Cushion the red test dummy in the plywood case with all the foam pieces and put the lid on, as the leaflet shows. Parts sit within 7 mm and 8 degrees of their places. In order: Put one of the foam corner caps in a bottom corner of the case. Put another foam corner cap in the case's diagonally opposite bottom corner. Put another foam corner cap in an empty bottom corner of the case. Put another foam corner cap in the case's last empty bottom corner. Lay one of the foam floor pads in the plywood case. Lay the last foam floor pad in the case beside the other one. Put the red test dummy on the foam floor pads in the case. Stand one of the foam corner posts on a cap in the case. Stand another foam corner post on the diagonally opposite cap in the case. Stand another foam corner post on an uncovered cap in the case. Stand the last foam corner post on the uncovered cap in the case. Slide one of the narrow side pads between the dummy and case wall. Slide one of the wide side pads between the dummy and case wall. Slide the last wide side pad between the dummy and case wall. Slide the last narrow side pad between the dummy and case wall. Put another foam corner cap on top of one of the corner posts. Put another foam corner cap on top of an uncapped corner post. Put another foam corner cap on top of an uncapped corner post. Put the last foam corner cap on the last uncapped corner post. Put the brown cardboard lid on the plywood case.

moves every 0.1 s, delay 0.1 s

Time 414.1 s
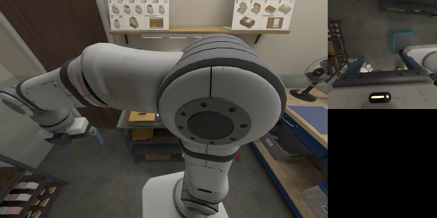C543 R421592300499600500598500519110e508514275

hold
R504500504
R511500512
R520500523500501500500
R529500532
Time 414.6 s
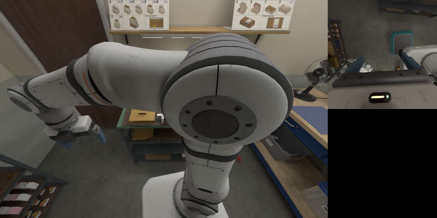C543 R423593303500600500598500519110e509513275

R534501538500501500500
R537501540500501500500
R539501541500502499500
R540501541
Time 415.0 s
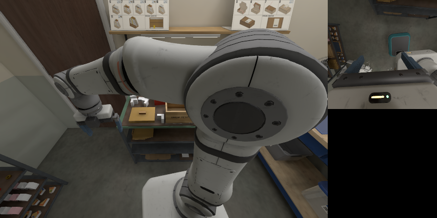C543 R437593318499600500599501517110e516512275

R541501540
R541501539501501500500
R543501537501502500500
R544501536
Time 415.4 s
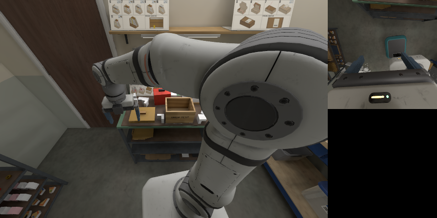C543 R453593334499600500599501515110e521512274

R545501535500501499500
R546501534500501499500
R548501532500502499500
R549501529
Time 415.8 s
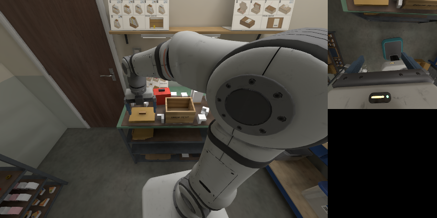C543 R472594348499600499599501513110e523512274

R550501527501501499500
R551501525501501499500
R552502523
R553502521500501499500
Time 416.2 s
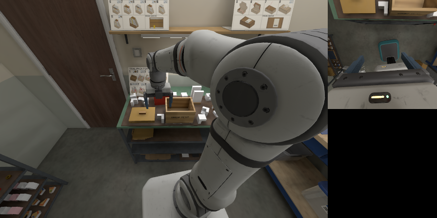C543 R492594358500600500599501511110e524512274

R554502519500501499500
R555501517
R556501514501502500500
R556501511
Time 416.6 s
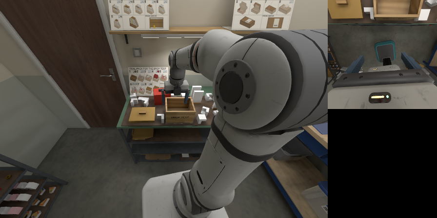C543 R514595365500600500599500510110e525512276

R556502509
R556502508500501499500
R557502507
R557502505500502499500
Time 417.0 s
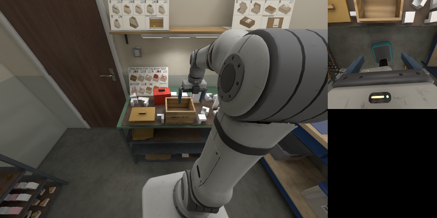C543 R536596369499600500600501508110e527512279

R557502503
R557502501500501499500
R558502499500501499500
R558503498500502499500
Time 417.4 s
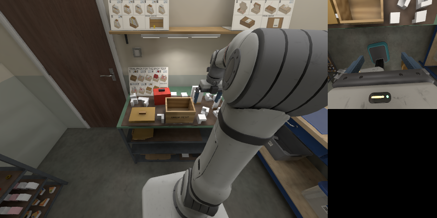C543 R559597369499600500600501506110e531513284

R557503497
R557502496500501499500
R556502495500501499500
R554502494500502499500
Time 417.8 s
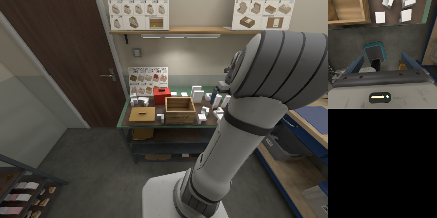C543 R582598368499600500600501504110e537514289

R545502494
R534501496
R520501497
hold
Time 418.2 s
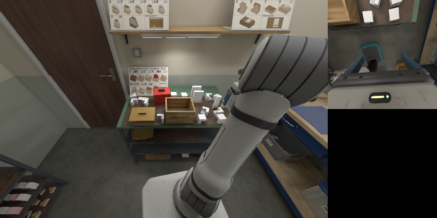C543 R598598365500600500600500503110e544516293

hold
hold
hold
hold
B503500498
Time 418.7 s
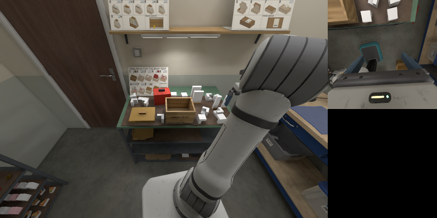C543 R599599365500600500600500503110e545516293

B512500492
B524500483
B534499473
R501501503 B541499465
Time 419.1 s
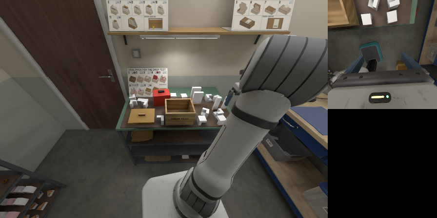C543 R599598365500600500600500503110e545516292

R501500500500501500500 B544499460
B542498460
B535498463
R500499498 B525498472
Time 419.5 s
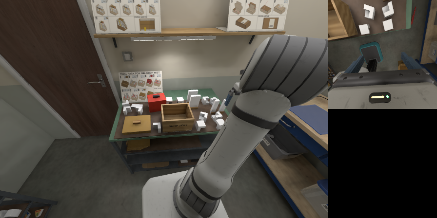C543 R599599365500600500600500502110e545516291

B514497485
R499499499 B509496494
B515495495
B525495494
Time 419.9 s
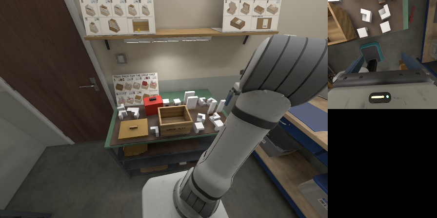C543 R599598365500600500600500502110e545516293

B535496498
B541497502
R499500500 B544498501
B543498500
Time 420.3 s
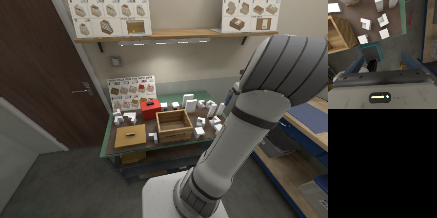C543 R599599365500600500600500502110e545516291

B539498499
B531498500
B520497502
hold
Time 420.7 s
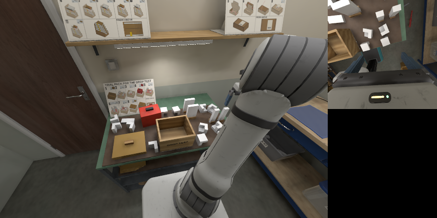C543 R599599365500600500600500502110e545516292

hold
hold
hold
hold
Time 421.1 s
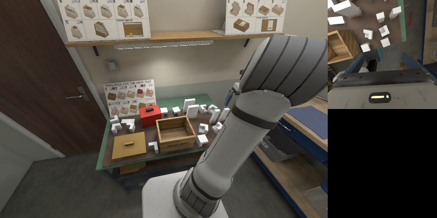C543 R599599365500600500600500502110e545516293

hold
hold
hold
hold
R497508501500501500460 B500500500
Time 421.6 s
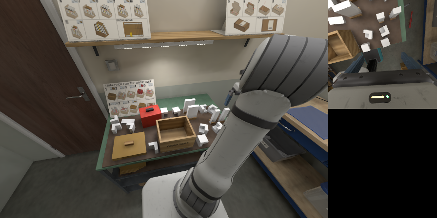C543 R599599365500600500600500502110e545516293

R493518502500502500460
R488531504500504500460
R485540505500506500460
R483546505500507500460
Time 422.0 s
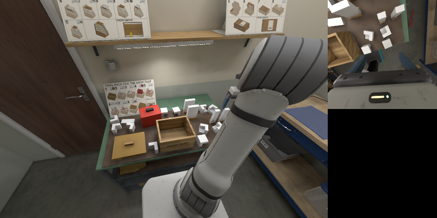C543 R596607366500600500600500498091e545517295

R481549505500507500460
R481549505500506500463
R481549505500506500500
R482549506500507500500
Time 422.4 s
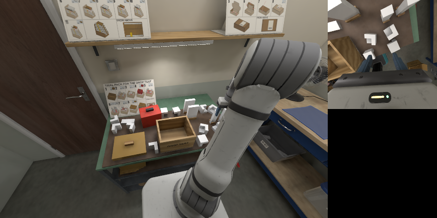C543 R589627369500600500599500489055e546519301

R481549506500507500500
R482547506500506500500
R483543505501506500500
R487534503501505500500
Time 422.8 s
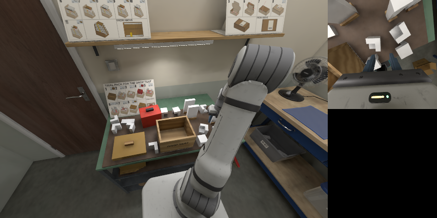C543 R581647371500600499598500480041e549523310

R491523502500503500500
R496511501
R499504501
hold
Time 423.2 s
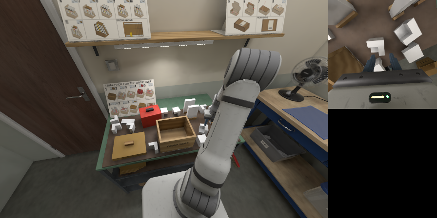C543 R578655372500600499597500476041e550527317

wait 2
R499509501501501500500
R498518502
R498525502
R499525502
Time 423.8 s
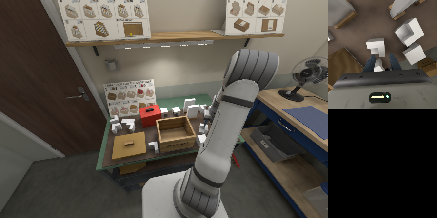C543 R578658373500600500597500475041e551528319

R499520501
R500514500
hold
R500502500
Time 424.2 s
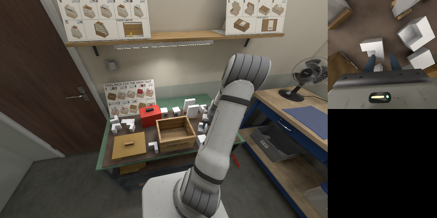C543 R578667373500600500597500475041e553533324

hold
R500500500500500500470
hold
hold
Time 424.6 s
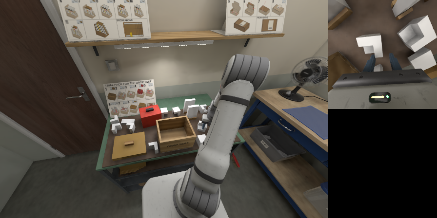C543 R578667373500600500597500475039e553533325

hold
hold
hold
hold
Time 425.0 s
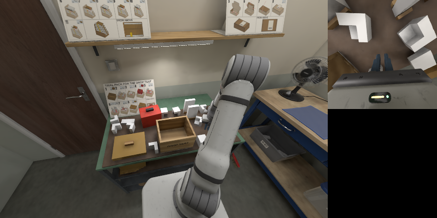C543 R578667373500600500597500475011e554533325

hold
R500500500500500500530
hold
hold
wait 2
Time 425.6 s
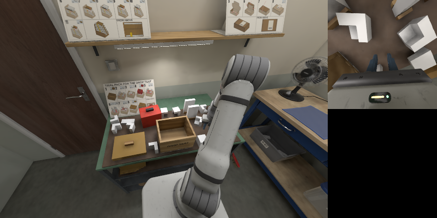C543 R578668373500600500597500475032e554533325

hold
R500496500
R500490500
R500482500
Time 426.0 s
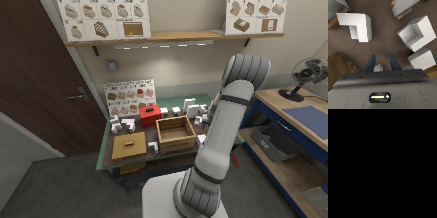C543 R578667373500600500597500475041e553533324

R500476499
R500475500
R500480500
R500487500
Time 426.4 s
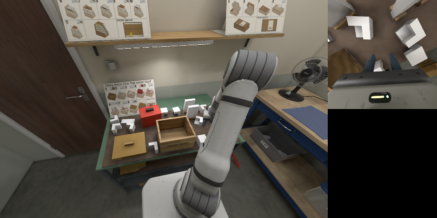C543 R578658373500600500597500475041e551529319

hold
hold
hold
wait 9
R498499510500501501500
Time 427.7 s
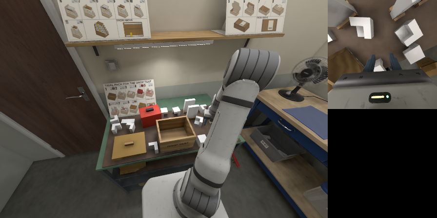C543 R578655373500600500597500475041e550527317

R495499521500503501500
R491500533500505500500
R489500539500506500500
R490500536500506500500
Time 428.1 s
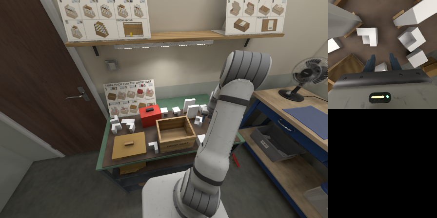C543 R575655382500600500596500471041e550529321

R493500527500504500500
R497500514
R499499505501501500500
hold
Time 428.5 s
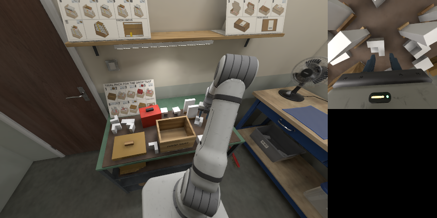C543 R573655392500600500594500466041e549533327

hold
hold
R499508501500501500500
R498517502499502500500
R498524502
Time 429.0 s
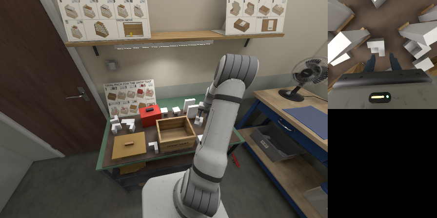C543 R573656392500600501594501465041e549534328

R499524502
R500519500
R500513500
R500507500
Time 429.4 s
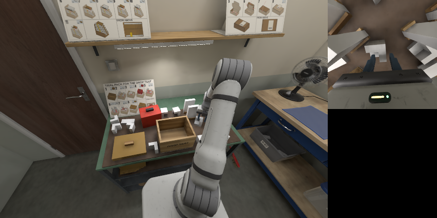C543 R572665392499600499593500464041e550539333

hold
hold
R500499499500500499470
hold
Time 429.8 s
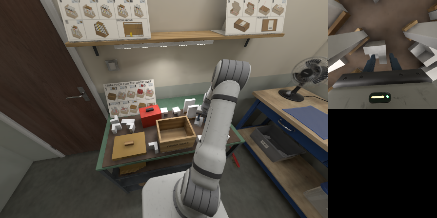C543 R572667392499600500593500464041e550539334

hold
R500500500
hold
hold
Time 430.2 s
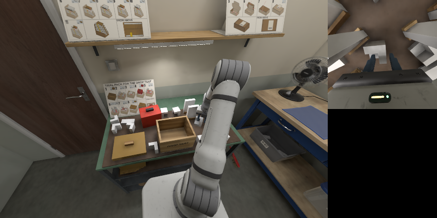C543 R572667392500600499593499464041e550539334

hold
hold
hold
hold
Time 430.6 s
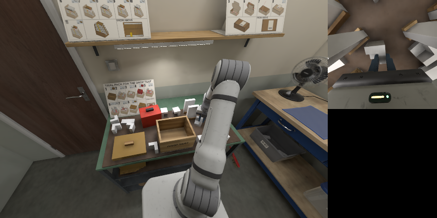C543 R572667392500600499593499464019e550539334

hold
hold
hold
R500489500
R500477500500501500496
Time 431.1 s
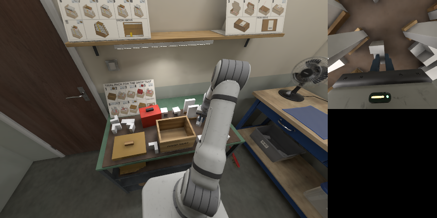C543 R572667392500600499593499464014e550539334

R498460498501502500506
R495452493500504500500
R487449486500509500500
R480453478499515501500
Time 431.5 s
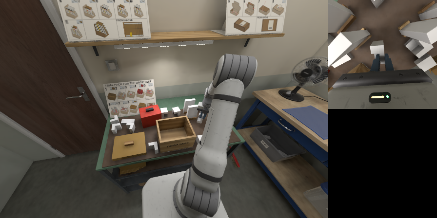C543 R571653391501600500592500461013e547532326

R475458473499518501500
R473463470499520500500
R471467469500521500500
R471470469500521500500
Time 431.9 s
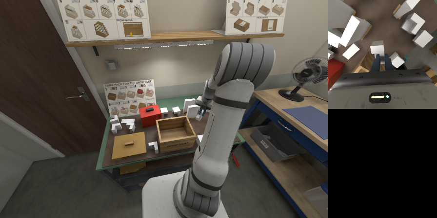C543 R562636382500600500581500441013e539522311

R472475470499521501500
R472482470499521501500
R472488470499521501500
R472491470500520500500
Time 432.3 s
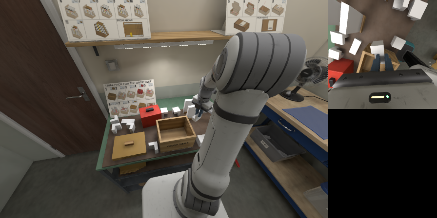C543 R551626369500600500560500420013e533515294

R472492470500520500500
R472494470499520500500
R474500471499520501500
R477508475500518501500
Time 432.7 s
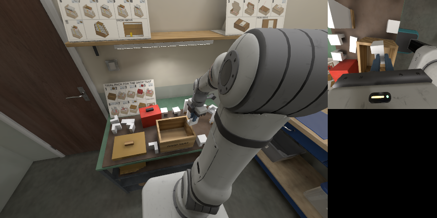C543 R539623357500600500535500407013e528512281

R484516483500512500500
R491519491500506500500
R497514498
R500506500
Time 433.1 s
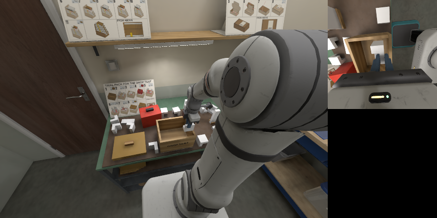C543 R532628350500600500518500402013e527512277

hold
hold
hold
R499508502500499500500
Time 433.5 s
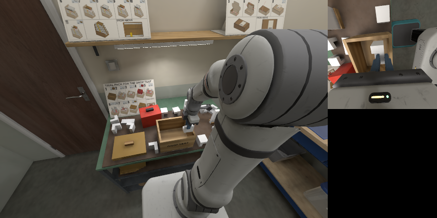C543 R532629350499600500518500402013e527512278

R498517503500498500500
R498529503
R499536501
R500541499
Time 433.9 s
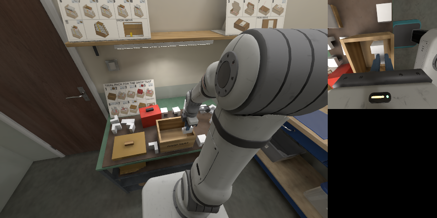C543 R532635351499600500519500402013e527513283

R500541499
R500539500
R500535500
R501527500
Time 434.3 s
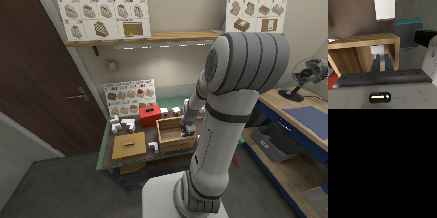C543 R531652351499600500519500402013e528516299

R501520499
R500515499
R500512500
R500507500
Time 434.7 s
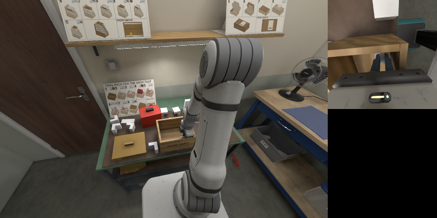C543 R532661351499600500519500402013e529520309

hold
hold
R500500500
hold
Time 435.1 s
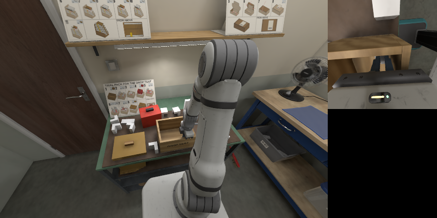C543 R532663351499600500519500402013e529521310

hold
R500500500500500500514
hold
hold
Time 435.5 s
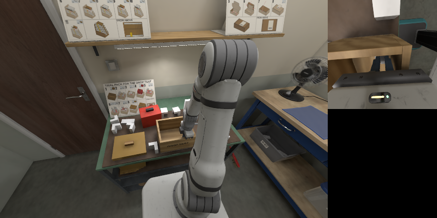C543 R532663351499600500519500402013e529521311

hold
R500499500
R500492500
R499485503
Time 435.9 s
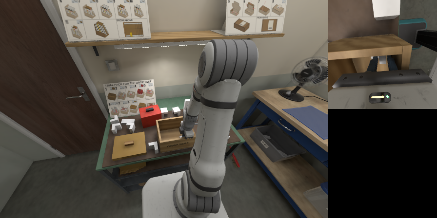C543 R532663351499600500519500402027e529521310

R497485515
R496491526500500499500
R496504527500500499500
R498514517
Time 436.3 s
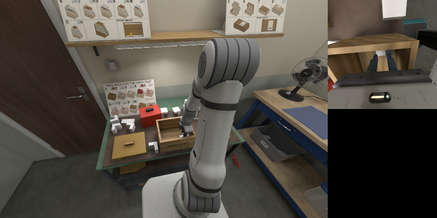C543 R531658358500600500519500402027e528520308

R501515503
R505511494
R507505488
R507502486
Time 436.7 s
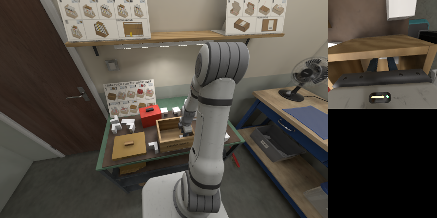C543 R531664358500600500519500402027e529523315

R505500488
R503500491
R501500494
R501500496
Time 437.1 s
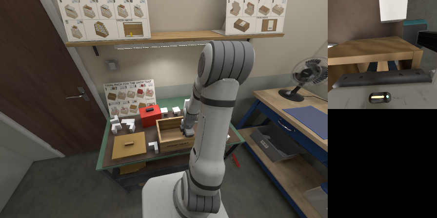C543 R533664355500600501519501402026e530522313

R502500499
R503500501
R504500502
R503500502
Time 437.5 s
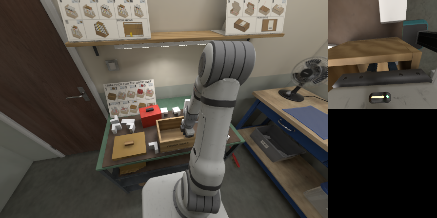C543 R534664355500600501519501402026e530522313

hold
hold
R502500500
hold
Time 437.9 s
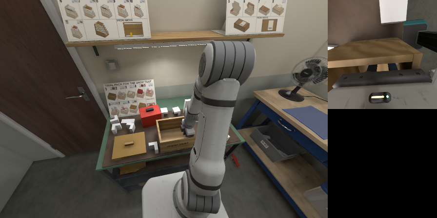C543 R534664355500600500519500402027e530522313

hold
hold
R497493502501500499500
R494483503
R494467502501499499500
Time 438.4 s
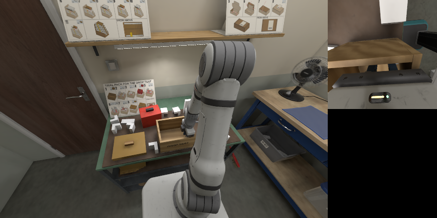C543 R534663355500600501519501402027e530522312

R497455500
R500447500
R503446503500502500515
R513455513500506500500
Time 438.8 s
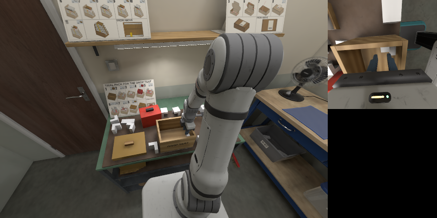C543 R533647356501600502520502402027e528516297

R524468524500510500500
R534487533499513500500
R539500538499514500500
R541507539500515500500
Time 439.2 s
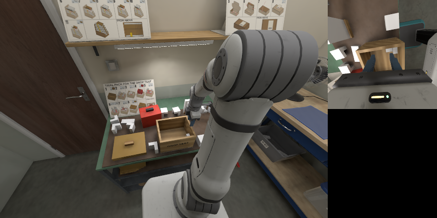C543 R541633364501600502508502400042e530514292

R542508539501516500500
R541508539501516500500
R541508540500516500500
R541508540500516500500
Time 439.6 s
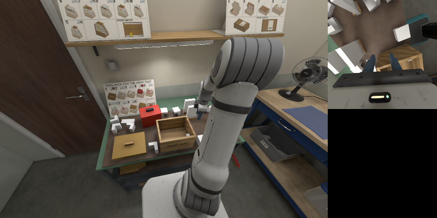C543 R558636379501600501487502401042e537520307

R541508539501516500500
R541507538501516500500
R541507539501515499500
R541508540501515499500
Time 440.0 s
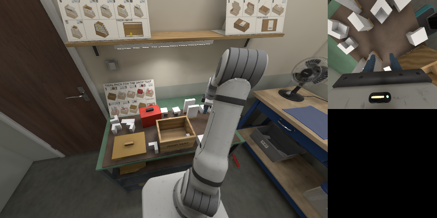C543 R574639394500600501465501406042e546529321

R541509539501515500500
R540510538500516500500
R540513538500516500500
R539517538501515499500
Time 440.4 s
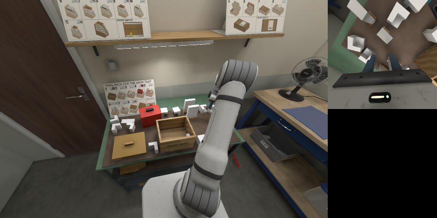C543 R591642410500600501446501416042e556541334

R539520537501514500500
R537521535501514500500
R534520533501513500500
R527516526501510499500
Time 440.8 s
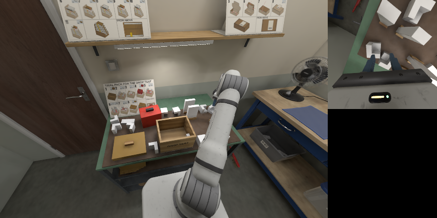C543 R606649424500600501430501429042e565560346

R519511518501507499500
R510505509
hold
R500499500500500500500
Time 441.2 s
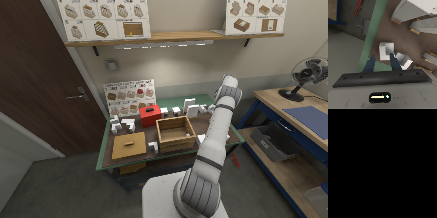C543 R615654432501600502422502437042e571575351

hold
hold
hold
R500500500
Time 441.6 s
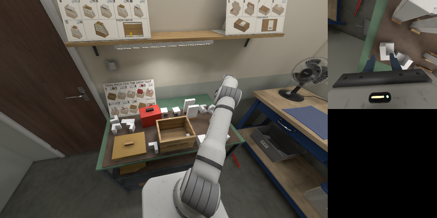C543 R615654432501600502422502437042e571575352

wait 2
R500509500500501500500
R500518500500502500500
R499526500500502501500
R499526500500502501500
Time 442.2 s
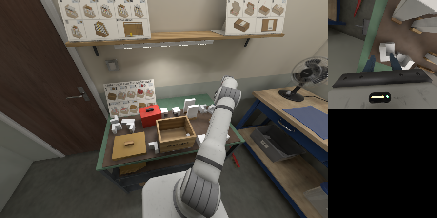C543 R615658432501600502422502438042e571577352

R500521499
R500514499
R500507500
hold
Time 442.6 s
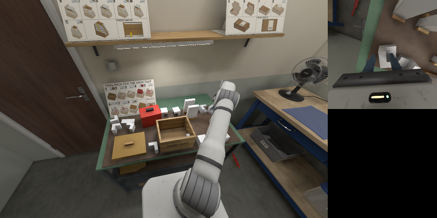C543 R615666432500600501420501439042e572581353

hold
R501499500500500500470
hold
hold
hold
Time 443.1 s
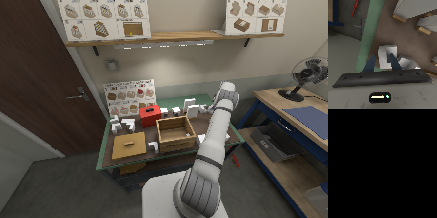C543 R615667432500600501421501439040e572581353

hold
hold
hold
hold
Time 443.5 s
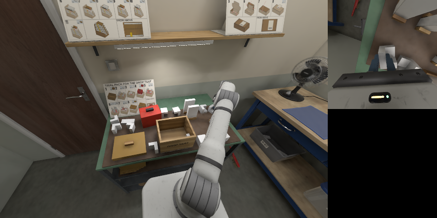C543 R615667432500600501421501439019e572581353

hold
R500500500500500500493
hold
hold
R499499500500500500505
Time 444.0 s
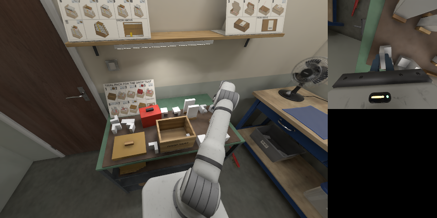C543 R615667432500600501421501439014e572582353

hold
hold
R500500499500500500508
hold
hold
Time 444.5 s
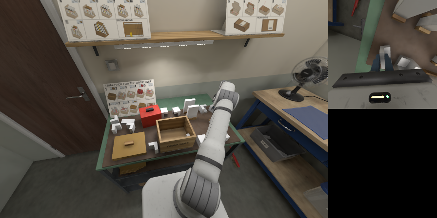C543 R614667432500600501421501439012e572581353

R501490500
R500478500
R497463499500499500500
R492455495500498500500
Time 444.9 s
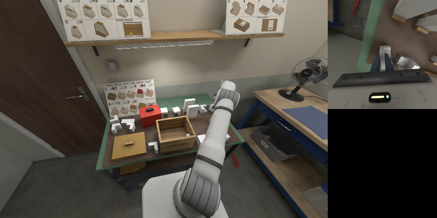C543 R615663432500600501420501439013e571579353

R482453490500495500500
R471457483500492500500
R463463479500490500500
R460466477499489500500
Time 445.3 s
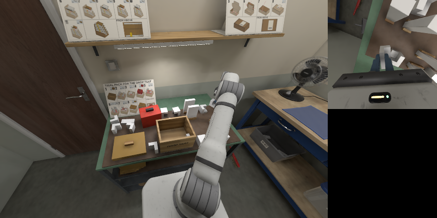C543 R608646429500600502425501434013e566564348

R459468476499489500500
R458469476499488500500
R457470476500488500500
R457473475499488500500
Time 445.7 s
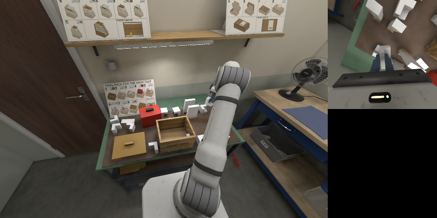C543 R592633420501600502436502423013e556545338

R454481474499488501500
R452490473499487501500
R451496472500487500500
R451498472500486500500
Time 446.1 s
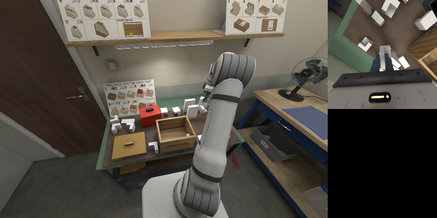C543 R573625409500600501450501414013e545532327

R451499472500486500500
R451501472499486501500
R451501472499487501500
R450502471499487500500
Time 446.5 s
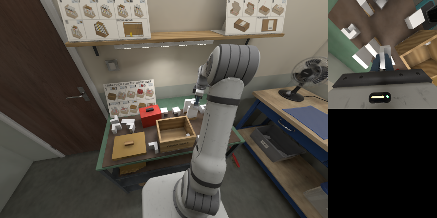C543 R554625398501600502468502405013e536524316

R450502471500487500500
R451502472500486500500
R452502472500486501500
R451503472499486501500
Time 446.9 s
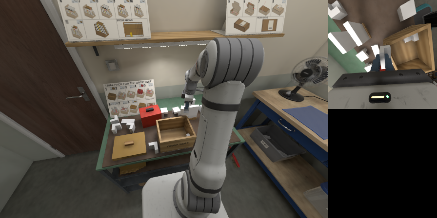C543 R534626387501600502486502401013e528519306

R451503472499487500500
R451502473499487500500
R453504473500487500500
R456506475500488501500
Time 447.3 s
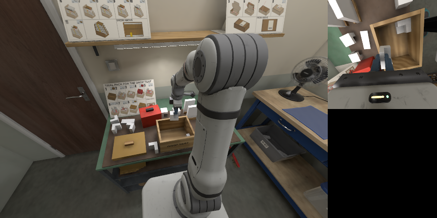C543 R514627376501600501504501400013e523516299

R466507480500490501500
R476506487499493501500
R488504494
hold
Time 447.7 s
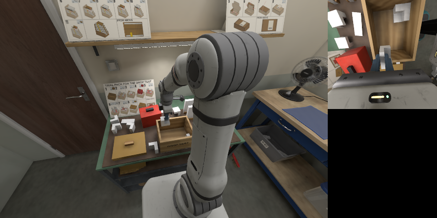C543 R499629368501600501519501402013e519515295

R500500499500500500500
hold
hold
hold
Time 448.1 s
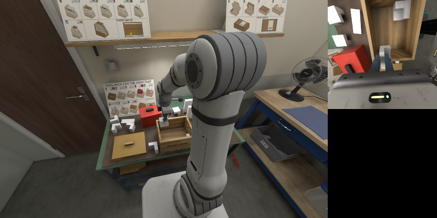C543 R498630367500600501520501402013e519515295

R500508502
R500517503499500501500
R500529502
R500536501500500501500
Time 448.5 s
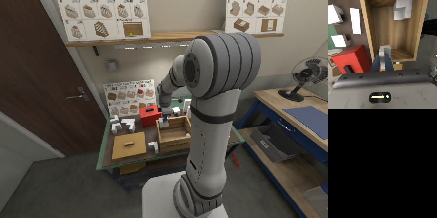C543 R498633368500600500520500402013e518516298

R500540499
R500540500
R500538500
R500534500
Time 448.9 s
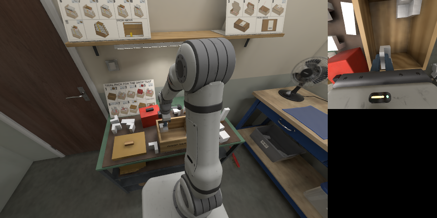C543 R498648368499600500520500402013e515520308

R500526499
R501519500
R501515500
R500513500
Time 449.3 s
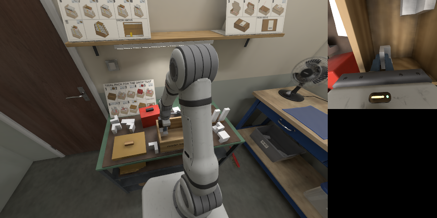C543 R498660368499600500520500402013e513525316

hold
R500502500
hold
hold
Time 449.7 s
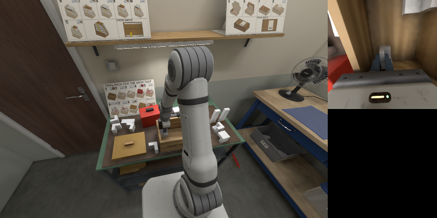C543 R498663368499600500520501402013e512526319

hold
R500500500500500500514
hold
hold
hold
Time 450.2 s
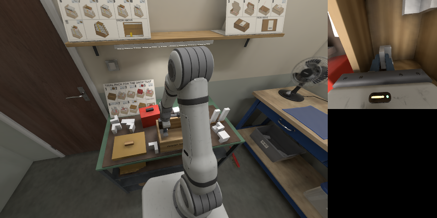C543 R498663368499600500520501402020e512526319

hold
hold
R500496499
R500488499
R501484492
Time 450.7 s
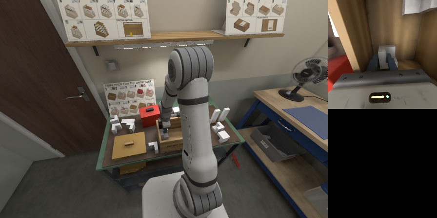C543 R498663368499600500520501402027e512526319

R503487479500500499500
R504497473
R503509478500501499500
R500516491
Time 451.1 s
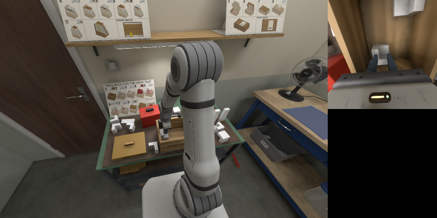C543 R499658362500600501520501402027e514522312

R497515502
R494508510
R493503513
R494500513
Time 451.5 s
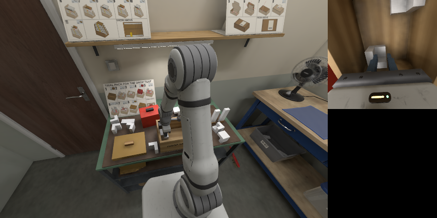C543 R498664361500600500519500402027e512524316

R496500510
R498499507
R499500504
R499500502
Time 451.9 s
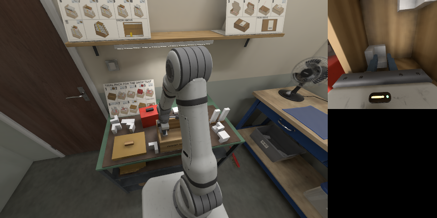C543 R496664365500600500519500402027e511526318

R498500499
R497500498
R496499498
R497499499
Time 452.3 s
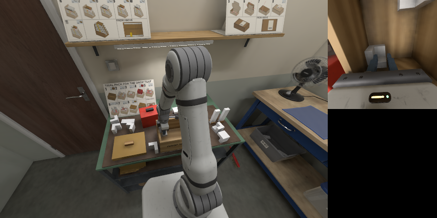C543 R496664364500600500519500402027e510526318

hold
hold
R503493498
R507485497
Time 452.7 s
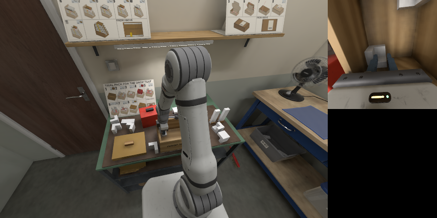C543 R495664364501600500519500402027e510526318

R507469497
R504457499
R504448501500501500500
R510450502500504500514
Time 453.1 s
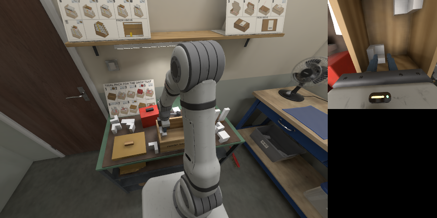C543 R497653363500600501519501402027e514521308

R526465505500510500500
R542483508500515500500
R551495511500518500500
R553499511500520500500
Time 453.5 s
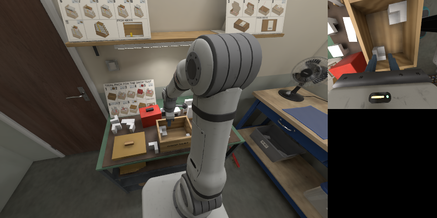C543 R507638365500600501507501400038e521516298

R553500510500520499500
R553501510500520499500
R554501511500520499500
R554501510500520500500
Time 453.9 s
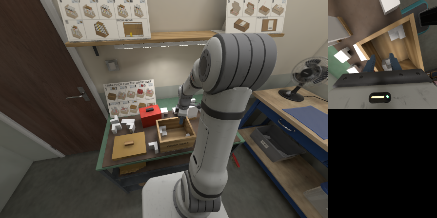C543 R528637369500600501480501402041e527516300

R554501511500519500500
R553503510500519500500
R553504511500520499500
R553506511500520499500
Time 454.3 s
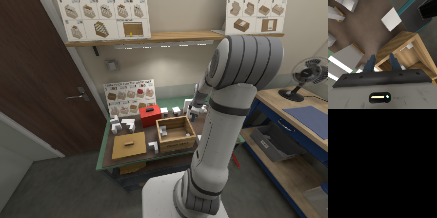C543 R549638373499600501455501411041e534518304

R554507511500520499500
R554508511500519499500
R554509510500519499500
R553510510500520500500
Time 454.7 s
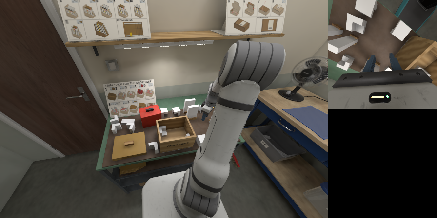C543 R571640377500600501432501427041e543522310

R552514510500520500500
R551518511500519499500
R547524510500517499500
R541527508500515499500
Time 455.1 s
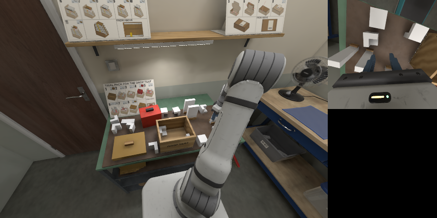C543 R592645381500600500415500447041e555529318

R531524506500511500500
R522517505501508499500
R511508503501504499500
hold
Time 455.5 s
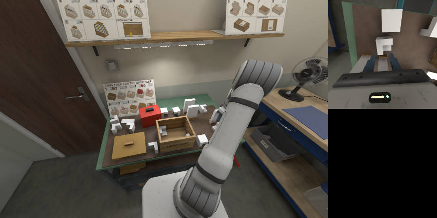C543 R605654384500600500407500462041e564537324

R500500500500500500500
hold
hold
R501509499500499500500
R502517499
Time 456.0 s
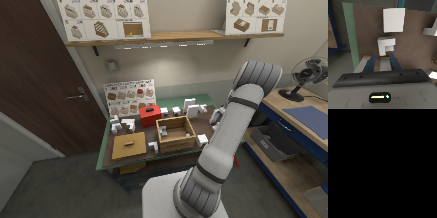C543 R606655384500600501407501464041e565538325

R502524499500499500500
R501523500500499500500
R500520499
R500514500
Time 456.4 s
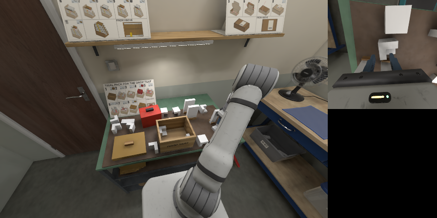C543 R607663384500600501407500462041e567541328

R500507500
hold
hold
R500499500500500500470
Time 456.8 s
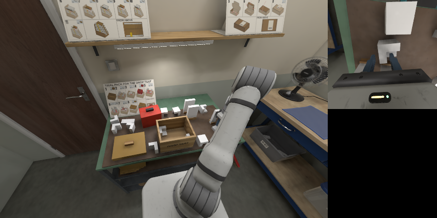C543 R607667384500600501407500462041e568543329

R500500500
hold
hold
hold
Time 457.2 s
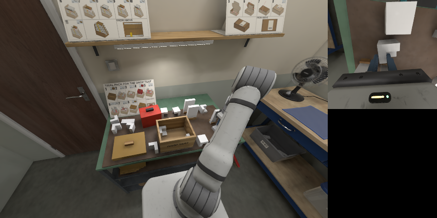C543 R607667384500600501407500462022e568543329

hold
hold
hold
hold
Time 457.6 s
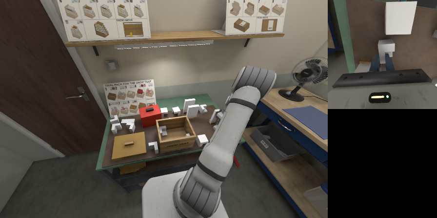C543 R607667384500600501407500462015e568543329

hold
R500490500
R500478500500500500496
R497464500500499500500
R492456498500496500500
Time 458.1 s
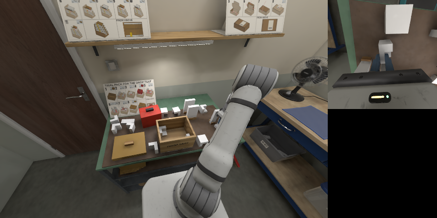C543 R607662384500600501407501462013e567541328

R481457497500490500500
R470463496500485500500
R463473495500482500500
R461480495499481500500
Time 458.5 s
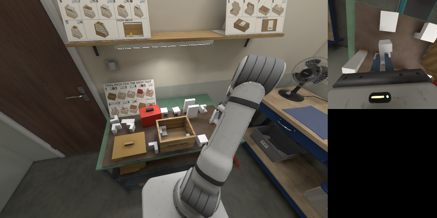C543 R598645383501600501414501449013e559532320

R461484494499480500500
R461484495500480501500
R461483495500481501500
R461483495500481501500
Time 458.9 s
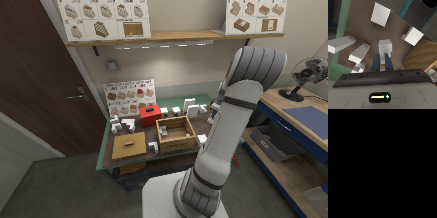C543 R582639381500600501431501427013e550525314

R460484495500480500500
R460484494500480500500
R461484494499481500500
R461484495499481501500
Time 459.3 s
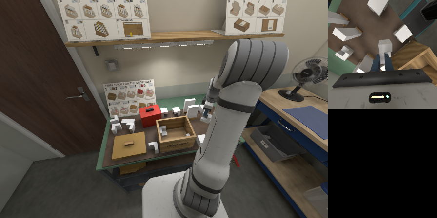C543 R566632379501600501454501411013e541520307

R461485495500481501500
R461485495500480501500
R461487494500480500500
R461489495500481500500
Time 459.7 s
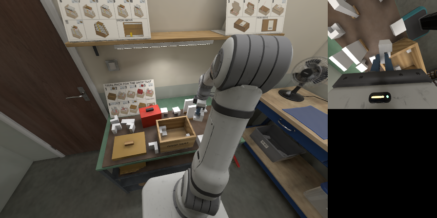C543 R551626377500600501479501402013e534517301

R461490495500481500500
R461492495500481501500
R463499495499482501500
R468508495499484501500
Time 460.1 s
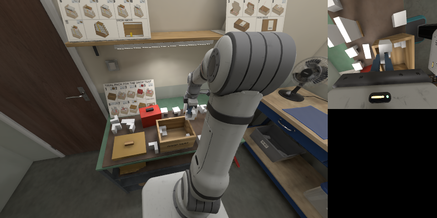C543 R535622375500600501506501400013e529515296

R479516497500489500500
R490519498
R497513499
R499505500500500501500
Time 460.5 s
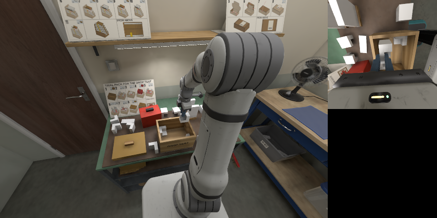C543 R527629374501600501519500402013e527516297

R500500500
hold
hold
hold
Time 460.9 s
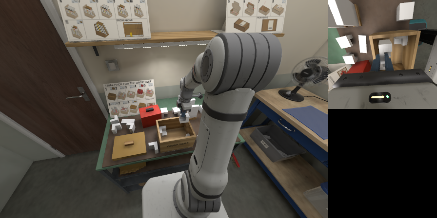C543 R527629374500600501519501402013e527516298

R500508499500499500500
R500517498
R499529498
R499536499
R500541499
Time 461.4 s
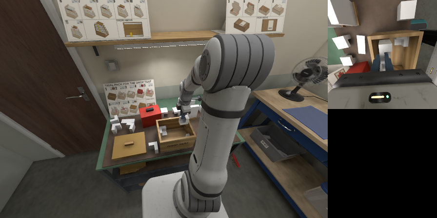C543 R527635373500600501520501402013e527517301

R501541500
R501539500
R500535500500500500500
R500527500
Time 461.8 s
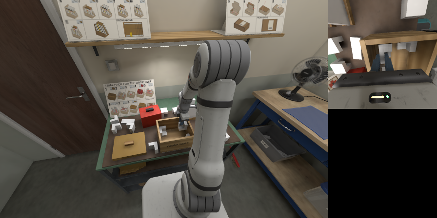C543 R527652373500600500520500402013e527522313

R500520499
R500515499
R500513499
R500508500
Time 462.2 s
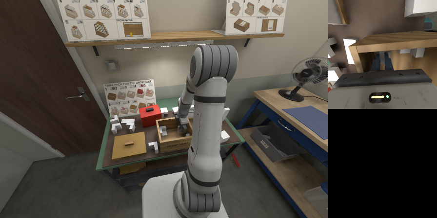C543 R527661373500600500520500402013e527526320

hold
hold
hold
hold
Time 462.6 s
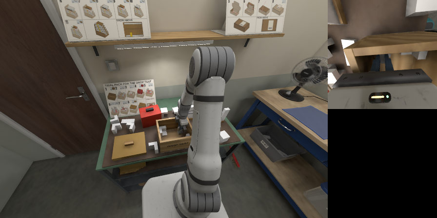C543 R527663373500600500520500402013e527527322

R500500500500500500514
hold
hold
hold
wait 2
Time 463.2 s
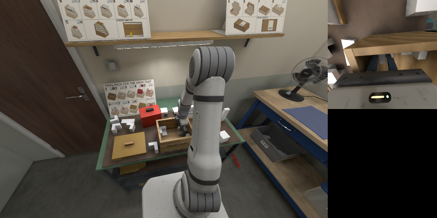C543 R527663373500600500520500402027e527527322

R500495500
R500488500
R502484493
R506486480
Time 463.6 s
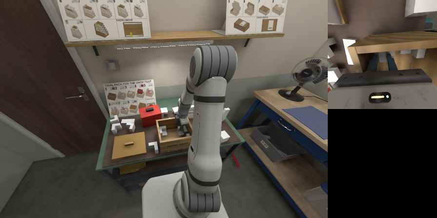C543 R527660373500600500520500402027e527526320

R508496474
R506508479500500499500
R504516491500500499500
R502515503
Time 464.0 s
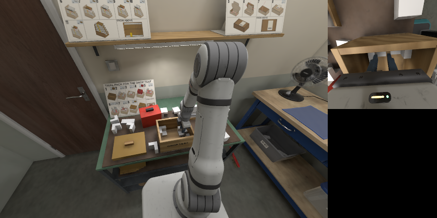C543 R529660365500600501520500402027e528523315

R502508511
R502503515
R501501514
R500500511
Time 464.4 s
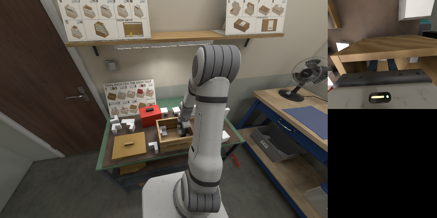C543 R530664369501600501520500402027e528525320

R499499507
R499499506
R500499505
R502499502
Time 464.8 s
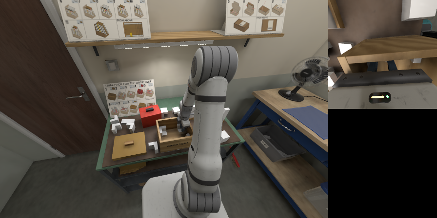C543 R530664371501600499520499402025e528526322

R504499500
R504499499
R503500499
R503500500
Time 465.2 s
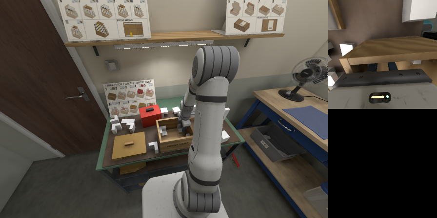C543 R531664371500600500520500402027e529526321

hold
hold
hold
hold
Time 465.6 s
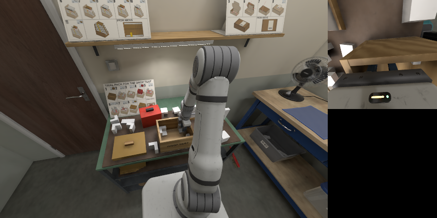C543 R532664371500600500520500402027e529526321

R497493497
R494483495
R494466495
R498453498
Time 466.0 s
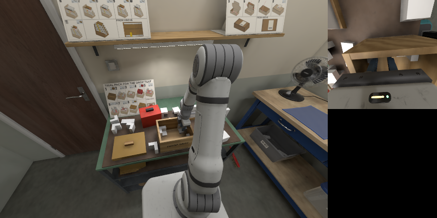C543 R530659370501600501520500402027e528525318

R501444501
R504445504500500500514
R513455515
R524469528
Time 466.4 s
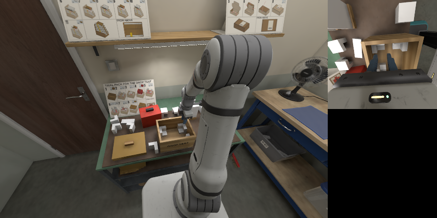C543 R531638371501600501520501402027e528517303

R534486539
R538498543
R539504544
R539505545
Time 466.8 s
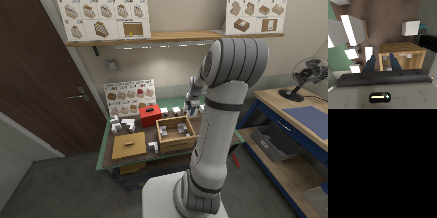C543 R544632386500600501520500402041e532520308

R539505545
R539505545
R539505544
R539506544
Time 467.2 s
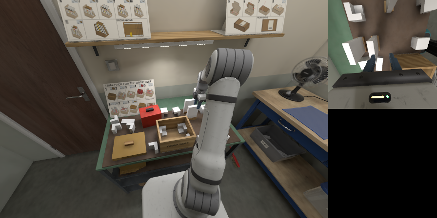C543 R560634403500600500520500402041e539528323

R538511543
R536518542
R534526539
R533531537
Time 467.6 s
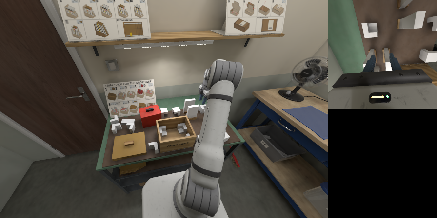C543 R575639420500600500520500402041e548541337

R532532535
R529531534
R523525527
R516518519
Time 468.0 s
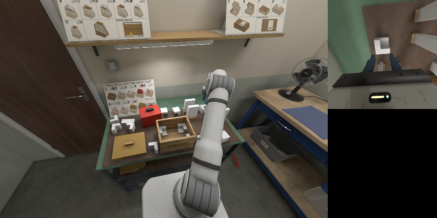C543 R587652434501600500520500402041e556560350

R508508510501500500500
hold
hold
hold
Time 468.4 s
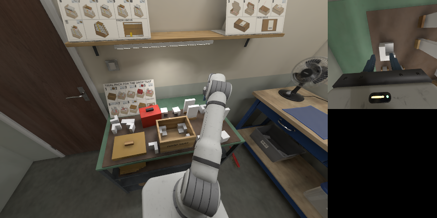C543 R591655438500600501520500402041e558569354

hold
hold
R500509500
R501518500500501500500
R500525500
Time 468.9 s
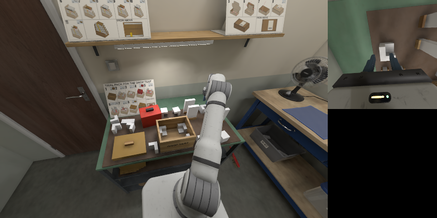C543 R591657438501600501520501402041e558569354

R500523500
R500519500
R500513500
R500507500
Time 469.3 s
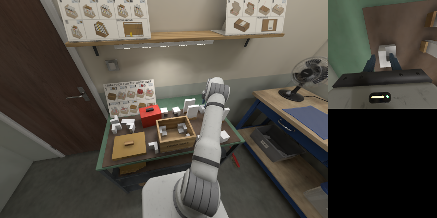C543 R591666438501600501519501402041e559574356

hold
hold
R500500500500500500470
hold
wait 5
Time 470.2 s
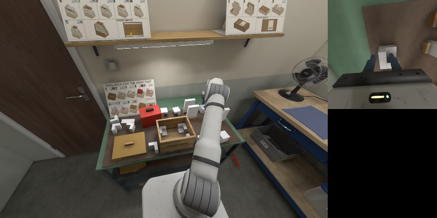C543 R591667438501600501519501402041e559575356

hold
hold
hold
hold
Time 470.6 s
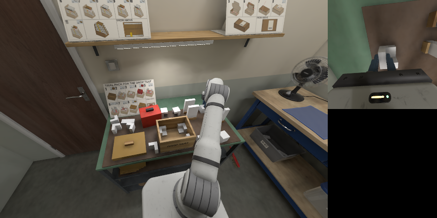C543 R591667438501600501519501402020e559575356

hold
hold
hold
R500489500
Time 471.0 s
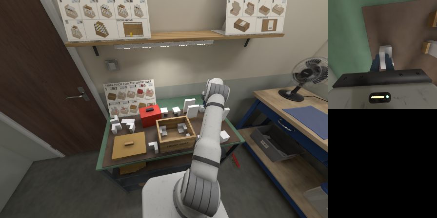C543 R591667438500600501519501402014e559575356

R500476499500500500496
R498460497500499500500
R494452493500497500500
R487447488500493500500
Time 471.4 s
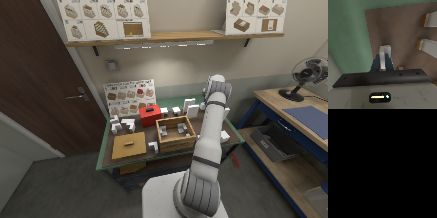C543 R590656437501600501520501402013e558570355

R482447481500491500500
R478449477500489500500
R476451475499488500500
R472458471499486500500
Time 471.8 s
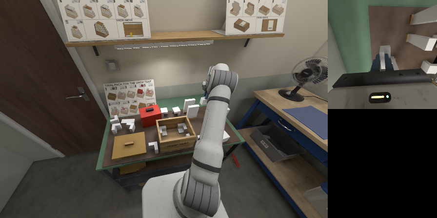C543 R583636430501600501532501405013e553553346

R467467467499484500500
R463480462500481501500
R460490460500480501500
R459496459499480500500
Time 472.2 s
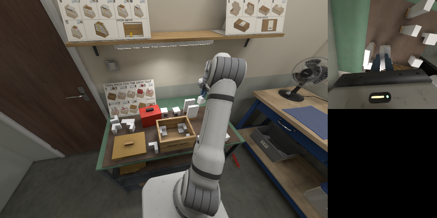C543 R569624416500600502554501416013e545537333

R458497458499479500500
R459497458500479500500
R459497458500479500500
R459497459499480500500
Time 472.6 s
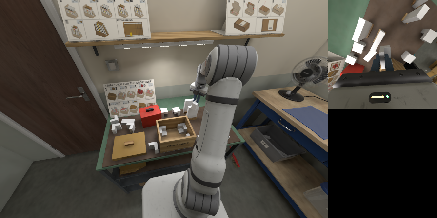C543 R552623400501600502576501434013e537525318

R459498459499480500500
R459498459499480500500
R459497458500479501500
R459497458500479501500
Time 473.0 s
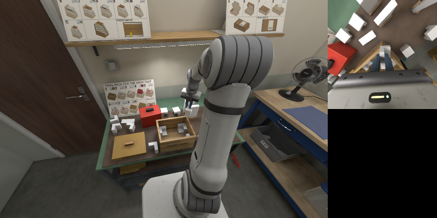C543 R536622383501600501591500458013e530518304

R459497458499479500500
R459497459499480500500
R459497459499480500500
R459497459500480501500
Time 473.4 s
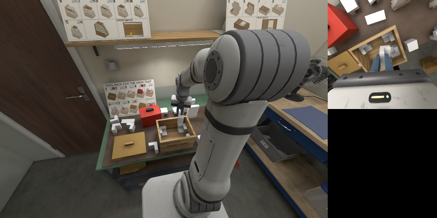C543 R519621367501600501599499486013e525514289

R460499460500480501500
R463506464499481500500
R469514470499484500500
R480520481499490500500
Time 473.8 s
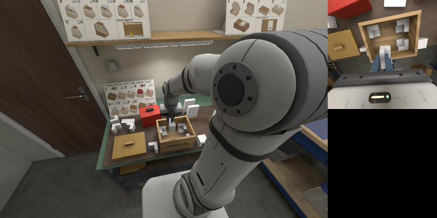C543 R503622351501600502599499513013e525512277

R490520491
R497514497
R499506500500500501500
hold
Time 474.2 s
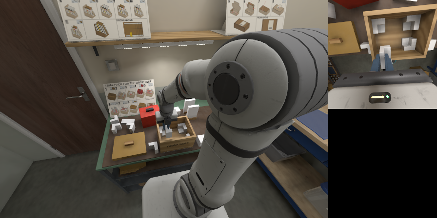C543 R499629347501600501598499519013e523512278

hold
hold
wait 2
R499508500
R498517501499499501500
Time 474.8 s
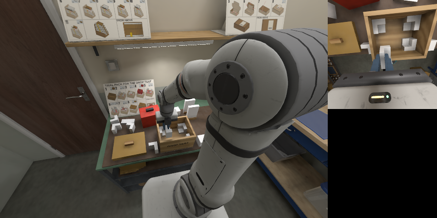C543 R499629348500600501598500519013e523512278

R498529501
R499537501
R500541499
R500541499
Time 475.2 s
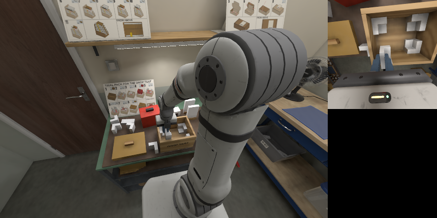C543 R499639348499600500598501520013e520513287

R500539500
R500536500
R500528500
R500520500
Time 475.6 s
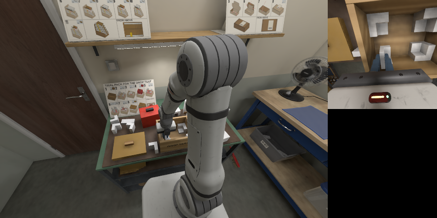C543 R499655348499600500598501520013e515518301

R500514499
R500512499
R500508500
hold
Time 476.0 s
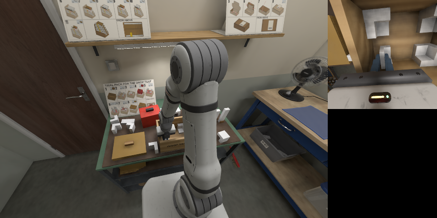C543 R499662348499600500598501520013e513521308

hold
hold
R500500500500500500514
hold
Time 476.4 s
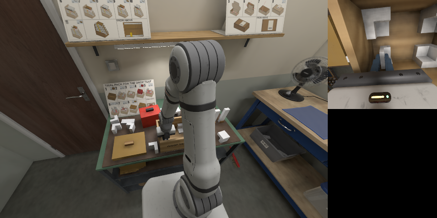C543 R499663348499600501598501520013e513521309

hold
hold
R500495500
R500488500
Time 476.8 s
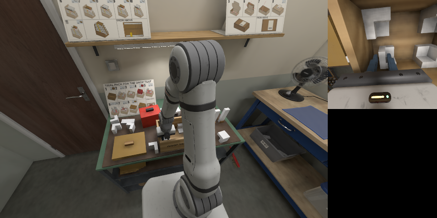C543 R499663348499600501598501520027e513521309

R508484501
R522487502500501499500
R528497503
R522510503
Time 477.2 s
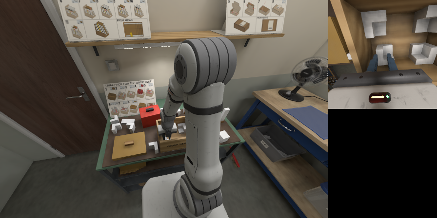C543 R502658349499600501598500520027e516519304

R509516500
R498514498
R491508494
R487503492
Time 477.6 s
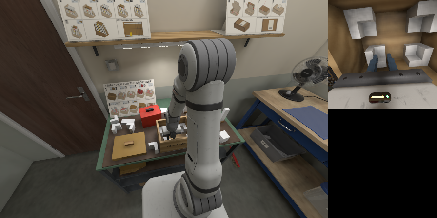C543 R507663348500600500598500519027e517520309

R487500493
R490499496
R493500498
R496500499
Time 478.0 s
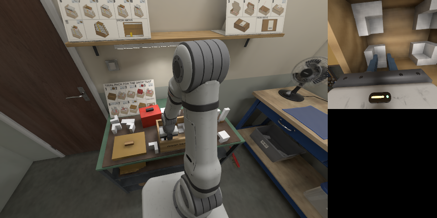C543 R503664346500600501598500519027e514520308

R498500499
R501500498
R503500497
R503500496500500500500
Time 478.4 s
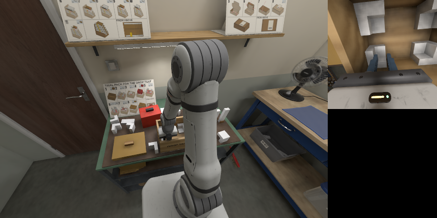C543 R502664346500600501598500519026e514520308

hold
hold
R501500497
hold
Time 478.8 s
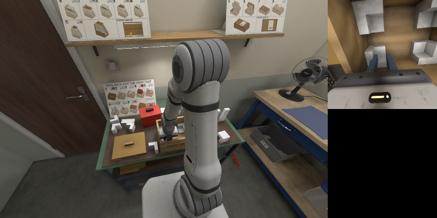C543 R503664345500600501598500519027e514520308

hold
R502493502
R503484506
R502468507
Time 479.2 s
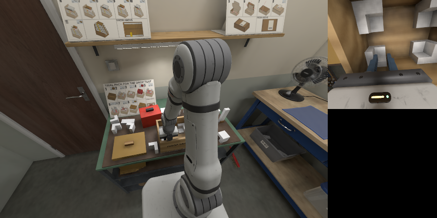C543 R503662346500600501598500519027e515520307

R501456504500501500500
R501451507500505500500
R504456512500511500534
R505470518499516500500
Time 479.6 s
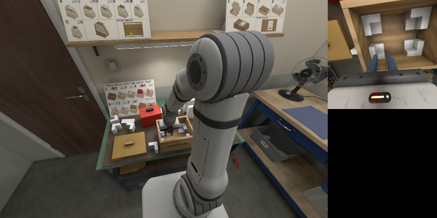C543 R504645349500600501599500515027e519515293

R506483521499519500500
R506493522500520500500
R507497522500520500500
R507499522500520500500
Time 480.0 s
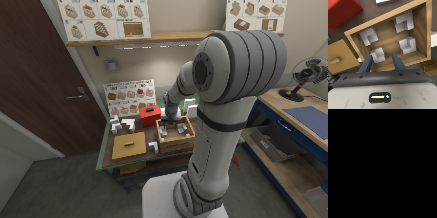C543 R506638357500600501599500489061e521514291

R507499522500520500500
R507499523501520500500
R506499522500520500500
R506499522500520499500
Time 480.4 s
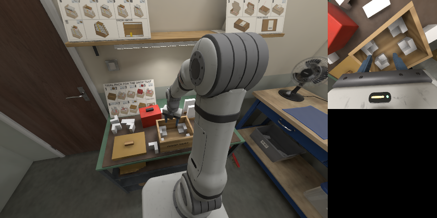C543 R509638366500600501592500462061e521516297

R506500522500519499500
R507500522501519500500
R507500522501520500500
R507500522500520500500
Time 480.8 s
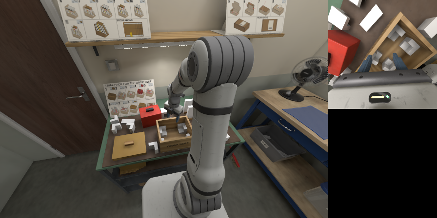C543 R512638374500600501579500438061e521518304

R506500522500520500500
R507500522500520500500
R507500522501520500500
R507500522500519500500
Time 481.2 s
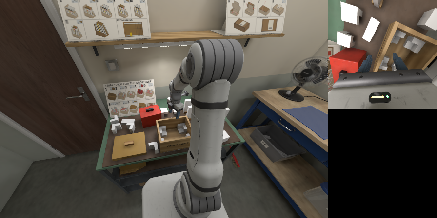C543 R515638383500600500558500419061e522521310

R506500522500519500500
R507500522500520500500
R507500521501520500500
R506501522501520500500
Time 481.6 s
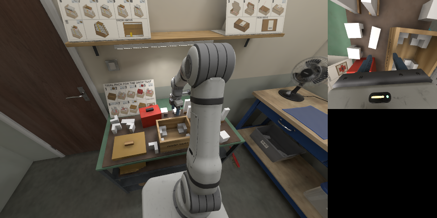C543 R517638392500600500534500406061e523524316

R506503522501519500500
R506514520500518500500
R506526518500516500500
R504540511500511500500
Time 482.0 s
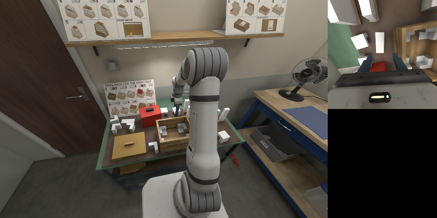C543 R520642400500600500508500400061e523528323

R501546505
R500540499
R500528499
R500514500
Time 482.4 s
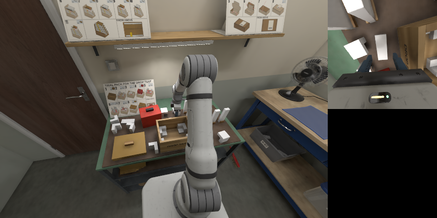C543 R521658402500600500501500400061e523535333

hold
hold
hold
hold
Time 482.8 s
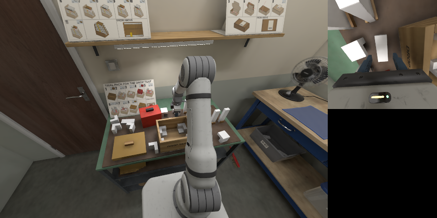C543 R521660402500600501502501400061e523537335

hold
R500507500
R500514501
R501522501
R501524501
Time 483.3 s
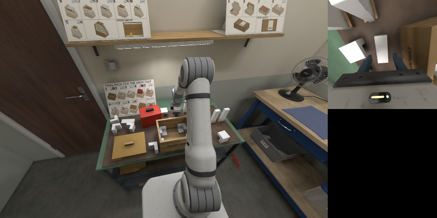C543 R520664403500600501502501400061e523538337

R500523500
R500519500
R500514500
R500510500
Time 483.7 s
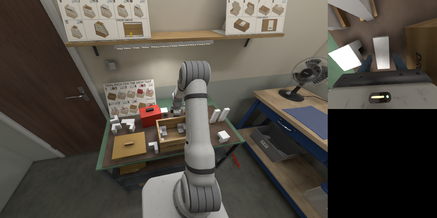C543 R521673403500600500502500400061e523543342

R500505500
R500502500
hold
R500500500500500500465
hold
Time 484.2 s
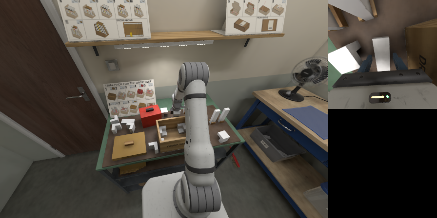C543 R521675403500600501502501400061e523544343

hold
hold
hold
hold
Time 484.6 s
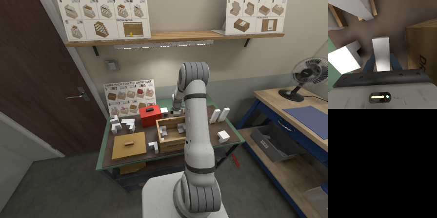C543 R521675403500600501502501400042e523544343

hold
hold
hold
hold
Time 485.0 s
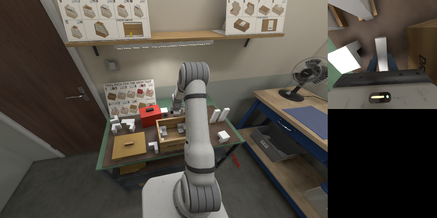C543 R521675403500600501502501400028e523544343

R500490500
R500477499
R500460499
R500450498500498500500
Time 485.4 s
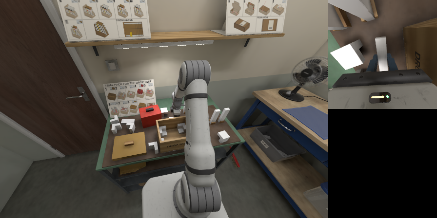C543 R521669403500600501502501400027e523542341

R500445494500492500500
R500447488500486500500
R499453484500482500500
R499461483500481500500
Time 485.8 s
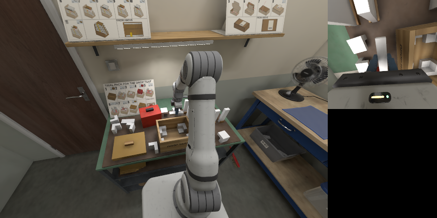C543 R521648400500600501515501401028e524531329

R500471483499480499500
R500478482499479499500
R500484483500479500500
R500488482500479500500
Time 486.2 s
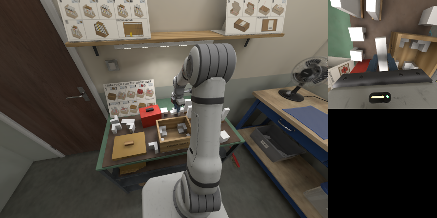C543 R520636393501600501542501409028e524524317

R500492483500480500500
R499494483499480500500
R500496483499480500500
R500496482500479500500
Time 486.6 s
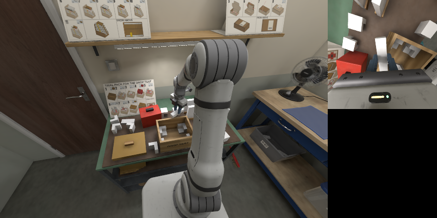C543 R520633386500600501566501425028e524521310

R500497482500479500500
R499496482500479500500
R500496483499480499500
R500497483499480499500
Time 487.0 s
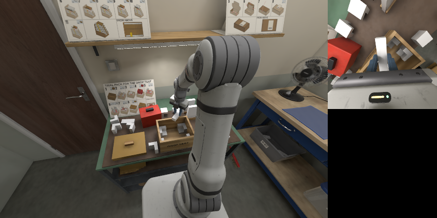C543 R520632379500600501585500447028e524518304

R500497483500480500500
R500497482500479500500
R500496482500479500500
R499497482499479500500
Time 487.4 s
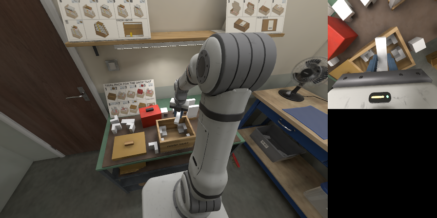C543 R520631372501600501596500473028e524516298

R499499483499480500500
R500502483500480500500
R500507483500480500500
R500514484500481500500
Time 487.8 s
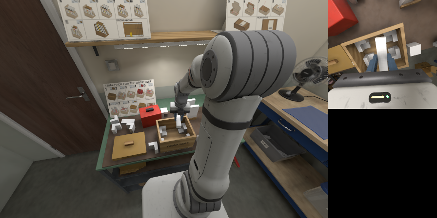C543 R520631365501600501600499502028e525514292

R500525489500486500500
R500533494500492500500
R500533497
R500526499
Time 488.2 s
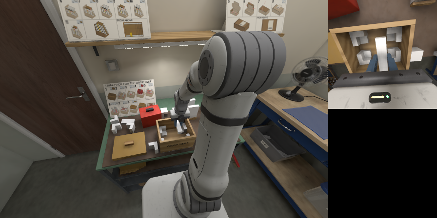C543 R520641361500600501598499519028e524515294

R500514499
R500505499
hold
R500500500
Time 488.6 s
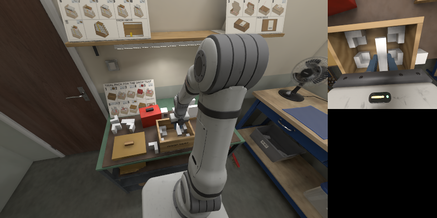C543 R520647361500600501598499519028e524517300

hold
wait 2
R501507500500499499500
R502517500499499499500
R502528500
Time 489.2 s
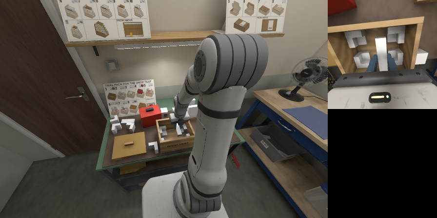C543 R520647361501600501598499519028e524517301

R501533500
R501535500
R500534500
R500528500
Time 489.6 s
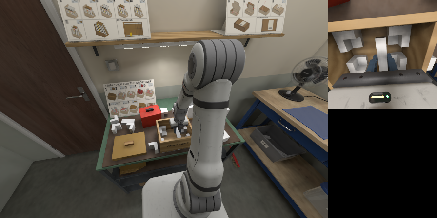C543 R520660361501600500598499520028e523522312

R500520500
R500514499
R500512499
R500507500
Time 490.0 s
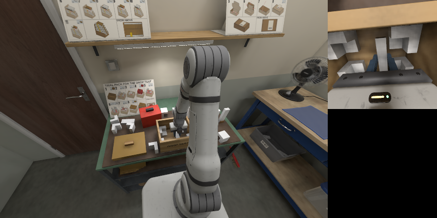C543 R520669361501600500598499520028e522526321

R500502500500499500521
hold
hold
R500500500
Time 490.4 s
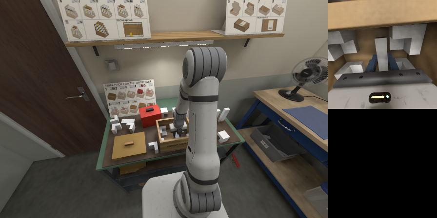C543 R520671361501600500598499520036e522527323

hold
hold
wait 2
R500489500
R499477501
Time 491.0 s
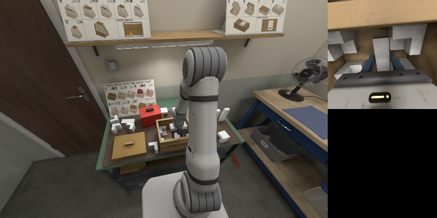C543 R520671361501600500598499520049e522527323

R494462502500498500500
R488454505500495500508
R477451509500491500500
R469454512500487500500
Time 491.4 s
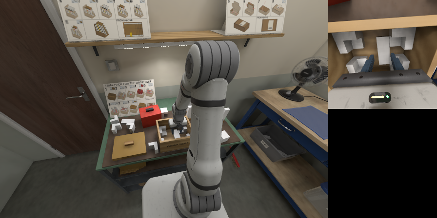C543 R518658362501600500597499523049e522521311

R461459515500484500500
R458465517500482500500
R454476518499481501500
R451486518499480501500
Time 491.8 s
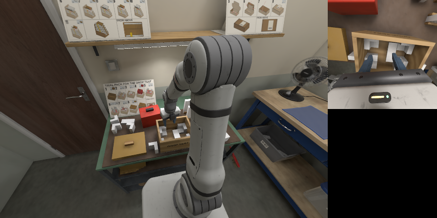C543 R504641367502600501590498543057e518517301

R450494519500480500500
R450497519500480500500
R450498519500480501500
R449498520500479501500
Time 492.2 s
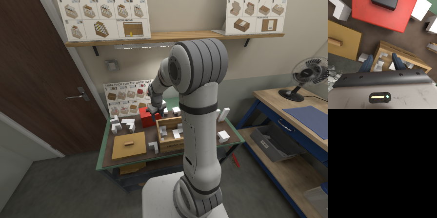C543 R484637375502600501575498566057e511520307

R450497519500479501500
R450497519500479500500
R450500519500480501500
R449504519500480501500
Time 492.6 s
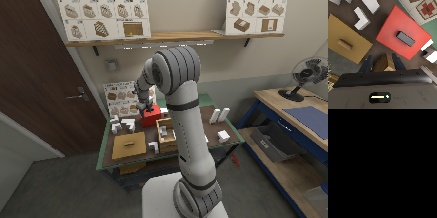C543 R464636382501600501553499585057e501526314

R450511519500480501500
R451518518500480500500
R453528517500481500500
R456535517501482501500
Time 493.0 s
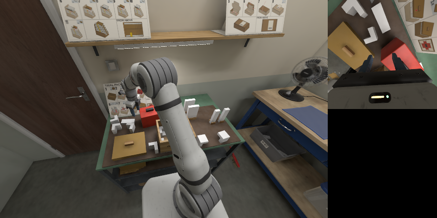C543 R443639390501600500527499596057e489536323

R460539515501484501500
R464538513500485501500
R472531510500488500500
R481522508500492501500
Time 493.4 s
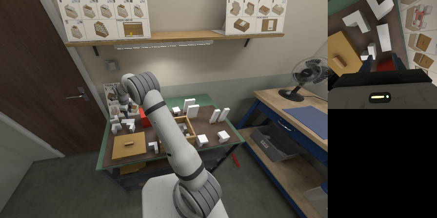C543 R427654396501600501504499600057e477551331

R490511504501496501500
hold
hold
hold
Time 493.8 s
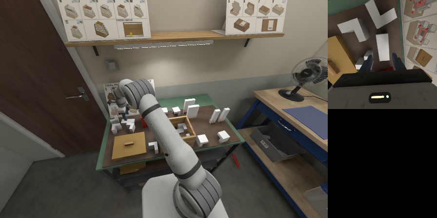C543 R421660398500600501496499600057e473557334

hold
hold
R499506503
R498514505500499500500
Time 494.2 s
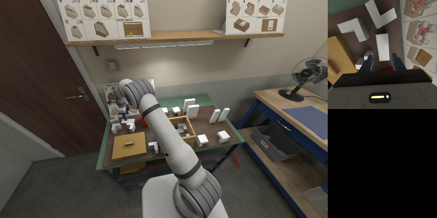C543 R421660398500600501496499600057e473557334

R498522505
R498524504
R499523502
R500520501
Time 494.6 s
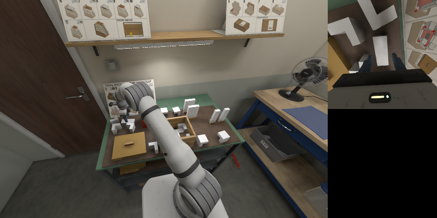C543 R421669400500600501495499600057e471562337

R500515500
R500510499
R500505499
hold
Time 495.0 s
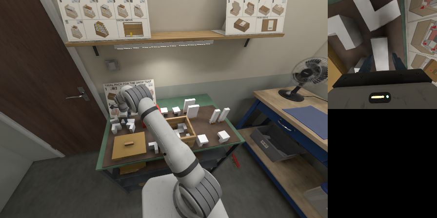C543 R421674400500600501495499600057e470566338

hold
R500500500500500500469
hold
hold
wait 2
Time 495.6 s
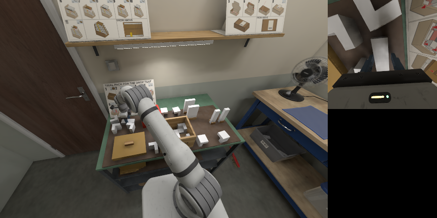C543 R421675400500600501495499600046e470566338

hold
hold
hold
hold
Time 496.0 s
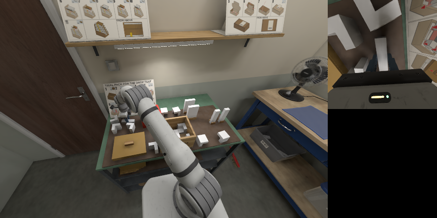C543 R421674400500600501495499600029e470566338

hold
hold
R500490500
R501478500
R502461499500501500500
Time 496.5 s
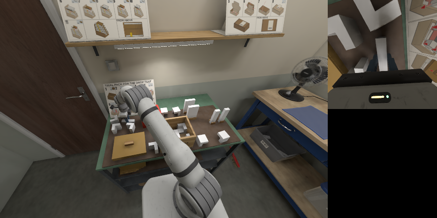C543 R421674400500600501495499600027e470566338

R505451498500502500500
R510445496500504500500
R516445493500507500500
R523448489500510500500
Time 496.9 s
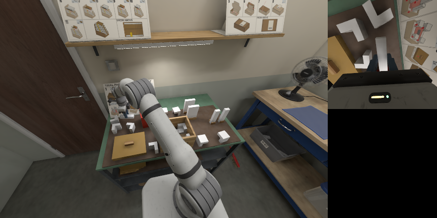C543 R423656399500600501498499600027e475555333

R528453486500513500500
R536468483500517499500
R541482481499519499500
R544491480499520500500
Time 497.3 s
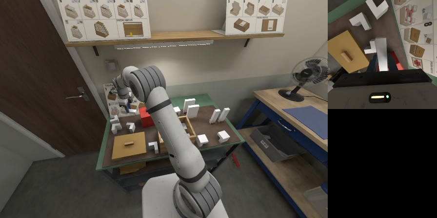C543 R433637394500600502516498599027e484540325

R544493480500520500500
R545494479500520500500
R545495479500520500500
R544495479500521500500
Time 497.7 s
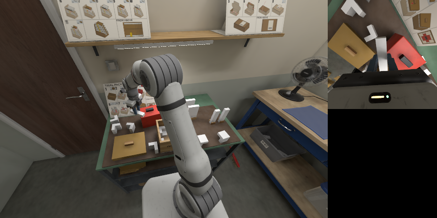C543 R451634386500600501543499590027e495530317

R544494479500521499500
R544494479500520499500
R544495480500520500500
R545495480499520500500
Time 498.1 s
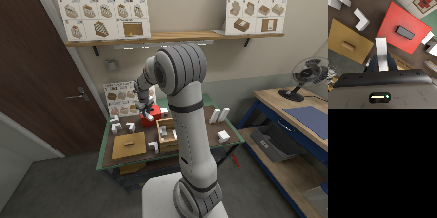C543 R469632378500600502567498575027e505522308

R544494480499520500500
R544494479500520499500
R544495479500521499500
R544495479500521500500
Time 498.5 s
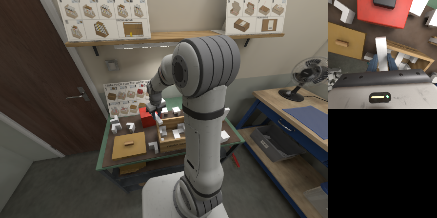C543 R487630369500600501585499553027e515517299

R543497480500520500500
R539506482500517500500
R531517485500514499500
R519529492499509499500
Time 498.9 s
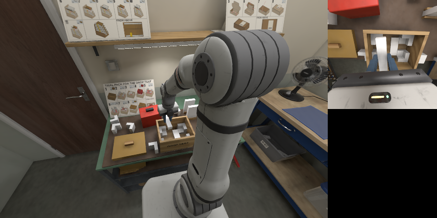C543 R504630361500600502596500528027e521514289

R509534497
R503532499500501500500
R501526499
R500514499
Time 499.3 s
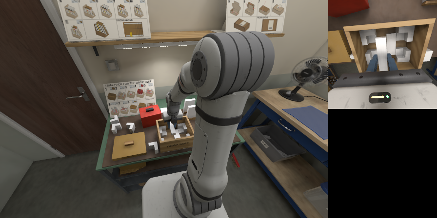C543 R509642359501600501598499520027e521516296

R500505500
R500500500
hold
hold
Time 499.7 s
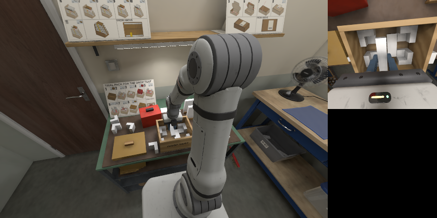C543 R509646359500600501598499520027e521516299

hold
R499507499
R499516498499500500500
R499526499
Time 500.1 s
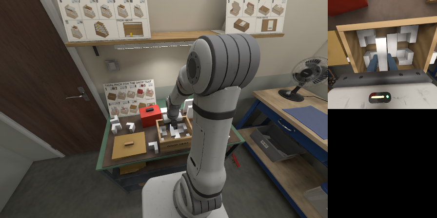C543 R509648359500600501598499520027e520517300

R500531500499499499500
R500534499
R500532499
R500525499
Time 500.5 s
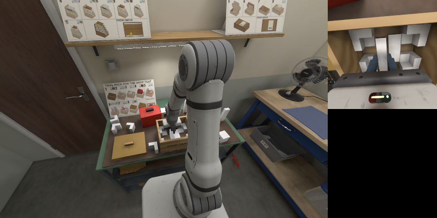C543 R509660358501600500598499521027e518521310

R500518500
R500513500
R500511500
R500507500
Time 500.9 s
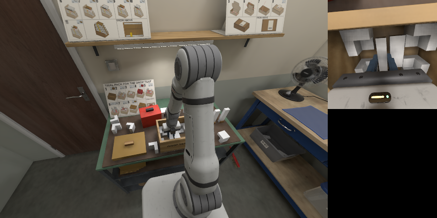C543 R509668358501600500598499521027e516525318

R500503499500500500521
hold
hold
hold
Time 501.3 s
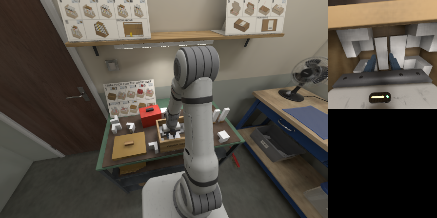C543 R509669358501600500598499521043e516526320

hold
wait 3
R500489500
R500478500
R500463500
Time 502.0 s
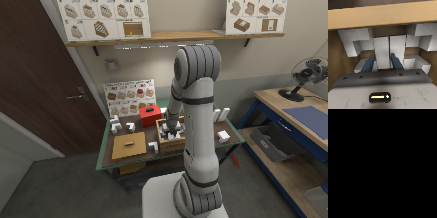C543 R509667358501600500598499521048e516525318

R500453500
R500446502
R497447504500500500532
R486458516500499500500
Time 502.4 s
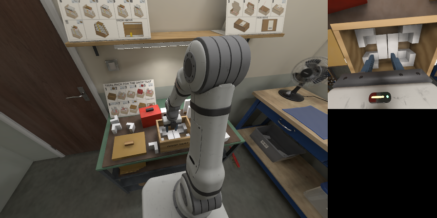C543 R509648359501600500598499521048e519518303

R474471528500498500500
R466484538500497500500
R463491542500497501500
R462494542500497501500
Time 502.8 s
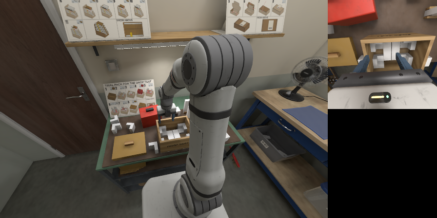C543 R499637370501600501597499524080e518517300

R461495542500497500500
R461495542501496500500
R461494542501496501500
R463494541501497501500
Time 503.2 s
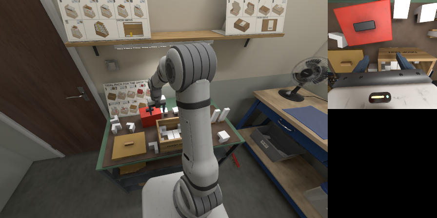C543 R483634387501600501596499528080e511523312

R465494538500497501500
R472496530
R481497521
R491498511501499500500
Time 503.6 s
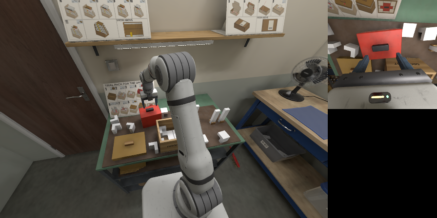C543 R470632401500600500595499531080e503531323

R497499504
hold
hold
hold
R500510501
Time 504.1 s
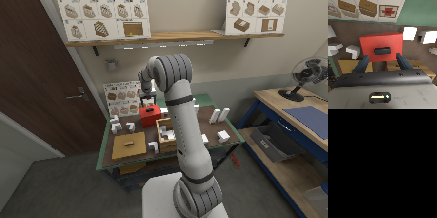C543 R469632403501600501595499532080e502533325

R499521501500499500500
R499529501500499500500
R499528501
R500522500
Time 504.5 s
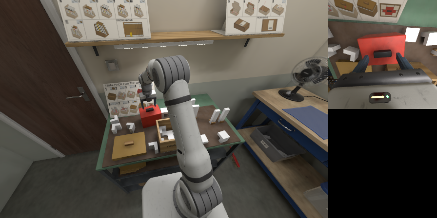C543 R468639403501600501594499533080e501535328

R501515500
R500507500
hold
R500500499
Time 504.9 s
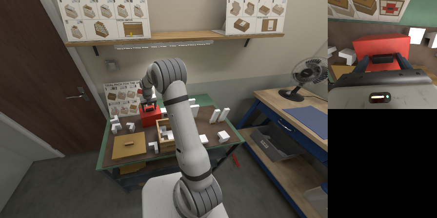C543 R469646403500600501594499533080e500537330

R500500500500500500460
R500500500500500500460
R500500500500500500460
R500500499500500500460
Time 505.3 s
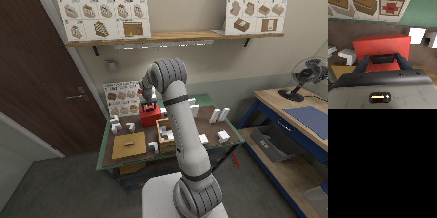C543 R468646403500600501594499533074e499537330

R500499500500500500460
R499499500500500500490
R500499500500500500490
R500499500500500500490
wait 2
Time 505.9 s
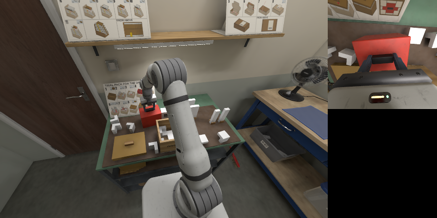C543 R469646403500600501594499533060e500537330

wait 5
R499498500
hold
hold
R499495500
R499492500
R500486500
R501479499
R501471499
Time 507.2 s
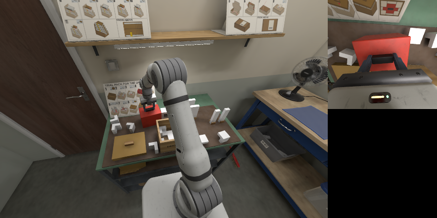C543 R469645403500600501594499533060e500537329

R500462499
R500455499
R501452498
R504454495
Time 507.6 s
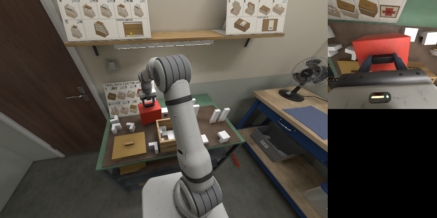C543 R469632403501600501594499533060e502533325

R508456493
R514459487501501500500
R519461483501502500500
R522466479
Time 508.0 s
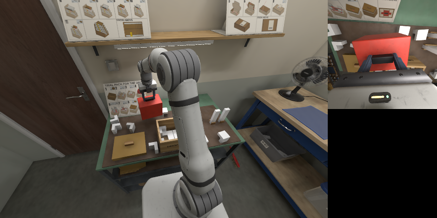C543 R472616400500600501595499533060e506527318

R523470477500502500500
R526478474500502500500
R529483472500503500500
R534487469500503500500
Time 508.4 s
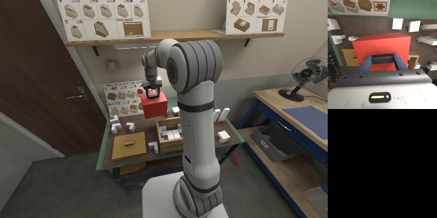C543 R481605391501600501595499530060e512520307

R537488465500503500500
R540489462500503500500
R540489461500504500500
R537489464500504500500
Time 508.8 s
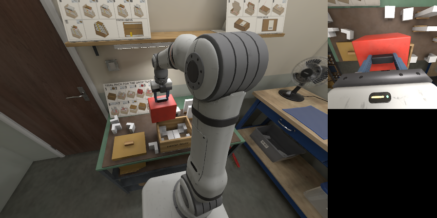C543 R495602378500600502597499526060e520515292

R532490469500503500500
R527494474500502500500
R522498479500502500500
R517504484
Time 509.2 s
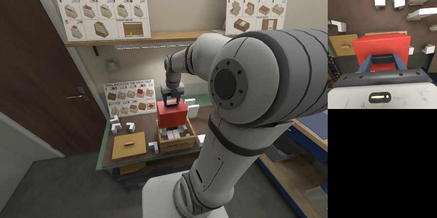C543 R508600365500600502598499522060e525512277

R513509488
R508517492499501500500
R505523495
R502528497
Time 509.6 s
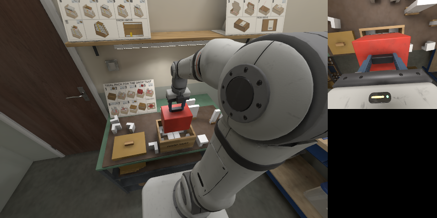C543 R514605360500600502598499520060e526512273

R501530498500500500500
R500527499
R500522499
R500514500
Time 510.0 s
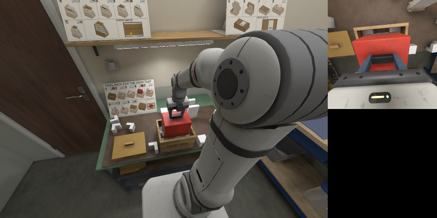C543 R515618360500600502598499519060e525512279

R500507499
R500501499
hold
hold
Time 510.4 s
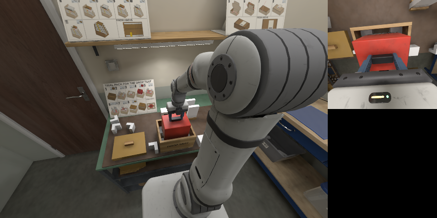C543 R514623360500600502598500520060e525513282

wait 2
R500497500
R500500500
R500502500499500500500
R500503499
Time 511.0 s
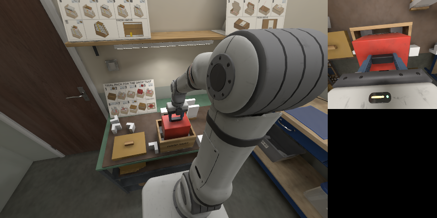C543 R514624360500600502598500520060e525513282

R500502500
R500502500
R500501499
R500501499
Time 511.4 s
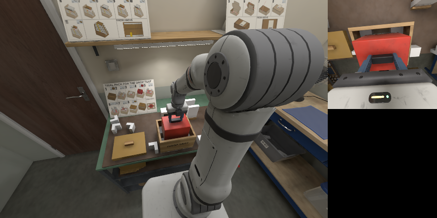C543 R514627360500600501598500520060e524513285

R500501499
R500501500
R500501499
R500500499
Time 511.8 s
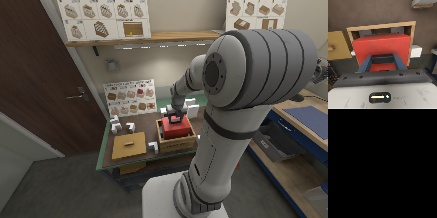C543 R514629360500600501598500520060e524513286

hold
hold
hold
R501499500500500499500
R501502500
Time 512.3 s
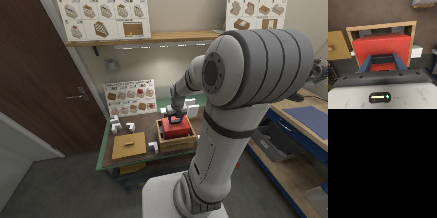C543 R514630360500600501598500520060e524513287

R500506499
R500508499
R501508499
R501507499
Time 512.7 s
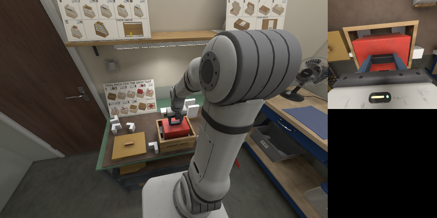C543 R514634360501600501598499520060e524514289

R500504499
R500502499
hold
R500502499500500500520
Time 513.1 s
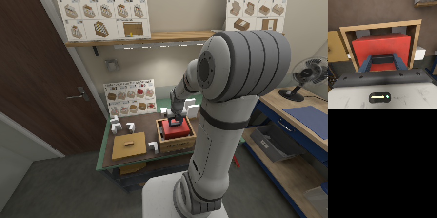C543 R515637360501600501598499520060e523514292

hold
hold
hold
hold
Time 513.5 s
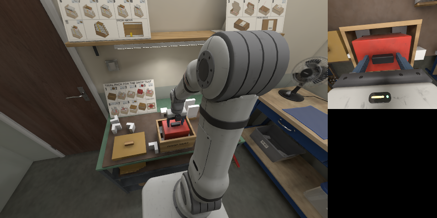C543 R514637360501600501598499520080e523514292

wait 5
R500501500
hold
hold
R500490500
R499479500
R494465501500498500500
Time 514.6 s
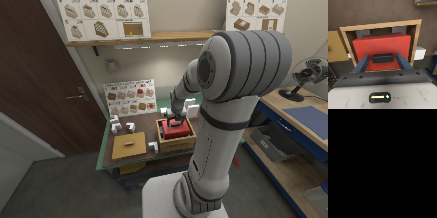C543 R514635360501600500598499520080e523514291

R486461502500495500496
R472475505500489500500
R459495506499483499500
R452509508499480499500
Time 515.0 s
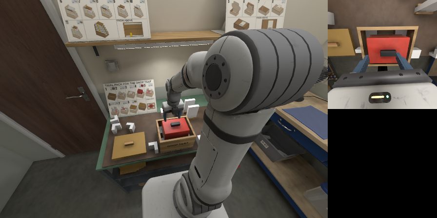C543 R507623361501600501596499529076e523513285

R450514508500480500500
R451515507500480501500
R451516507500480501500
R451516508500480501500
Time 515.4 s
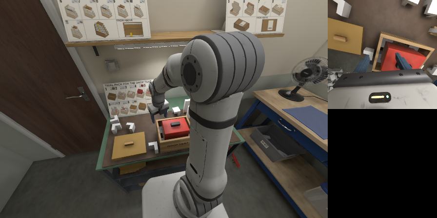C543 R487628364502600501584498555076e517515293

R451516507500481501500
R451515507500481501500
R450516507500480500500
R450516508500480500500
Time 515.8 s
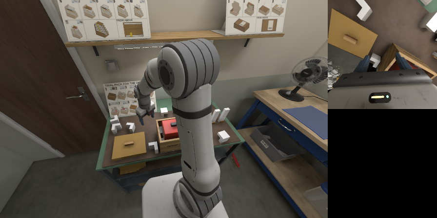C543 R467635367501600501566499575076e507519302

R451515507500480501500
R451515507500480501500
R451515507500480501500
R451516507500481500500
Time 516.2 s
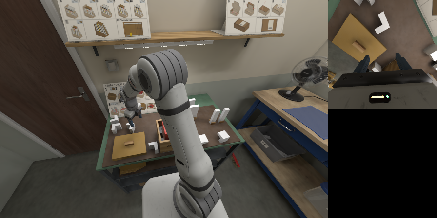C543 R447641370502600501542499591076e494526310

R451516507500481500500
R451515507500480501500
R451515507500480501500
R451515507500481501500
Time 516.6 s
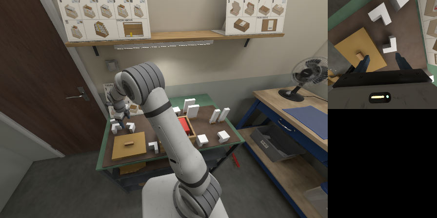C543 R427647373501600501516499599076e482535316

R451516507500481500500
R453515507500481500500
R456514507500482500500
R465511505500486501500
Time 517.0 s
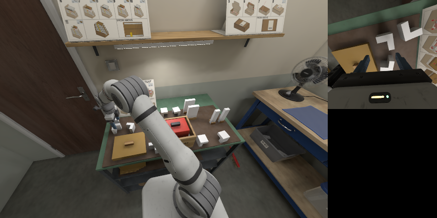C543 R408654376502600501489499599076e469548320

R476508504500490501500
R488503502
hold
hold
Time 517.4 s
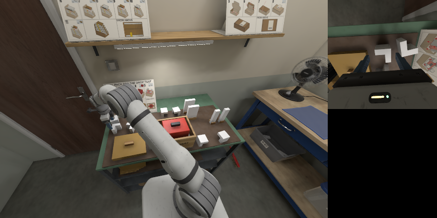C543 R400656377501600501477500597076e463556322

hold
hold
R498507500
R497514500
R497520500
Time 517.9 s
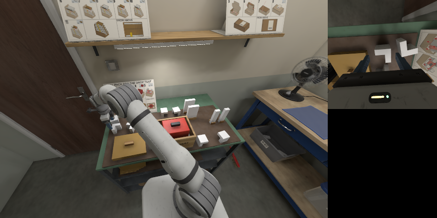C543 R399657377501600501478499597076e462557323

R498520501
R499516500
R500512500
hold
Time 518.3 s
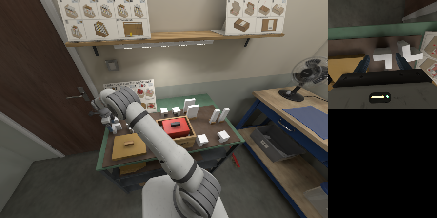C543 R398665377501600501478499597076e460561324

hold
hold
R500500500500501501460
R500500500500500501460
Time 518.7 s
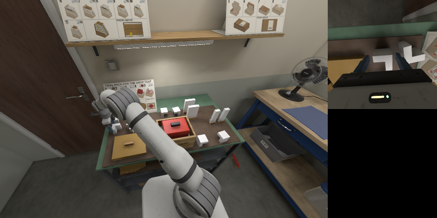C543 R398666377501600501478499597076e460561324

R500500500500500500460
R500499499500500500462
hold
R500500500500500500500
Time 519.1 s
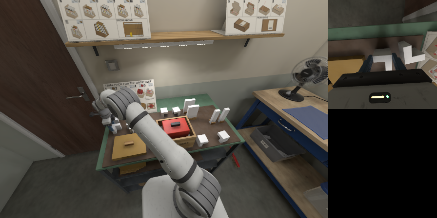C543 R398666377500600501478499598054e460561324

hold
hold
hold
hold
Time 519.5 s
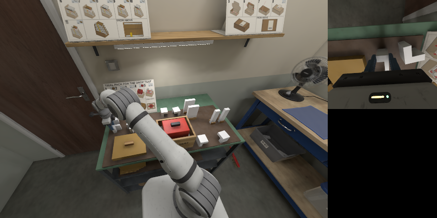C543 R398666377501600501478499598036e460561324

hold
hold
R500500500500500500496
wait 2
R500491500
R500480500
R503465500
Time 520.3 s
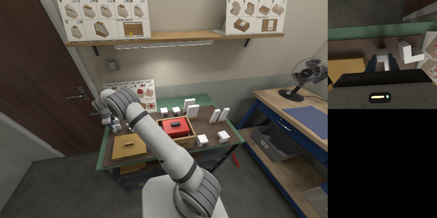C543 R398664377501600501478499598033e460561324

R509458499
R523459498500500500496
R538467496500500500508
R548474495
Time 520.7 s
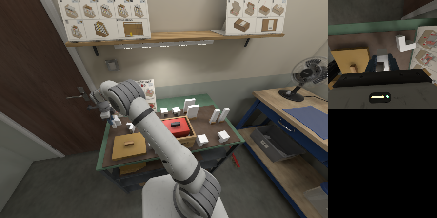C543 R404649377500600501478499598033e466552321

R551478495
R551480495500501499500
R551480496
R551479496
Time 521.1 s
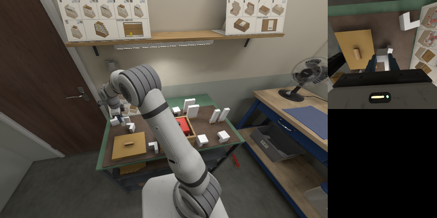C543 R424640375500600501479499598034e479537316

R551479496
R551480495
R551480495499501500500
R551480495
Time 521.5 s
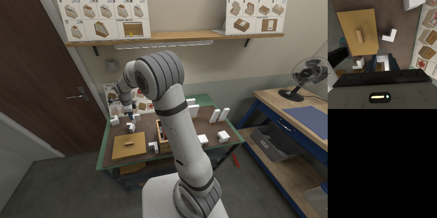C543 R445632373500600501479499598034e493527310

R551479496
R551480496
R551480496500501499500
R551483495
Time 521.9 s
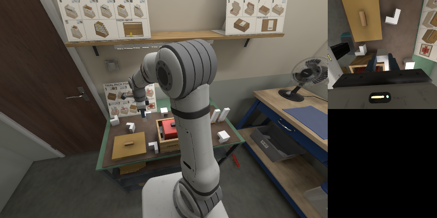C543 R465624371500600501480499598034e506520302

R550488496
R541503497
R530517498
R516525499
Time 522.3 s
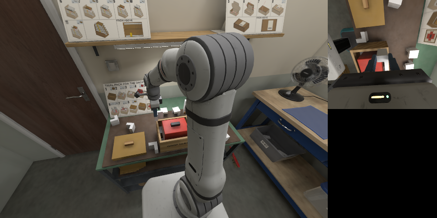C543 R483622370500600501481499598034e515516295

R506522500
R501513500
hold
R500500500
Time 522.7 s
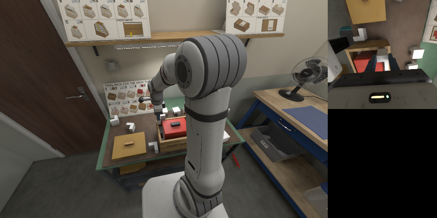C543 R487629369501600501480499598034e515517298

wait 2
R501500500
R504501499501501500500
R506501499501501499500
R506502500
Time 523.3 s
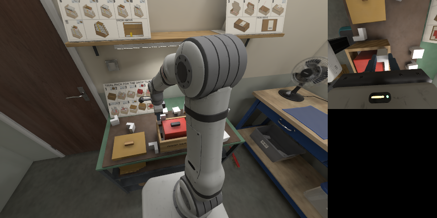C543 R487629369501600501481499598034e515517298

R503503500
R501505500
R500505500
R500505500
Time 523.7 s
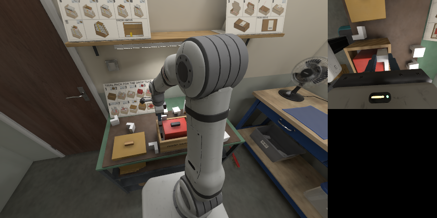C543 R489631369501600502481499598034e515517298

R500505500
R500504500
hold
R500501500
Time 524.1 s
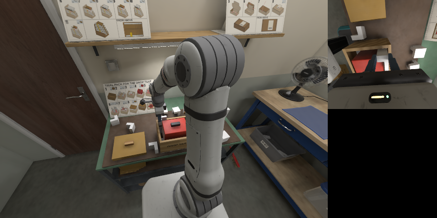C543 R489633369502600502481499598034e515517299

hold
hold
R500507500
R500514500
R500520500
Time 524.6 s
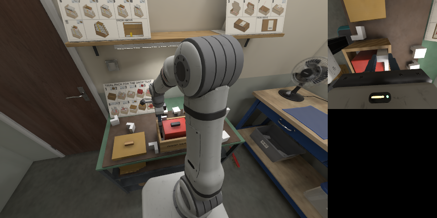C543 R488634369502600502481499598034e514517300

R500521500
R500518499
R500512500501500500500
R500506500
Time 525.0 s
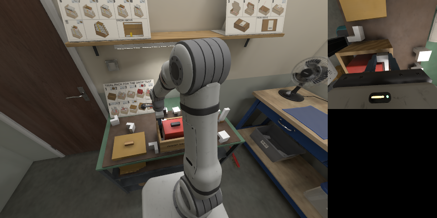C543 R488642369502600502481499598034e512519305

R500502499500500500512
R501500498
R501500497500500500520
R501500496
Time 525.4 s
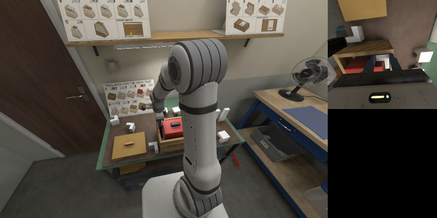C543 R488643369502600502481498598045e512520306

R501500496500500500511
hold
R500499499
R500499499
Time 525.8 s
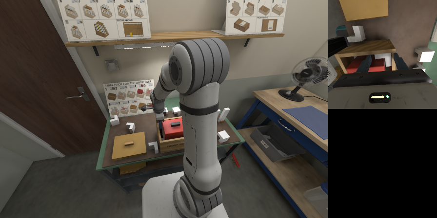C543 R489643368502600502481498598065e512519305

hold
hold
hold
hold
R499490500
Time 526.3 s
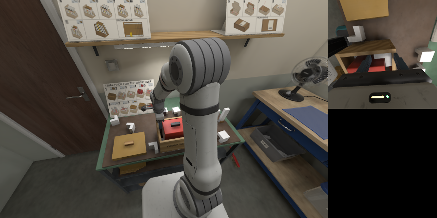C543 R489643367502600502481498598065e512519304

R496481501500501500511
R482479504500503500500
R467486506500505500500
R454501509500506500500
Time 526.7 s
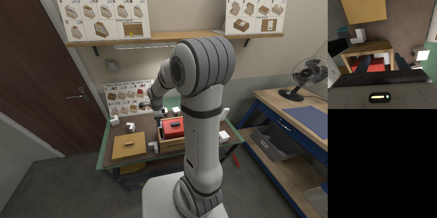C543 R484637369502600502484498599076e512518302

R450514510500508501500
R449522510499508501500
R448524511499508501500
R447524511500508501500
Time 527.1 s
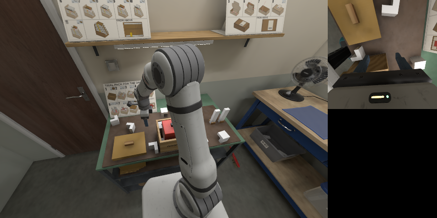C543 R465642372502600501494499600076e503523309

R448523510500508501500
R450522510500508501500
R453521510500507501500
R462517508501506501500
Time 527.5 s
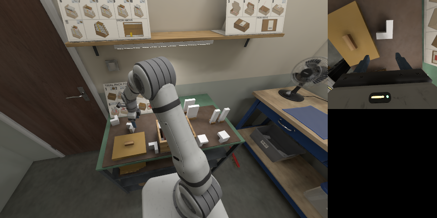C543 R444651376501600501506499600076e489533318

R474511505501504501500
R487505503
hold
R499500500500500500500
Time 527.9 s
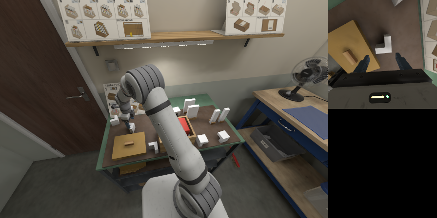C543 R435655379501600501510499599076e482539322

hold
hold
hold
R501507501
R501516502500499500500
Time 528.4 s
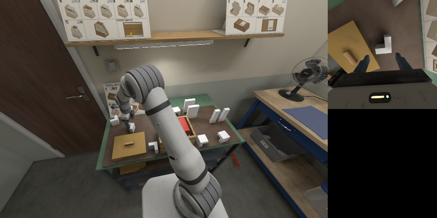C543 R435655378501600501510499599076e482539322

R501522502
R501522502
R500517501
R500512500
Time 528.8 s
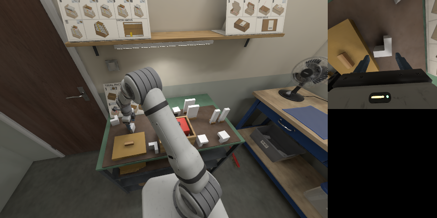C543 R435663379501600501509499600076e480543325

R500506500
hold
hold
R500499500500499500460
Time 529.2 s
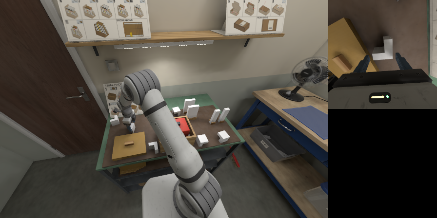C543 R435666379501600501509499600076e479545326

R500499500500499500460
R500500500500500500460
R500500500500501500460
R500500500500500500466
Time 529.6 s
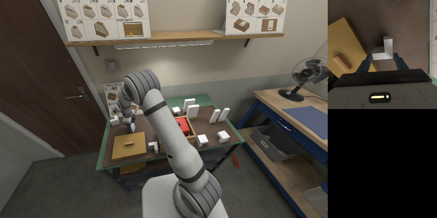C543 R435666379501600501509499600061e479545326

hold
hold
R500500499
hold
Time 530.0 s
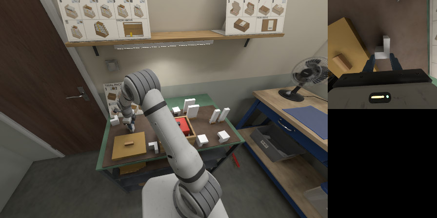C543 R435666379501600501509499600039e479545326

hold
hold
hold
R500490500500500500496
R501478500
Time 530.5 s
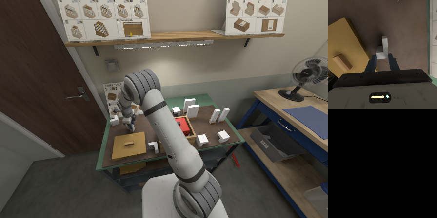C543 R435666379501600501509499600034e479544326

R506463498500502501500
R513455496500505500500
R526454492500510500500
R537460488500513500496
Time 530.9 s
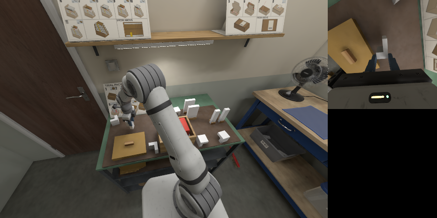C543 R437653378500600501512499599033e484537321

R545466485499516500508
R548469484499517500500
R548470484500517499500
R548470484500517499500
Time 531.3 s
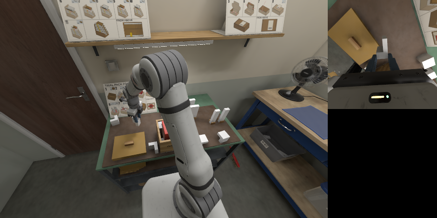C543 R454639373500600501532499595033e497526311

R548470484500517499500
R548471484499517500500
R549471484499517500500
R550472484500518500500
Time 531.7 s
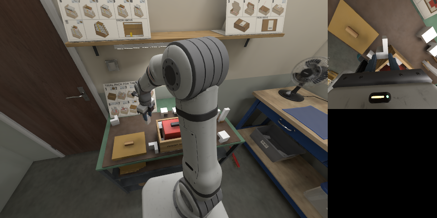C543 R473627367500600501553499585034e511517298

R550475484500518499500
R551478483500519499500
R553484483499519499500
R555490483500520499500
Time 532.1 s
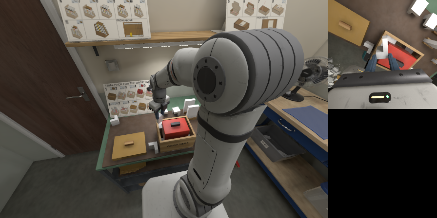C543 R493617360500600501572499569034e521513283

R556495482500520499500
R555497482500520500500
R556498482499520500500
R555499482499520499500
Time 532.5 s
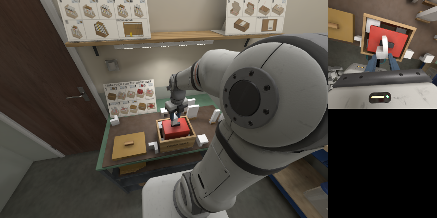C543 R515614353500600501588500547034e526512270

R551506484500518499500
R543514486500515499500
R529525491500510499500
R515532496500505499500
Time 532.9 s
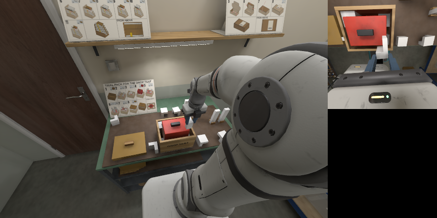C543 R535616346500600501597500523034e526512265

R505533499500502499500
R502526499
R501515500
R500505500
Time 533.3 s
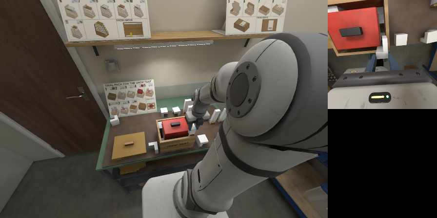C543 R539628344501600501598499519034e527512272

hold
hold
R500500500
hold
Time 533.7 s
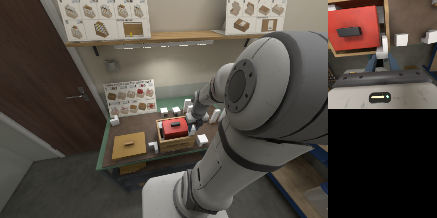C543 R539629345501600501598499519034e527512273

hold
R499500501
R498500502499499500500
R496501503499499499500
R497502503499499499500
R498504501
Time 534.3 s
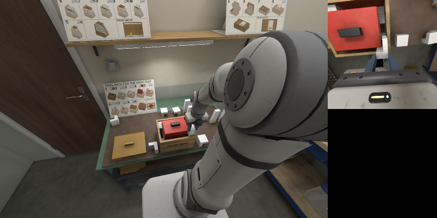C543 R538629345501600500598499519034e527512274

R500505501
R500505501
R500505500
R500505500
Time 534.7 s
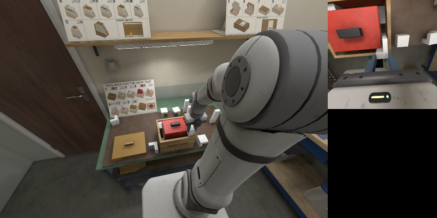C543 R538631346502600499598498520034e527512276

hold
hold
hold
R500507500
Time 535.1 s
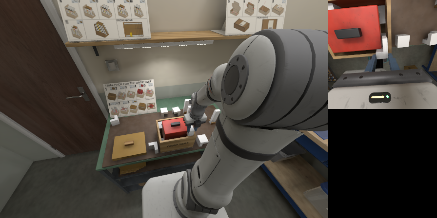C543 R538632346502600500598498520034e527512277

R500515500
R500521500
R500520500
R500517500
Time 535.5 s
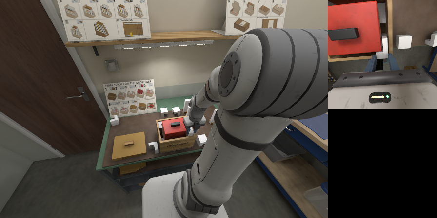C543 R538639346502600500598498520034e528512281

R500512500
R500507500
R499502500500500500512
R498500500
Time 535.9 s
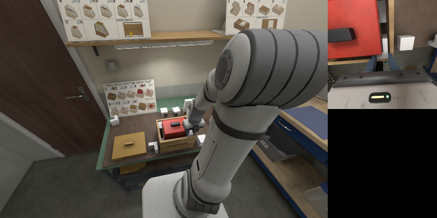C543 R538643346502600500598498520034e529513286

R497499500500500500522
R497500499
R497500499500500500519
R497500499
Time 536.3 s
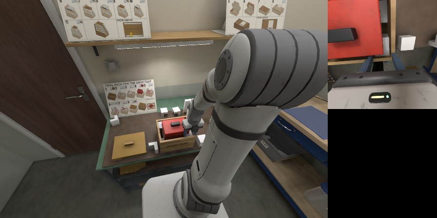C543 R537643345502600500598498520060e529513286

hold
hold
hold
hold
R500490500
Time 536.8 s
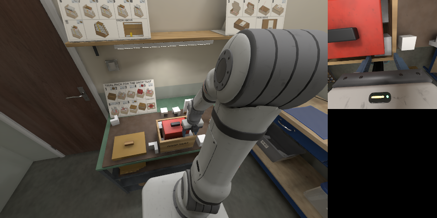C543 R536643345502600500598498520065e528513286

R499478500
R496464501
R491458503500500500511
R476464509500499500500
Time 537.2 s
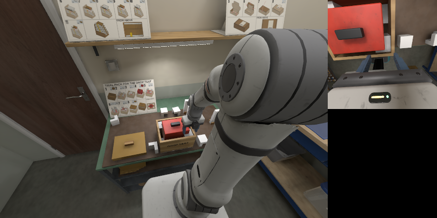C543 R535633345502600500598498520065e527512279

R460478514500498500500
R449492518
R446499519500498501500
R446502518500498501500
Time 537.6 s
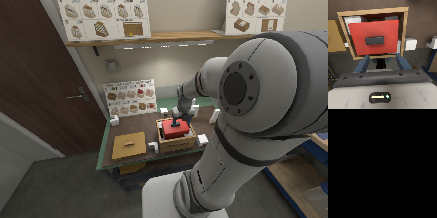C543 R519625351502600500598498522076e526512274

R446502518500497501500
R445503519
R445504519500498501500
R446508519500498501500
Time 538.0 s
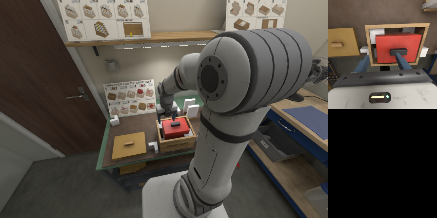C543 R498625359502600500597498525076e522513285

R447511518500497501500
R447515519
R447516519501498501500
R447517518501498501500
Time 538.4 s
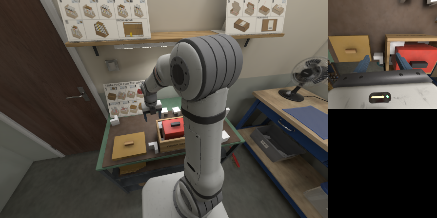C543 R476630366502600500596498528076e512517297

R447517518501498501500
R447518518500498500500
R447518519500497500500
R448518518
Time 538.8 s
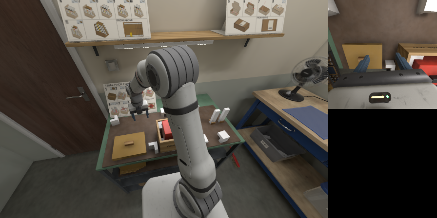C543 R455636373502600500595498531076e500524308

R448517518501498501500
R448517518501498501500
R447517518500497501500
R447517518
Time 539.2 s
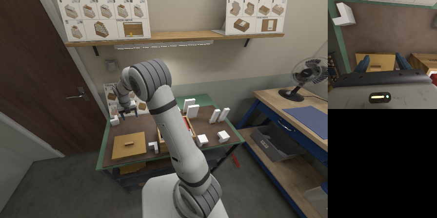C543 R435642380502600501594498534076e486534318

R448517518500498501500
R448517518501498501500
R448517518501498501500
R449516518501498501500
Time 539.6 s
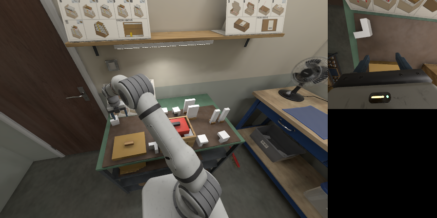C543 R413649388501600501593499537076e473549325

R453515517500498501500
R463512513500498500500
R474509509
R487504504501499501500
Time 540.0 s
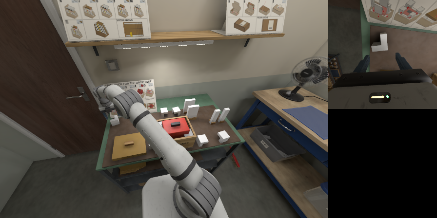C543 R397654393501600501592499539076e461567331

R496501502
hold
R500500500
hold
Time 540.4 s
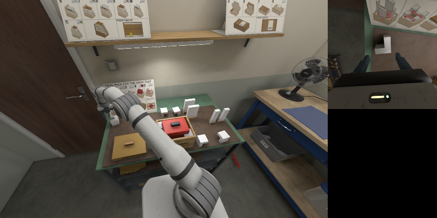C543 R394655394500600501592499540076e459572332

hold
hold
R501508500
R502517500500500499500
R502523500
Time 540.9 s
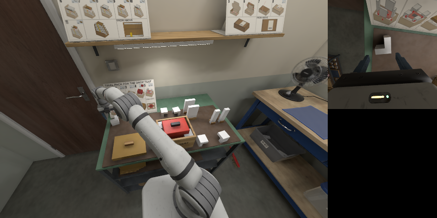C543 R394657394500600501592499540076e459572332

R500522500
R501518500
R501513500
R500506500
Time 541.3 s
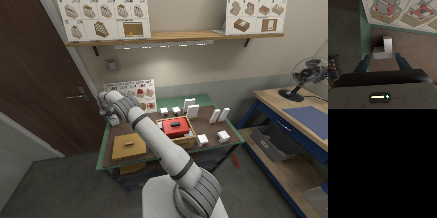C543 R395665394501600501592498540076e458576333

hold
hold
R500500500500500500460
R500500500500500500460
R501500500500500500460
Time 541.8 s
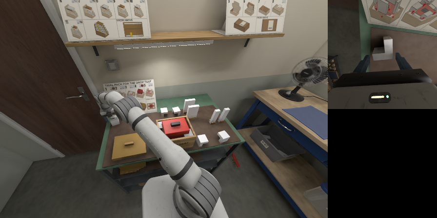C543 R395666394501600501592499540076e458576333

R501499500500500500460
hold
hold
hold
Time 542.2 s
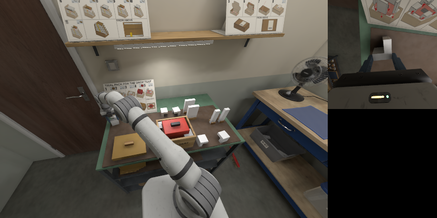C543 R395666394501600501592499540053e458576333

hold
hold
hold
hold
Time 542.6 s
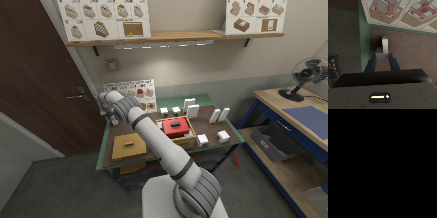C543 R395666394501600501592499540036e458576333

hold
R500500500500500500496
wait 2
R500490500
R501478499
R506463496500503500500
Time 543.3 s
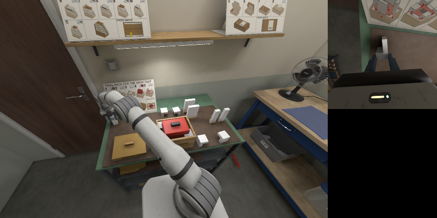C543 R395664394501600501592499540034e458576333

R514456492500507500500
R525460486500513500500
R534470481500518500500
R539479478500520500500
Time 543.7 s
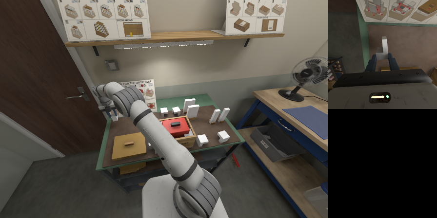C543 R402649390501600501596499528033e463562329

R540482478500520500500
R540484478500520500500
R539484479499521499500
R539484479499521499500
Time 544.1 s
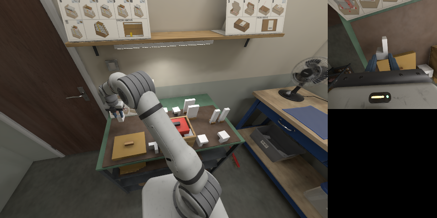C543 R418642382500600502600500500033e474544322

R539484478500520500500
R539484478500520500500
R540484478500520500500
R539485479500520499500
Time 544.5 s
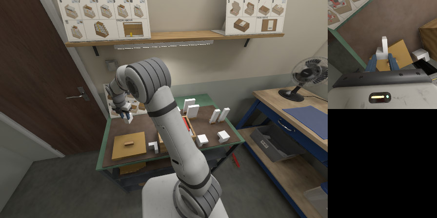C543 R433635373501600501596500471033e485532314

R539485478500520499500
R539484478500521500500
R539484479500521500500
R539484479499520500500
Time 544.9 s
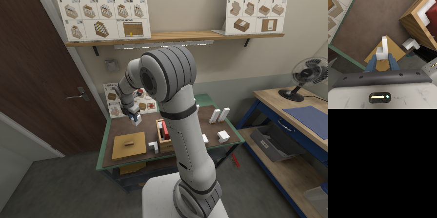C543 R449629364500600501584500445033e497523304

R539484479499520499500
R539484478500520499500
R539484478500520499500
R539484478500520500500
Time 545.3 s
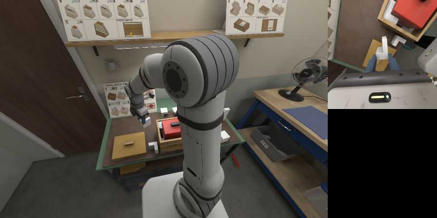C543 R465623356501600501565500424033e509516293

R539485479500521500500
R539485479500520500500
R538486478500520499500
R537491479500519499500
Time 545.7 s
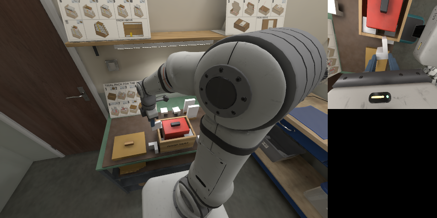C543 R480617347500600501541501409033e520512279

R534500481500518499500
R524516487499513500500
R513529493499507500500
R505532498
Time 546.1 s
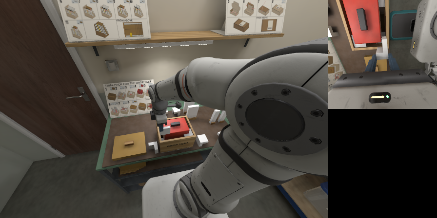C543 R492619340501600500521500402033e527512269

R501526499
R500514499
R500505500
hold
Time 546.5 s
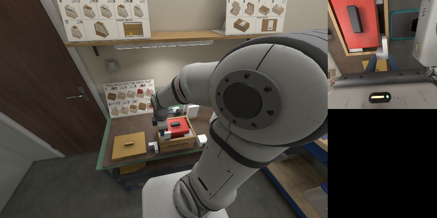C543 R493628340501600500520500402033e524512274

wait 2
R500500501501501500500
R501502502
R502503503501502500500
R503504504
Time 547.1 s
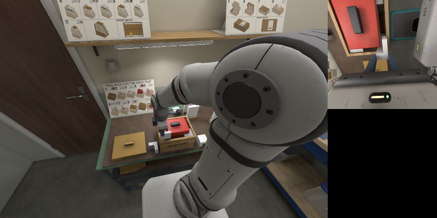C543 R493629340501600501519501402033e524512274

R502505503
R501505502
R500505501
R500505500
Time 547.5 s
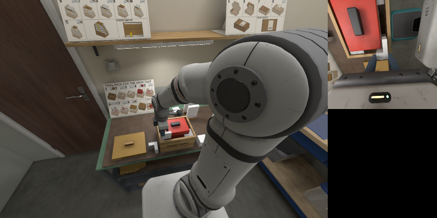C543 R494631342501600501518501402033e523512276

R501506500
R500505500
R500503500
hold
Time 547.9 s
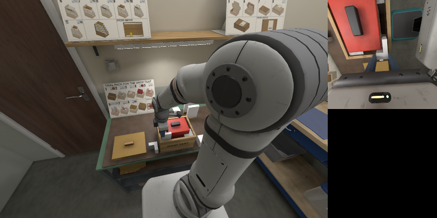C543 R494633342501600501518501402033e523512278

hold
R500507500
R500514500
R500520500
R500520500
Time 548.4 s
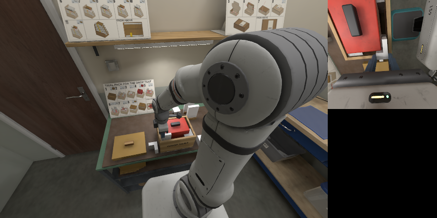C543 R494636342501600501518501402033e521512280

R501517500
R501511500
R500506500
R500502500500501500513
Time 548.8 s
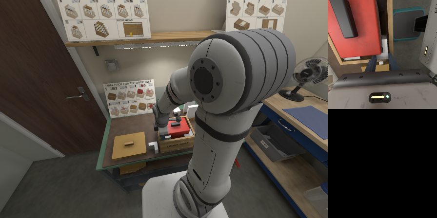C543 R494642342501600501518501402033e519513286

R500500501
R500499503500500500523
R500500504
R499500504500500500521
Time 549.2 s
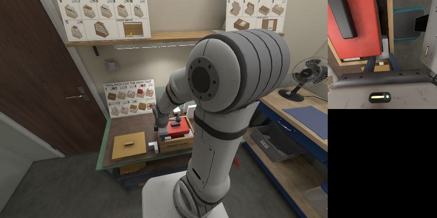C543 R494643342501600501517501401044e518514287

R499500503
hold
hold
hold
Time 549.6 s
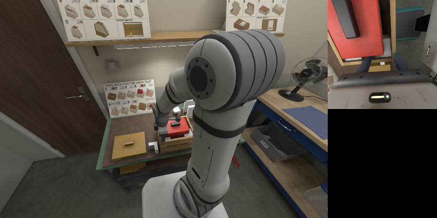C543 R493643343501600501517501401065e518514287

hold
R500492500
R498484499500500499511
R488479495501499496500
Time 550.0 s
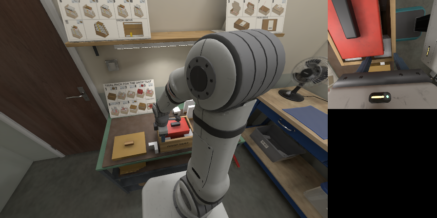C543 R494642343501600501517501401065e518514287

R478484491502499493500
R474504490502498493500
R479525492501499494500
R489539495
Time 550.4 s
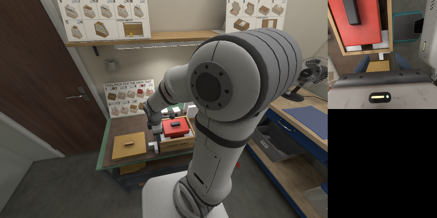C543 R486637341508600504519502402076e517513283

R496541498
R500533499
R501523500
R500512500
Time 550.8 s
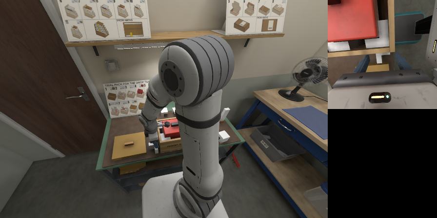C543 R483652339511599503519501402076e507517295

hold
hold
hold
hold
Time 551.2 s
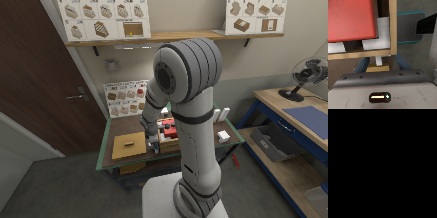C543 R483656339511599503519501402076e506518298

R500506500499500503500
R499512500499499506500
R499520500498499507500
R498523500498499507500
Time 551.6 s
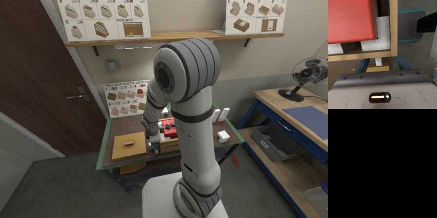C543 R483658339507600502519501402076e505519300

R499520499
R500514500500500502500
hold
R500504500
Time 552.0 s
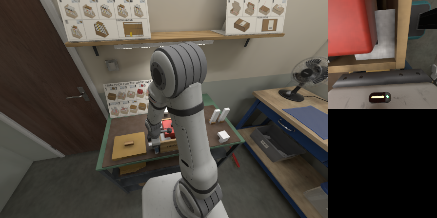C543 R483665339501600501520501402076e503522306

R500504500500500500460
R500504499500500501460
R500504499500500501460
R500504499500500501460
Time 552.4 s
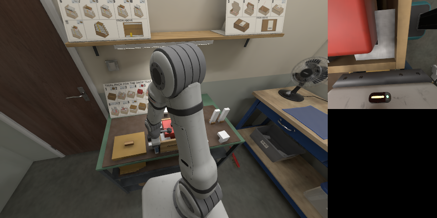C543 R483665339501600501520501402074e503522306

R500504500500500501467
hold
R500501501500500500500
hold
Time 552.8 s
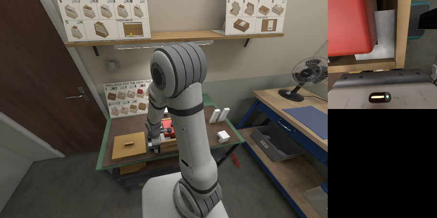C543 R483665339501600501520500402038e503522306

hold
R500501499
hold
R500500499500500500540
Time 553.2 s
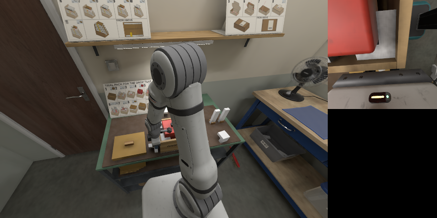C543 R483665339501600500520500402032e503522306

R500500500500500500540
R500500500500500500540
R500501500500500500539
hold
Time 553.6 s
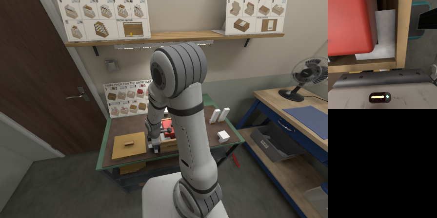C543 R483665339501600501520500402046e503522306

hold
R500500500
hold
R500499500
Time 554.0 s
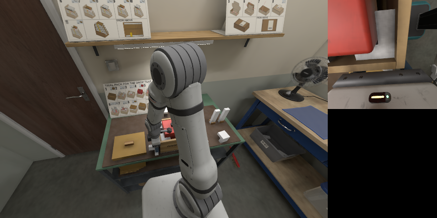C543 R483665339501600500520500402076e503522306

R500492500
R500483500
R500477500
R500477500
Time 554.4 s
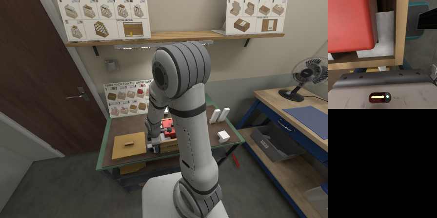C543 R483662339501600500520500402076e505520303

R500485500
hold
R500499500
hold
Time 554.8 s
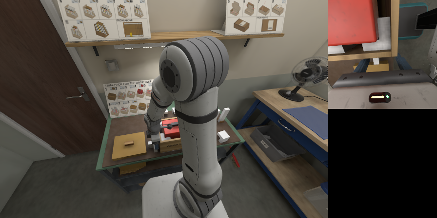C543 R483656339501600501520500402076e508518298

hold
hold
R500490500
R500478500
R500462500
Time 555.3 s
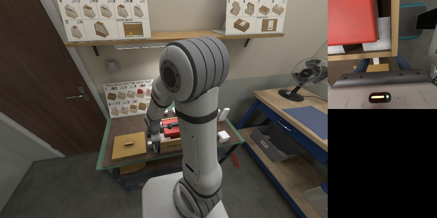C543 R483655339502600500520500402076e509517296

R500453500500498500500
R499457500500491500500
R500468500500484500500
R500481500499480500500
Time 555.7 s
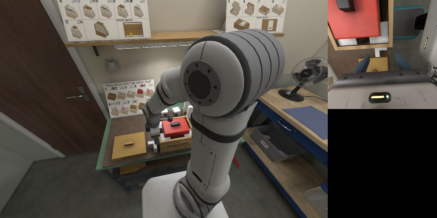C543 R483638339501600501524501403076e517513284

R500488501499480501500
R500493500499480501500
R500496500499480500500
R499498500499479500500
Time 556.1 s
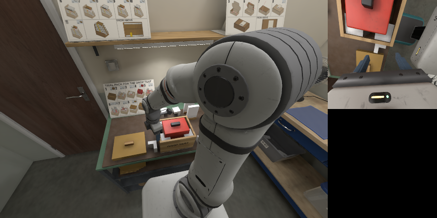C543 R483632339500600500550500413076e520512279

R499499500500479500500
R500499500500480501500
R500499499499480501500
R500500500499480500500
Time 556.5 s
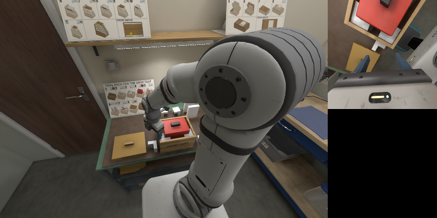C543 R483631339500600500573500431076e520512279

R500500500499480500500
R500500500499480500500
R500499499499480500500
R500500500499479500500
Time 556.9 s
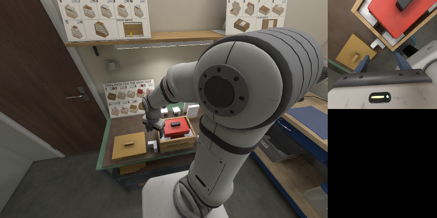C543 R483631339500600499589499454076e520512280

R500500500499479500500
R500500500499480500500
R500499500499480500500
R500499500499480500500
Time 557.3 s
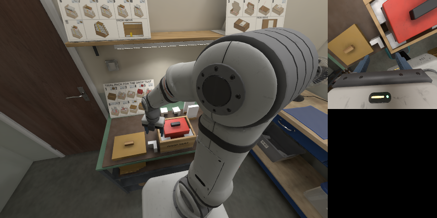C543 R483631339501600497598499482076e520513280

R500500500499480500500
R500500499499480500500
R500500499499480500500
R500500500499480500500
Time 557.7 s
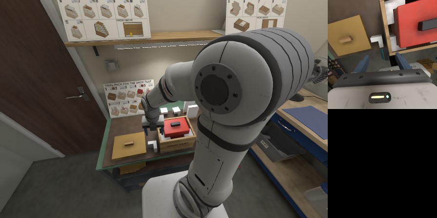C543 R483631339502600496600499510076e519513281

R500500500499480500500
R500500500499480500500
R501500499499480500500
R501500500500480500500
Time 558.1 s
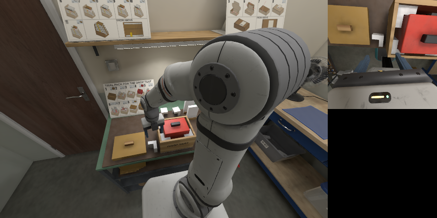C543 R483631339503600496593499537076e519513281

R500500500500479499500
R500499500499479499500
R500499500499480499500
R500500500499480500500
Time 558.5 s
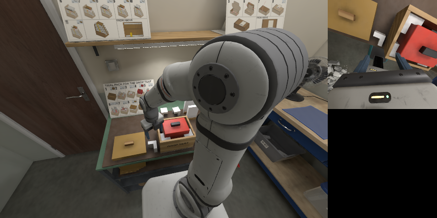C543 R483631339505600496578498562076e519513281

R500500500499480500500
R500500500499480499500
R500500500500480499500
R501500500500479499500
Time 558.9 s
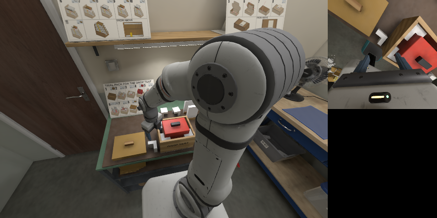C543 R483631339507600496558499581076e518513281

R501500500500480499500
R501500501499480499500
R500500501499480499500
R500500500500480499500
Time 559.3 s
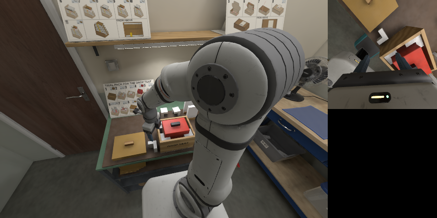C543 R483631339509600498533499595076e518513281

R500501500500480500500
R500504500500480500500
R500508501500480499500
R500518500500480499500
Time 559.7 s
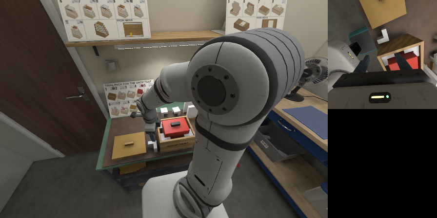C543 R483632339510600501505499600076e518513281

R500528500500482499500
R501540500500489499500
R500547501500496500500
R500542500
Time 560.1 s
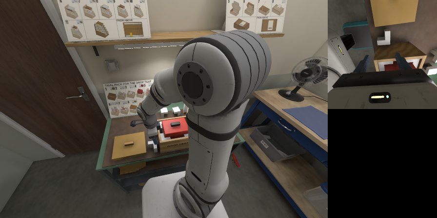C543 R483642339511599503481499598076e513514288

R500530500
R500514499
hold
hold
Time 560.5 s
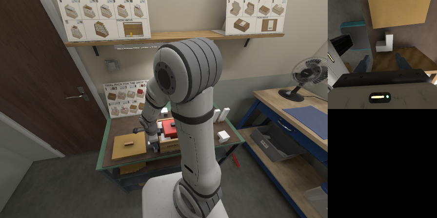C543 R483656339511599503481499598076e506518298

hold
hold
R499508502500501500500
R499516504500502500500
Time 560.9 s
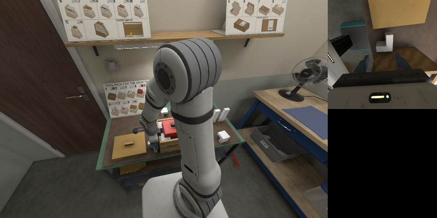C543 R483656339511599503481499598076e506518298

R498522505499502500500
R498521504500502500500
R499517502
R500512500
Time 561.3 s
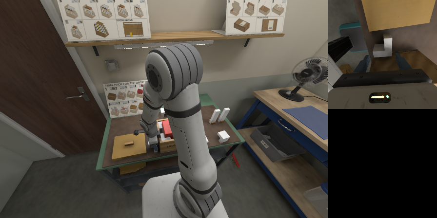C543 R482664341511599503484499599076e501522305

R500506500500500500500
hold
R500500500
R500500500500500500460
R500500500500500500460
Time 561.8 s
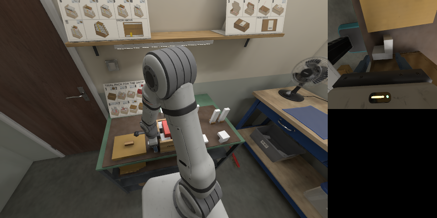C543 R482666341511599503484499599076e499524307

R500500500500500500460
R500500500500500500461
hold
hold
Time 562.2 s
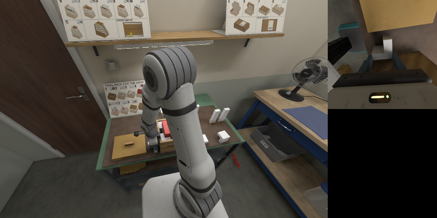C543 R482666341511599503484499599057e499524308

R500500500
hold
hold
hold
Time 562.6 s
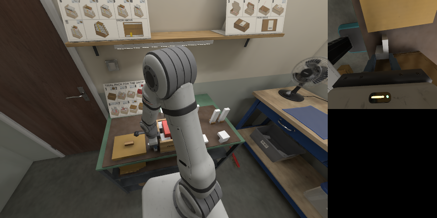C543 R482666341511599503484499599036e499524307

hold
hold
R500490500500500500497
R500477500
R501461500
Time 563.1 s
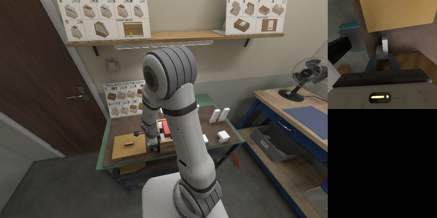C543 R482665341511599502484499599034e499523306

R501451499
R500444500
R499441500
R500440501
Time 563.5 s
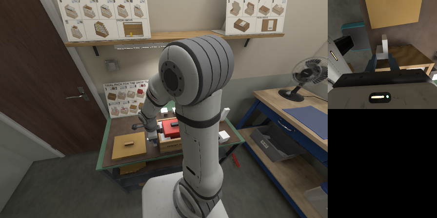C543 R482647341511599503484499599034e510516292

R503442503
R513449510
R525457519
R537470528499499500500
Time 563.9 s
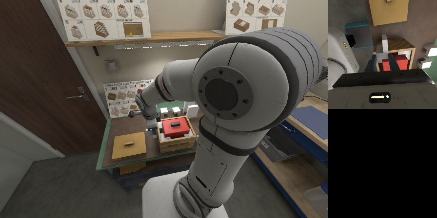C543 R484624342511599503484499599034e521512278

R544482532
R547490534500499499500
R548493536
R549496536
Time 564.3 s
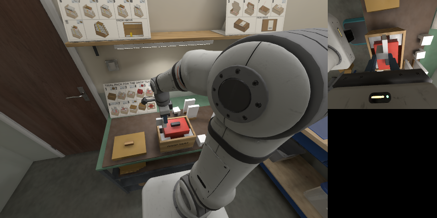C543 R500615354510599502483500599034e524512276

R549498536500499499500
R549499536
R548500535
R545506533501499500500
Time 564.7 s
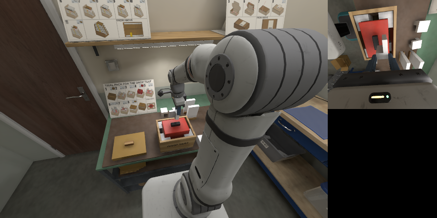C543 R520613368511599502482500598034e525513284

R539514529
R526525519
R514533510
R505533504
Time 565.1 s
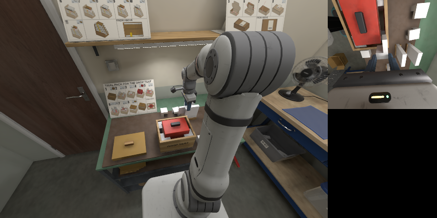C543 R535618379510599503481499598034e527515295

R502528501500500499500
R500516500
hold
hold
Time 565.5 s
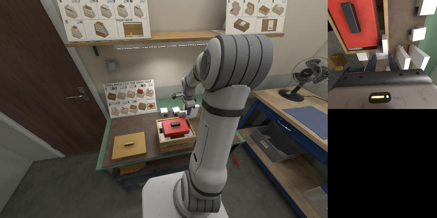C543 R537629380511599502481500598034e527517302

hold
hold
hold
R500501498501500500500
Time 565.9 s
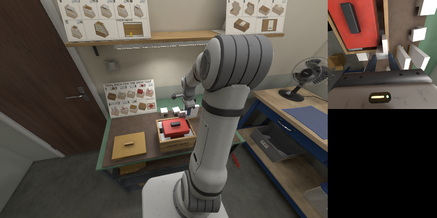C543 R536629380511599503481500598034e527517302

R499501496
R499501494501500500500
R499501495
R500503497
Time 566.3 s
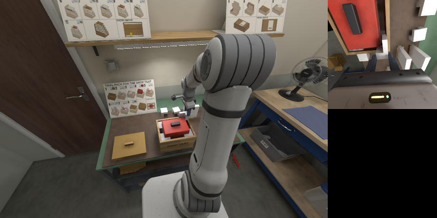C543 R536629378511599504481498598034e527517301

R500505499
R500506500
R500505500
R500505500
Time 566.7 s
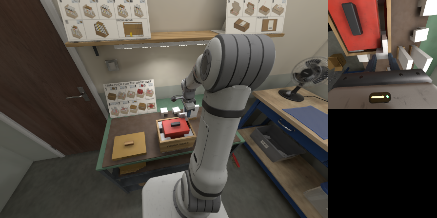C543 R536631378511599504481498598034e527517301

R500504499
hold
hold
R500500500
hold
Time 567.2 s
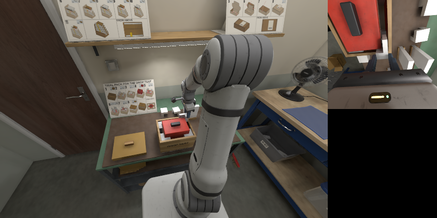C543 R536633378511599504481498598034e527517302

R500501500
R500506500
R500513500
R500519500
R500520500
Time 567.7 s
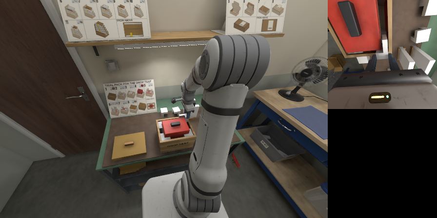C543 R536635378511599504481498598034e527518304

R500517500
R500512500
R500507499
R500502499501500500512
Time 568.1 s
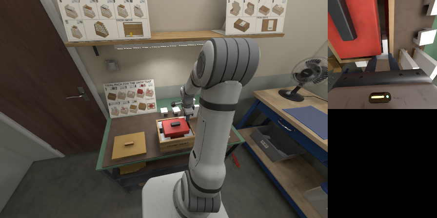C543 R536642378511599504481498598034e527520308

R500500499
R500499498500500500519
R501500496
R501500496500500500510
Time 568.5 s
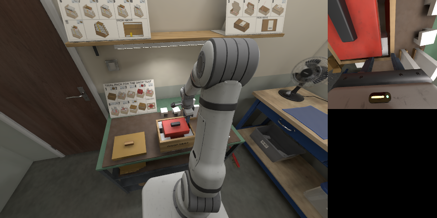C543 R536643377511599504481498598055e527520308

R501500497
R500499498
R500500499
hold
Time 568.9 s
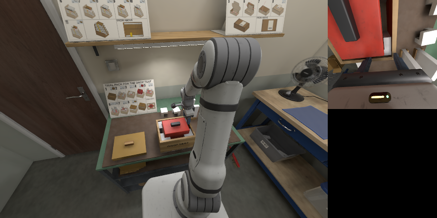C543 R536643376511599505481498598065e528519307

hold
hold
R500490500
R501478500500501500500
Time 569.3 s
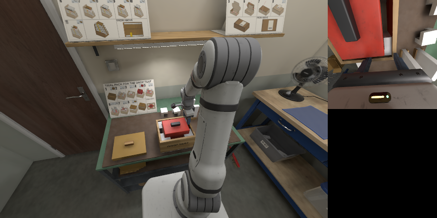C543 R536643376511599504481498598065e528519307

R504463501500502500500
R508457503500505500490
R519465507500511501500
R529479509500516501500
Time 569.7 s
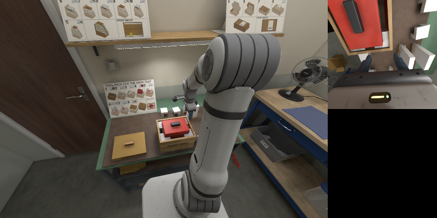C543 R539628377511599504486497599065e528516299

R535494511499519501500
R535500512499520501500
R535503512500520501500
R535503512501520501500
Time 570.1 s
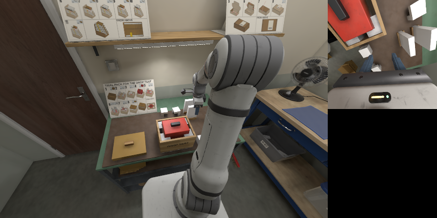C543 R552625381510600500512498599055e532517302

R536504511501520501500
R535504511500520501500
R535504512500520501500
R535503512501519501500
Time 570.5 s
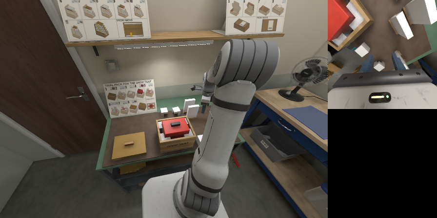C543 R566627385508600499539498592055e538520309

R535503512501519501500
R535503511501520501500
R535503512501520501500
R535503512501520501500
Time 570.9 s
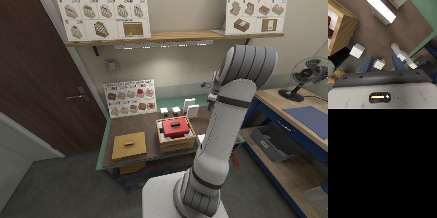C543 R581628390505600498563498578055e545525315

R535503512501519501500
R535503512501519501500
R536503512502520501500
R536503512502520500500
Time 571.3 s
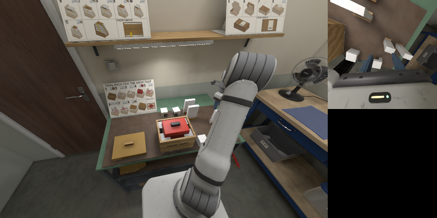C543 R595629395503600498581499558055e553530321

R535504512501520500500
R535504512501519501500
R534504512502519501500
R532503511502518500500
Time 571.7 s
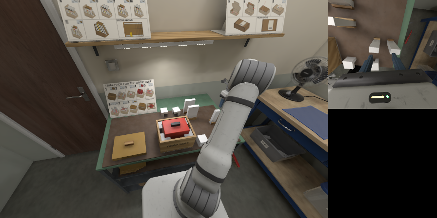C543 R609631399501600499594499534055e561537326

R525502508501514500500
R517501506501510500500
R509500503
hold
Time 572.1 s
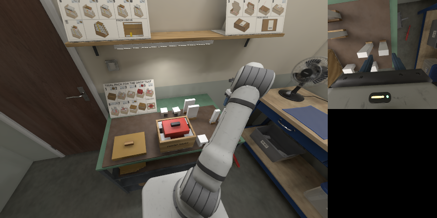C543 R618632403501600501599499516055e567543329

hold
R500500500
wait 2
R500509498500498500500
R501519497500497500500
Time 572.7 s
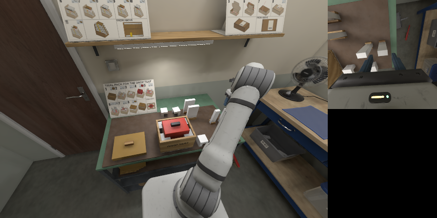C543 R619632403501600501599499516055e568543330

R501526497
R501526498500498500500
R500522499
R500515500
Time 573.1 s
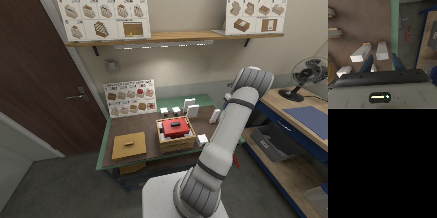C543 R619642402501600501598499519055e569546331

R500507500
hold
hold
R500499500500500500465
hold
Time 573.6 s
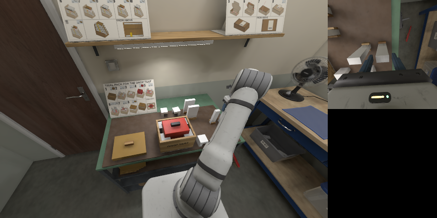C543 R619645402501600501598499519055e570547332

hold
R500500500
hold
hold
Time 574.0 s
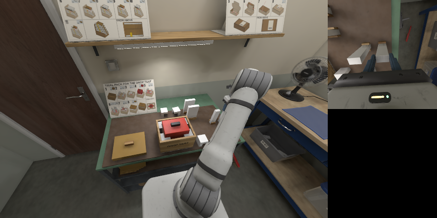C543 R619645402501600501598499519037e570547332

hold
hold
R500500500500500500494
hold
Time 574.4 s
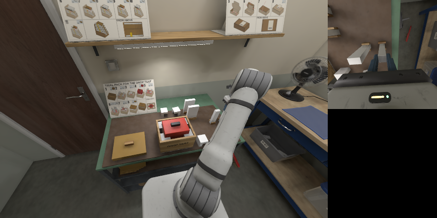C543 R619645402501600501598499519023e570547332

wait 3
R500500500500500500508
hold
hold
R500489500
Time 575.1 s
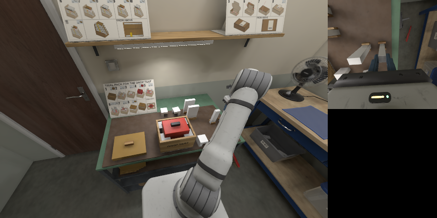C543 R619645402501600501598499519021e570547332

R500477500
R498461499500501500500
R495451497500503500500
R491444496500505500500
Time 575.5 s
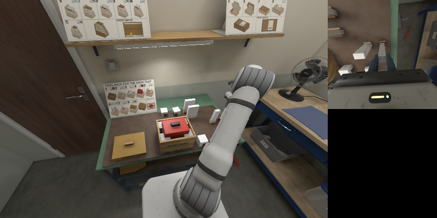C543 R618634402501600501598499519021e568544330

R487443494500507500500
R484444492500509501500
R481447490500512501500
R474459487500515500500
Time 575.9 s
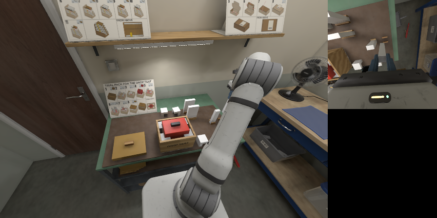C543 R613611399501600501600499508021e563536323

R467473485499518500500
R464487483499520501500
R464494483500520501500
R465498482500520501500
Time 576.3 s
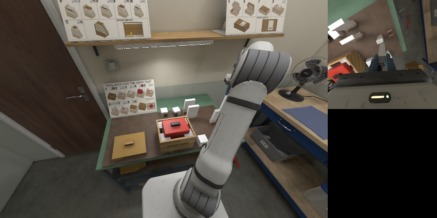C543 R600602393501600501598499482021e554527315

R464497482500521500500
R464497482500521500500
R464497483500520500500
R464498483500520501500
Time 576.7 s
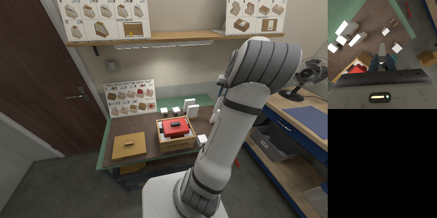C543 R586601386501600501589499455021e545521306

R464498483500520501500
R464498482500521501500
R464497482499520501500
R464497483500520501500
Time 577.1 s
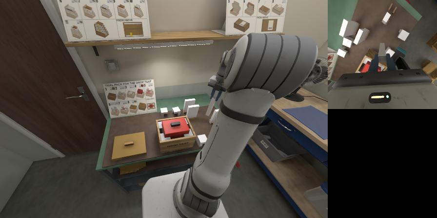C543 R571600379501600501573500432021e538516297

R465497483500520500500
R464498482500521500500
R464497482500521501500
R464498483500520501500
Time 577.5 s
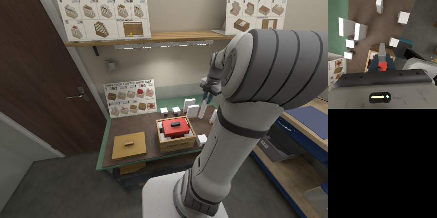C543 R557599372501600501551500414021e532513287

R465500483500520501500
R468508484499519500500
R472516486500516501500
R482522492500510501500
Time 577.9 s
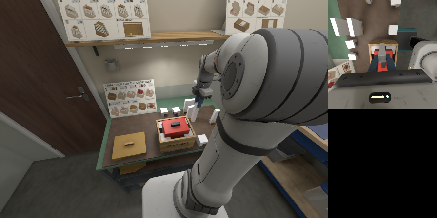C543 R543601366501600501526500403021e528512279

R491521496500505501500
R497514498
R500506500500501500500
hold
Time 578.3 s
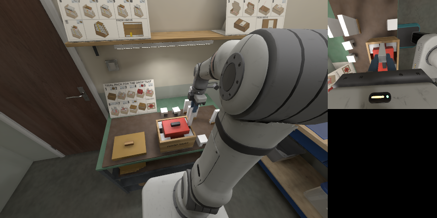C543 R539608364500600501519501402021e528512279

hold
hold
R499500499
R497501498
R496503498
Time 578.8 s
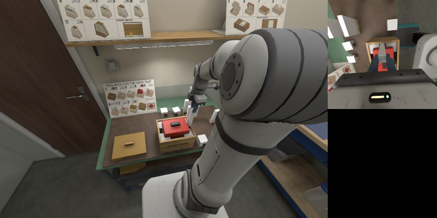C543 R539608364500600501519501402021e528512279

R496504498
R497504499
R498504499
R499505500
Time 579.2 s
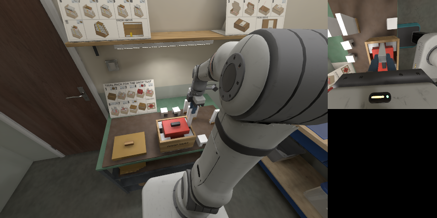C543 R538609363500600501519501402021e528512279

R500506500
R500506500
R500505500
R500503500
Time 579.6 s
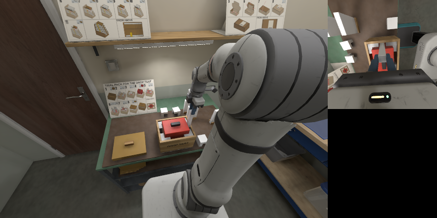C543 R538612363500600501519501402021e528512280

hold
hold
R500501500
R500509500
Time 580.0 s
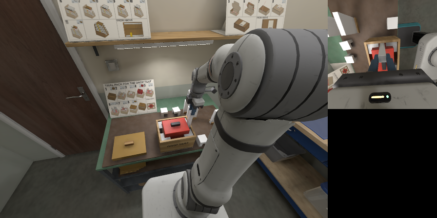C543 R538612363500600501519501402021e528512280

R501519500
R501528500
R501532500
R501535500500500499506
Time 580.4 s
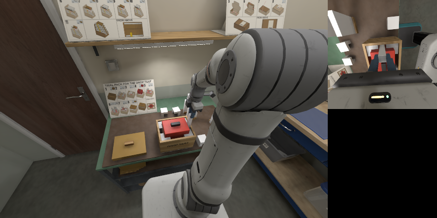C543 R538621363500600501519501402022e528513283

R500536500
R500531500500500498500
R500524499
R500517499
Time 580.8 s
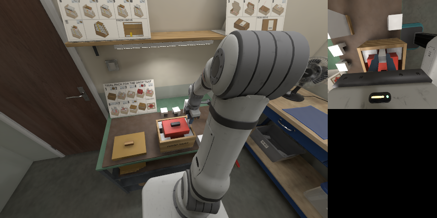C543 R538634363502600501519500402021e529514292

R500515499
R500514500501500500508
R500513500
R500508500
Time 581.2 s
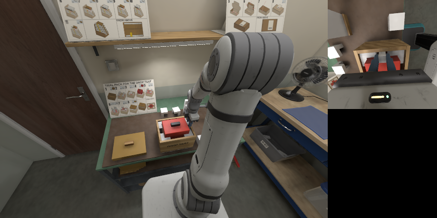C543 R538640363502600501519501402021e529516297

R500503500500500500524
hold
R500500500
hold
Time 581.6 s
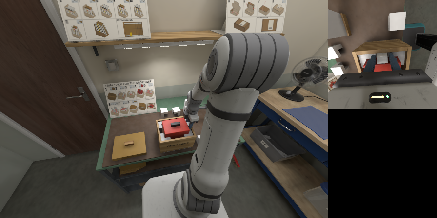C543 R538642363502600501519501402043e530516298

hold
hold
R500489500
R501478501500499500500
R502466505500495500500
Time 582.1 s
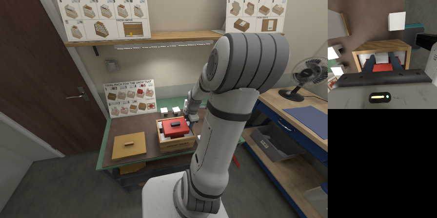C543 R538641363502600501519501402045e529516297

R504463510500490500540
R506471517500485500540
R507485520499482500540
R508496522499480500540
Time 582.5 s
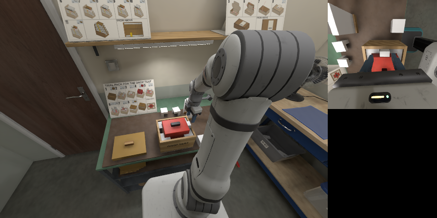C543 R540627367502600502531501405057e529514291

R508501522500479500539
R508503521500479501500
R508503521500480500500
R508504522500480500500
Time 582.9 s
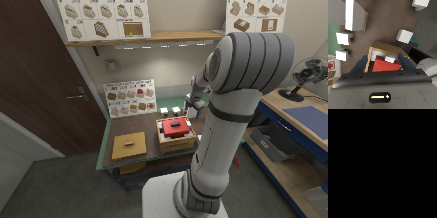C543 R543627376501600501557500418093e531516298

R507504522500480500500
R507504521500480500500
R508503521500480500500
R508503521500479500500
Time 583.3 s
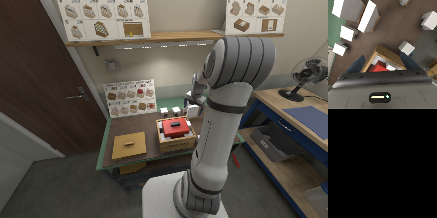C543 R546628384501600501577500436105e532519306

R508503522500479500500
R508503522500480500500
R508503521500480500500
R507504521500480500500
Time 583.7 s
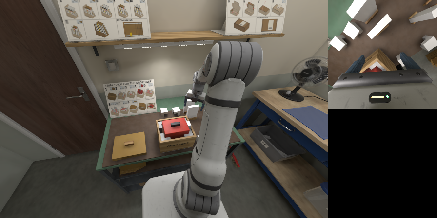C543 R549629393501600501592500461105e534523314

R507504521500480500500
R508503522500480500500
R508503521500480500500
R508503521500480500500
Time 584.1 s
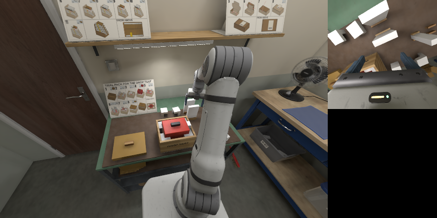C543 R552631401500600501599500489105e536527321

R507503519500481500500
R506503515500485500500
R504502510501490500500
R502500505501495500500
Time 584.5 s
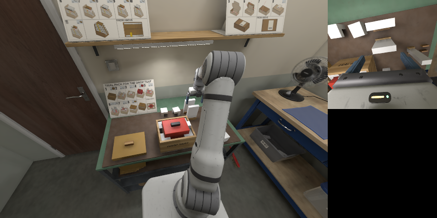C543 R555632409500600500599500514105e538531327

R500500502
hold
hold
hold
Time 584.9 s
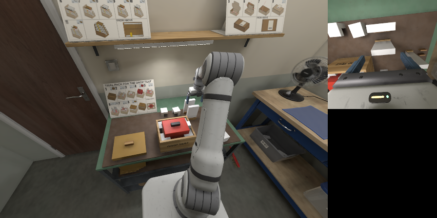C543 R555632411500600501598500519105e538532328

R501509500
R502518501500500499500
R502526501
R500525501
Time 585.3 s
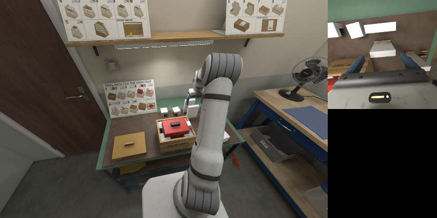C543 R556637411501600501598499519105e539533330

R500521499
R500514500
hold
R500502500
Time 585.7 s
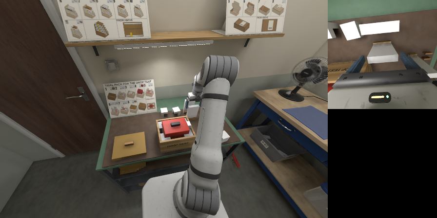C543 R556645411501600501598499519105e539536333

hold
R500500500500500500460
R500500500500500500460
R500500500500500500460
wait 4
R500499500500500500460
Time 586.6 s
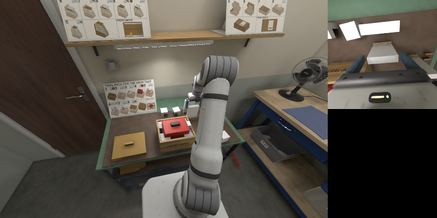C543 R556645411501600501598499519103e539536334

R500499500500500500463
hold
hold
hold
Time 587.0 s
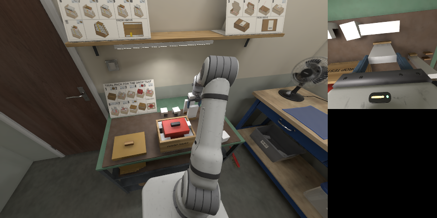C543 R556645411501600501598499519076e539536334

hold
hold
hold
hold
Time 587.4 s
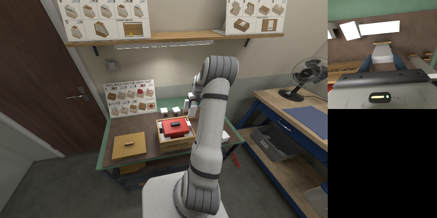C543 R556645411501600501598499519059e539536334

R500490499
R500479499
R497463497
R492454494
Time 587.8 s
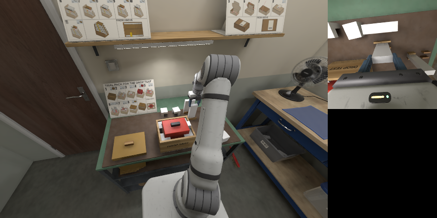C543 R556640411501600501598499519058e539535332

R482451487
R474455480
R469459476
R466461475
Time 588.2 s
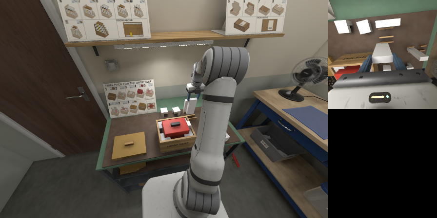C543 R548621405501600501598499519058e535527321

R465462474
R464464472
R462469470
R459476469
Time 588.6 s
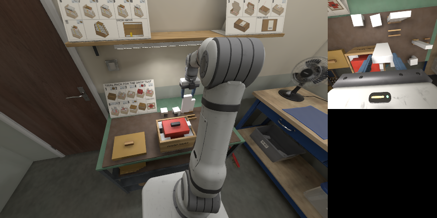C543 R534606394501600502598498519058e529519307

R457481468
R457486468
R464500472
R473515479
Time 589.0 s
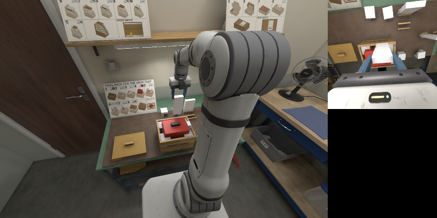C543 R517599382501600502598498519058e525515293

R485524489
R494522496
R499514499
hold
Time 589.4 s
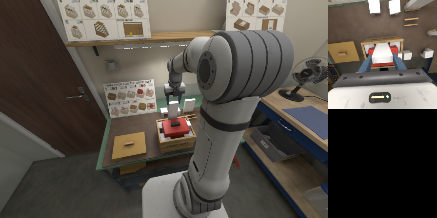C543 R511607378501600501598499519058e523514291

hold
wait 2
R500501499
R500502497
R501503496499500500500
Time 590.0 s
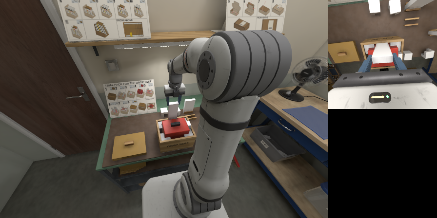C543 R511608377501600501598499519058e523514291

R501504496
R500505498
R500505499
R500505499
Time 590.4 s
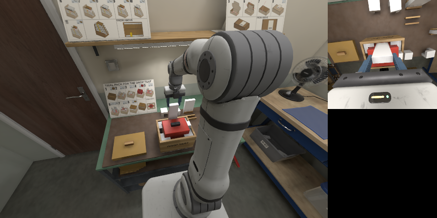C543 R511610376501600500598499519058e523514291

R500506499
R500506500
R500504500
hold
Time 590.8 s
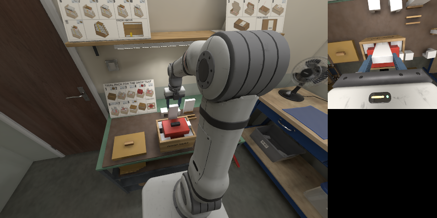C543 R511612376501600500598499519058e523514292

R500500500
hold
hold
R500510500
R500520501
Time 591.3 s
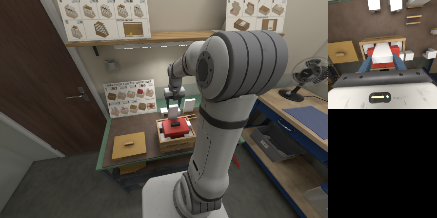C543 R511612376501600500598499519058e523515292

R500529502
R500532502
R500535500501500500500
R500535499
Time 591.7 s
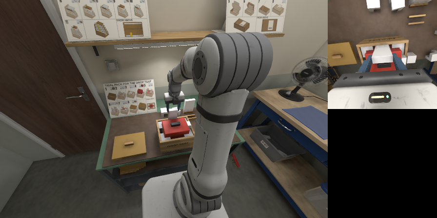C543 R511623377501600500598499519058e522516298

R500530499
R500523500501500500500
R500518500
R500515499
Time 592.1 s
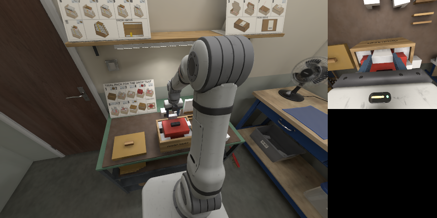C543 R511635377501600501598499519058e521518304

R500514500
R500512500
R500508500
R500503499500500500537
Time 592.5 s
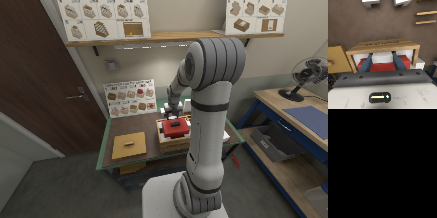C543 R511641377501600502598499519058e521520308

hold
hold
hold
hold
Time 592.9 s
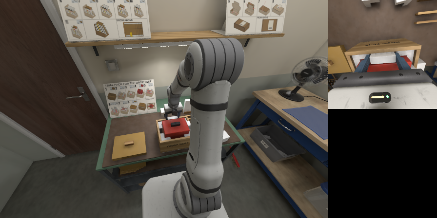C543 R511642376501600501598499519077e521520308

hold
hold
hold
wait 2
R500490500
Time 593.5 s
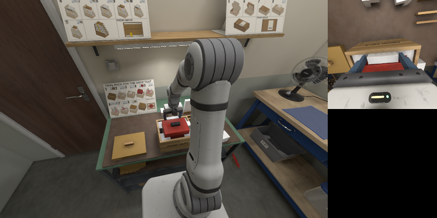C543 R511642377501600502598499519095e521520308

R501479501
R505466507
R511462514500500500510
R521472528
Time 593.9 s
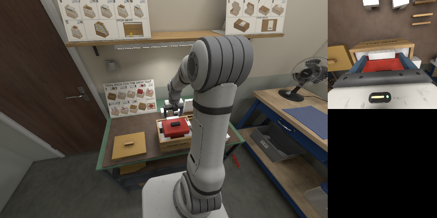C543 R512632378501600502598499519095e522518304

R529489539
R534502545
R535506547500499500500
R535506545
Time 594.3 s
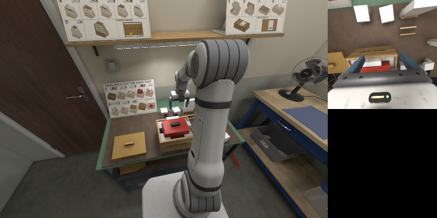C543 R524628393501600501598499519105e525521310

R534506546
R534506546
R534506546
R534506544
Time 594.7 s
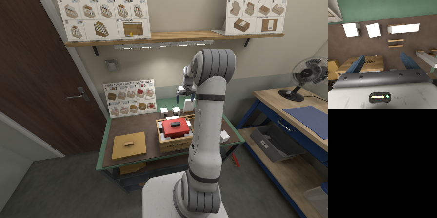C543 R538630411501600501598499520105e530529325

R531506541
R525505533500500500500
R517503523
R509501511
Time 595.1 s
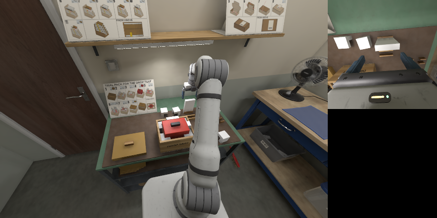C543 R550632426500600501598500520105e536540338

R503499504
hold
hold
hold
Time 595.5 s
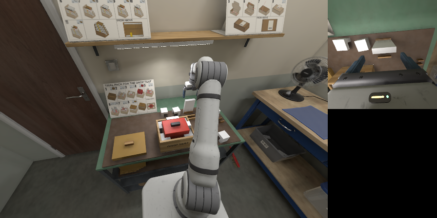C543 R551632428501600501598499520105e537543341

R503509501
R505519502500501500500
R505526502
R503525501
R501520500
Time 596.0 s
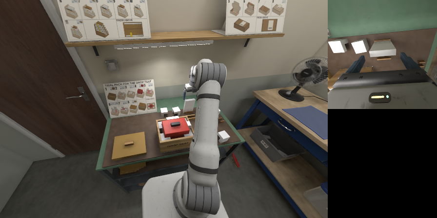C543 R552638429500600501598499519105e538545343

R501514500
R500508500
hold
hold
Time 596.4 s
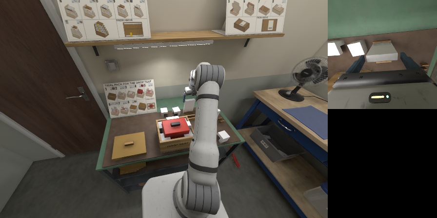C543 R553645429501600501598499519105e539548345

R500499500500500500460
R500500500500500500460
R500500500500500500460
R500500499500500500460
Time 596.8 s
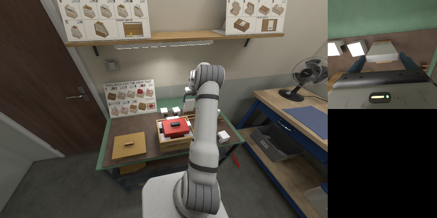C543 R553645429501600501598499519097e539548345

R500499499500500500464
hold
hold
hold
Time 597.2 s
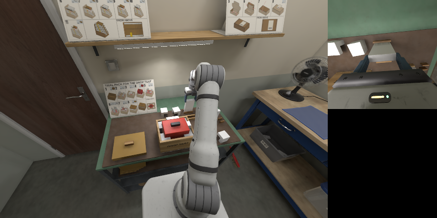C543 R553645429501600501598499519072e539547345

hold
R500500500
hold
hold
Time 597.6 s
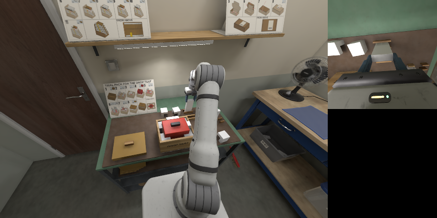C543 R553645429501600501598499519059e539547345

R500490500
R500478499
R498463495
R496455488
R491454476
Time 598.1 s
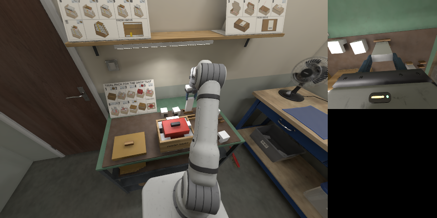C543 R553637428501600501598499519058e538544342

R487459465
R483464458
R483467455
R482469454
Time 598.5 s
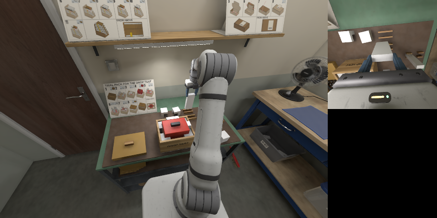C543 R548620416501600501598499519058e535531328

R482469454
R482468454
R483468454
R482470453
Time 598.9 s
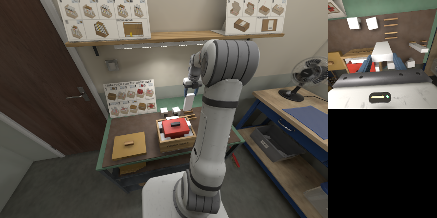C543 R541608398501600502598499519058e531520309

R482473452
R481477451
R480481449
R480487447
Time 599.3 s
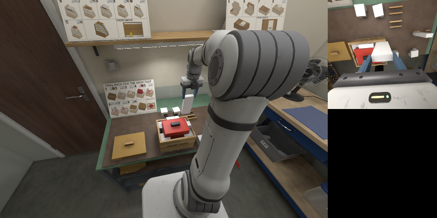C543 R533597379501600502598499519058e528514289

R479492446
R480496446
R480498447
R482506452
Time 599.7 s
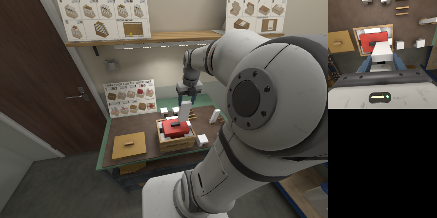C543 R525593358501600502598499519058e527512267

R484515459
R489526474
R495532486
R498531496
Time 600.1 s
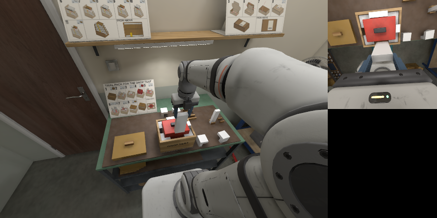C543 R519598342501600502598499519058e529513252

R500525499
R500514500
hold
hold
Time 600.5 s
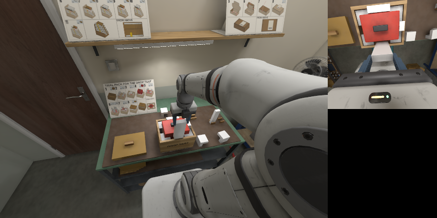C543 R518609340500600501598499519058e528513255

R500500500
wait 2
R499500501
R499499503500499499500
R498499505
R498499506
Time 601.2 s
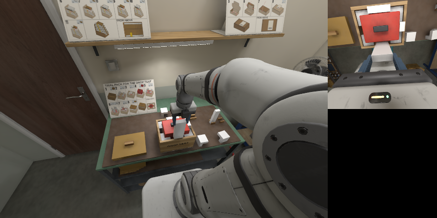C543 R518609341501600501598499520058e528513256

R498500505
R499502503
R500505501
R500506501
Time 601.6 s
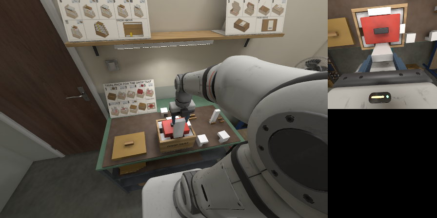C543 R517609343501600501598499520058e528512258

R500506500
R500505500
R500504500
hold
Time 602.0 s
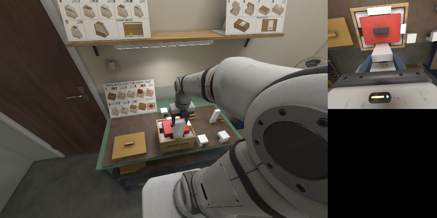C543 R517611343501600501598499520058e528512259

hold
hold
R500509499
R500520499501500500500
R501529499502500500500
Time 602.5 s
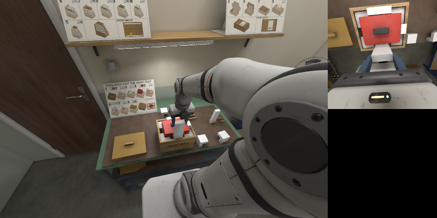C543 R517614343501600501598499520058e528512260

R501532499
R501535499
R500535499
R500530500499500500500
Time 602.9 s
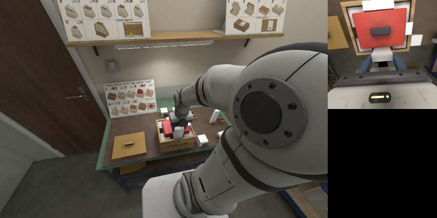C543 R518627343501600503598498520058e527512267

R500523500
R500517500
R500515500
R500514499
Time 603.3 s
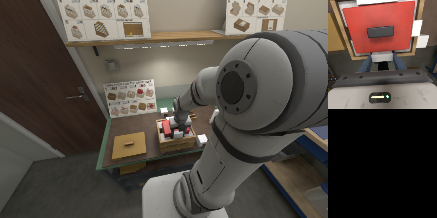C543 R518637343501600502598498520058e526512276

R500513499
R500508500
R500503500500500500537
R500500500
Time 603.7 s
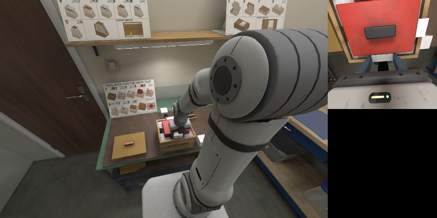C543 R518641342501600502598498520058e525512280

hold
hold
hold
hold
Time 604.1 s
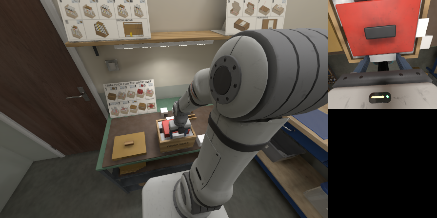C543 R518641342501600502598498520081e525512280

hold
hold
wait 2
R500490500
R501479501
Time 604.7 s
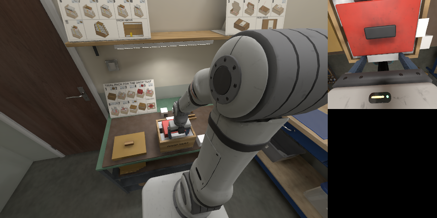C543 R518641342501600502598498520095e525512280

R506466504
R513461509500500500460
R526470519
R538485527
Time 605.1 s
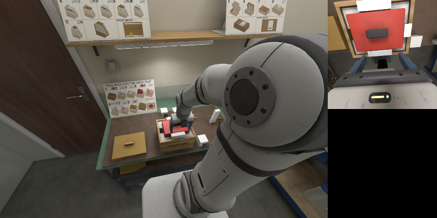C543 R521627345501600502598499520093e526512271

R545497532
R547502533
R547504532500500500500
R547505533
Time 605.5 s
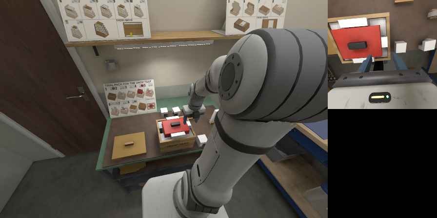C543 R539626357501600502598499520057e528512279

R547506534
R547507533
R548507533
R548506533
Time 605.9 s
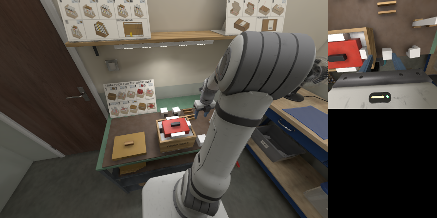C543 R558628370500600501598499520055e534515294

R547506533
R547506533
R547507533500500500500
R547507533
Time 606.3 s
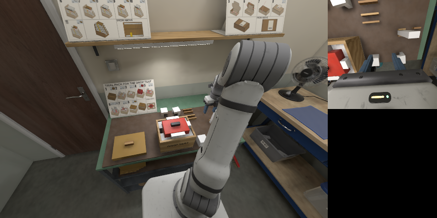C543 R577629383500600501598499520055e543521308

R545506532
R542505529
R534504523
R524503516
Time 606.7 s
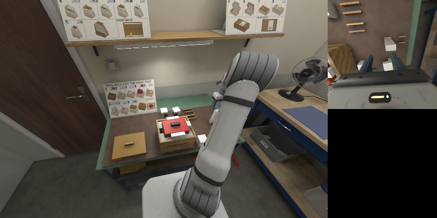C543 R594632395500600501598500520055e553530320

R512501508
R504500503
hold
hold
R500500500500501500500
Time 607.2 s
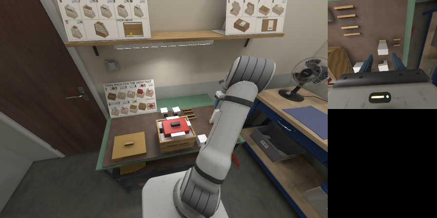C543 R599632398500600501598499520055e557534324

hold
hold
R500509500
R501519501
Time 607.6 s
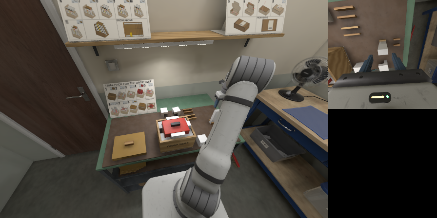C543 R599632398500600501598499519055e557534324

R501526501
R501525500500500499500
R500520499
R500513500
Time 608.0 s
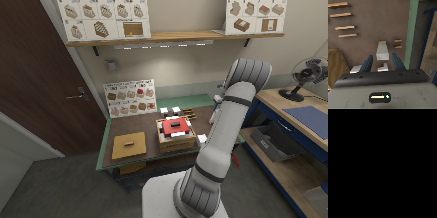C543 R599642398501600501598499519055e559537327

R500507500
hold
hold
R500499500500500500464
hold
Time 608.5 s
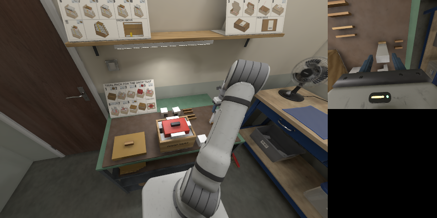C543 R599645398501600501598499519055e559538328

R500500500
hold
hold
hold
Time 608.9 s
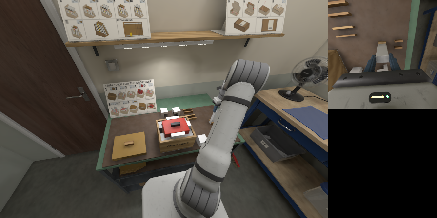C543 R599645398501600501598499519036e559538328

hold
hold
hold
hold
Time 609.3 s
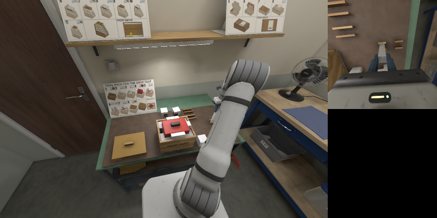C543 R599645398501600501598499519022e559538328

R500490500500500500496
R499478500
R494462498500498500500
R487455494500494500500
R474456489500489500500
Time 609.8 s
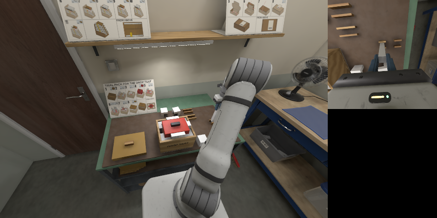C543 R598637398501600501598499520021e557535325

R462464484500484500500
R454470481499481500500
R452472480499480500500
R452473480499480501500
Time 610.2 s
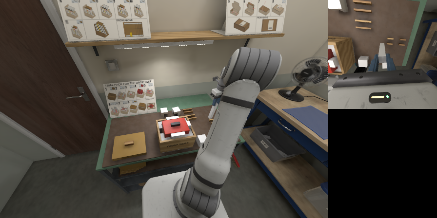C543 R585622393502600502592498539021e548525315

R452474480500480501500
R451474480500480500500
R451474480500480500500
R451474480499480500500
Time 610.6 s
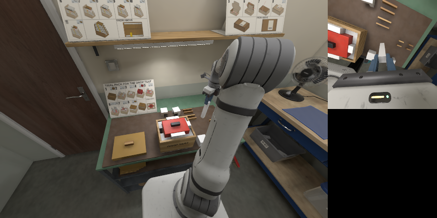C543 R565611385501600502578498563021e537518302

R452474481499480501500
R452475481499480501500
R451476480500480501500
R451479480500480500500
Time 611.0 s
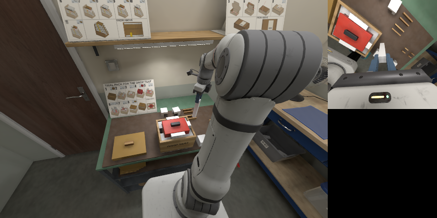C543 R546601377501600501558498582021e530514289

R451482480500480500500
R451487481499479500500
R451491481499479501500
R451494481499480501500
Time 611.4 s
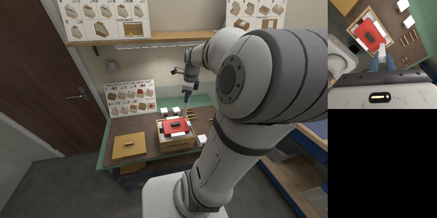C543 R526593369501600502532498595021e526512278

R451496480500480501500
R451498480500480500500
R451499481500480500500
R455506482499481500500
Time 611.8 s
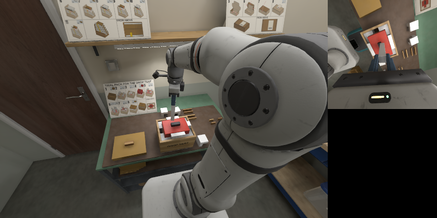C543 R506592361501600502505498600021e526512272

R461515485499484501500
R474526490499489501500
R486532495500494501500
R495532498
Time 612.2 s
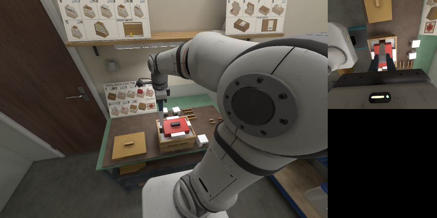C543 R491597355501600501482499598021e525512272

R498526500
R500515500
hold
hold
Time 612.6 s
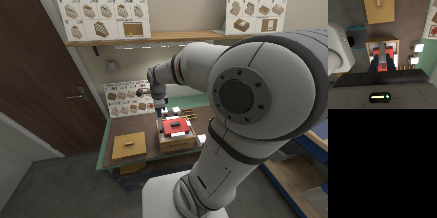C543 R490607354500600501481499598021e524512275

hold
hold
hold
R502501501
R504502502500500499500
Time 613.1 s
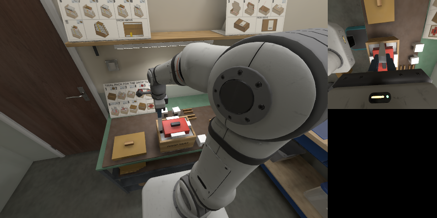C543 R490607354500600501481499598021e524512275

R505503502
R504503502
R503504501
R502505500
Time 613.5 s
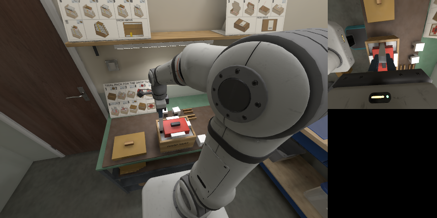C543 R491608355501600501481499598021e524512276

R501506500
R500506500
R500506500
R500505500
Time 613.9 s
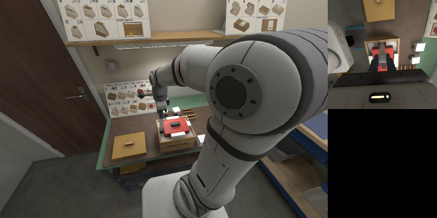C543 R492611355501600501481499598021e523512277

hold
hold
hold
R499510499
R498520499
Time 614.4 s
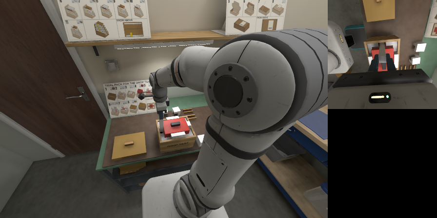C543 R492612355501600501481499598021e523512277

R498529500
R498531500
R499535499
R500535499500500501500
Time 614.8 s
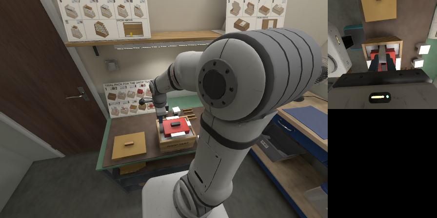C543 R491622355501600501481499598021e521513282

R500530500
R500524500
R500518500
R500516499
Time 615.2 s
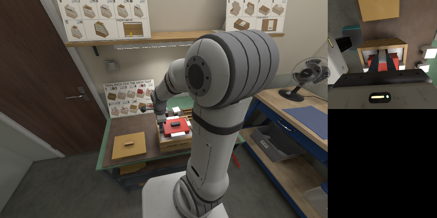C543 R491634355500600501481499598021e518514290

R500515500
R500513500
R500508500
R500503500500500500524
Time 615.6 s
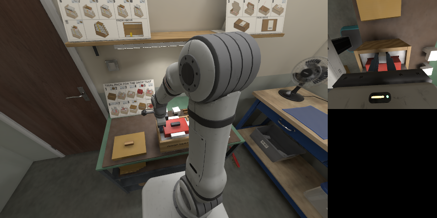C543 R491641355500600501481499598021e516515294

hold
hold
hold
R500499499
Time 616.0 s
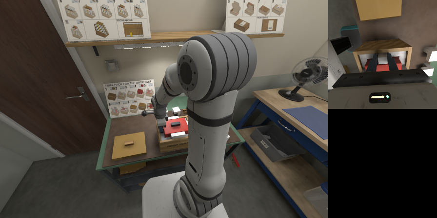C543 R491641355500600501481499598033e516516295

hold
hold
hold
R500490500
R500479501
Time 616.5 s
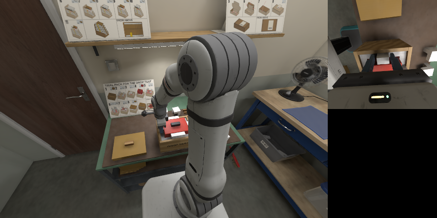C543 R491641355500600501481499598045e516516295

R502465506
R506460514500499500531
R514469528
R521485541499498500500
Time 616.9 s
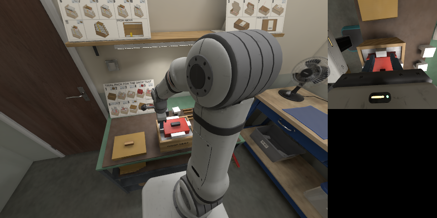C543 R492629357500600501480499598045e519514288

R524499550499498500500
R525505552500497500500
R525509550
R525513550501498500500
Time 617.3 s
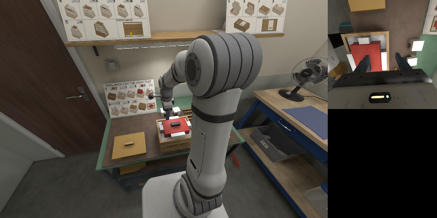C543 R501626375500600500477500597076e519517299

R524517550501497499500
R524521548
R522525545501498500500
R521530543500498500500
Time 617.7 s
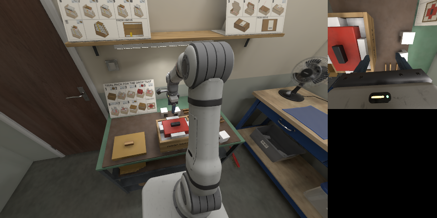C543 R511632395500600500474500597076e520524316

R521533543500498500500
R521534542501498499500
R520533540501498500500
R518531537501498500500
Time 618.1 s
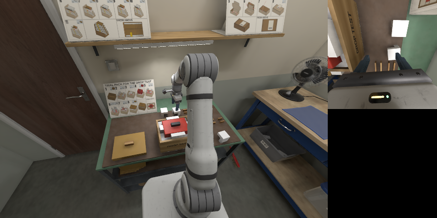C543 R520645412500600500471500596076e523535333

R514525530
R510517521501499499500
R504508510
R501503504
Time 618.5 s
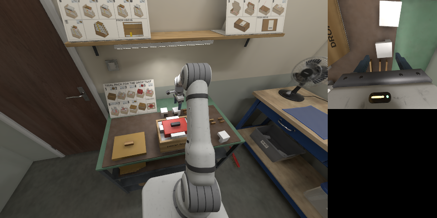C543 R526655424500600500469500595076e526546345

hold
R500500500
hold
hold
R500509500
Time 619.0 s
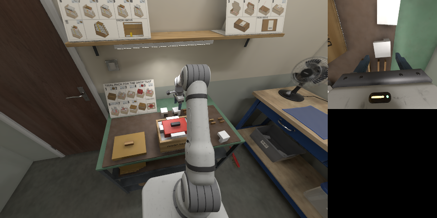C543 R526656425501600501469500595076e526547346

R500518500
R500525500500500501500
R499524500
R500520500
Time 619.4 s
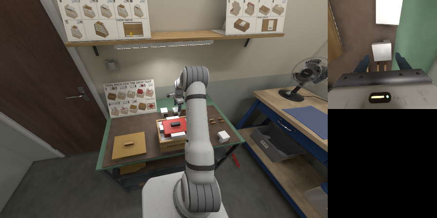C543 R526663425500600501469499595076e526550348

R500514500
R500507500
hold
hold
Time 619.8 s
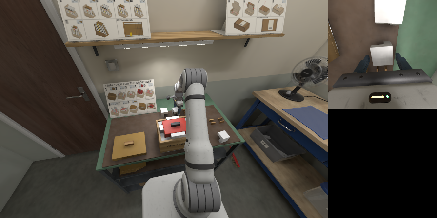C543 R526668425500600501469499595076e526553350

R500499500500500500460
hold
hold
hold
hold
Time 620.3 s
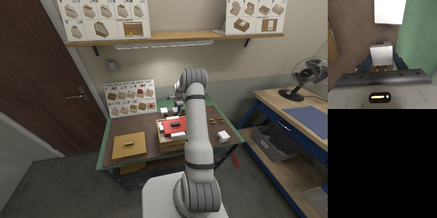C543 R526668425500600501469499595060e526553350

hold
hold
hold
hold
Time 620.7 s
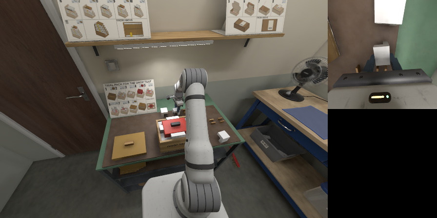C543 R526668425500600501469499595040e526553350

hold
R500490500
R500478499
R501462495501501500500
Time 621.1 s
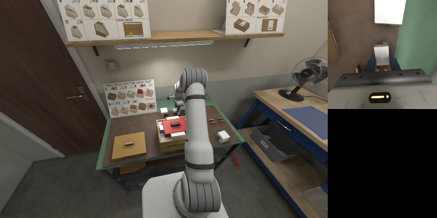C543 R526667425500600501469499595038e526553350

R502454487
R504451476500502500500
R505455465499502500500
R506459458500503500500
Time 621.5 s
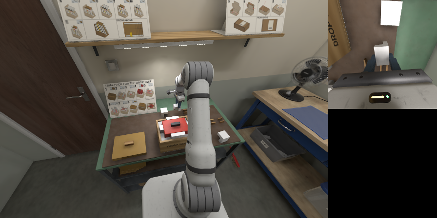C543 R527650421500600502471499596038e526542341

R507461455500503500500
R507462455500503500500
R507463455499503500500
R506463455499504500500
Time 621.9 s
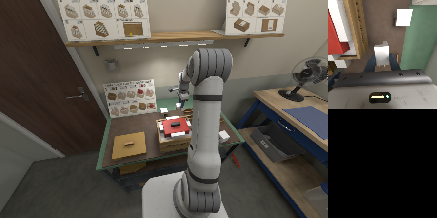C543 R529634404500600502474498597038e527527323

R506464454499504500500
R507471455499503500500
R507482459499503500500
R504505472
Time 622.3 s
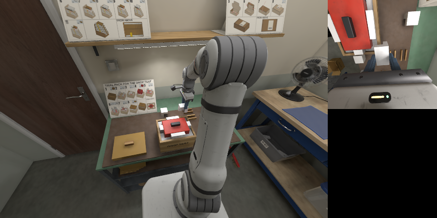C543 R532620385500600502479498598038e528517303

R502524486
R500532497
R500527500
R500515499
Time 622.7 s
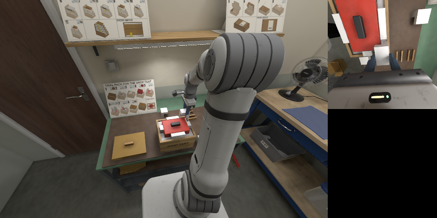C543 R533626378500600501481499598038e528516299

hold
hold
R500500500
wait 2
R499501499
R498502498500500499500
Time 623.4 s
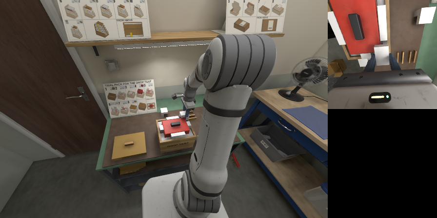C543 R533630378500600501481499598038e528517302

R497503497
R497503497500499499500
R498504498
R499505499
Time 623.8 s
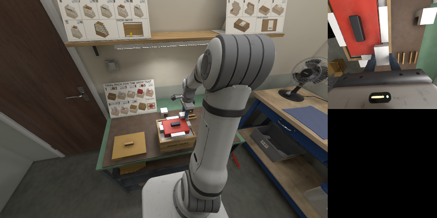C543 R532631377501600501480499598038e528517301

R500506500
R500506500
R500505500
R500504500
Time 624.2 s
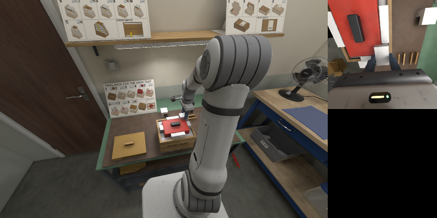C543 R532634377501600501480499598038e528518303

hold
R500501500
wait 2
R500500498500500500511
R501500495500500500519
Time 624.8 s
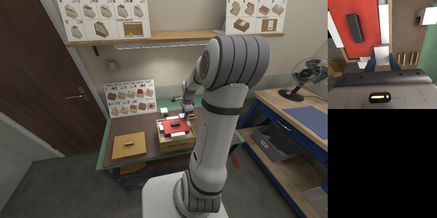C543 R532635377501600501480499598038e528518303

R501500494
R501500495500500500524
R501500497
R501500497
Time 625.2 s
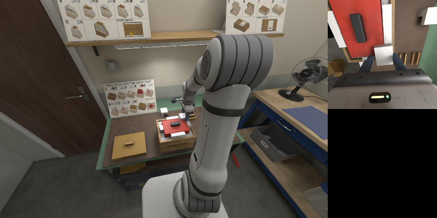C543 R532635375501600501480499598062e528517302

hold
hold
hold
R499492502
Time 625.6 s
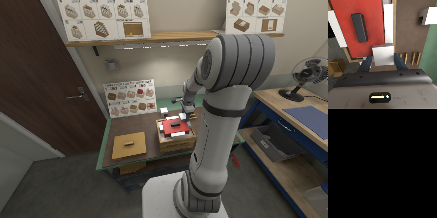C543 R532635374501600501480499598063e528517301

R498482503
R496469506
R492464511500501500513
R483475523
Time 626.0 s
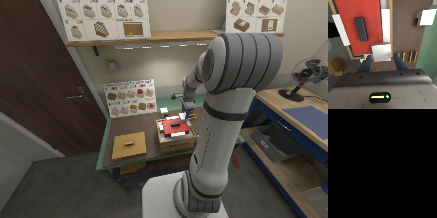C543 R531626376501600501480499598063e528516298

R473493535
R468509542
R468515542500501500500
R470521538
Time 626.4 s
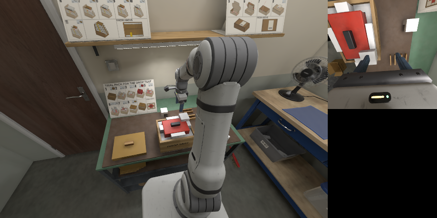C543 R521624389502600501481500598076e525519305

R472527536501501501500
R473533535
R475535533500501501500
R475536532
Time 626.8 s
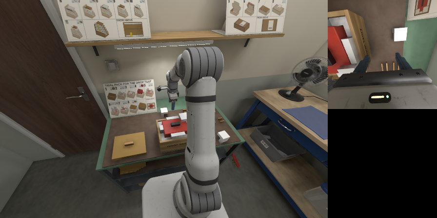C543 R509635404501600501482499598076e520527322

R476536531501501500500
R476535530
R478532528
R483526522
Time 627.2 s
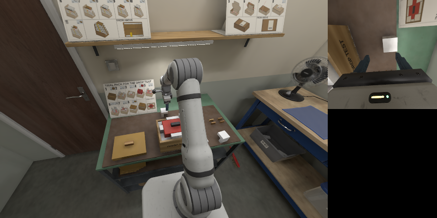C543 R500649416501600501483499599076e514539337

R489518516
R494508508
hold
R500500500
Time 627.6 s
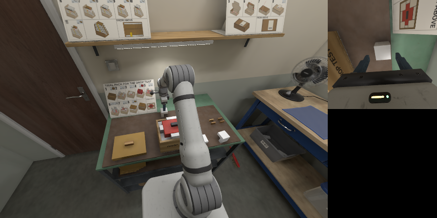C543 R496655422501600501483499599076e511547344

R501500499500501500500
hold
hold
hold
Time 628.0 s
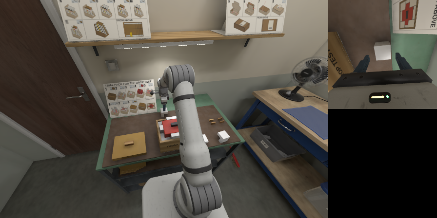C543 R496655422501600501484499599076e511547344

R500509500500499501500
R500518501
R501525501
R500524501
R500520499
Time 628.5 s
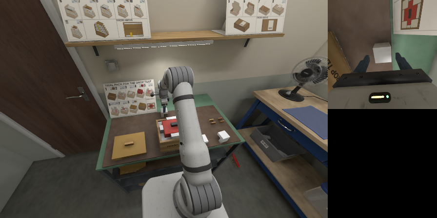C543 R496661422500600501483499599076e511550346

R500514499
R500507500
R500503500
hold
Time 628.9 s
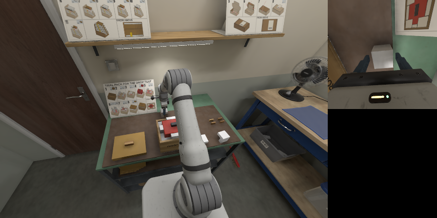C543 R496668422500600501483499599076e510553349

R500499499500500500460
R500499500
hold
hold
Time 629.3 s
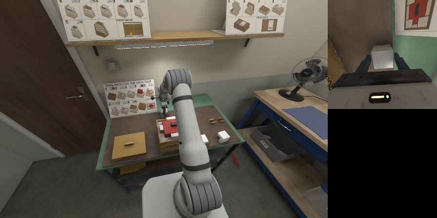C543 R496668422500600501483499599064e510553349

hold
hold
hold
hold
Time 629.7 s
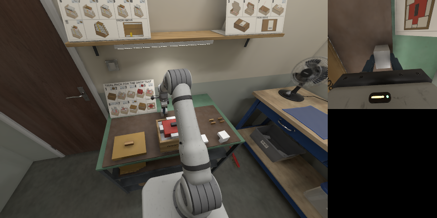C543 R496668422500600501483499599042e510553349

hold
R500500500500500500496
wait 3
R500500500500500500496
R500500500500500500509
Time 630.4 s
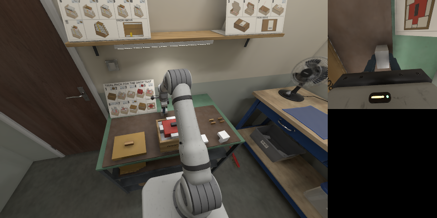C543 R496668422500600501483499599036e510553349

R500500500500500500490
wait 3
R500500500500500500540
R500500500500500500540
R500500500500500500540
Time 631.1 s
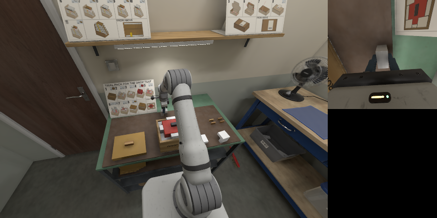C543 R496668422500600501483499599032e510553349

R500499500500500500534
hold
hold
hold
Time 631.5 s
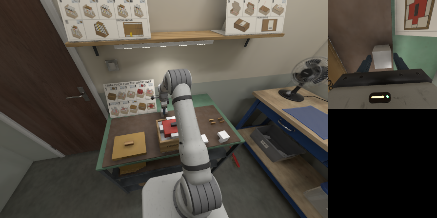C543 R496668422500600501483499599069e510553349

hold
hold
R500495500
R500488500
R500479500
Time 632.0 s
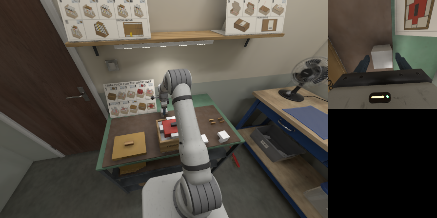C543 R496667422500600501483499599076e510553348

R500474499
R500476499
R500481500
R500489500
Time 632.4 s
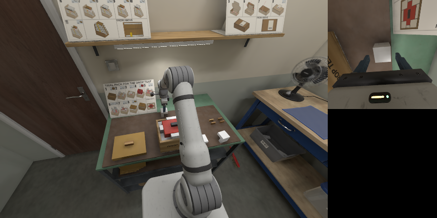C543 R496658422500600501484499599076e511548345

hold
hold
hold
hold
R500509499
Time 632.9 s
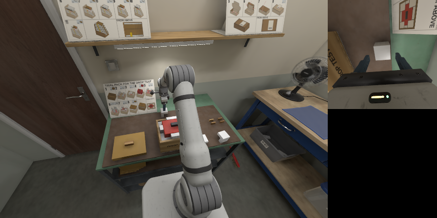C543 R496655422500600501483499599076e511547344

R501518499
R501526499
R500525500
R500520500
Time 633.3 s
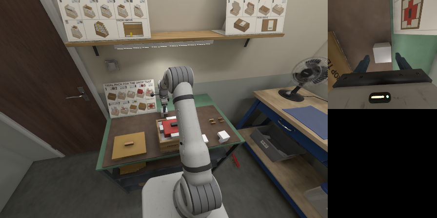C543 R496661422500600501483499599076e511550346

R500513500
R500507500
hold
hold
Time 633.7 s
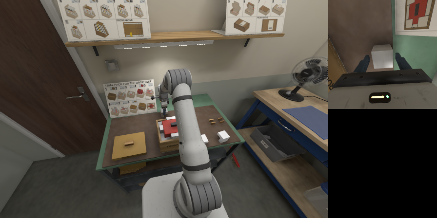C543 R496668422500600501483499599076e510553349

R500499499500500500460
hold
hold
R500500500
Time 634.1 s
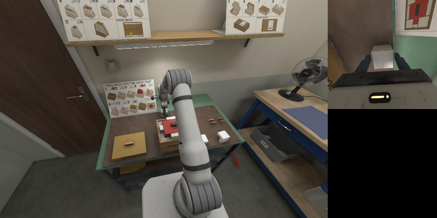C543 R496668422500600501483499599067e510553349

hold
hold
hold
hold
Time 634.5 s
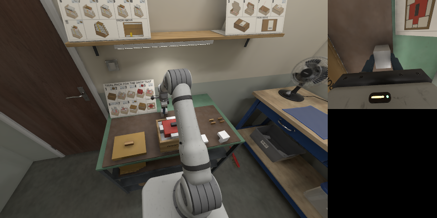C543 R496668422500600501483499599043e510553349

hold
hold
hold
R500491500
R500481499
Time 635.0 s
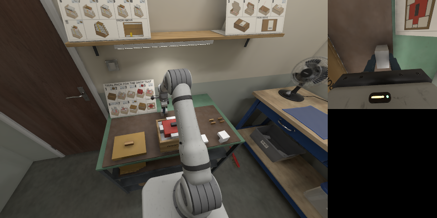C543 R496668422500600501483499599037e510553349

R500466496
R499458490
R498454480
R497458469500499499500
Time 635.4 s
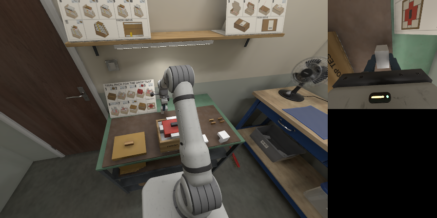C543 R496656420500600501484499599037e511546343

R497463460
R497466457500499500500
R497467456
R497467455499499500500
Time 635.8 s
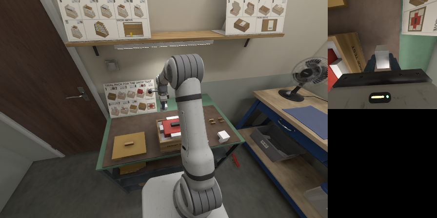C543 R494641406501600502483499598037e512532328

R496468455
R497468455499499500500
R497468456500499500500
R497469456
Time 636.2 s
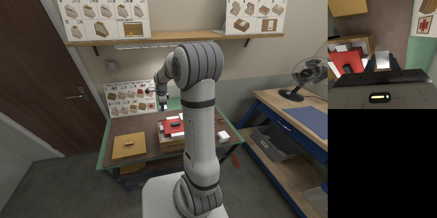C543 R493628388501600501481499598037e514521310

R497479459
R497492465499499500500
R498512478
R499526490
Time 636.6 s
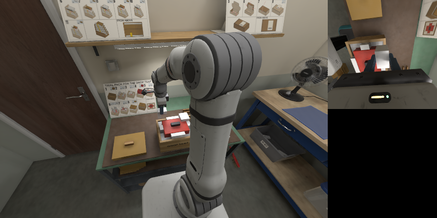C543 R492619372501600502481498598037e518515294

R500530498
R500524500
R501513500
hold
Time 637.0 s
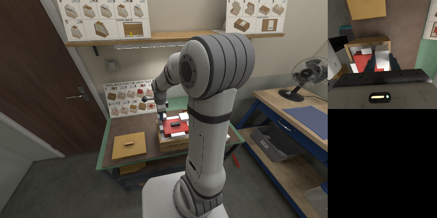C543 R491629369501600501480499598037e516516297

R500500500
hold
hold
hold
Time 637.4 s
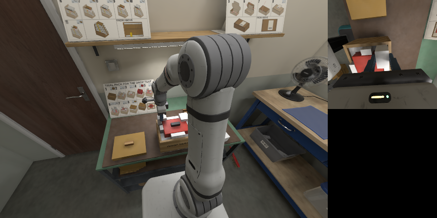C543 R491630369501600501480499598037e516517298

hold
R503500501
R505501501500501499500
R506503500
R503504500
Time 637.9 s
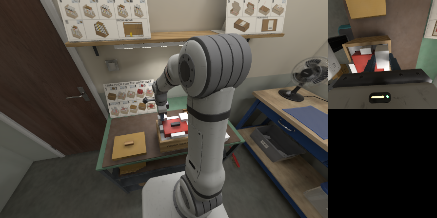C543 R492631370501600501481499598037e516517298

R501505500
R501505500
R501505499
R500505499
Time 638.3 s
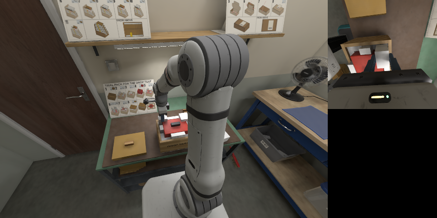C543 R493633370501600501481499598037e516517299

R500505500
hold
hold
hold
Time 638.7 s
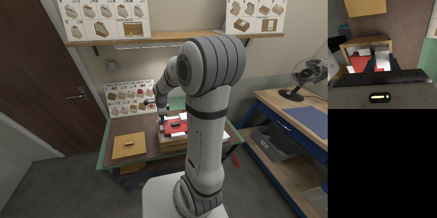C543 R493634370501600501481499598037e516517300

hold
R501500497500500500512
R501500495500500500520
R501500494
R501500495500500499516
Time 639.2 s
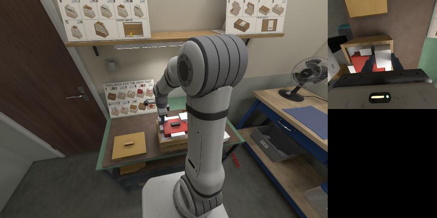C543 R493634368501600501481499598052e516517300

R501500496
R501499497
R501499498
hold
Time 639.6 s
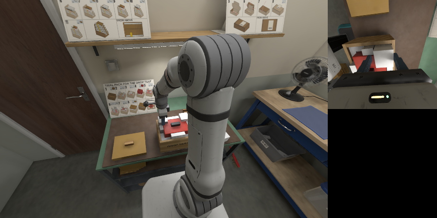C543 R494634367502600501481499598063e516517298

hold
R499491501
R500481502499501501500
R506468502500503501500
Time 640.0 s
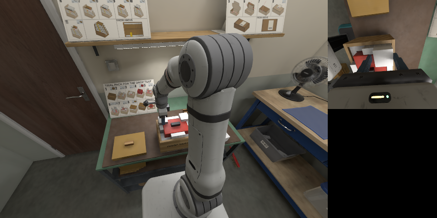C543 R493632367502600501481499598063e516516298

R516464500500506501513
R531473498500511500500
R544490496500516500500
R551503496500519500500
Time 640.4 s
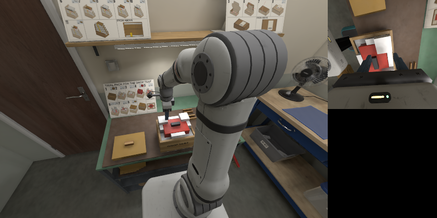C543 R502620367501600501492499600067e521514290

R553507496500520500500
R553507496500520500500
R552507496500520500500
R552508496500520499500
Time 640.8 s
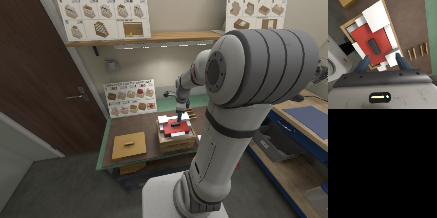C543 R523623365500600501519499598076e525513287

R552510495500520499500
R553514495500519499500
R553518496500519500500
R552522496500519500500
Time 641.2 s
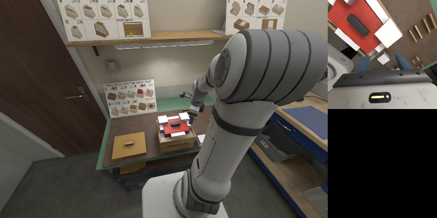C543 R544627363500600501545499589076e529514288

R551524496500520499500
R550525496500519499500
R551525496500519499500
R551525496500519500500
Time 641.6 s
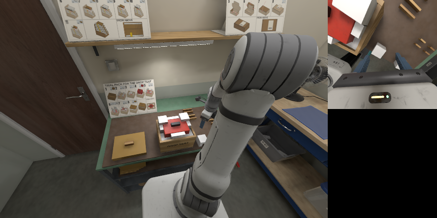C543 R564637361500600500567500574076e537516296

R551525496500519500500
R551525496500519499500
R551525497500519499500
R550524497500519499500
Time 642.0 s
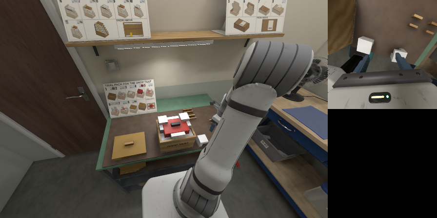C543 R585646359500600500584500554076e548520304

R546522497500517499500
R537518497500513499500
R525513498501509499500
R513507499501505499500
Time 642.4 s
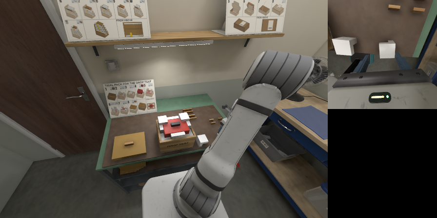C543 R602655358500600500594500535076e560527310

R505502500500502500500
hold
hold
hold
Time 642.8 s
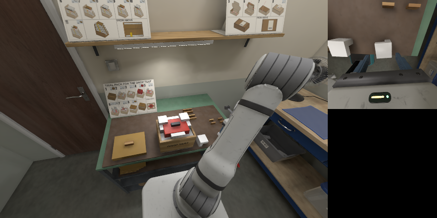C543 R604656358500600501595500532076e563528311

R502509499500501499500
R504518499
R504524499
R503523499
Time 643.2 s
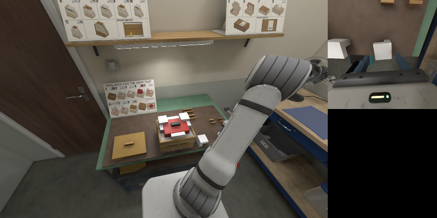C543 R605660358501600501595499531076e564530312

R501519499
R500514500
R500507500
hold
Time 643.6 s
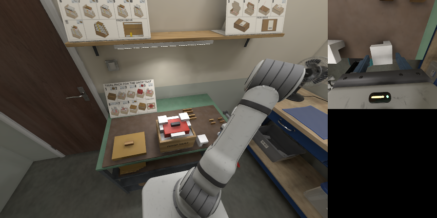C543 R605667358501600501595499531076e568534316

hold
R500499500501500500460
hold
R500500500
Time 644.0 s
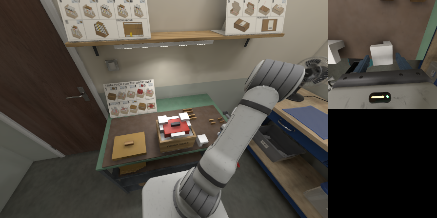C543 R605668357501600501595499531076e568534316

hold
hold
hold
hold
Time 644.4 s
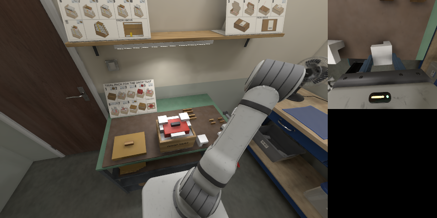C543 R605668357501600501595499531051e568534316

hold
hold
hold
hold
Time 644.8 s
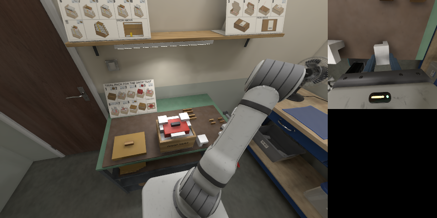C543 R605667358501600502595499531038e568534316

R500491500
R499481500500500500497
R495466500
R489458499
R477457497500501500500
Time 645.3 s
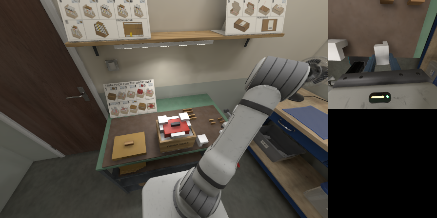C543 R605661357501600502595499531038e565530312

R466462495499502500500
R457468494499503500500
R454472493500503500500
R453473493
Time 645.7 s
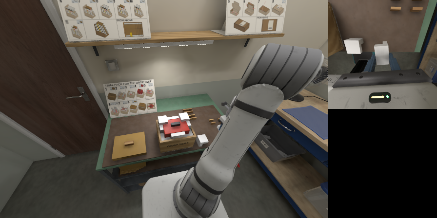C543 R593645356502600501596498529037e552521303

R453473493500502501500
R453473493499503501500
R452474493499503501500
R452473494500503501500
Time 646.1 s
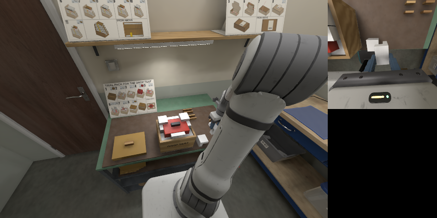C543 R574634353502600501597498525037e538515291

R453473494
R453473493500502500500
R453475493500502500500
R455483494500503501500
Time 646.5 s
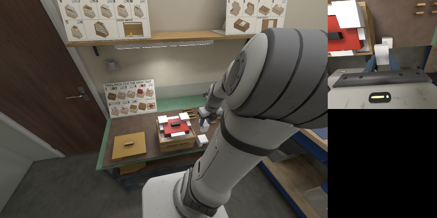C543 R555623351502600501598498522037e529512277

R460495495
R473512497
R486525499500501501500
R496529500
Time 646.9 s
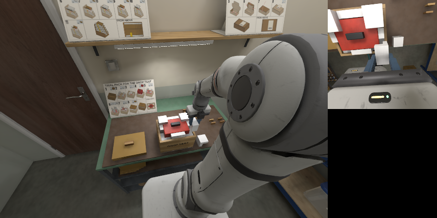C543 R539620349502600502598498519037e527512270

R499524500
R500514499
R500505500500500500500
hold
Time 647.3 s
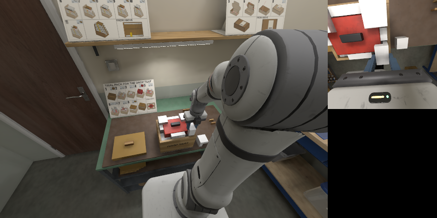C543 R538630348501600501598499519037e528512276

hold
hold
hold
R499501501
R498502503500499500500
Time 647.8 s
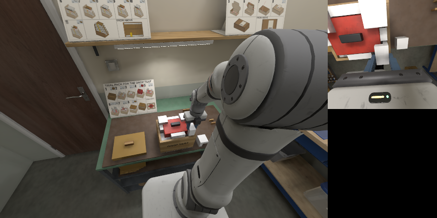C543 R538630349501600501598499518037e528512277

R497504504
R498504503
R499505501
R500505500
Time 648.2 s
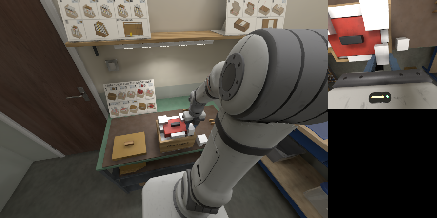C543 R537632350501600501598499519037e528512279

R500505500
R500505500
R500505500
hold
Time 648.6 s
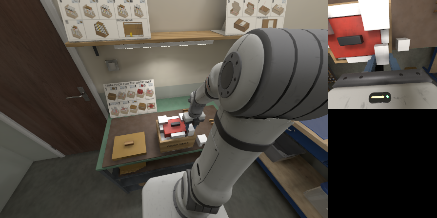C543 R537634350501600501598499519037e528512280

hold
hold
R500500500500500500512
R498500500
R497500500500500500520
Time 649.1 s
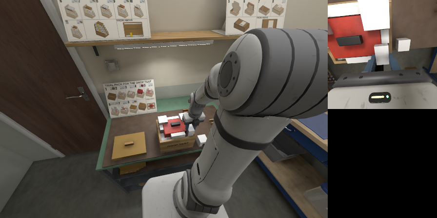C543 R537634350501600501598499519037e528512281

R496500499
R496500499500500500513
R496500499
R497500500
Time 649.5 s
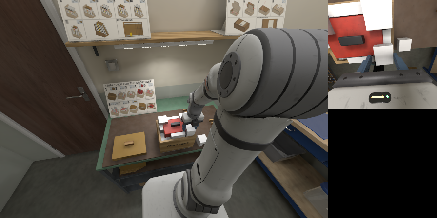C543 R535634349501600501598499519063e528512281

hold
hold
hold
R501490500
R504480500
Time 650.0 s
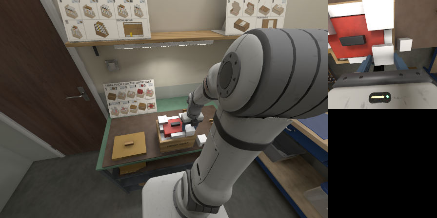C543 R535634349501600501598499519063e528512281

R511468501501500500500
R519466502500500500513
R534479505
R546500507
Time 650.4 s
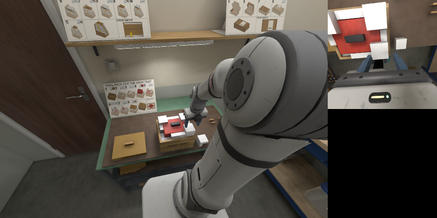C543 R539624350501600502598499519063e527512273

R552517508
R549526508
R536538505
R523548503
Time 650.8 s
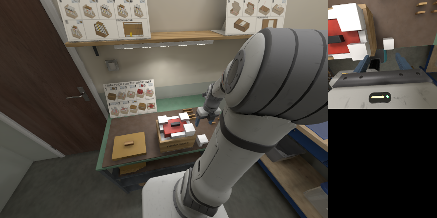C543 R558627352500600501598499519076e531513282

R510554501
R503552500
R500542499
R499529499
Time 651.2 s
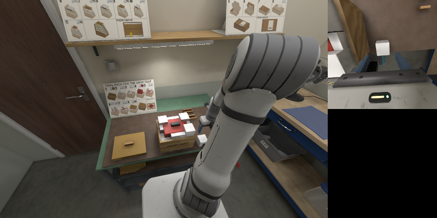C543 R564647353501600501598499519076e539517298

R500515499
R500505500
hold
hold
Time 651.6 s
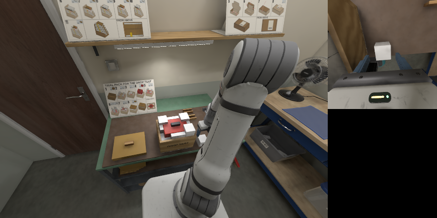C543 R564655353501600501598499519076e542520305

hold
R500510500
R501519499500500501500
R501526499
R501525500
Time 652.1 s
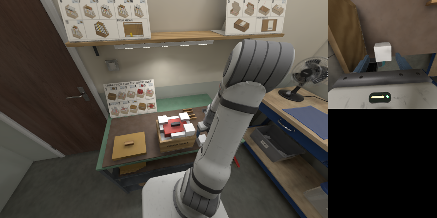C543 R564659353501600501598499519076e544521308

R500521500
R500514500
R500507500
hold
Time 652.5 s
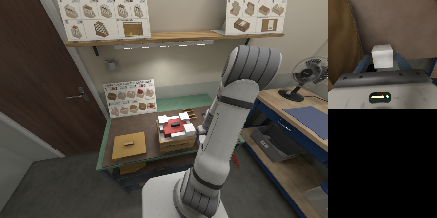C543 R564667353500600501598500519076e547525315

hold
R500500500500501500460
hold
hold
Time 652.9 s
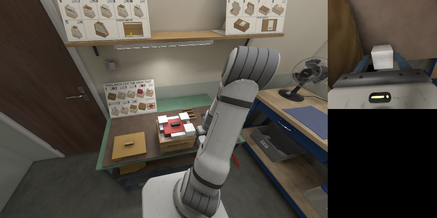C543 R564668353500600501598500519076e547526316

hold
hold
hold
hold
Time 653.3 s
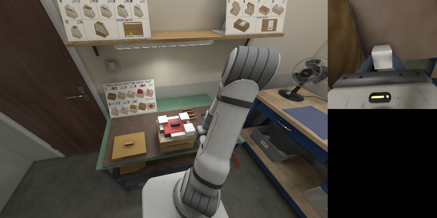C543 R564668353500600501598500518051e547525316

hold
hold
hold
R500500500500500500496
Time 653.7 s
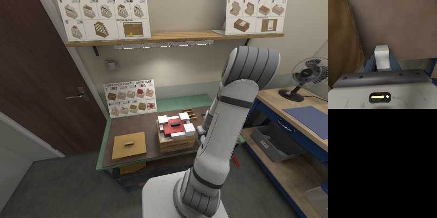C543 R564668353500600501598500518038e547525316

hold
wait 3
R500490500
R500477500
R500461500500500500496
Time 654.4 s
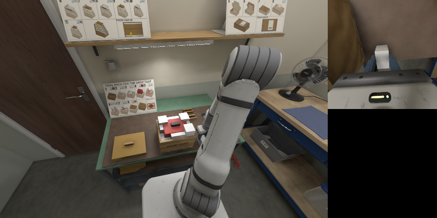C543 R564666353500600501598500518037e547525314

R500451500500499500509
R498444500500498500500
R494442499499496500490
R488443498499492500500
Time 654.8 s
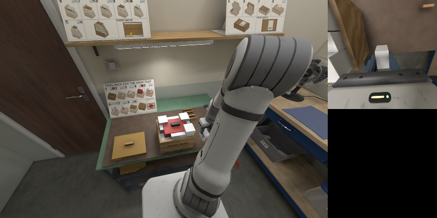C543 R564646353500600502598499520037e540517299

R482445497499488500509
R477447496500485500500
R474451495500483500500
R478467496500485501500
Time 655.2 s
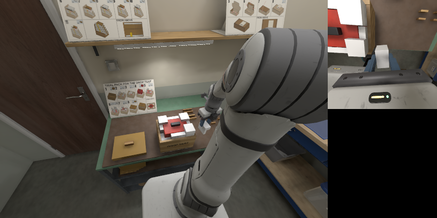C543 R556623352501600501593499537036e531513281

hold
R497499501
hold
R500500500
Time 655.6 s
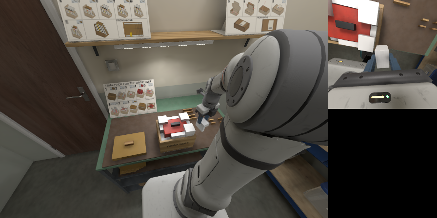C543 R552618351500600501589499546038e528512273

R500499500
R500492500
R499483500
R495471499500496500500
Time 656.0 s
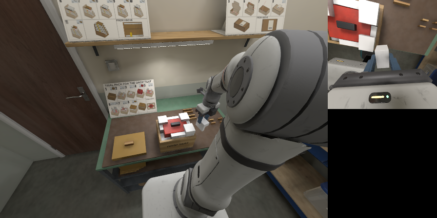C543 R552616351500600501589500546037e528512273

R489465498500492500500
R481472496500487500500
R475486495500484500500
R472498495500481500500
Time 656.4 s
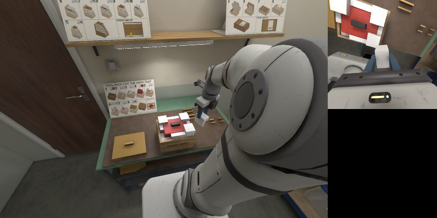C543 R546604350500600501582499557037e526512266

R472504495500480500500
R472506494500480501500
R472506494500481501500
R471505495500481501500
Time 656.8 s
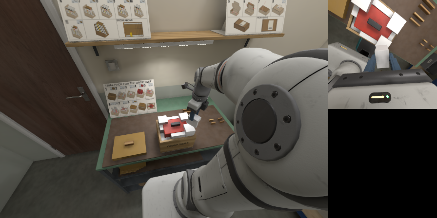C543 R535605348500600501564499577038e526512262

R471505495500481500500
R472505494500481501500
R472506494500481501500
R472506494500481501500
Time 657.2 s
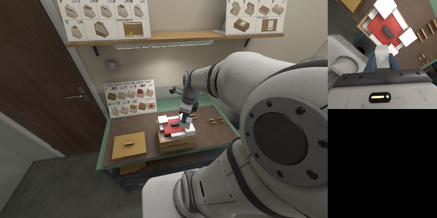C543 R523608346499600501541499591037e527512260

R471506495500481500500
R472505495500481501500
R472506495500481501500
R472506494500481501500
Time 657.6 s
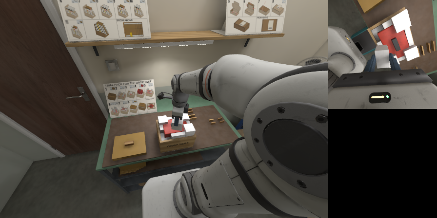C543 R512610344499600501516499599037e528512260

R472508494500481501500
R473513495500481501500
R476521496500483500500
R482528497500488500500
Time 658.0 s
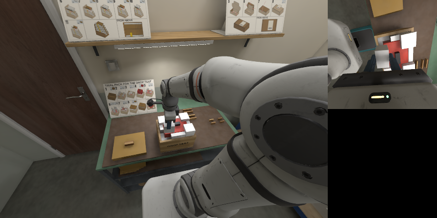C543 R501614342498600500489499599038e529512263

R490533498500493501500
R496531499
R500525499
R500515500
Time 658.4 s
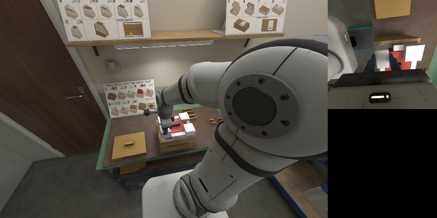C543 R497627341498600500480499598037e526512271

hold
hold
hold
hold
R501500501
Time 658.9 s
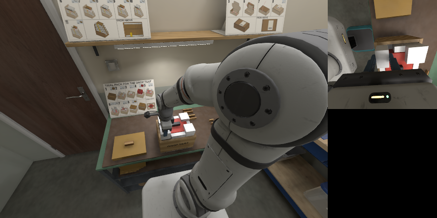C543 R497629341498600500480499598038e525512274

R502501502
R503502504500500499500
R503502505
R503502504
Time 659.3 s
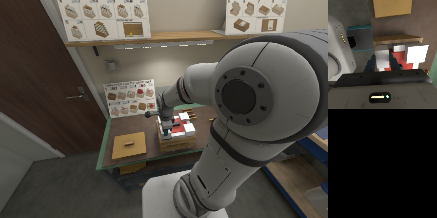C543 R498630342498600500481499598037e524512275

R502503502
R501505500
R501506500
R500506500
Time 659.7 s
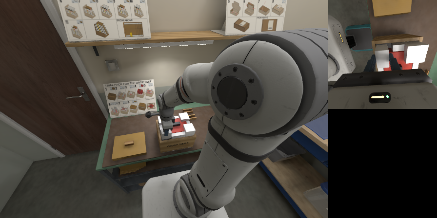C543 R498632343498600500480499598038e524512276

R500506500
R500505500
hold
hold
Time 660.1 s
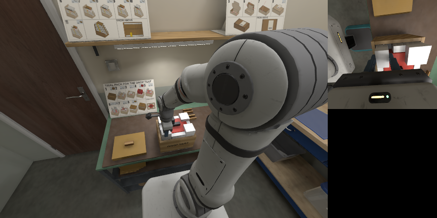C543 R498634343499600500480499598037e523512278

hold
R500500502500500500512
R500500504500500500520
R499500505
R499500504500500500524
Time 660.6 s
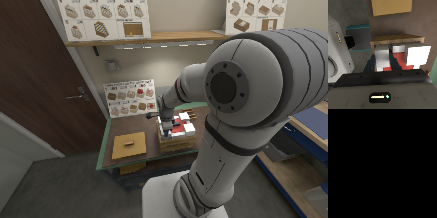C543 R498634344498600500480499598044e523512279

R499499503
R500499503
hold
hold
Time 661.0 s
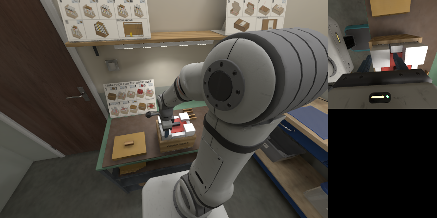C543 R498634345498600500480499598063e523512280

R500500500
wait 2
R500492499
R499483497
R494471497
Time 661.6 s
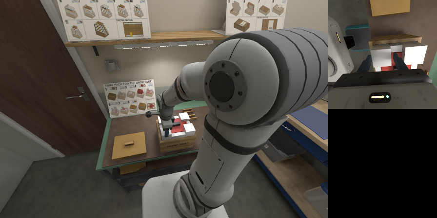C543 R498632345498600500480499598063e523512279

R486468499500500500480
R471484501
R459506501500500499500
R453523500
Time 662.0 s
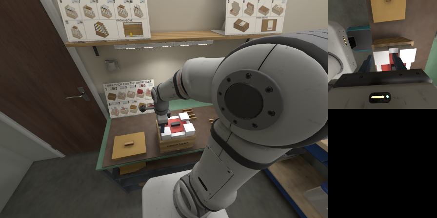C543 R490623344499600500481499598053e524512274

R452528500
R454530499500500500500
R455530500
R455531500
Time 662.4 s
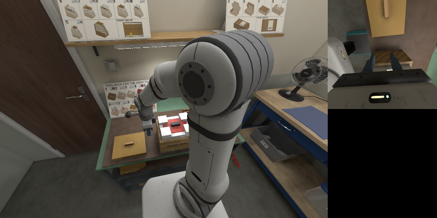C543 R471634344500600501480499598043e515514286

R455531500
R455531500500499500500
R455530500
R456529500
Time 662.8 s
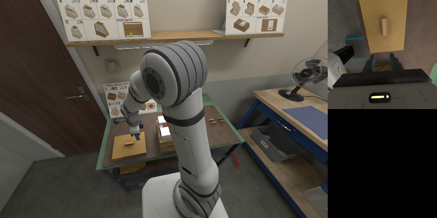C543 R453646344501600501480500598043e500519297

R460527500
R469522500
R478515500
R489508500500500500500
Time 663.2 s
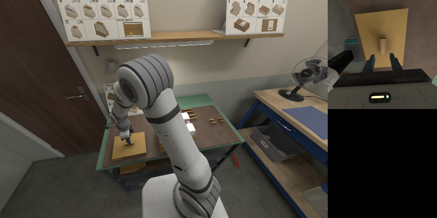C543 R439656344501600500479500598043e486527304

hold
hold
R500499500
hold
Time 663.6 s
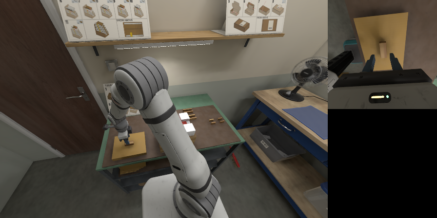C543 R437657344501600500479500598043e483529305

hold
hold
R499509501501500500500
R497519502
R497526502
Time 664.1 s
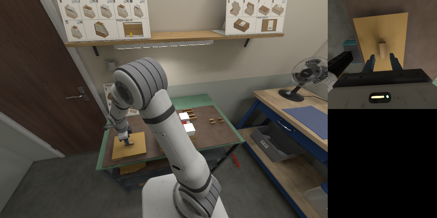C543 R436659345501600501479499598043e483529305

R498526501
R500521500
R500514500
R500507500
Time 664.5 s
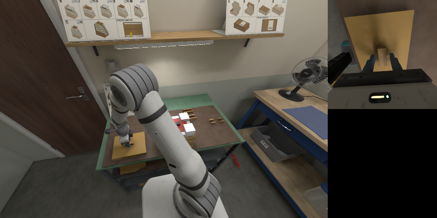C543 R436669345501600501479499598043e478534309

hold
hold
R500500500500500500460
R500500500500500500460
R500500500500500500460
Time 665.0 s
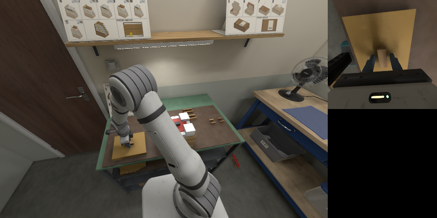C543 R436670345501600501479499598043e477535310

R500500500500500501463
hold
R500500500500500500500
hold
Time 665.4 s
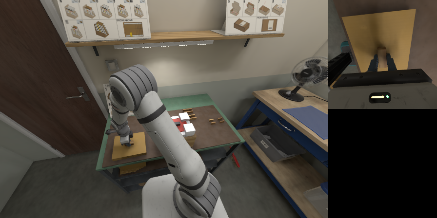C543 R436670345500600501479499598023e477535310

hold
R500490500
R501479500
R503465500
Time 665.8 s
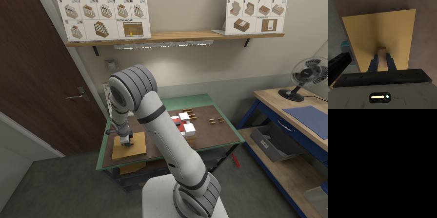C543 R436669345501600501479499598023e477535310

R506456500
R512450502
R519450503
R524451504
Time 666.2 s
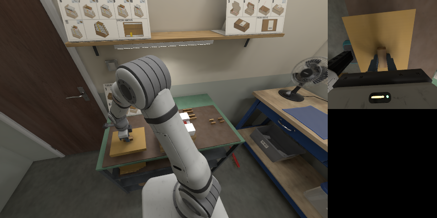C543 R438653345501600501479499598023e487526303

R527452505
R528453505
R529454505
R531456506
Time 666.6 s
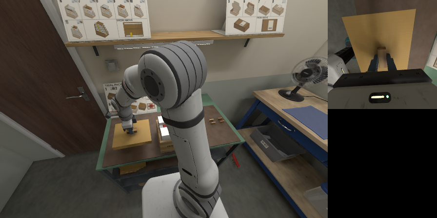C543 R449633347500600501479499598023e501518294

R535461507500501500500
R543474509
R549487509
R551496509
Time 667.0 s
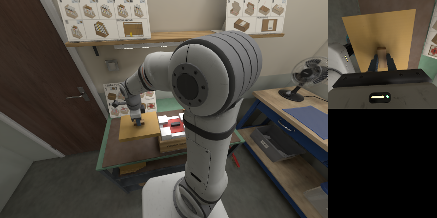C543 R463618350500600501480499598023e513514286

R547500509
R538502507500501499500
R526502506
R514502503
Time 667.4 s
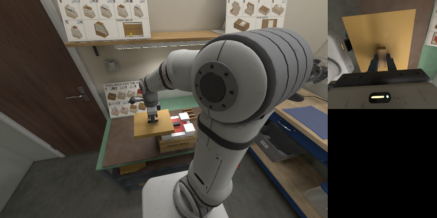C543 R481617353500600501481499598023e520513281

hold
hold
hold
hold
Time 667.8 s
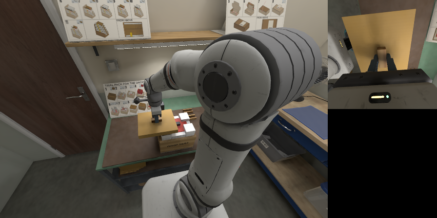C543 R485618354501600501481499598023e521513281

R500495500
R500490500
R500491500
hold
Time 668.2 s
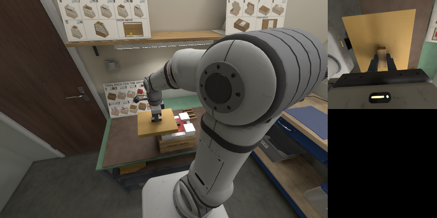C543 R485615354501600501481499598023e521512280

hold
hold
hold
R508500501
R518501503
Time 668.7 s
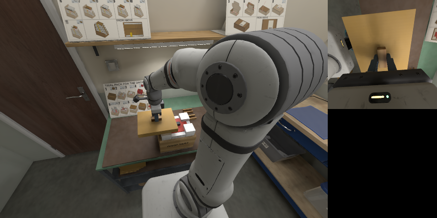C543 R485615354501600501481499598023e521512280

R530502506
R539503508
R545503509501500499500
R547503509
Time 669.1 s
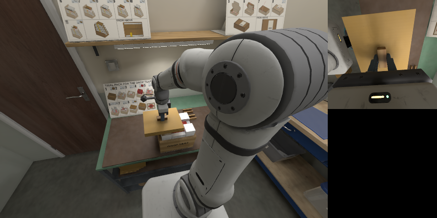C543 R496616356500600501481499598023e523512279

R541504508
R532506506
R520509504
R510510501
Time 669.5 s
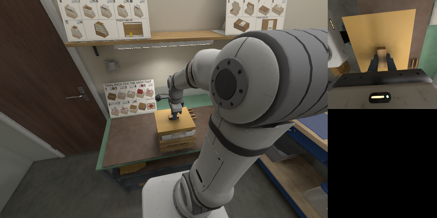C543 R512618359501600502481498598023e525512279

R503508500
hold
hold
hold
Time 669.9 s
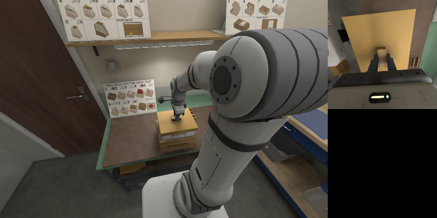C543 R515621359501600502481498598023e525512280

R500500500
R500503500
R500505500
R500506500
R500506500
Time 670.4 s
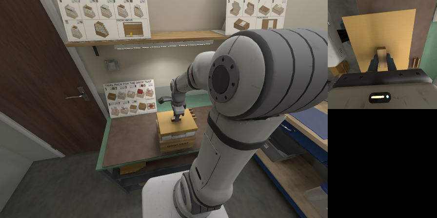C543 R515622360501600502481498598023e525512281

R500506500
R500505500
R500505500
R500505500
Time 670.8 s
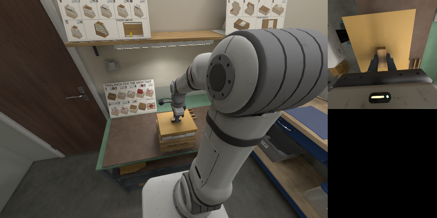C543 R515625360501600502481498598023e525513283

R500506500
R500506500
R500505500
R500505500
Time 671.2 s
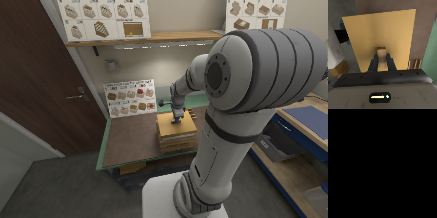C543 R515627360501600502481498598023e524513284

R500505499
R500505499
hold
hold
R500502500
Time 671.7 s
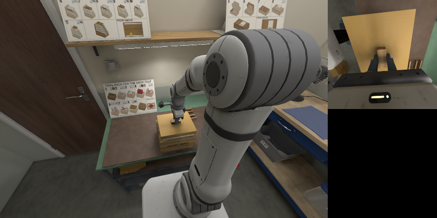C543 R515629360501600502481498598023e524513286

hold
R500500500
hold
hold
R500500500
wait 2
R500500500
hold
R500500500500500500520
hold
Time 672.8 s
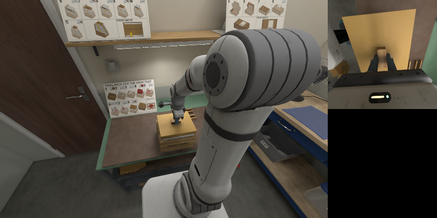C543 R515629360501600502481498598023e524513285

hold
hold
hold
hold
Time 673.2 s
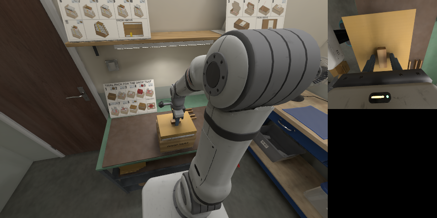C543 R515629360501600502481498598043e524513285

hold
R500496500
R500489500
R500478499
R500466498500500500540
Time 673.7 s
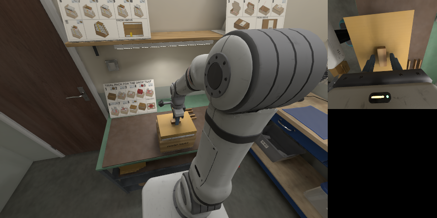C543 R515626359501600502481498598043e524513284

R501459493500500500540
R502456487500500500540
R503457482499500500540
R502460481499500500540
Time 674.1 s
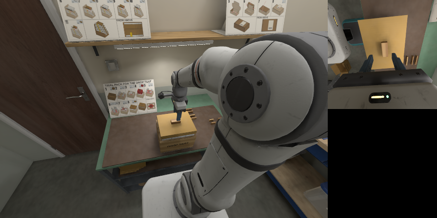C543 R515610356501600502481498598059e526512273

R502468484499500500540
R501476488499500500537
R501486493
hold
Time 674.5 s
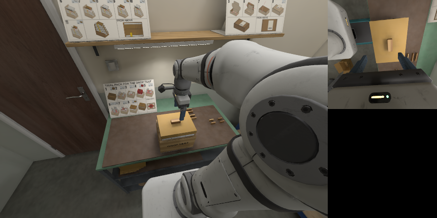C543 R516597350501600501481499598095e528512262

hold
hold
hold
hold
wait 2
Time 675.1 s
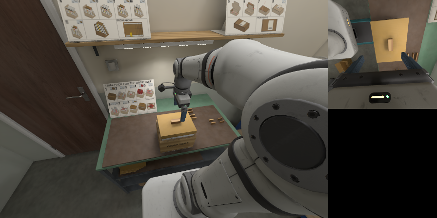C543 R516597350501600501481499598110e528512261

R500499500
hold
hold
hold
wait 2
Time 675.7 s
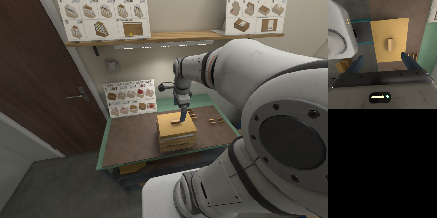C543 R516597350501600501481499598110e528512261

hold
hold
hold
hold
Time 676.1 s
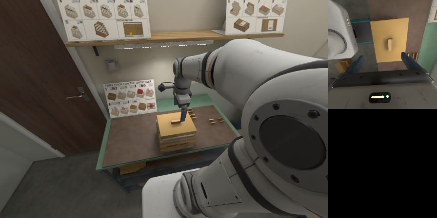C543 R516597350501600501481499598110e528512261

done
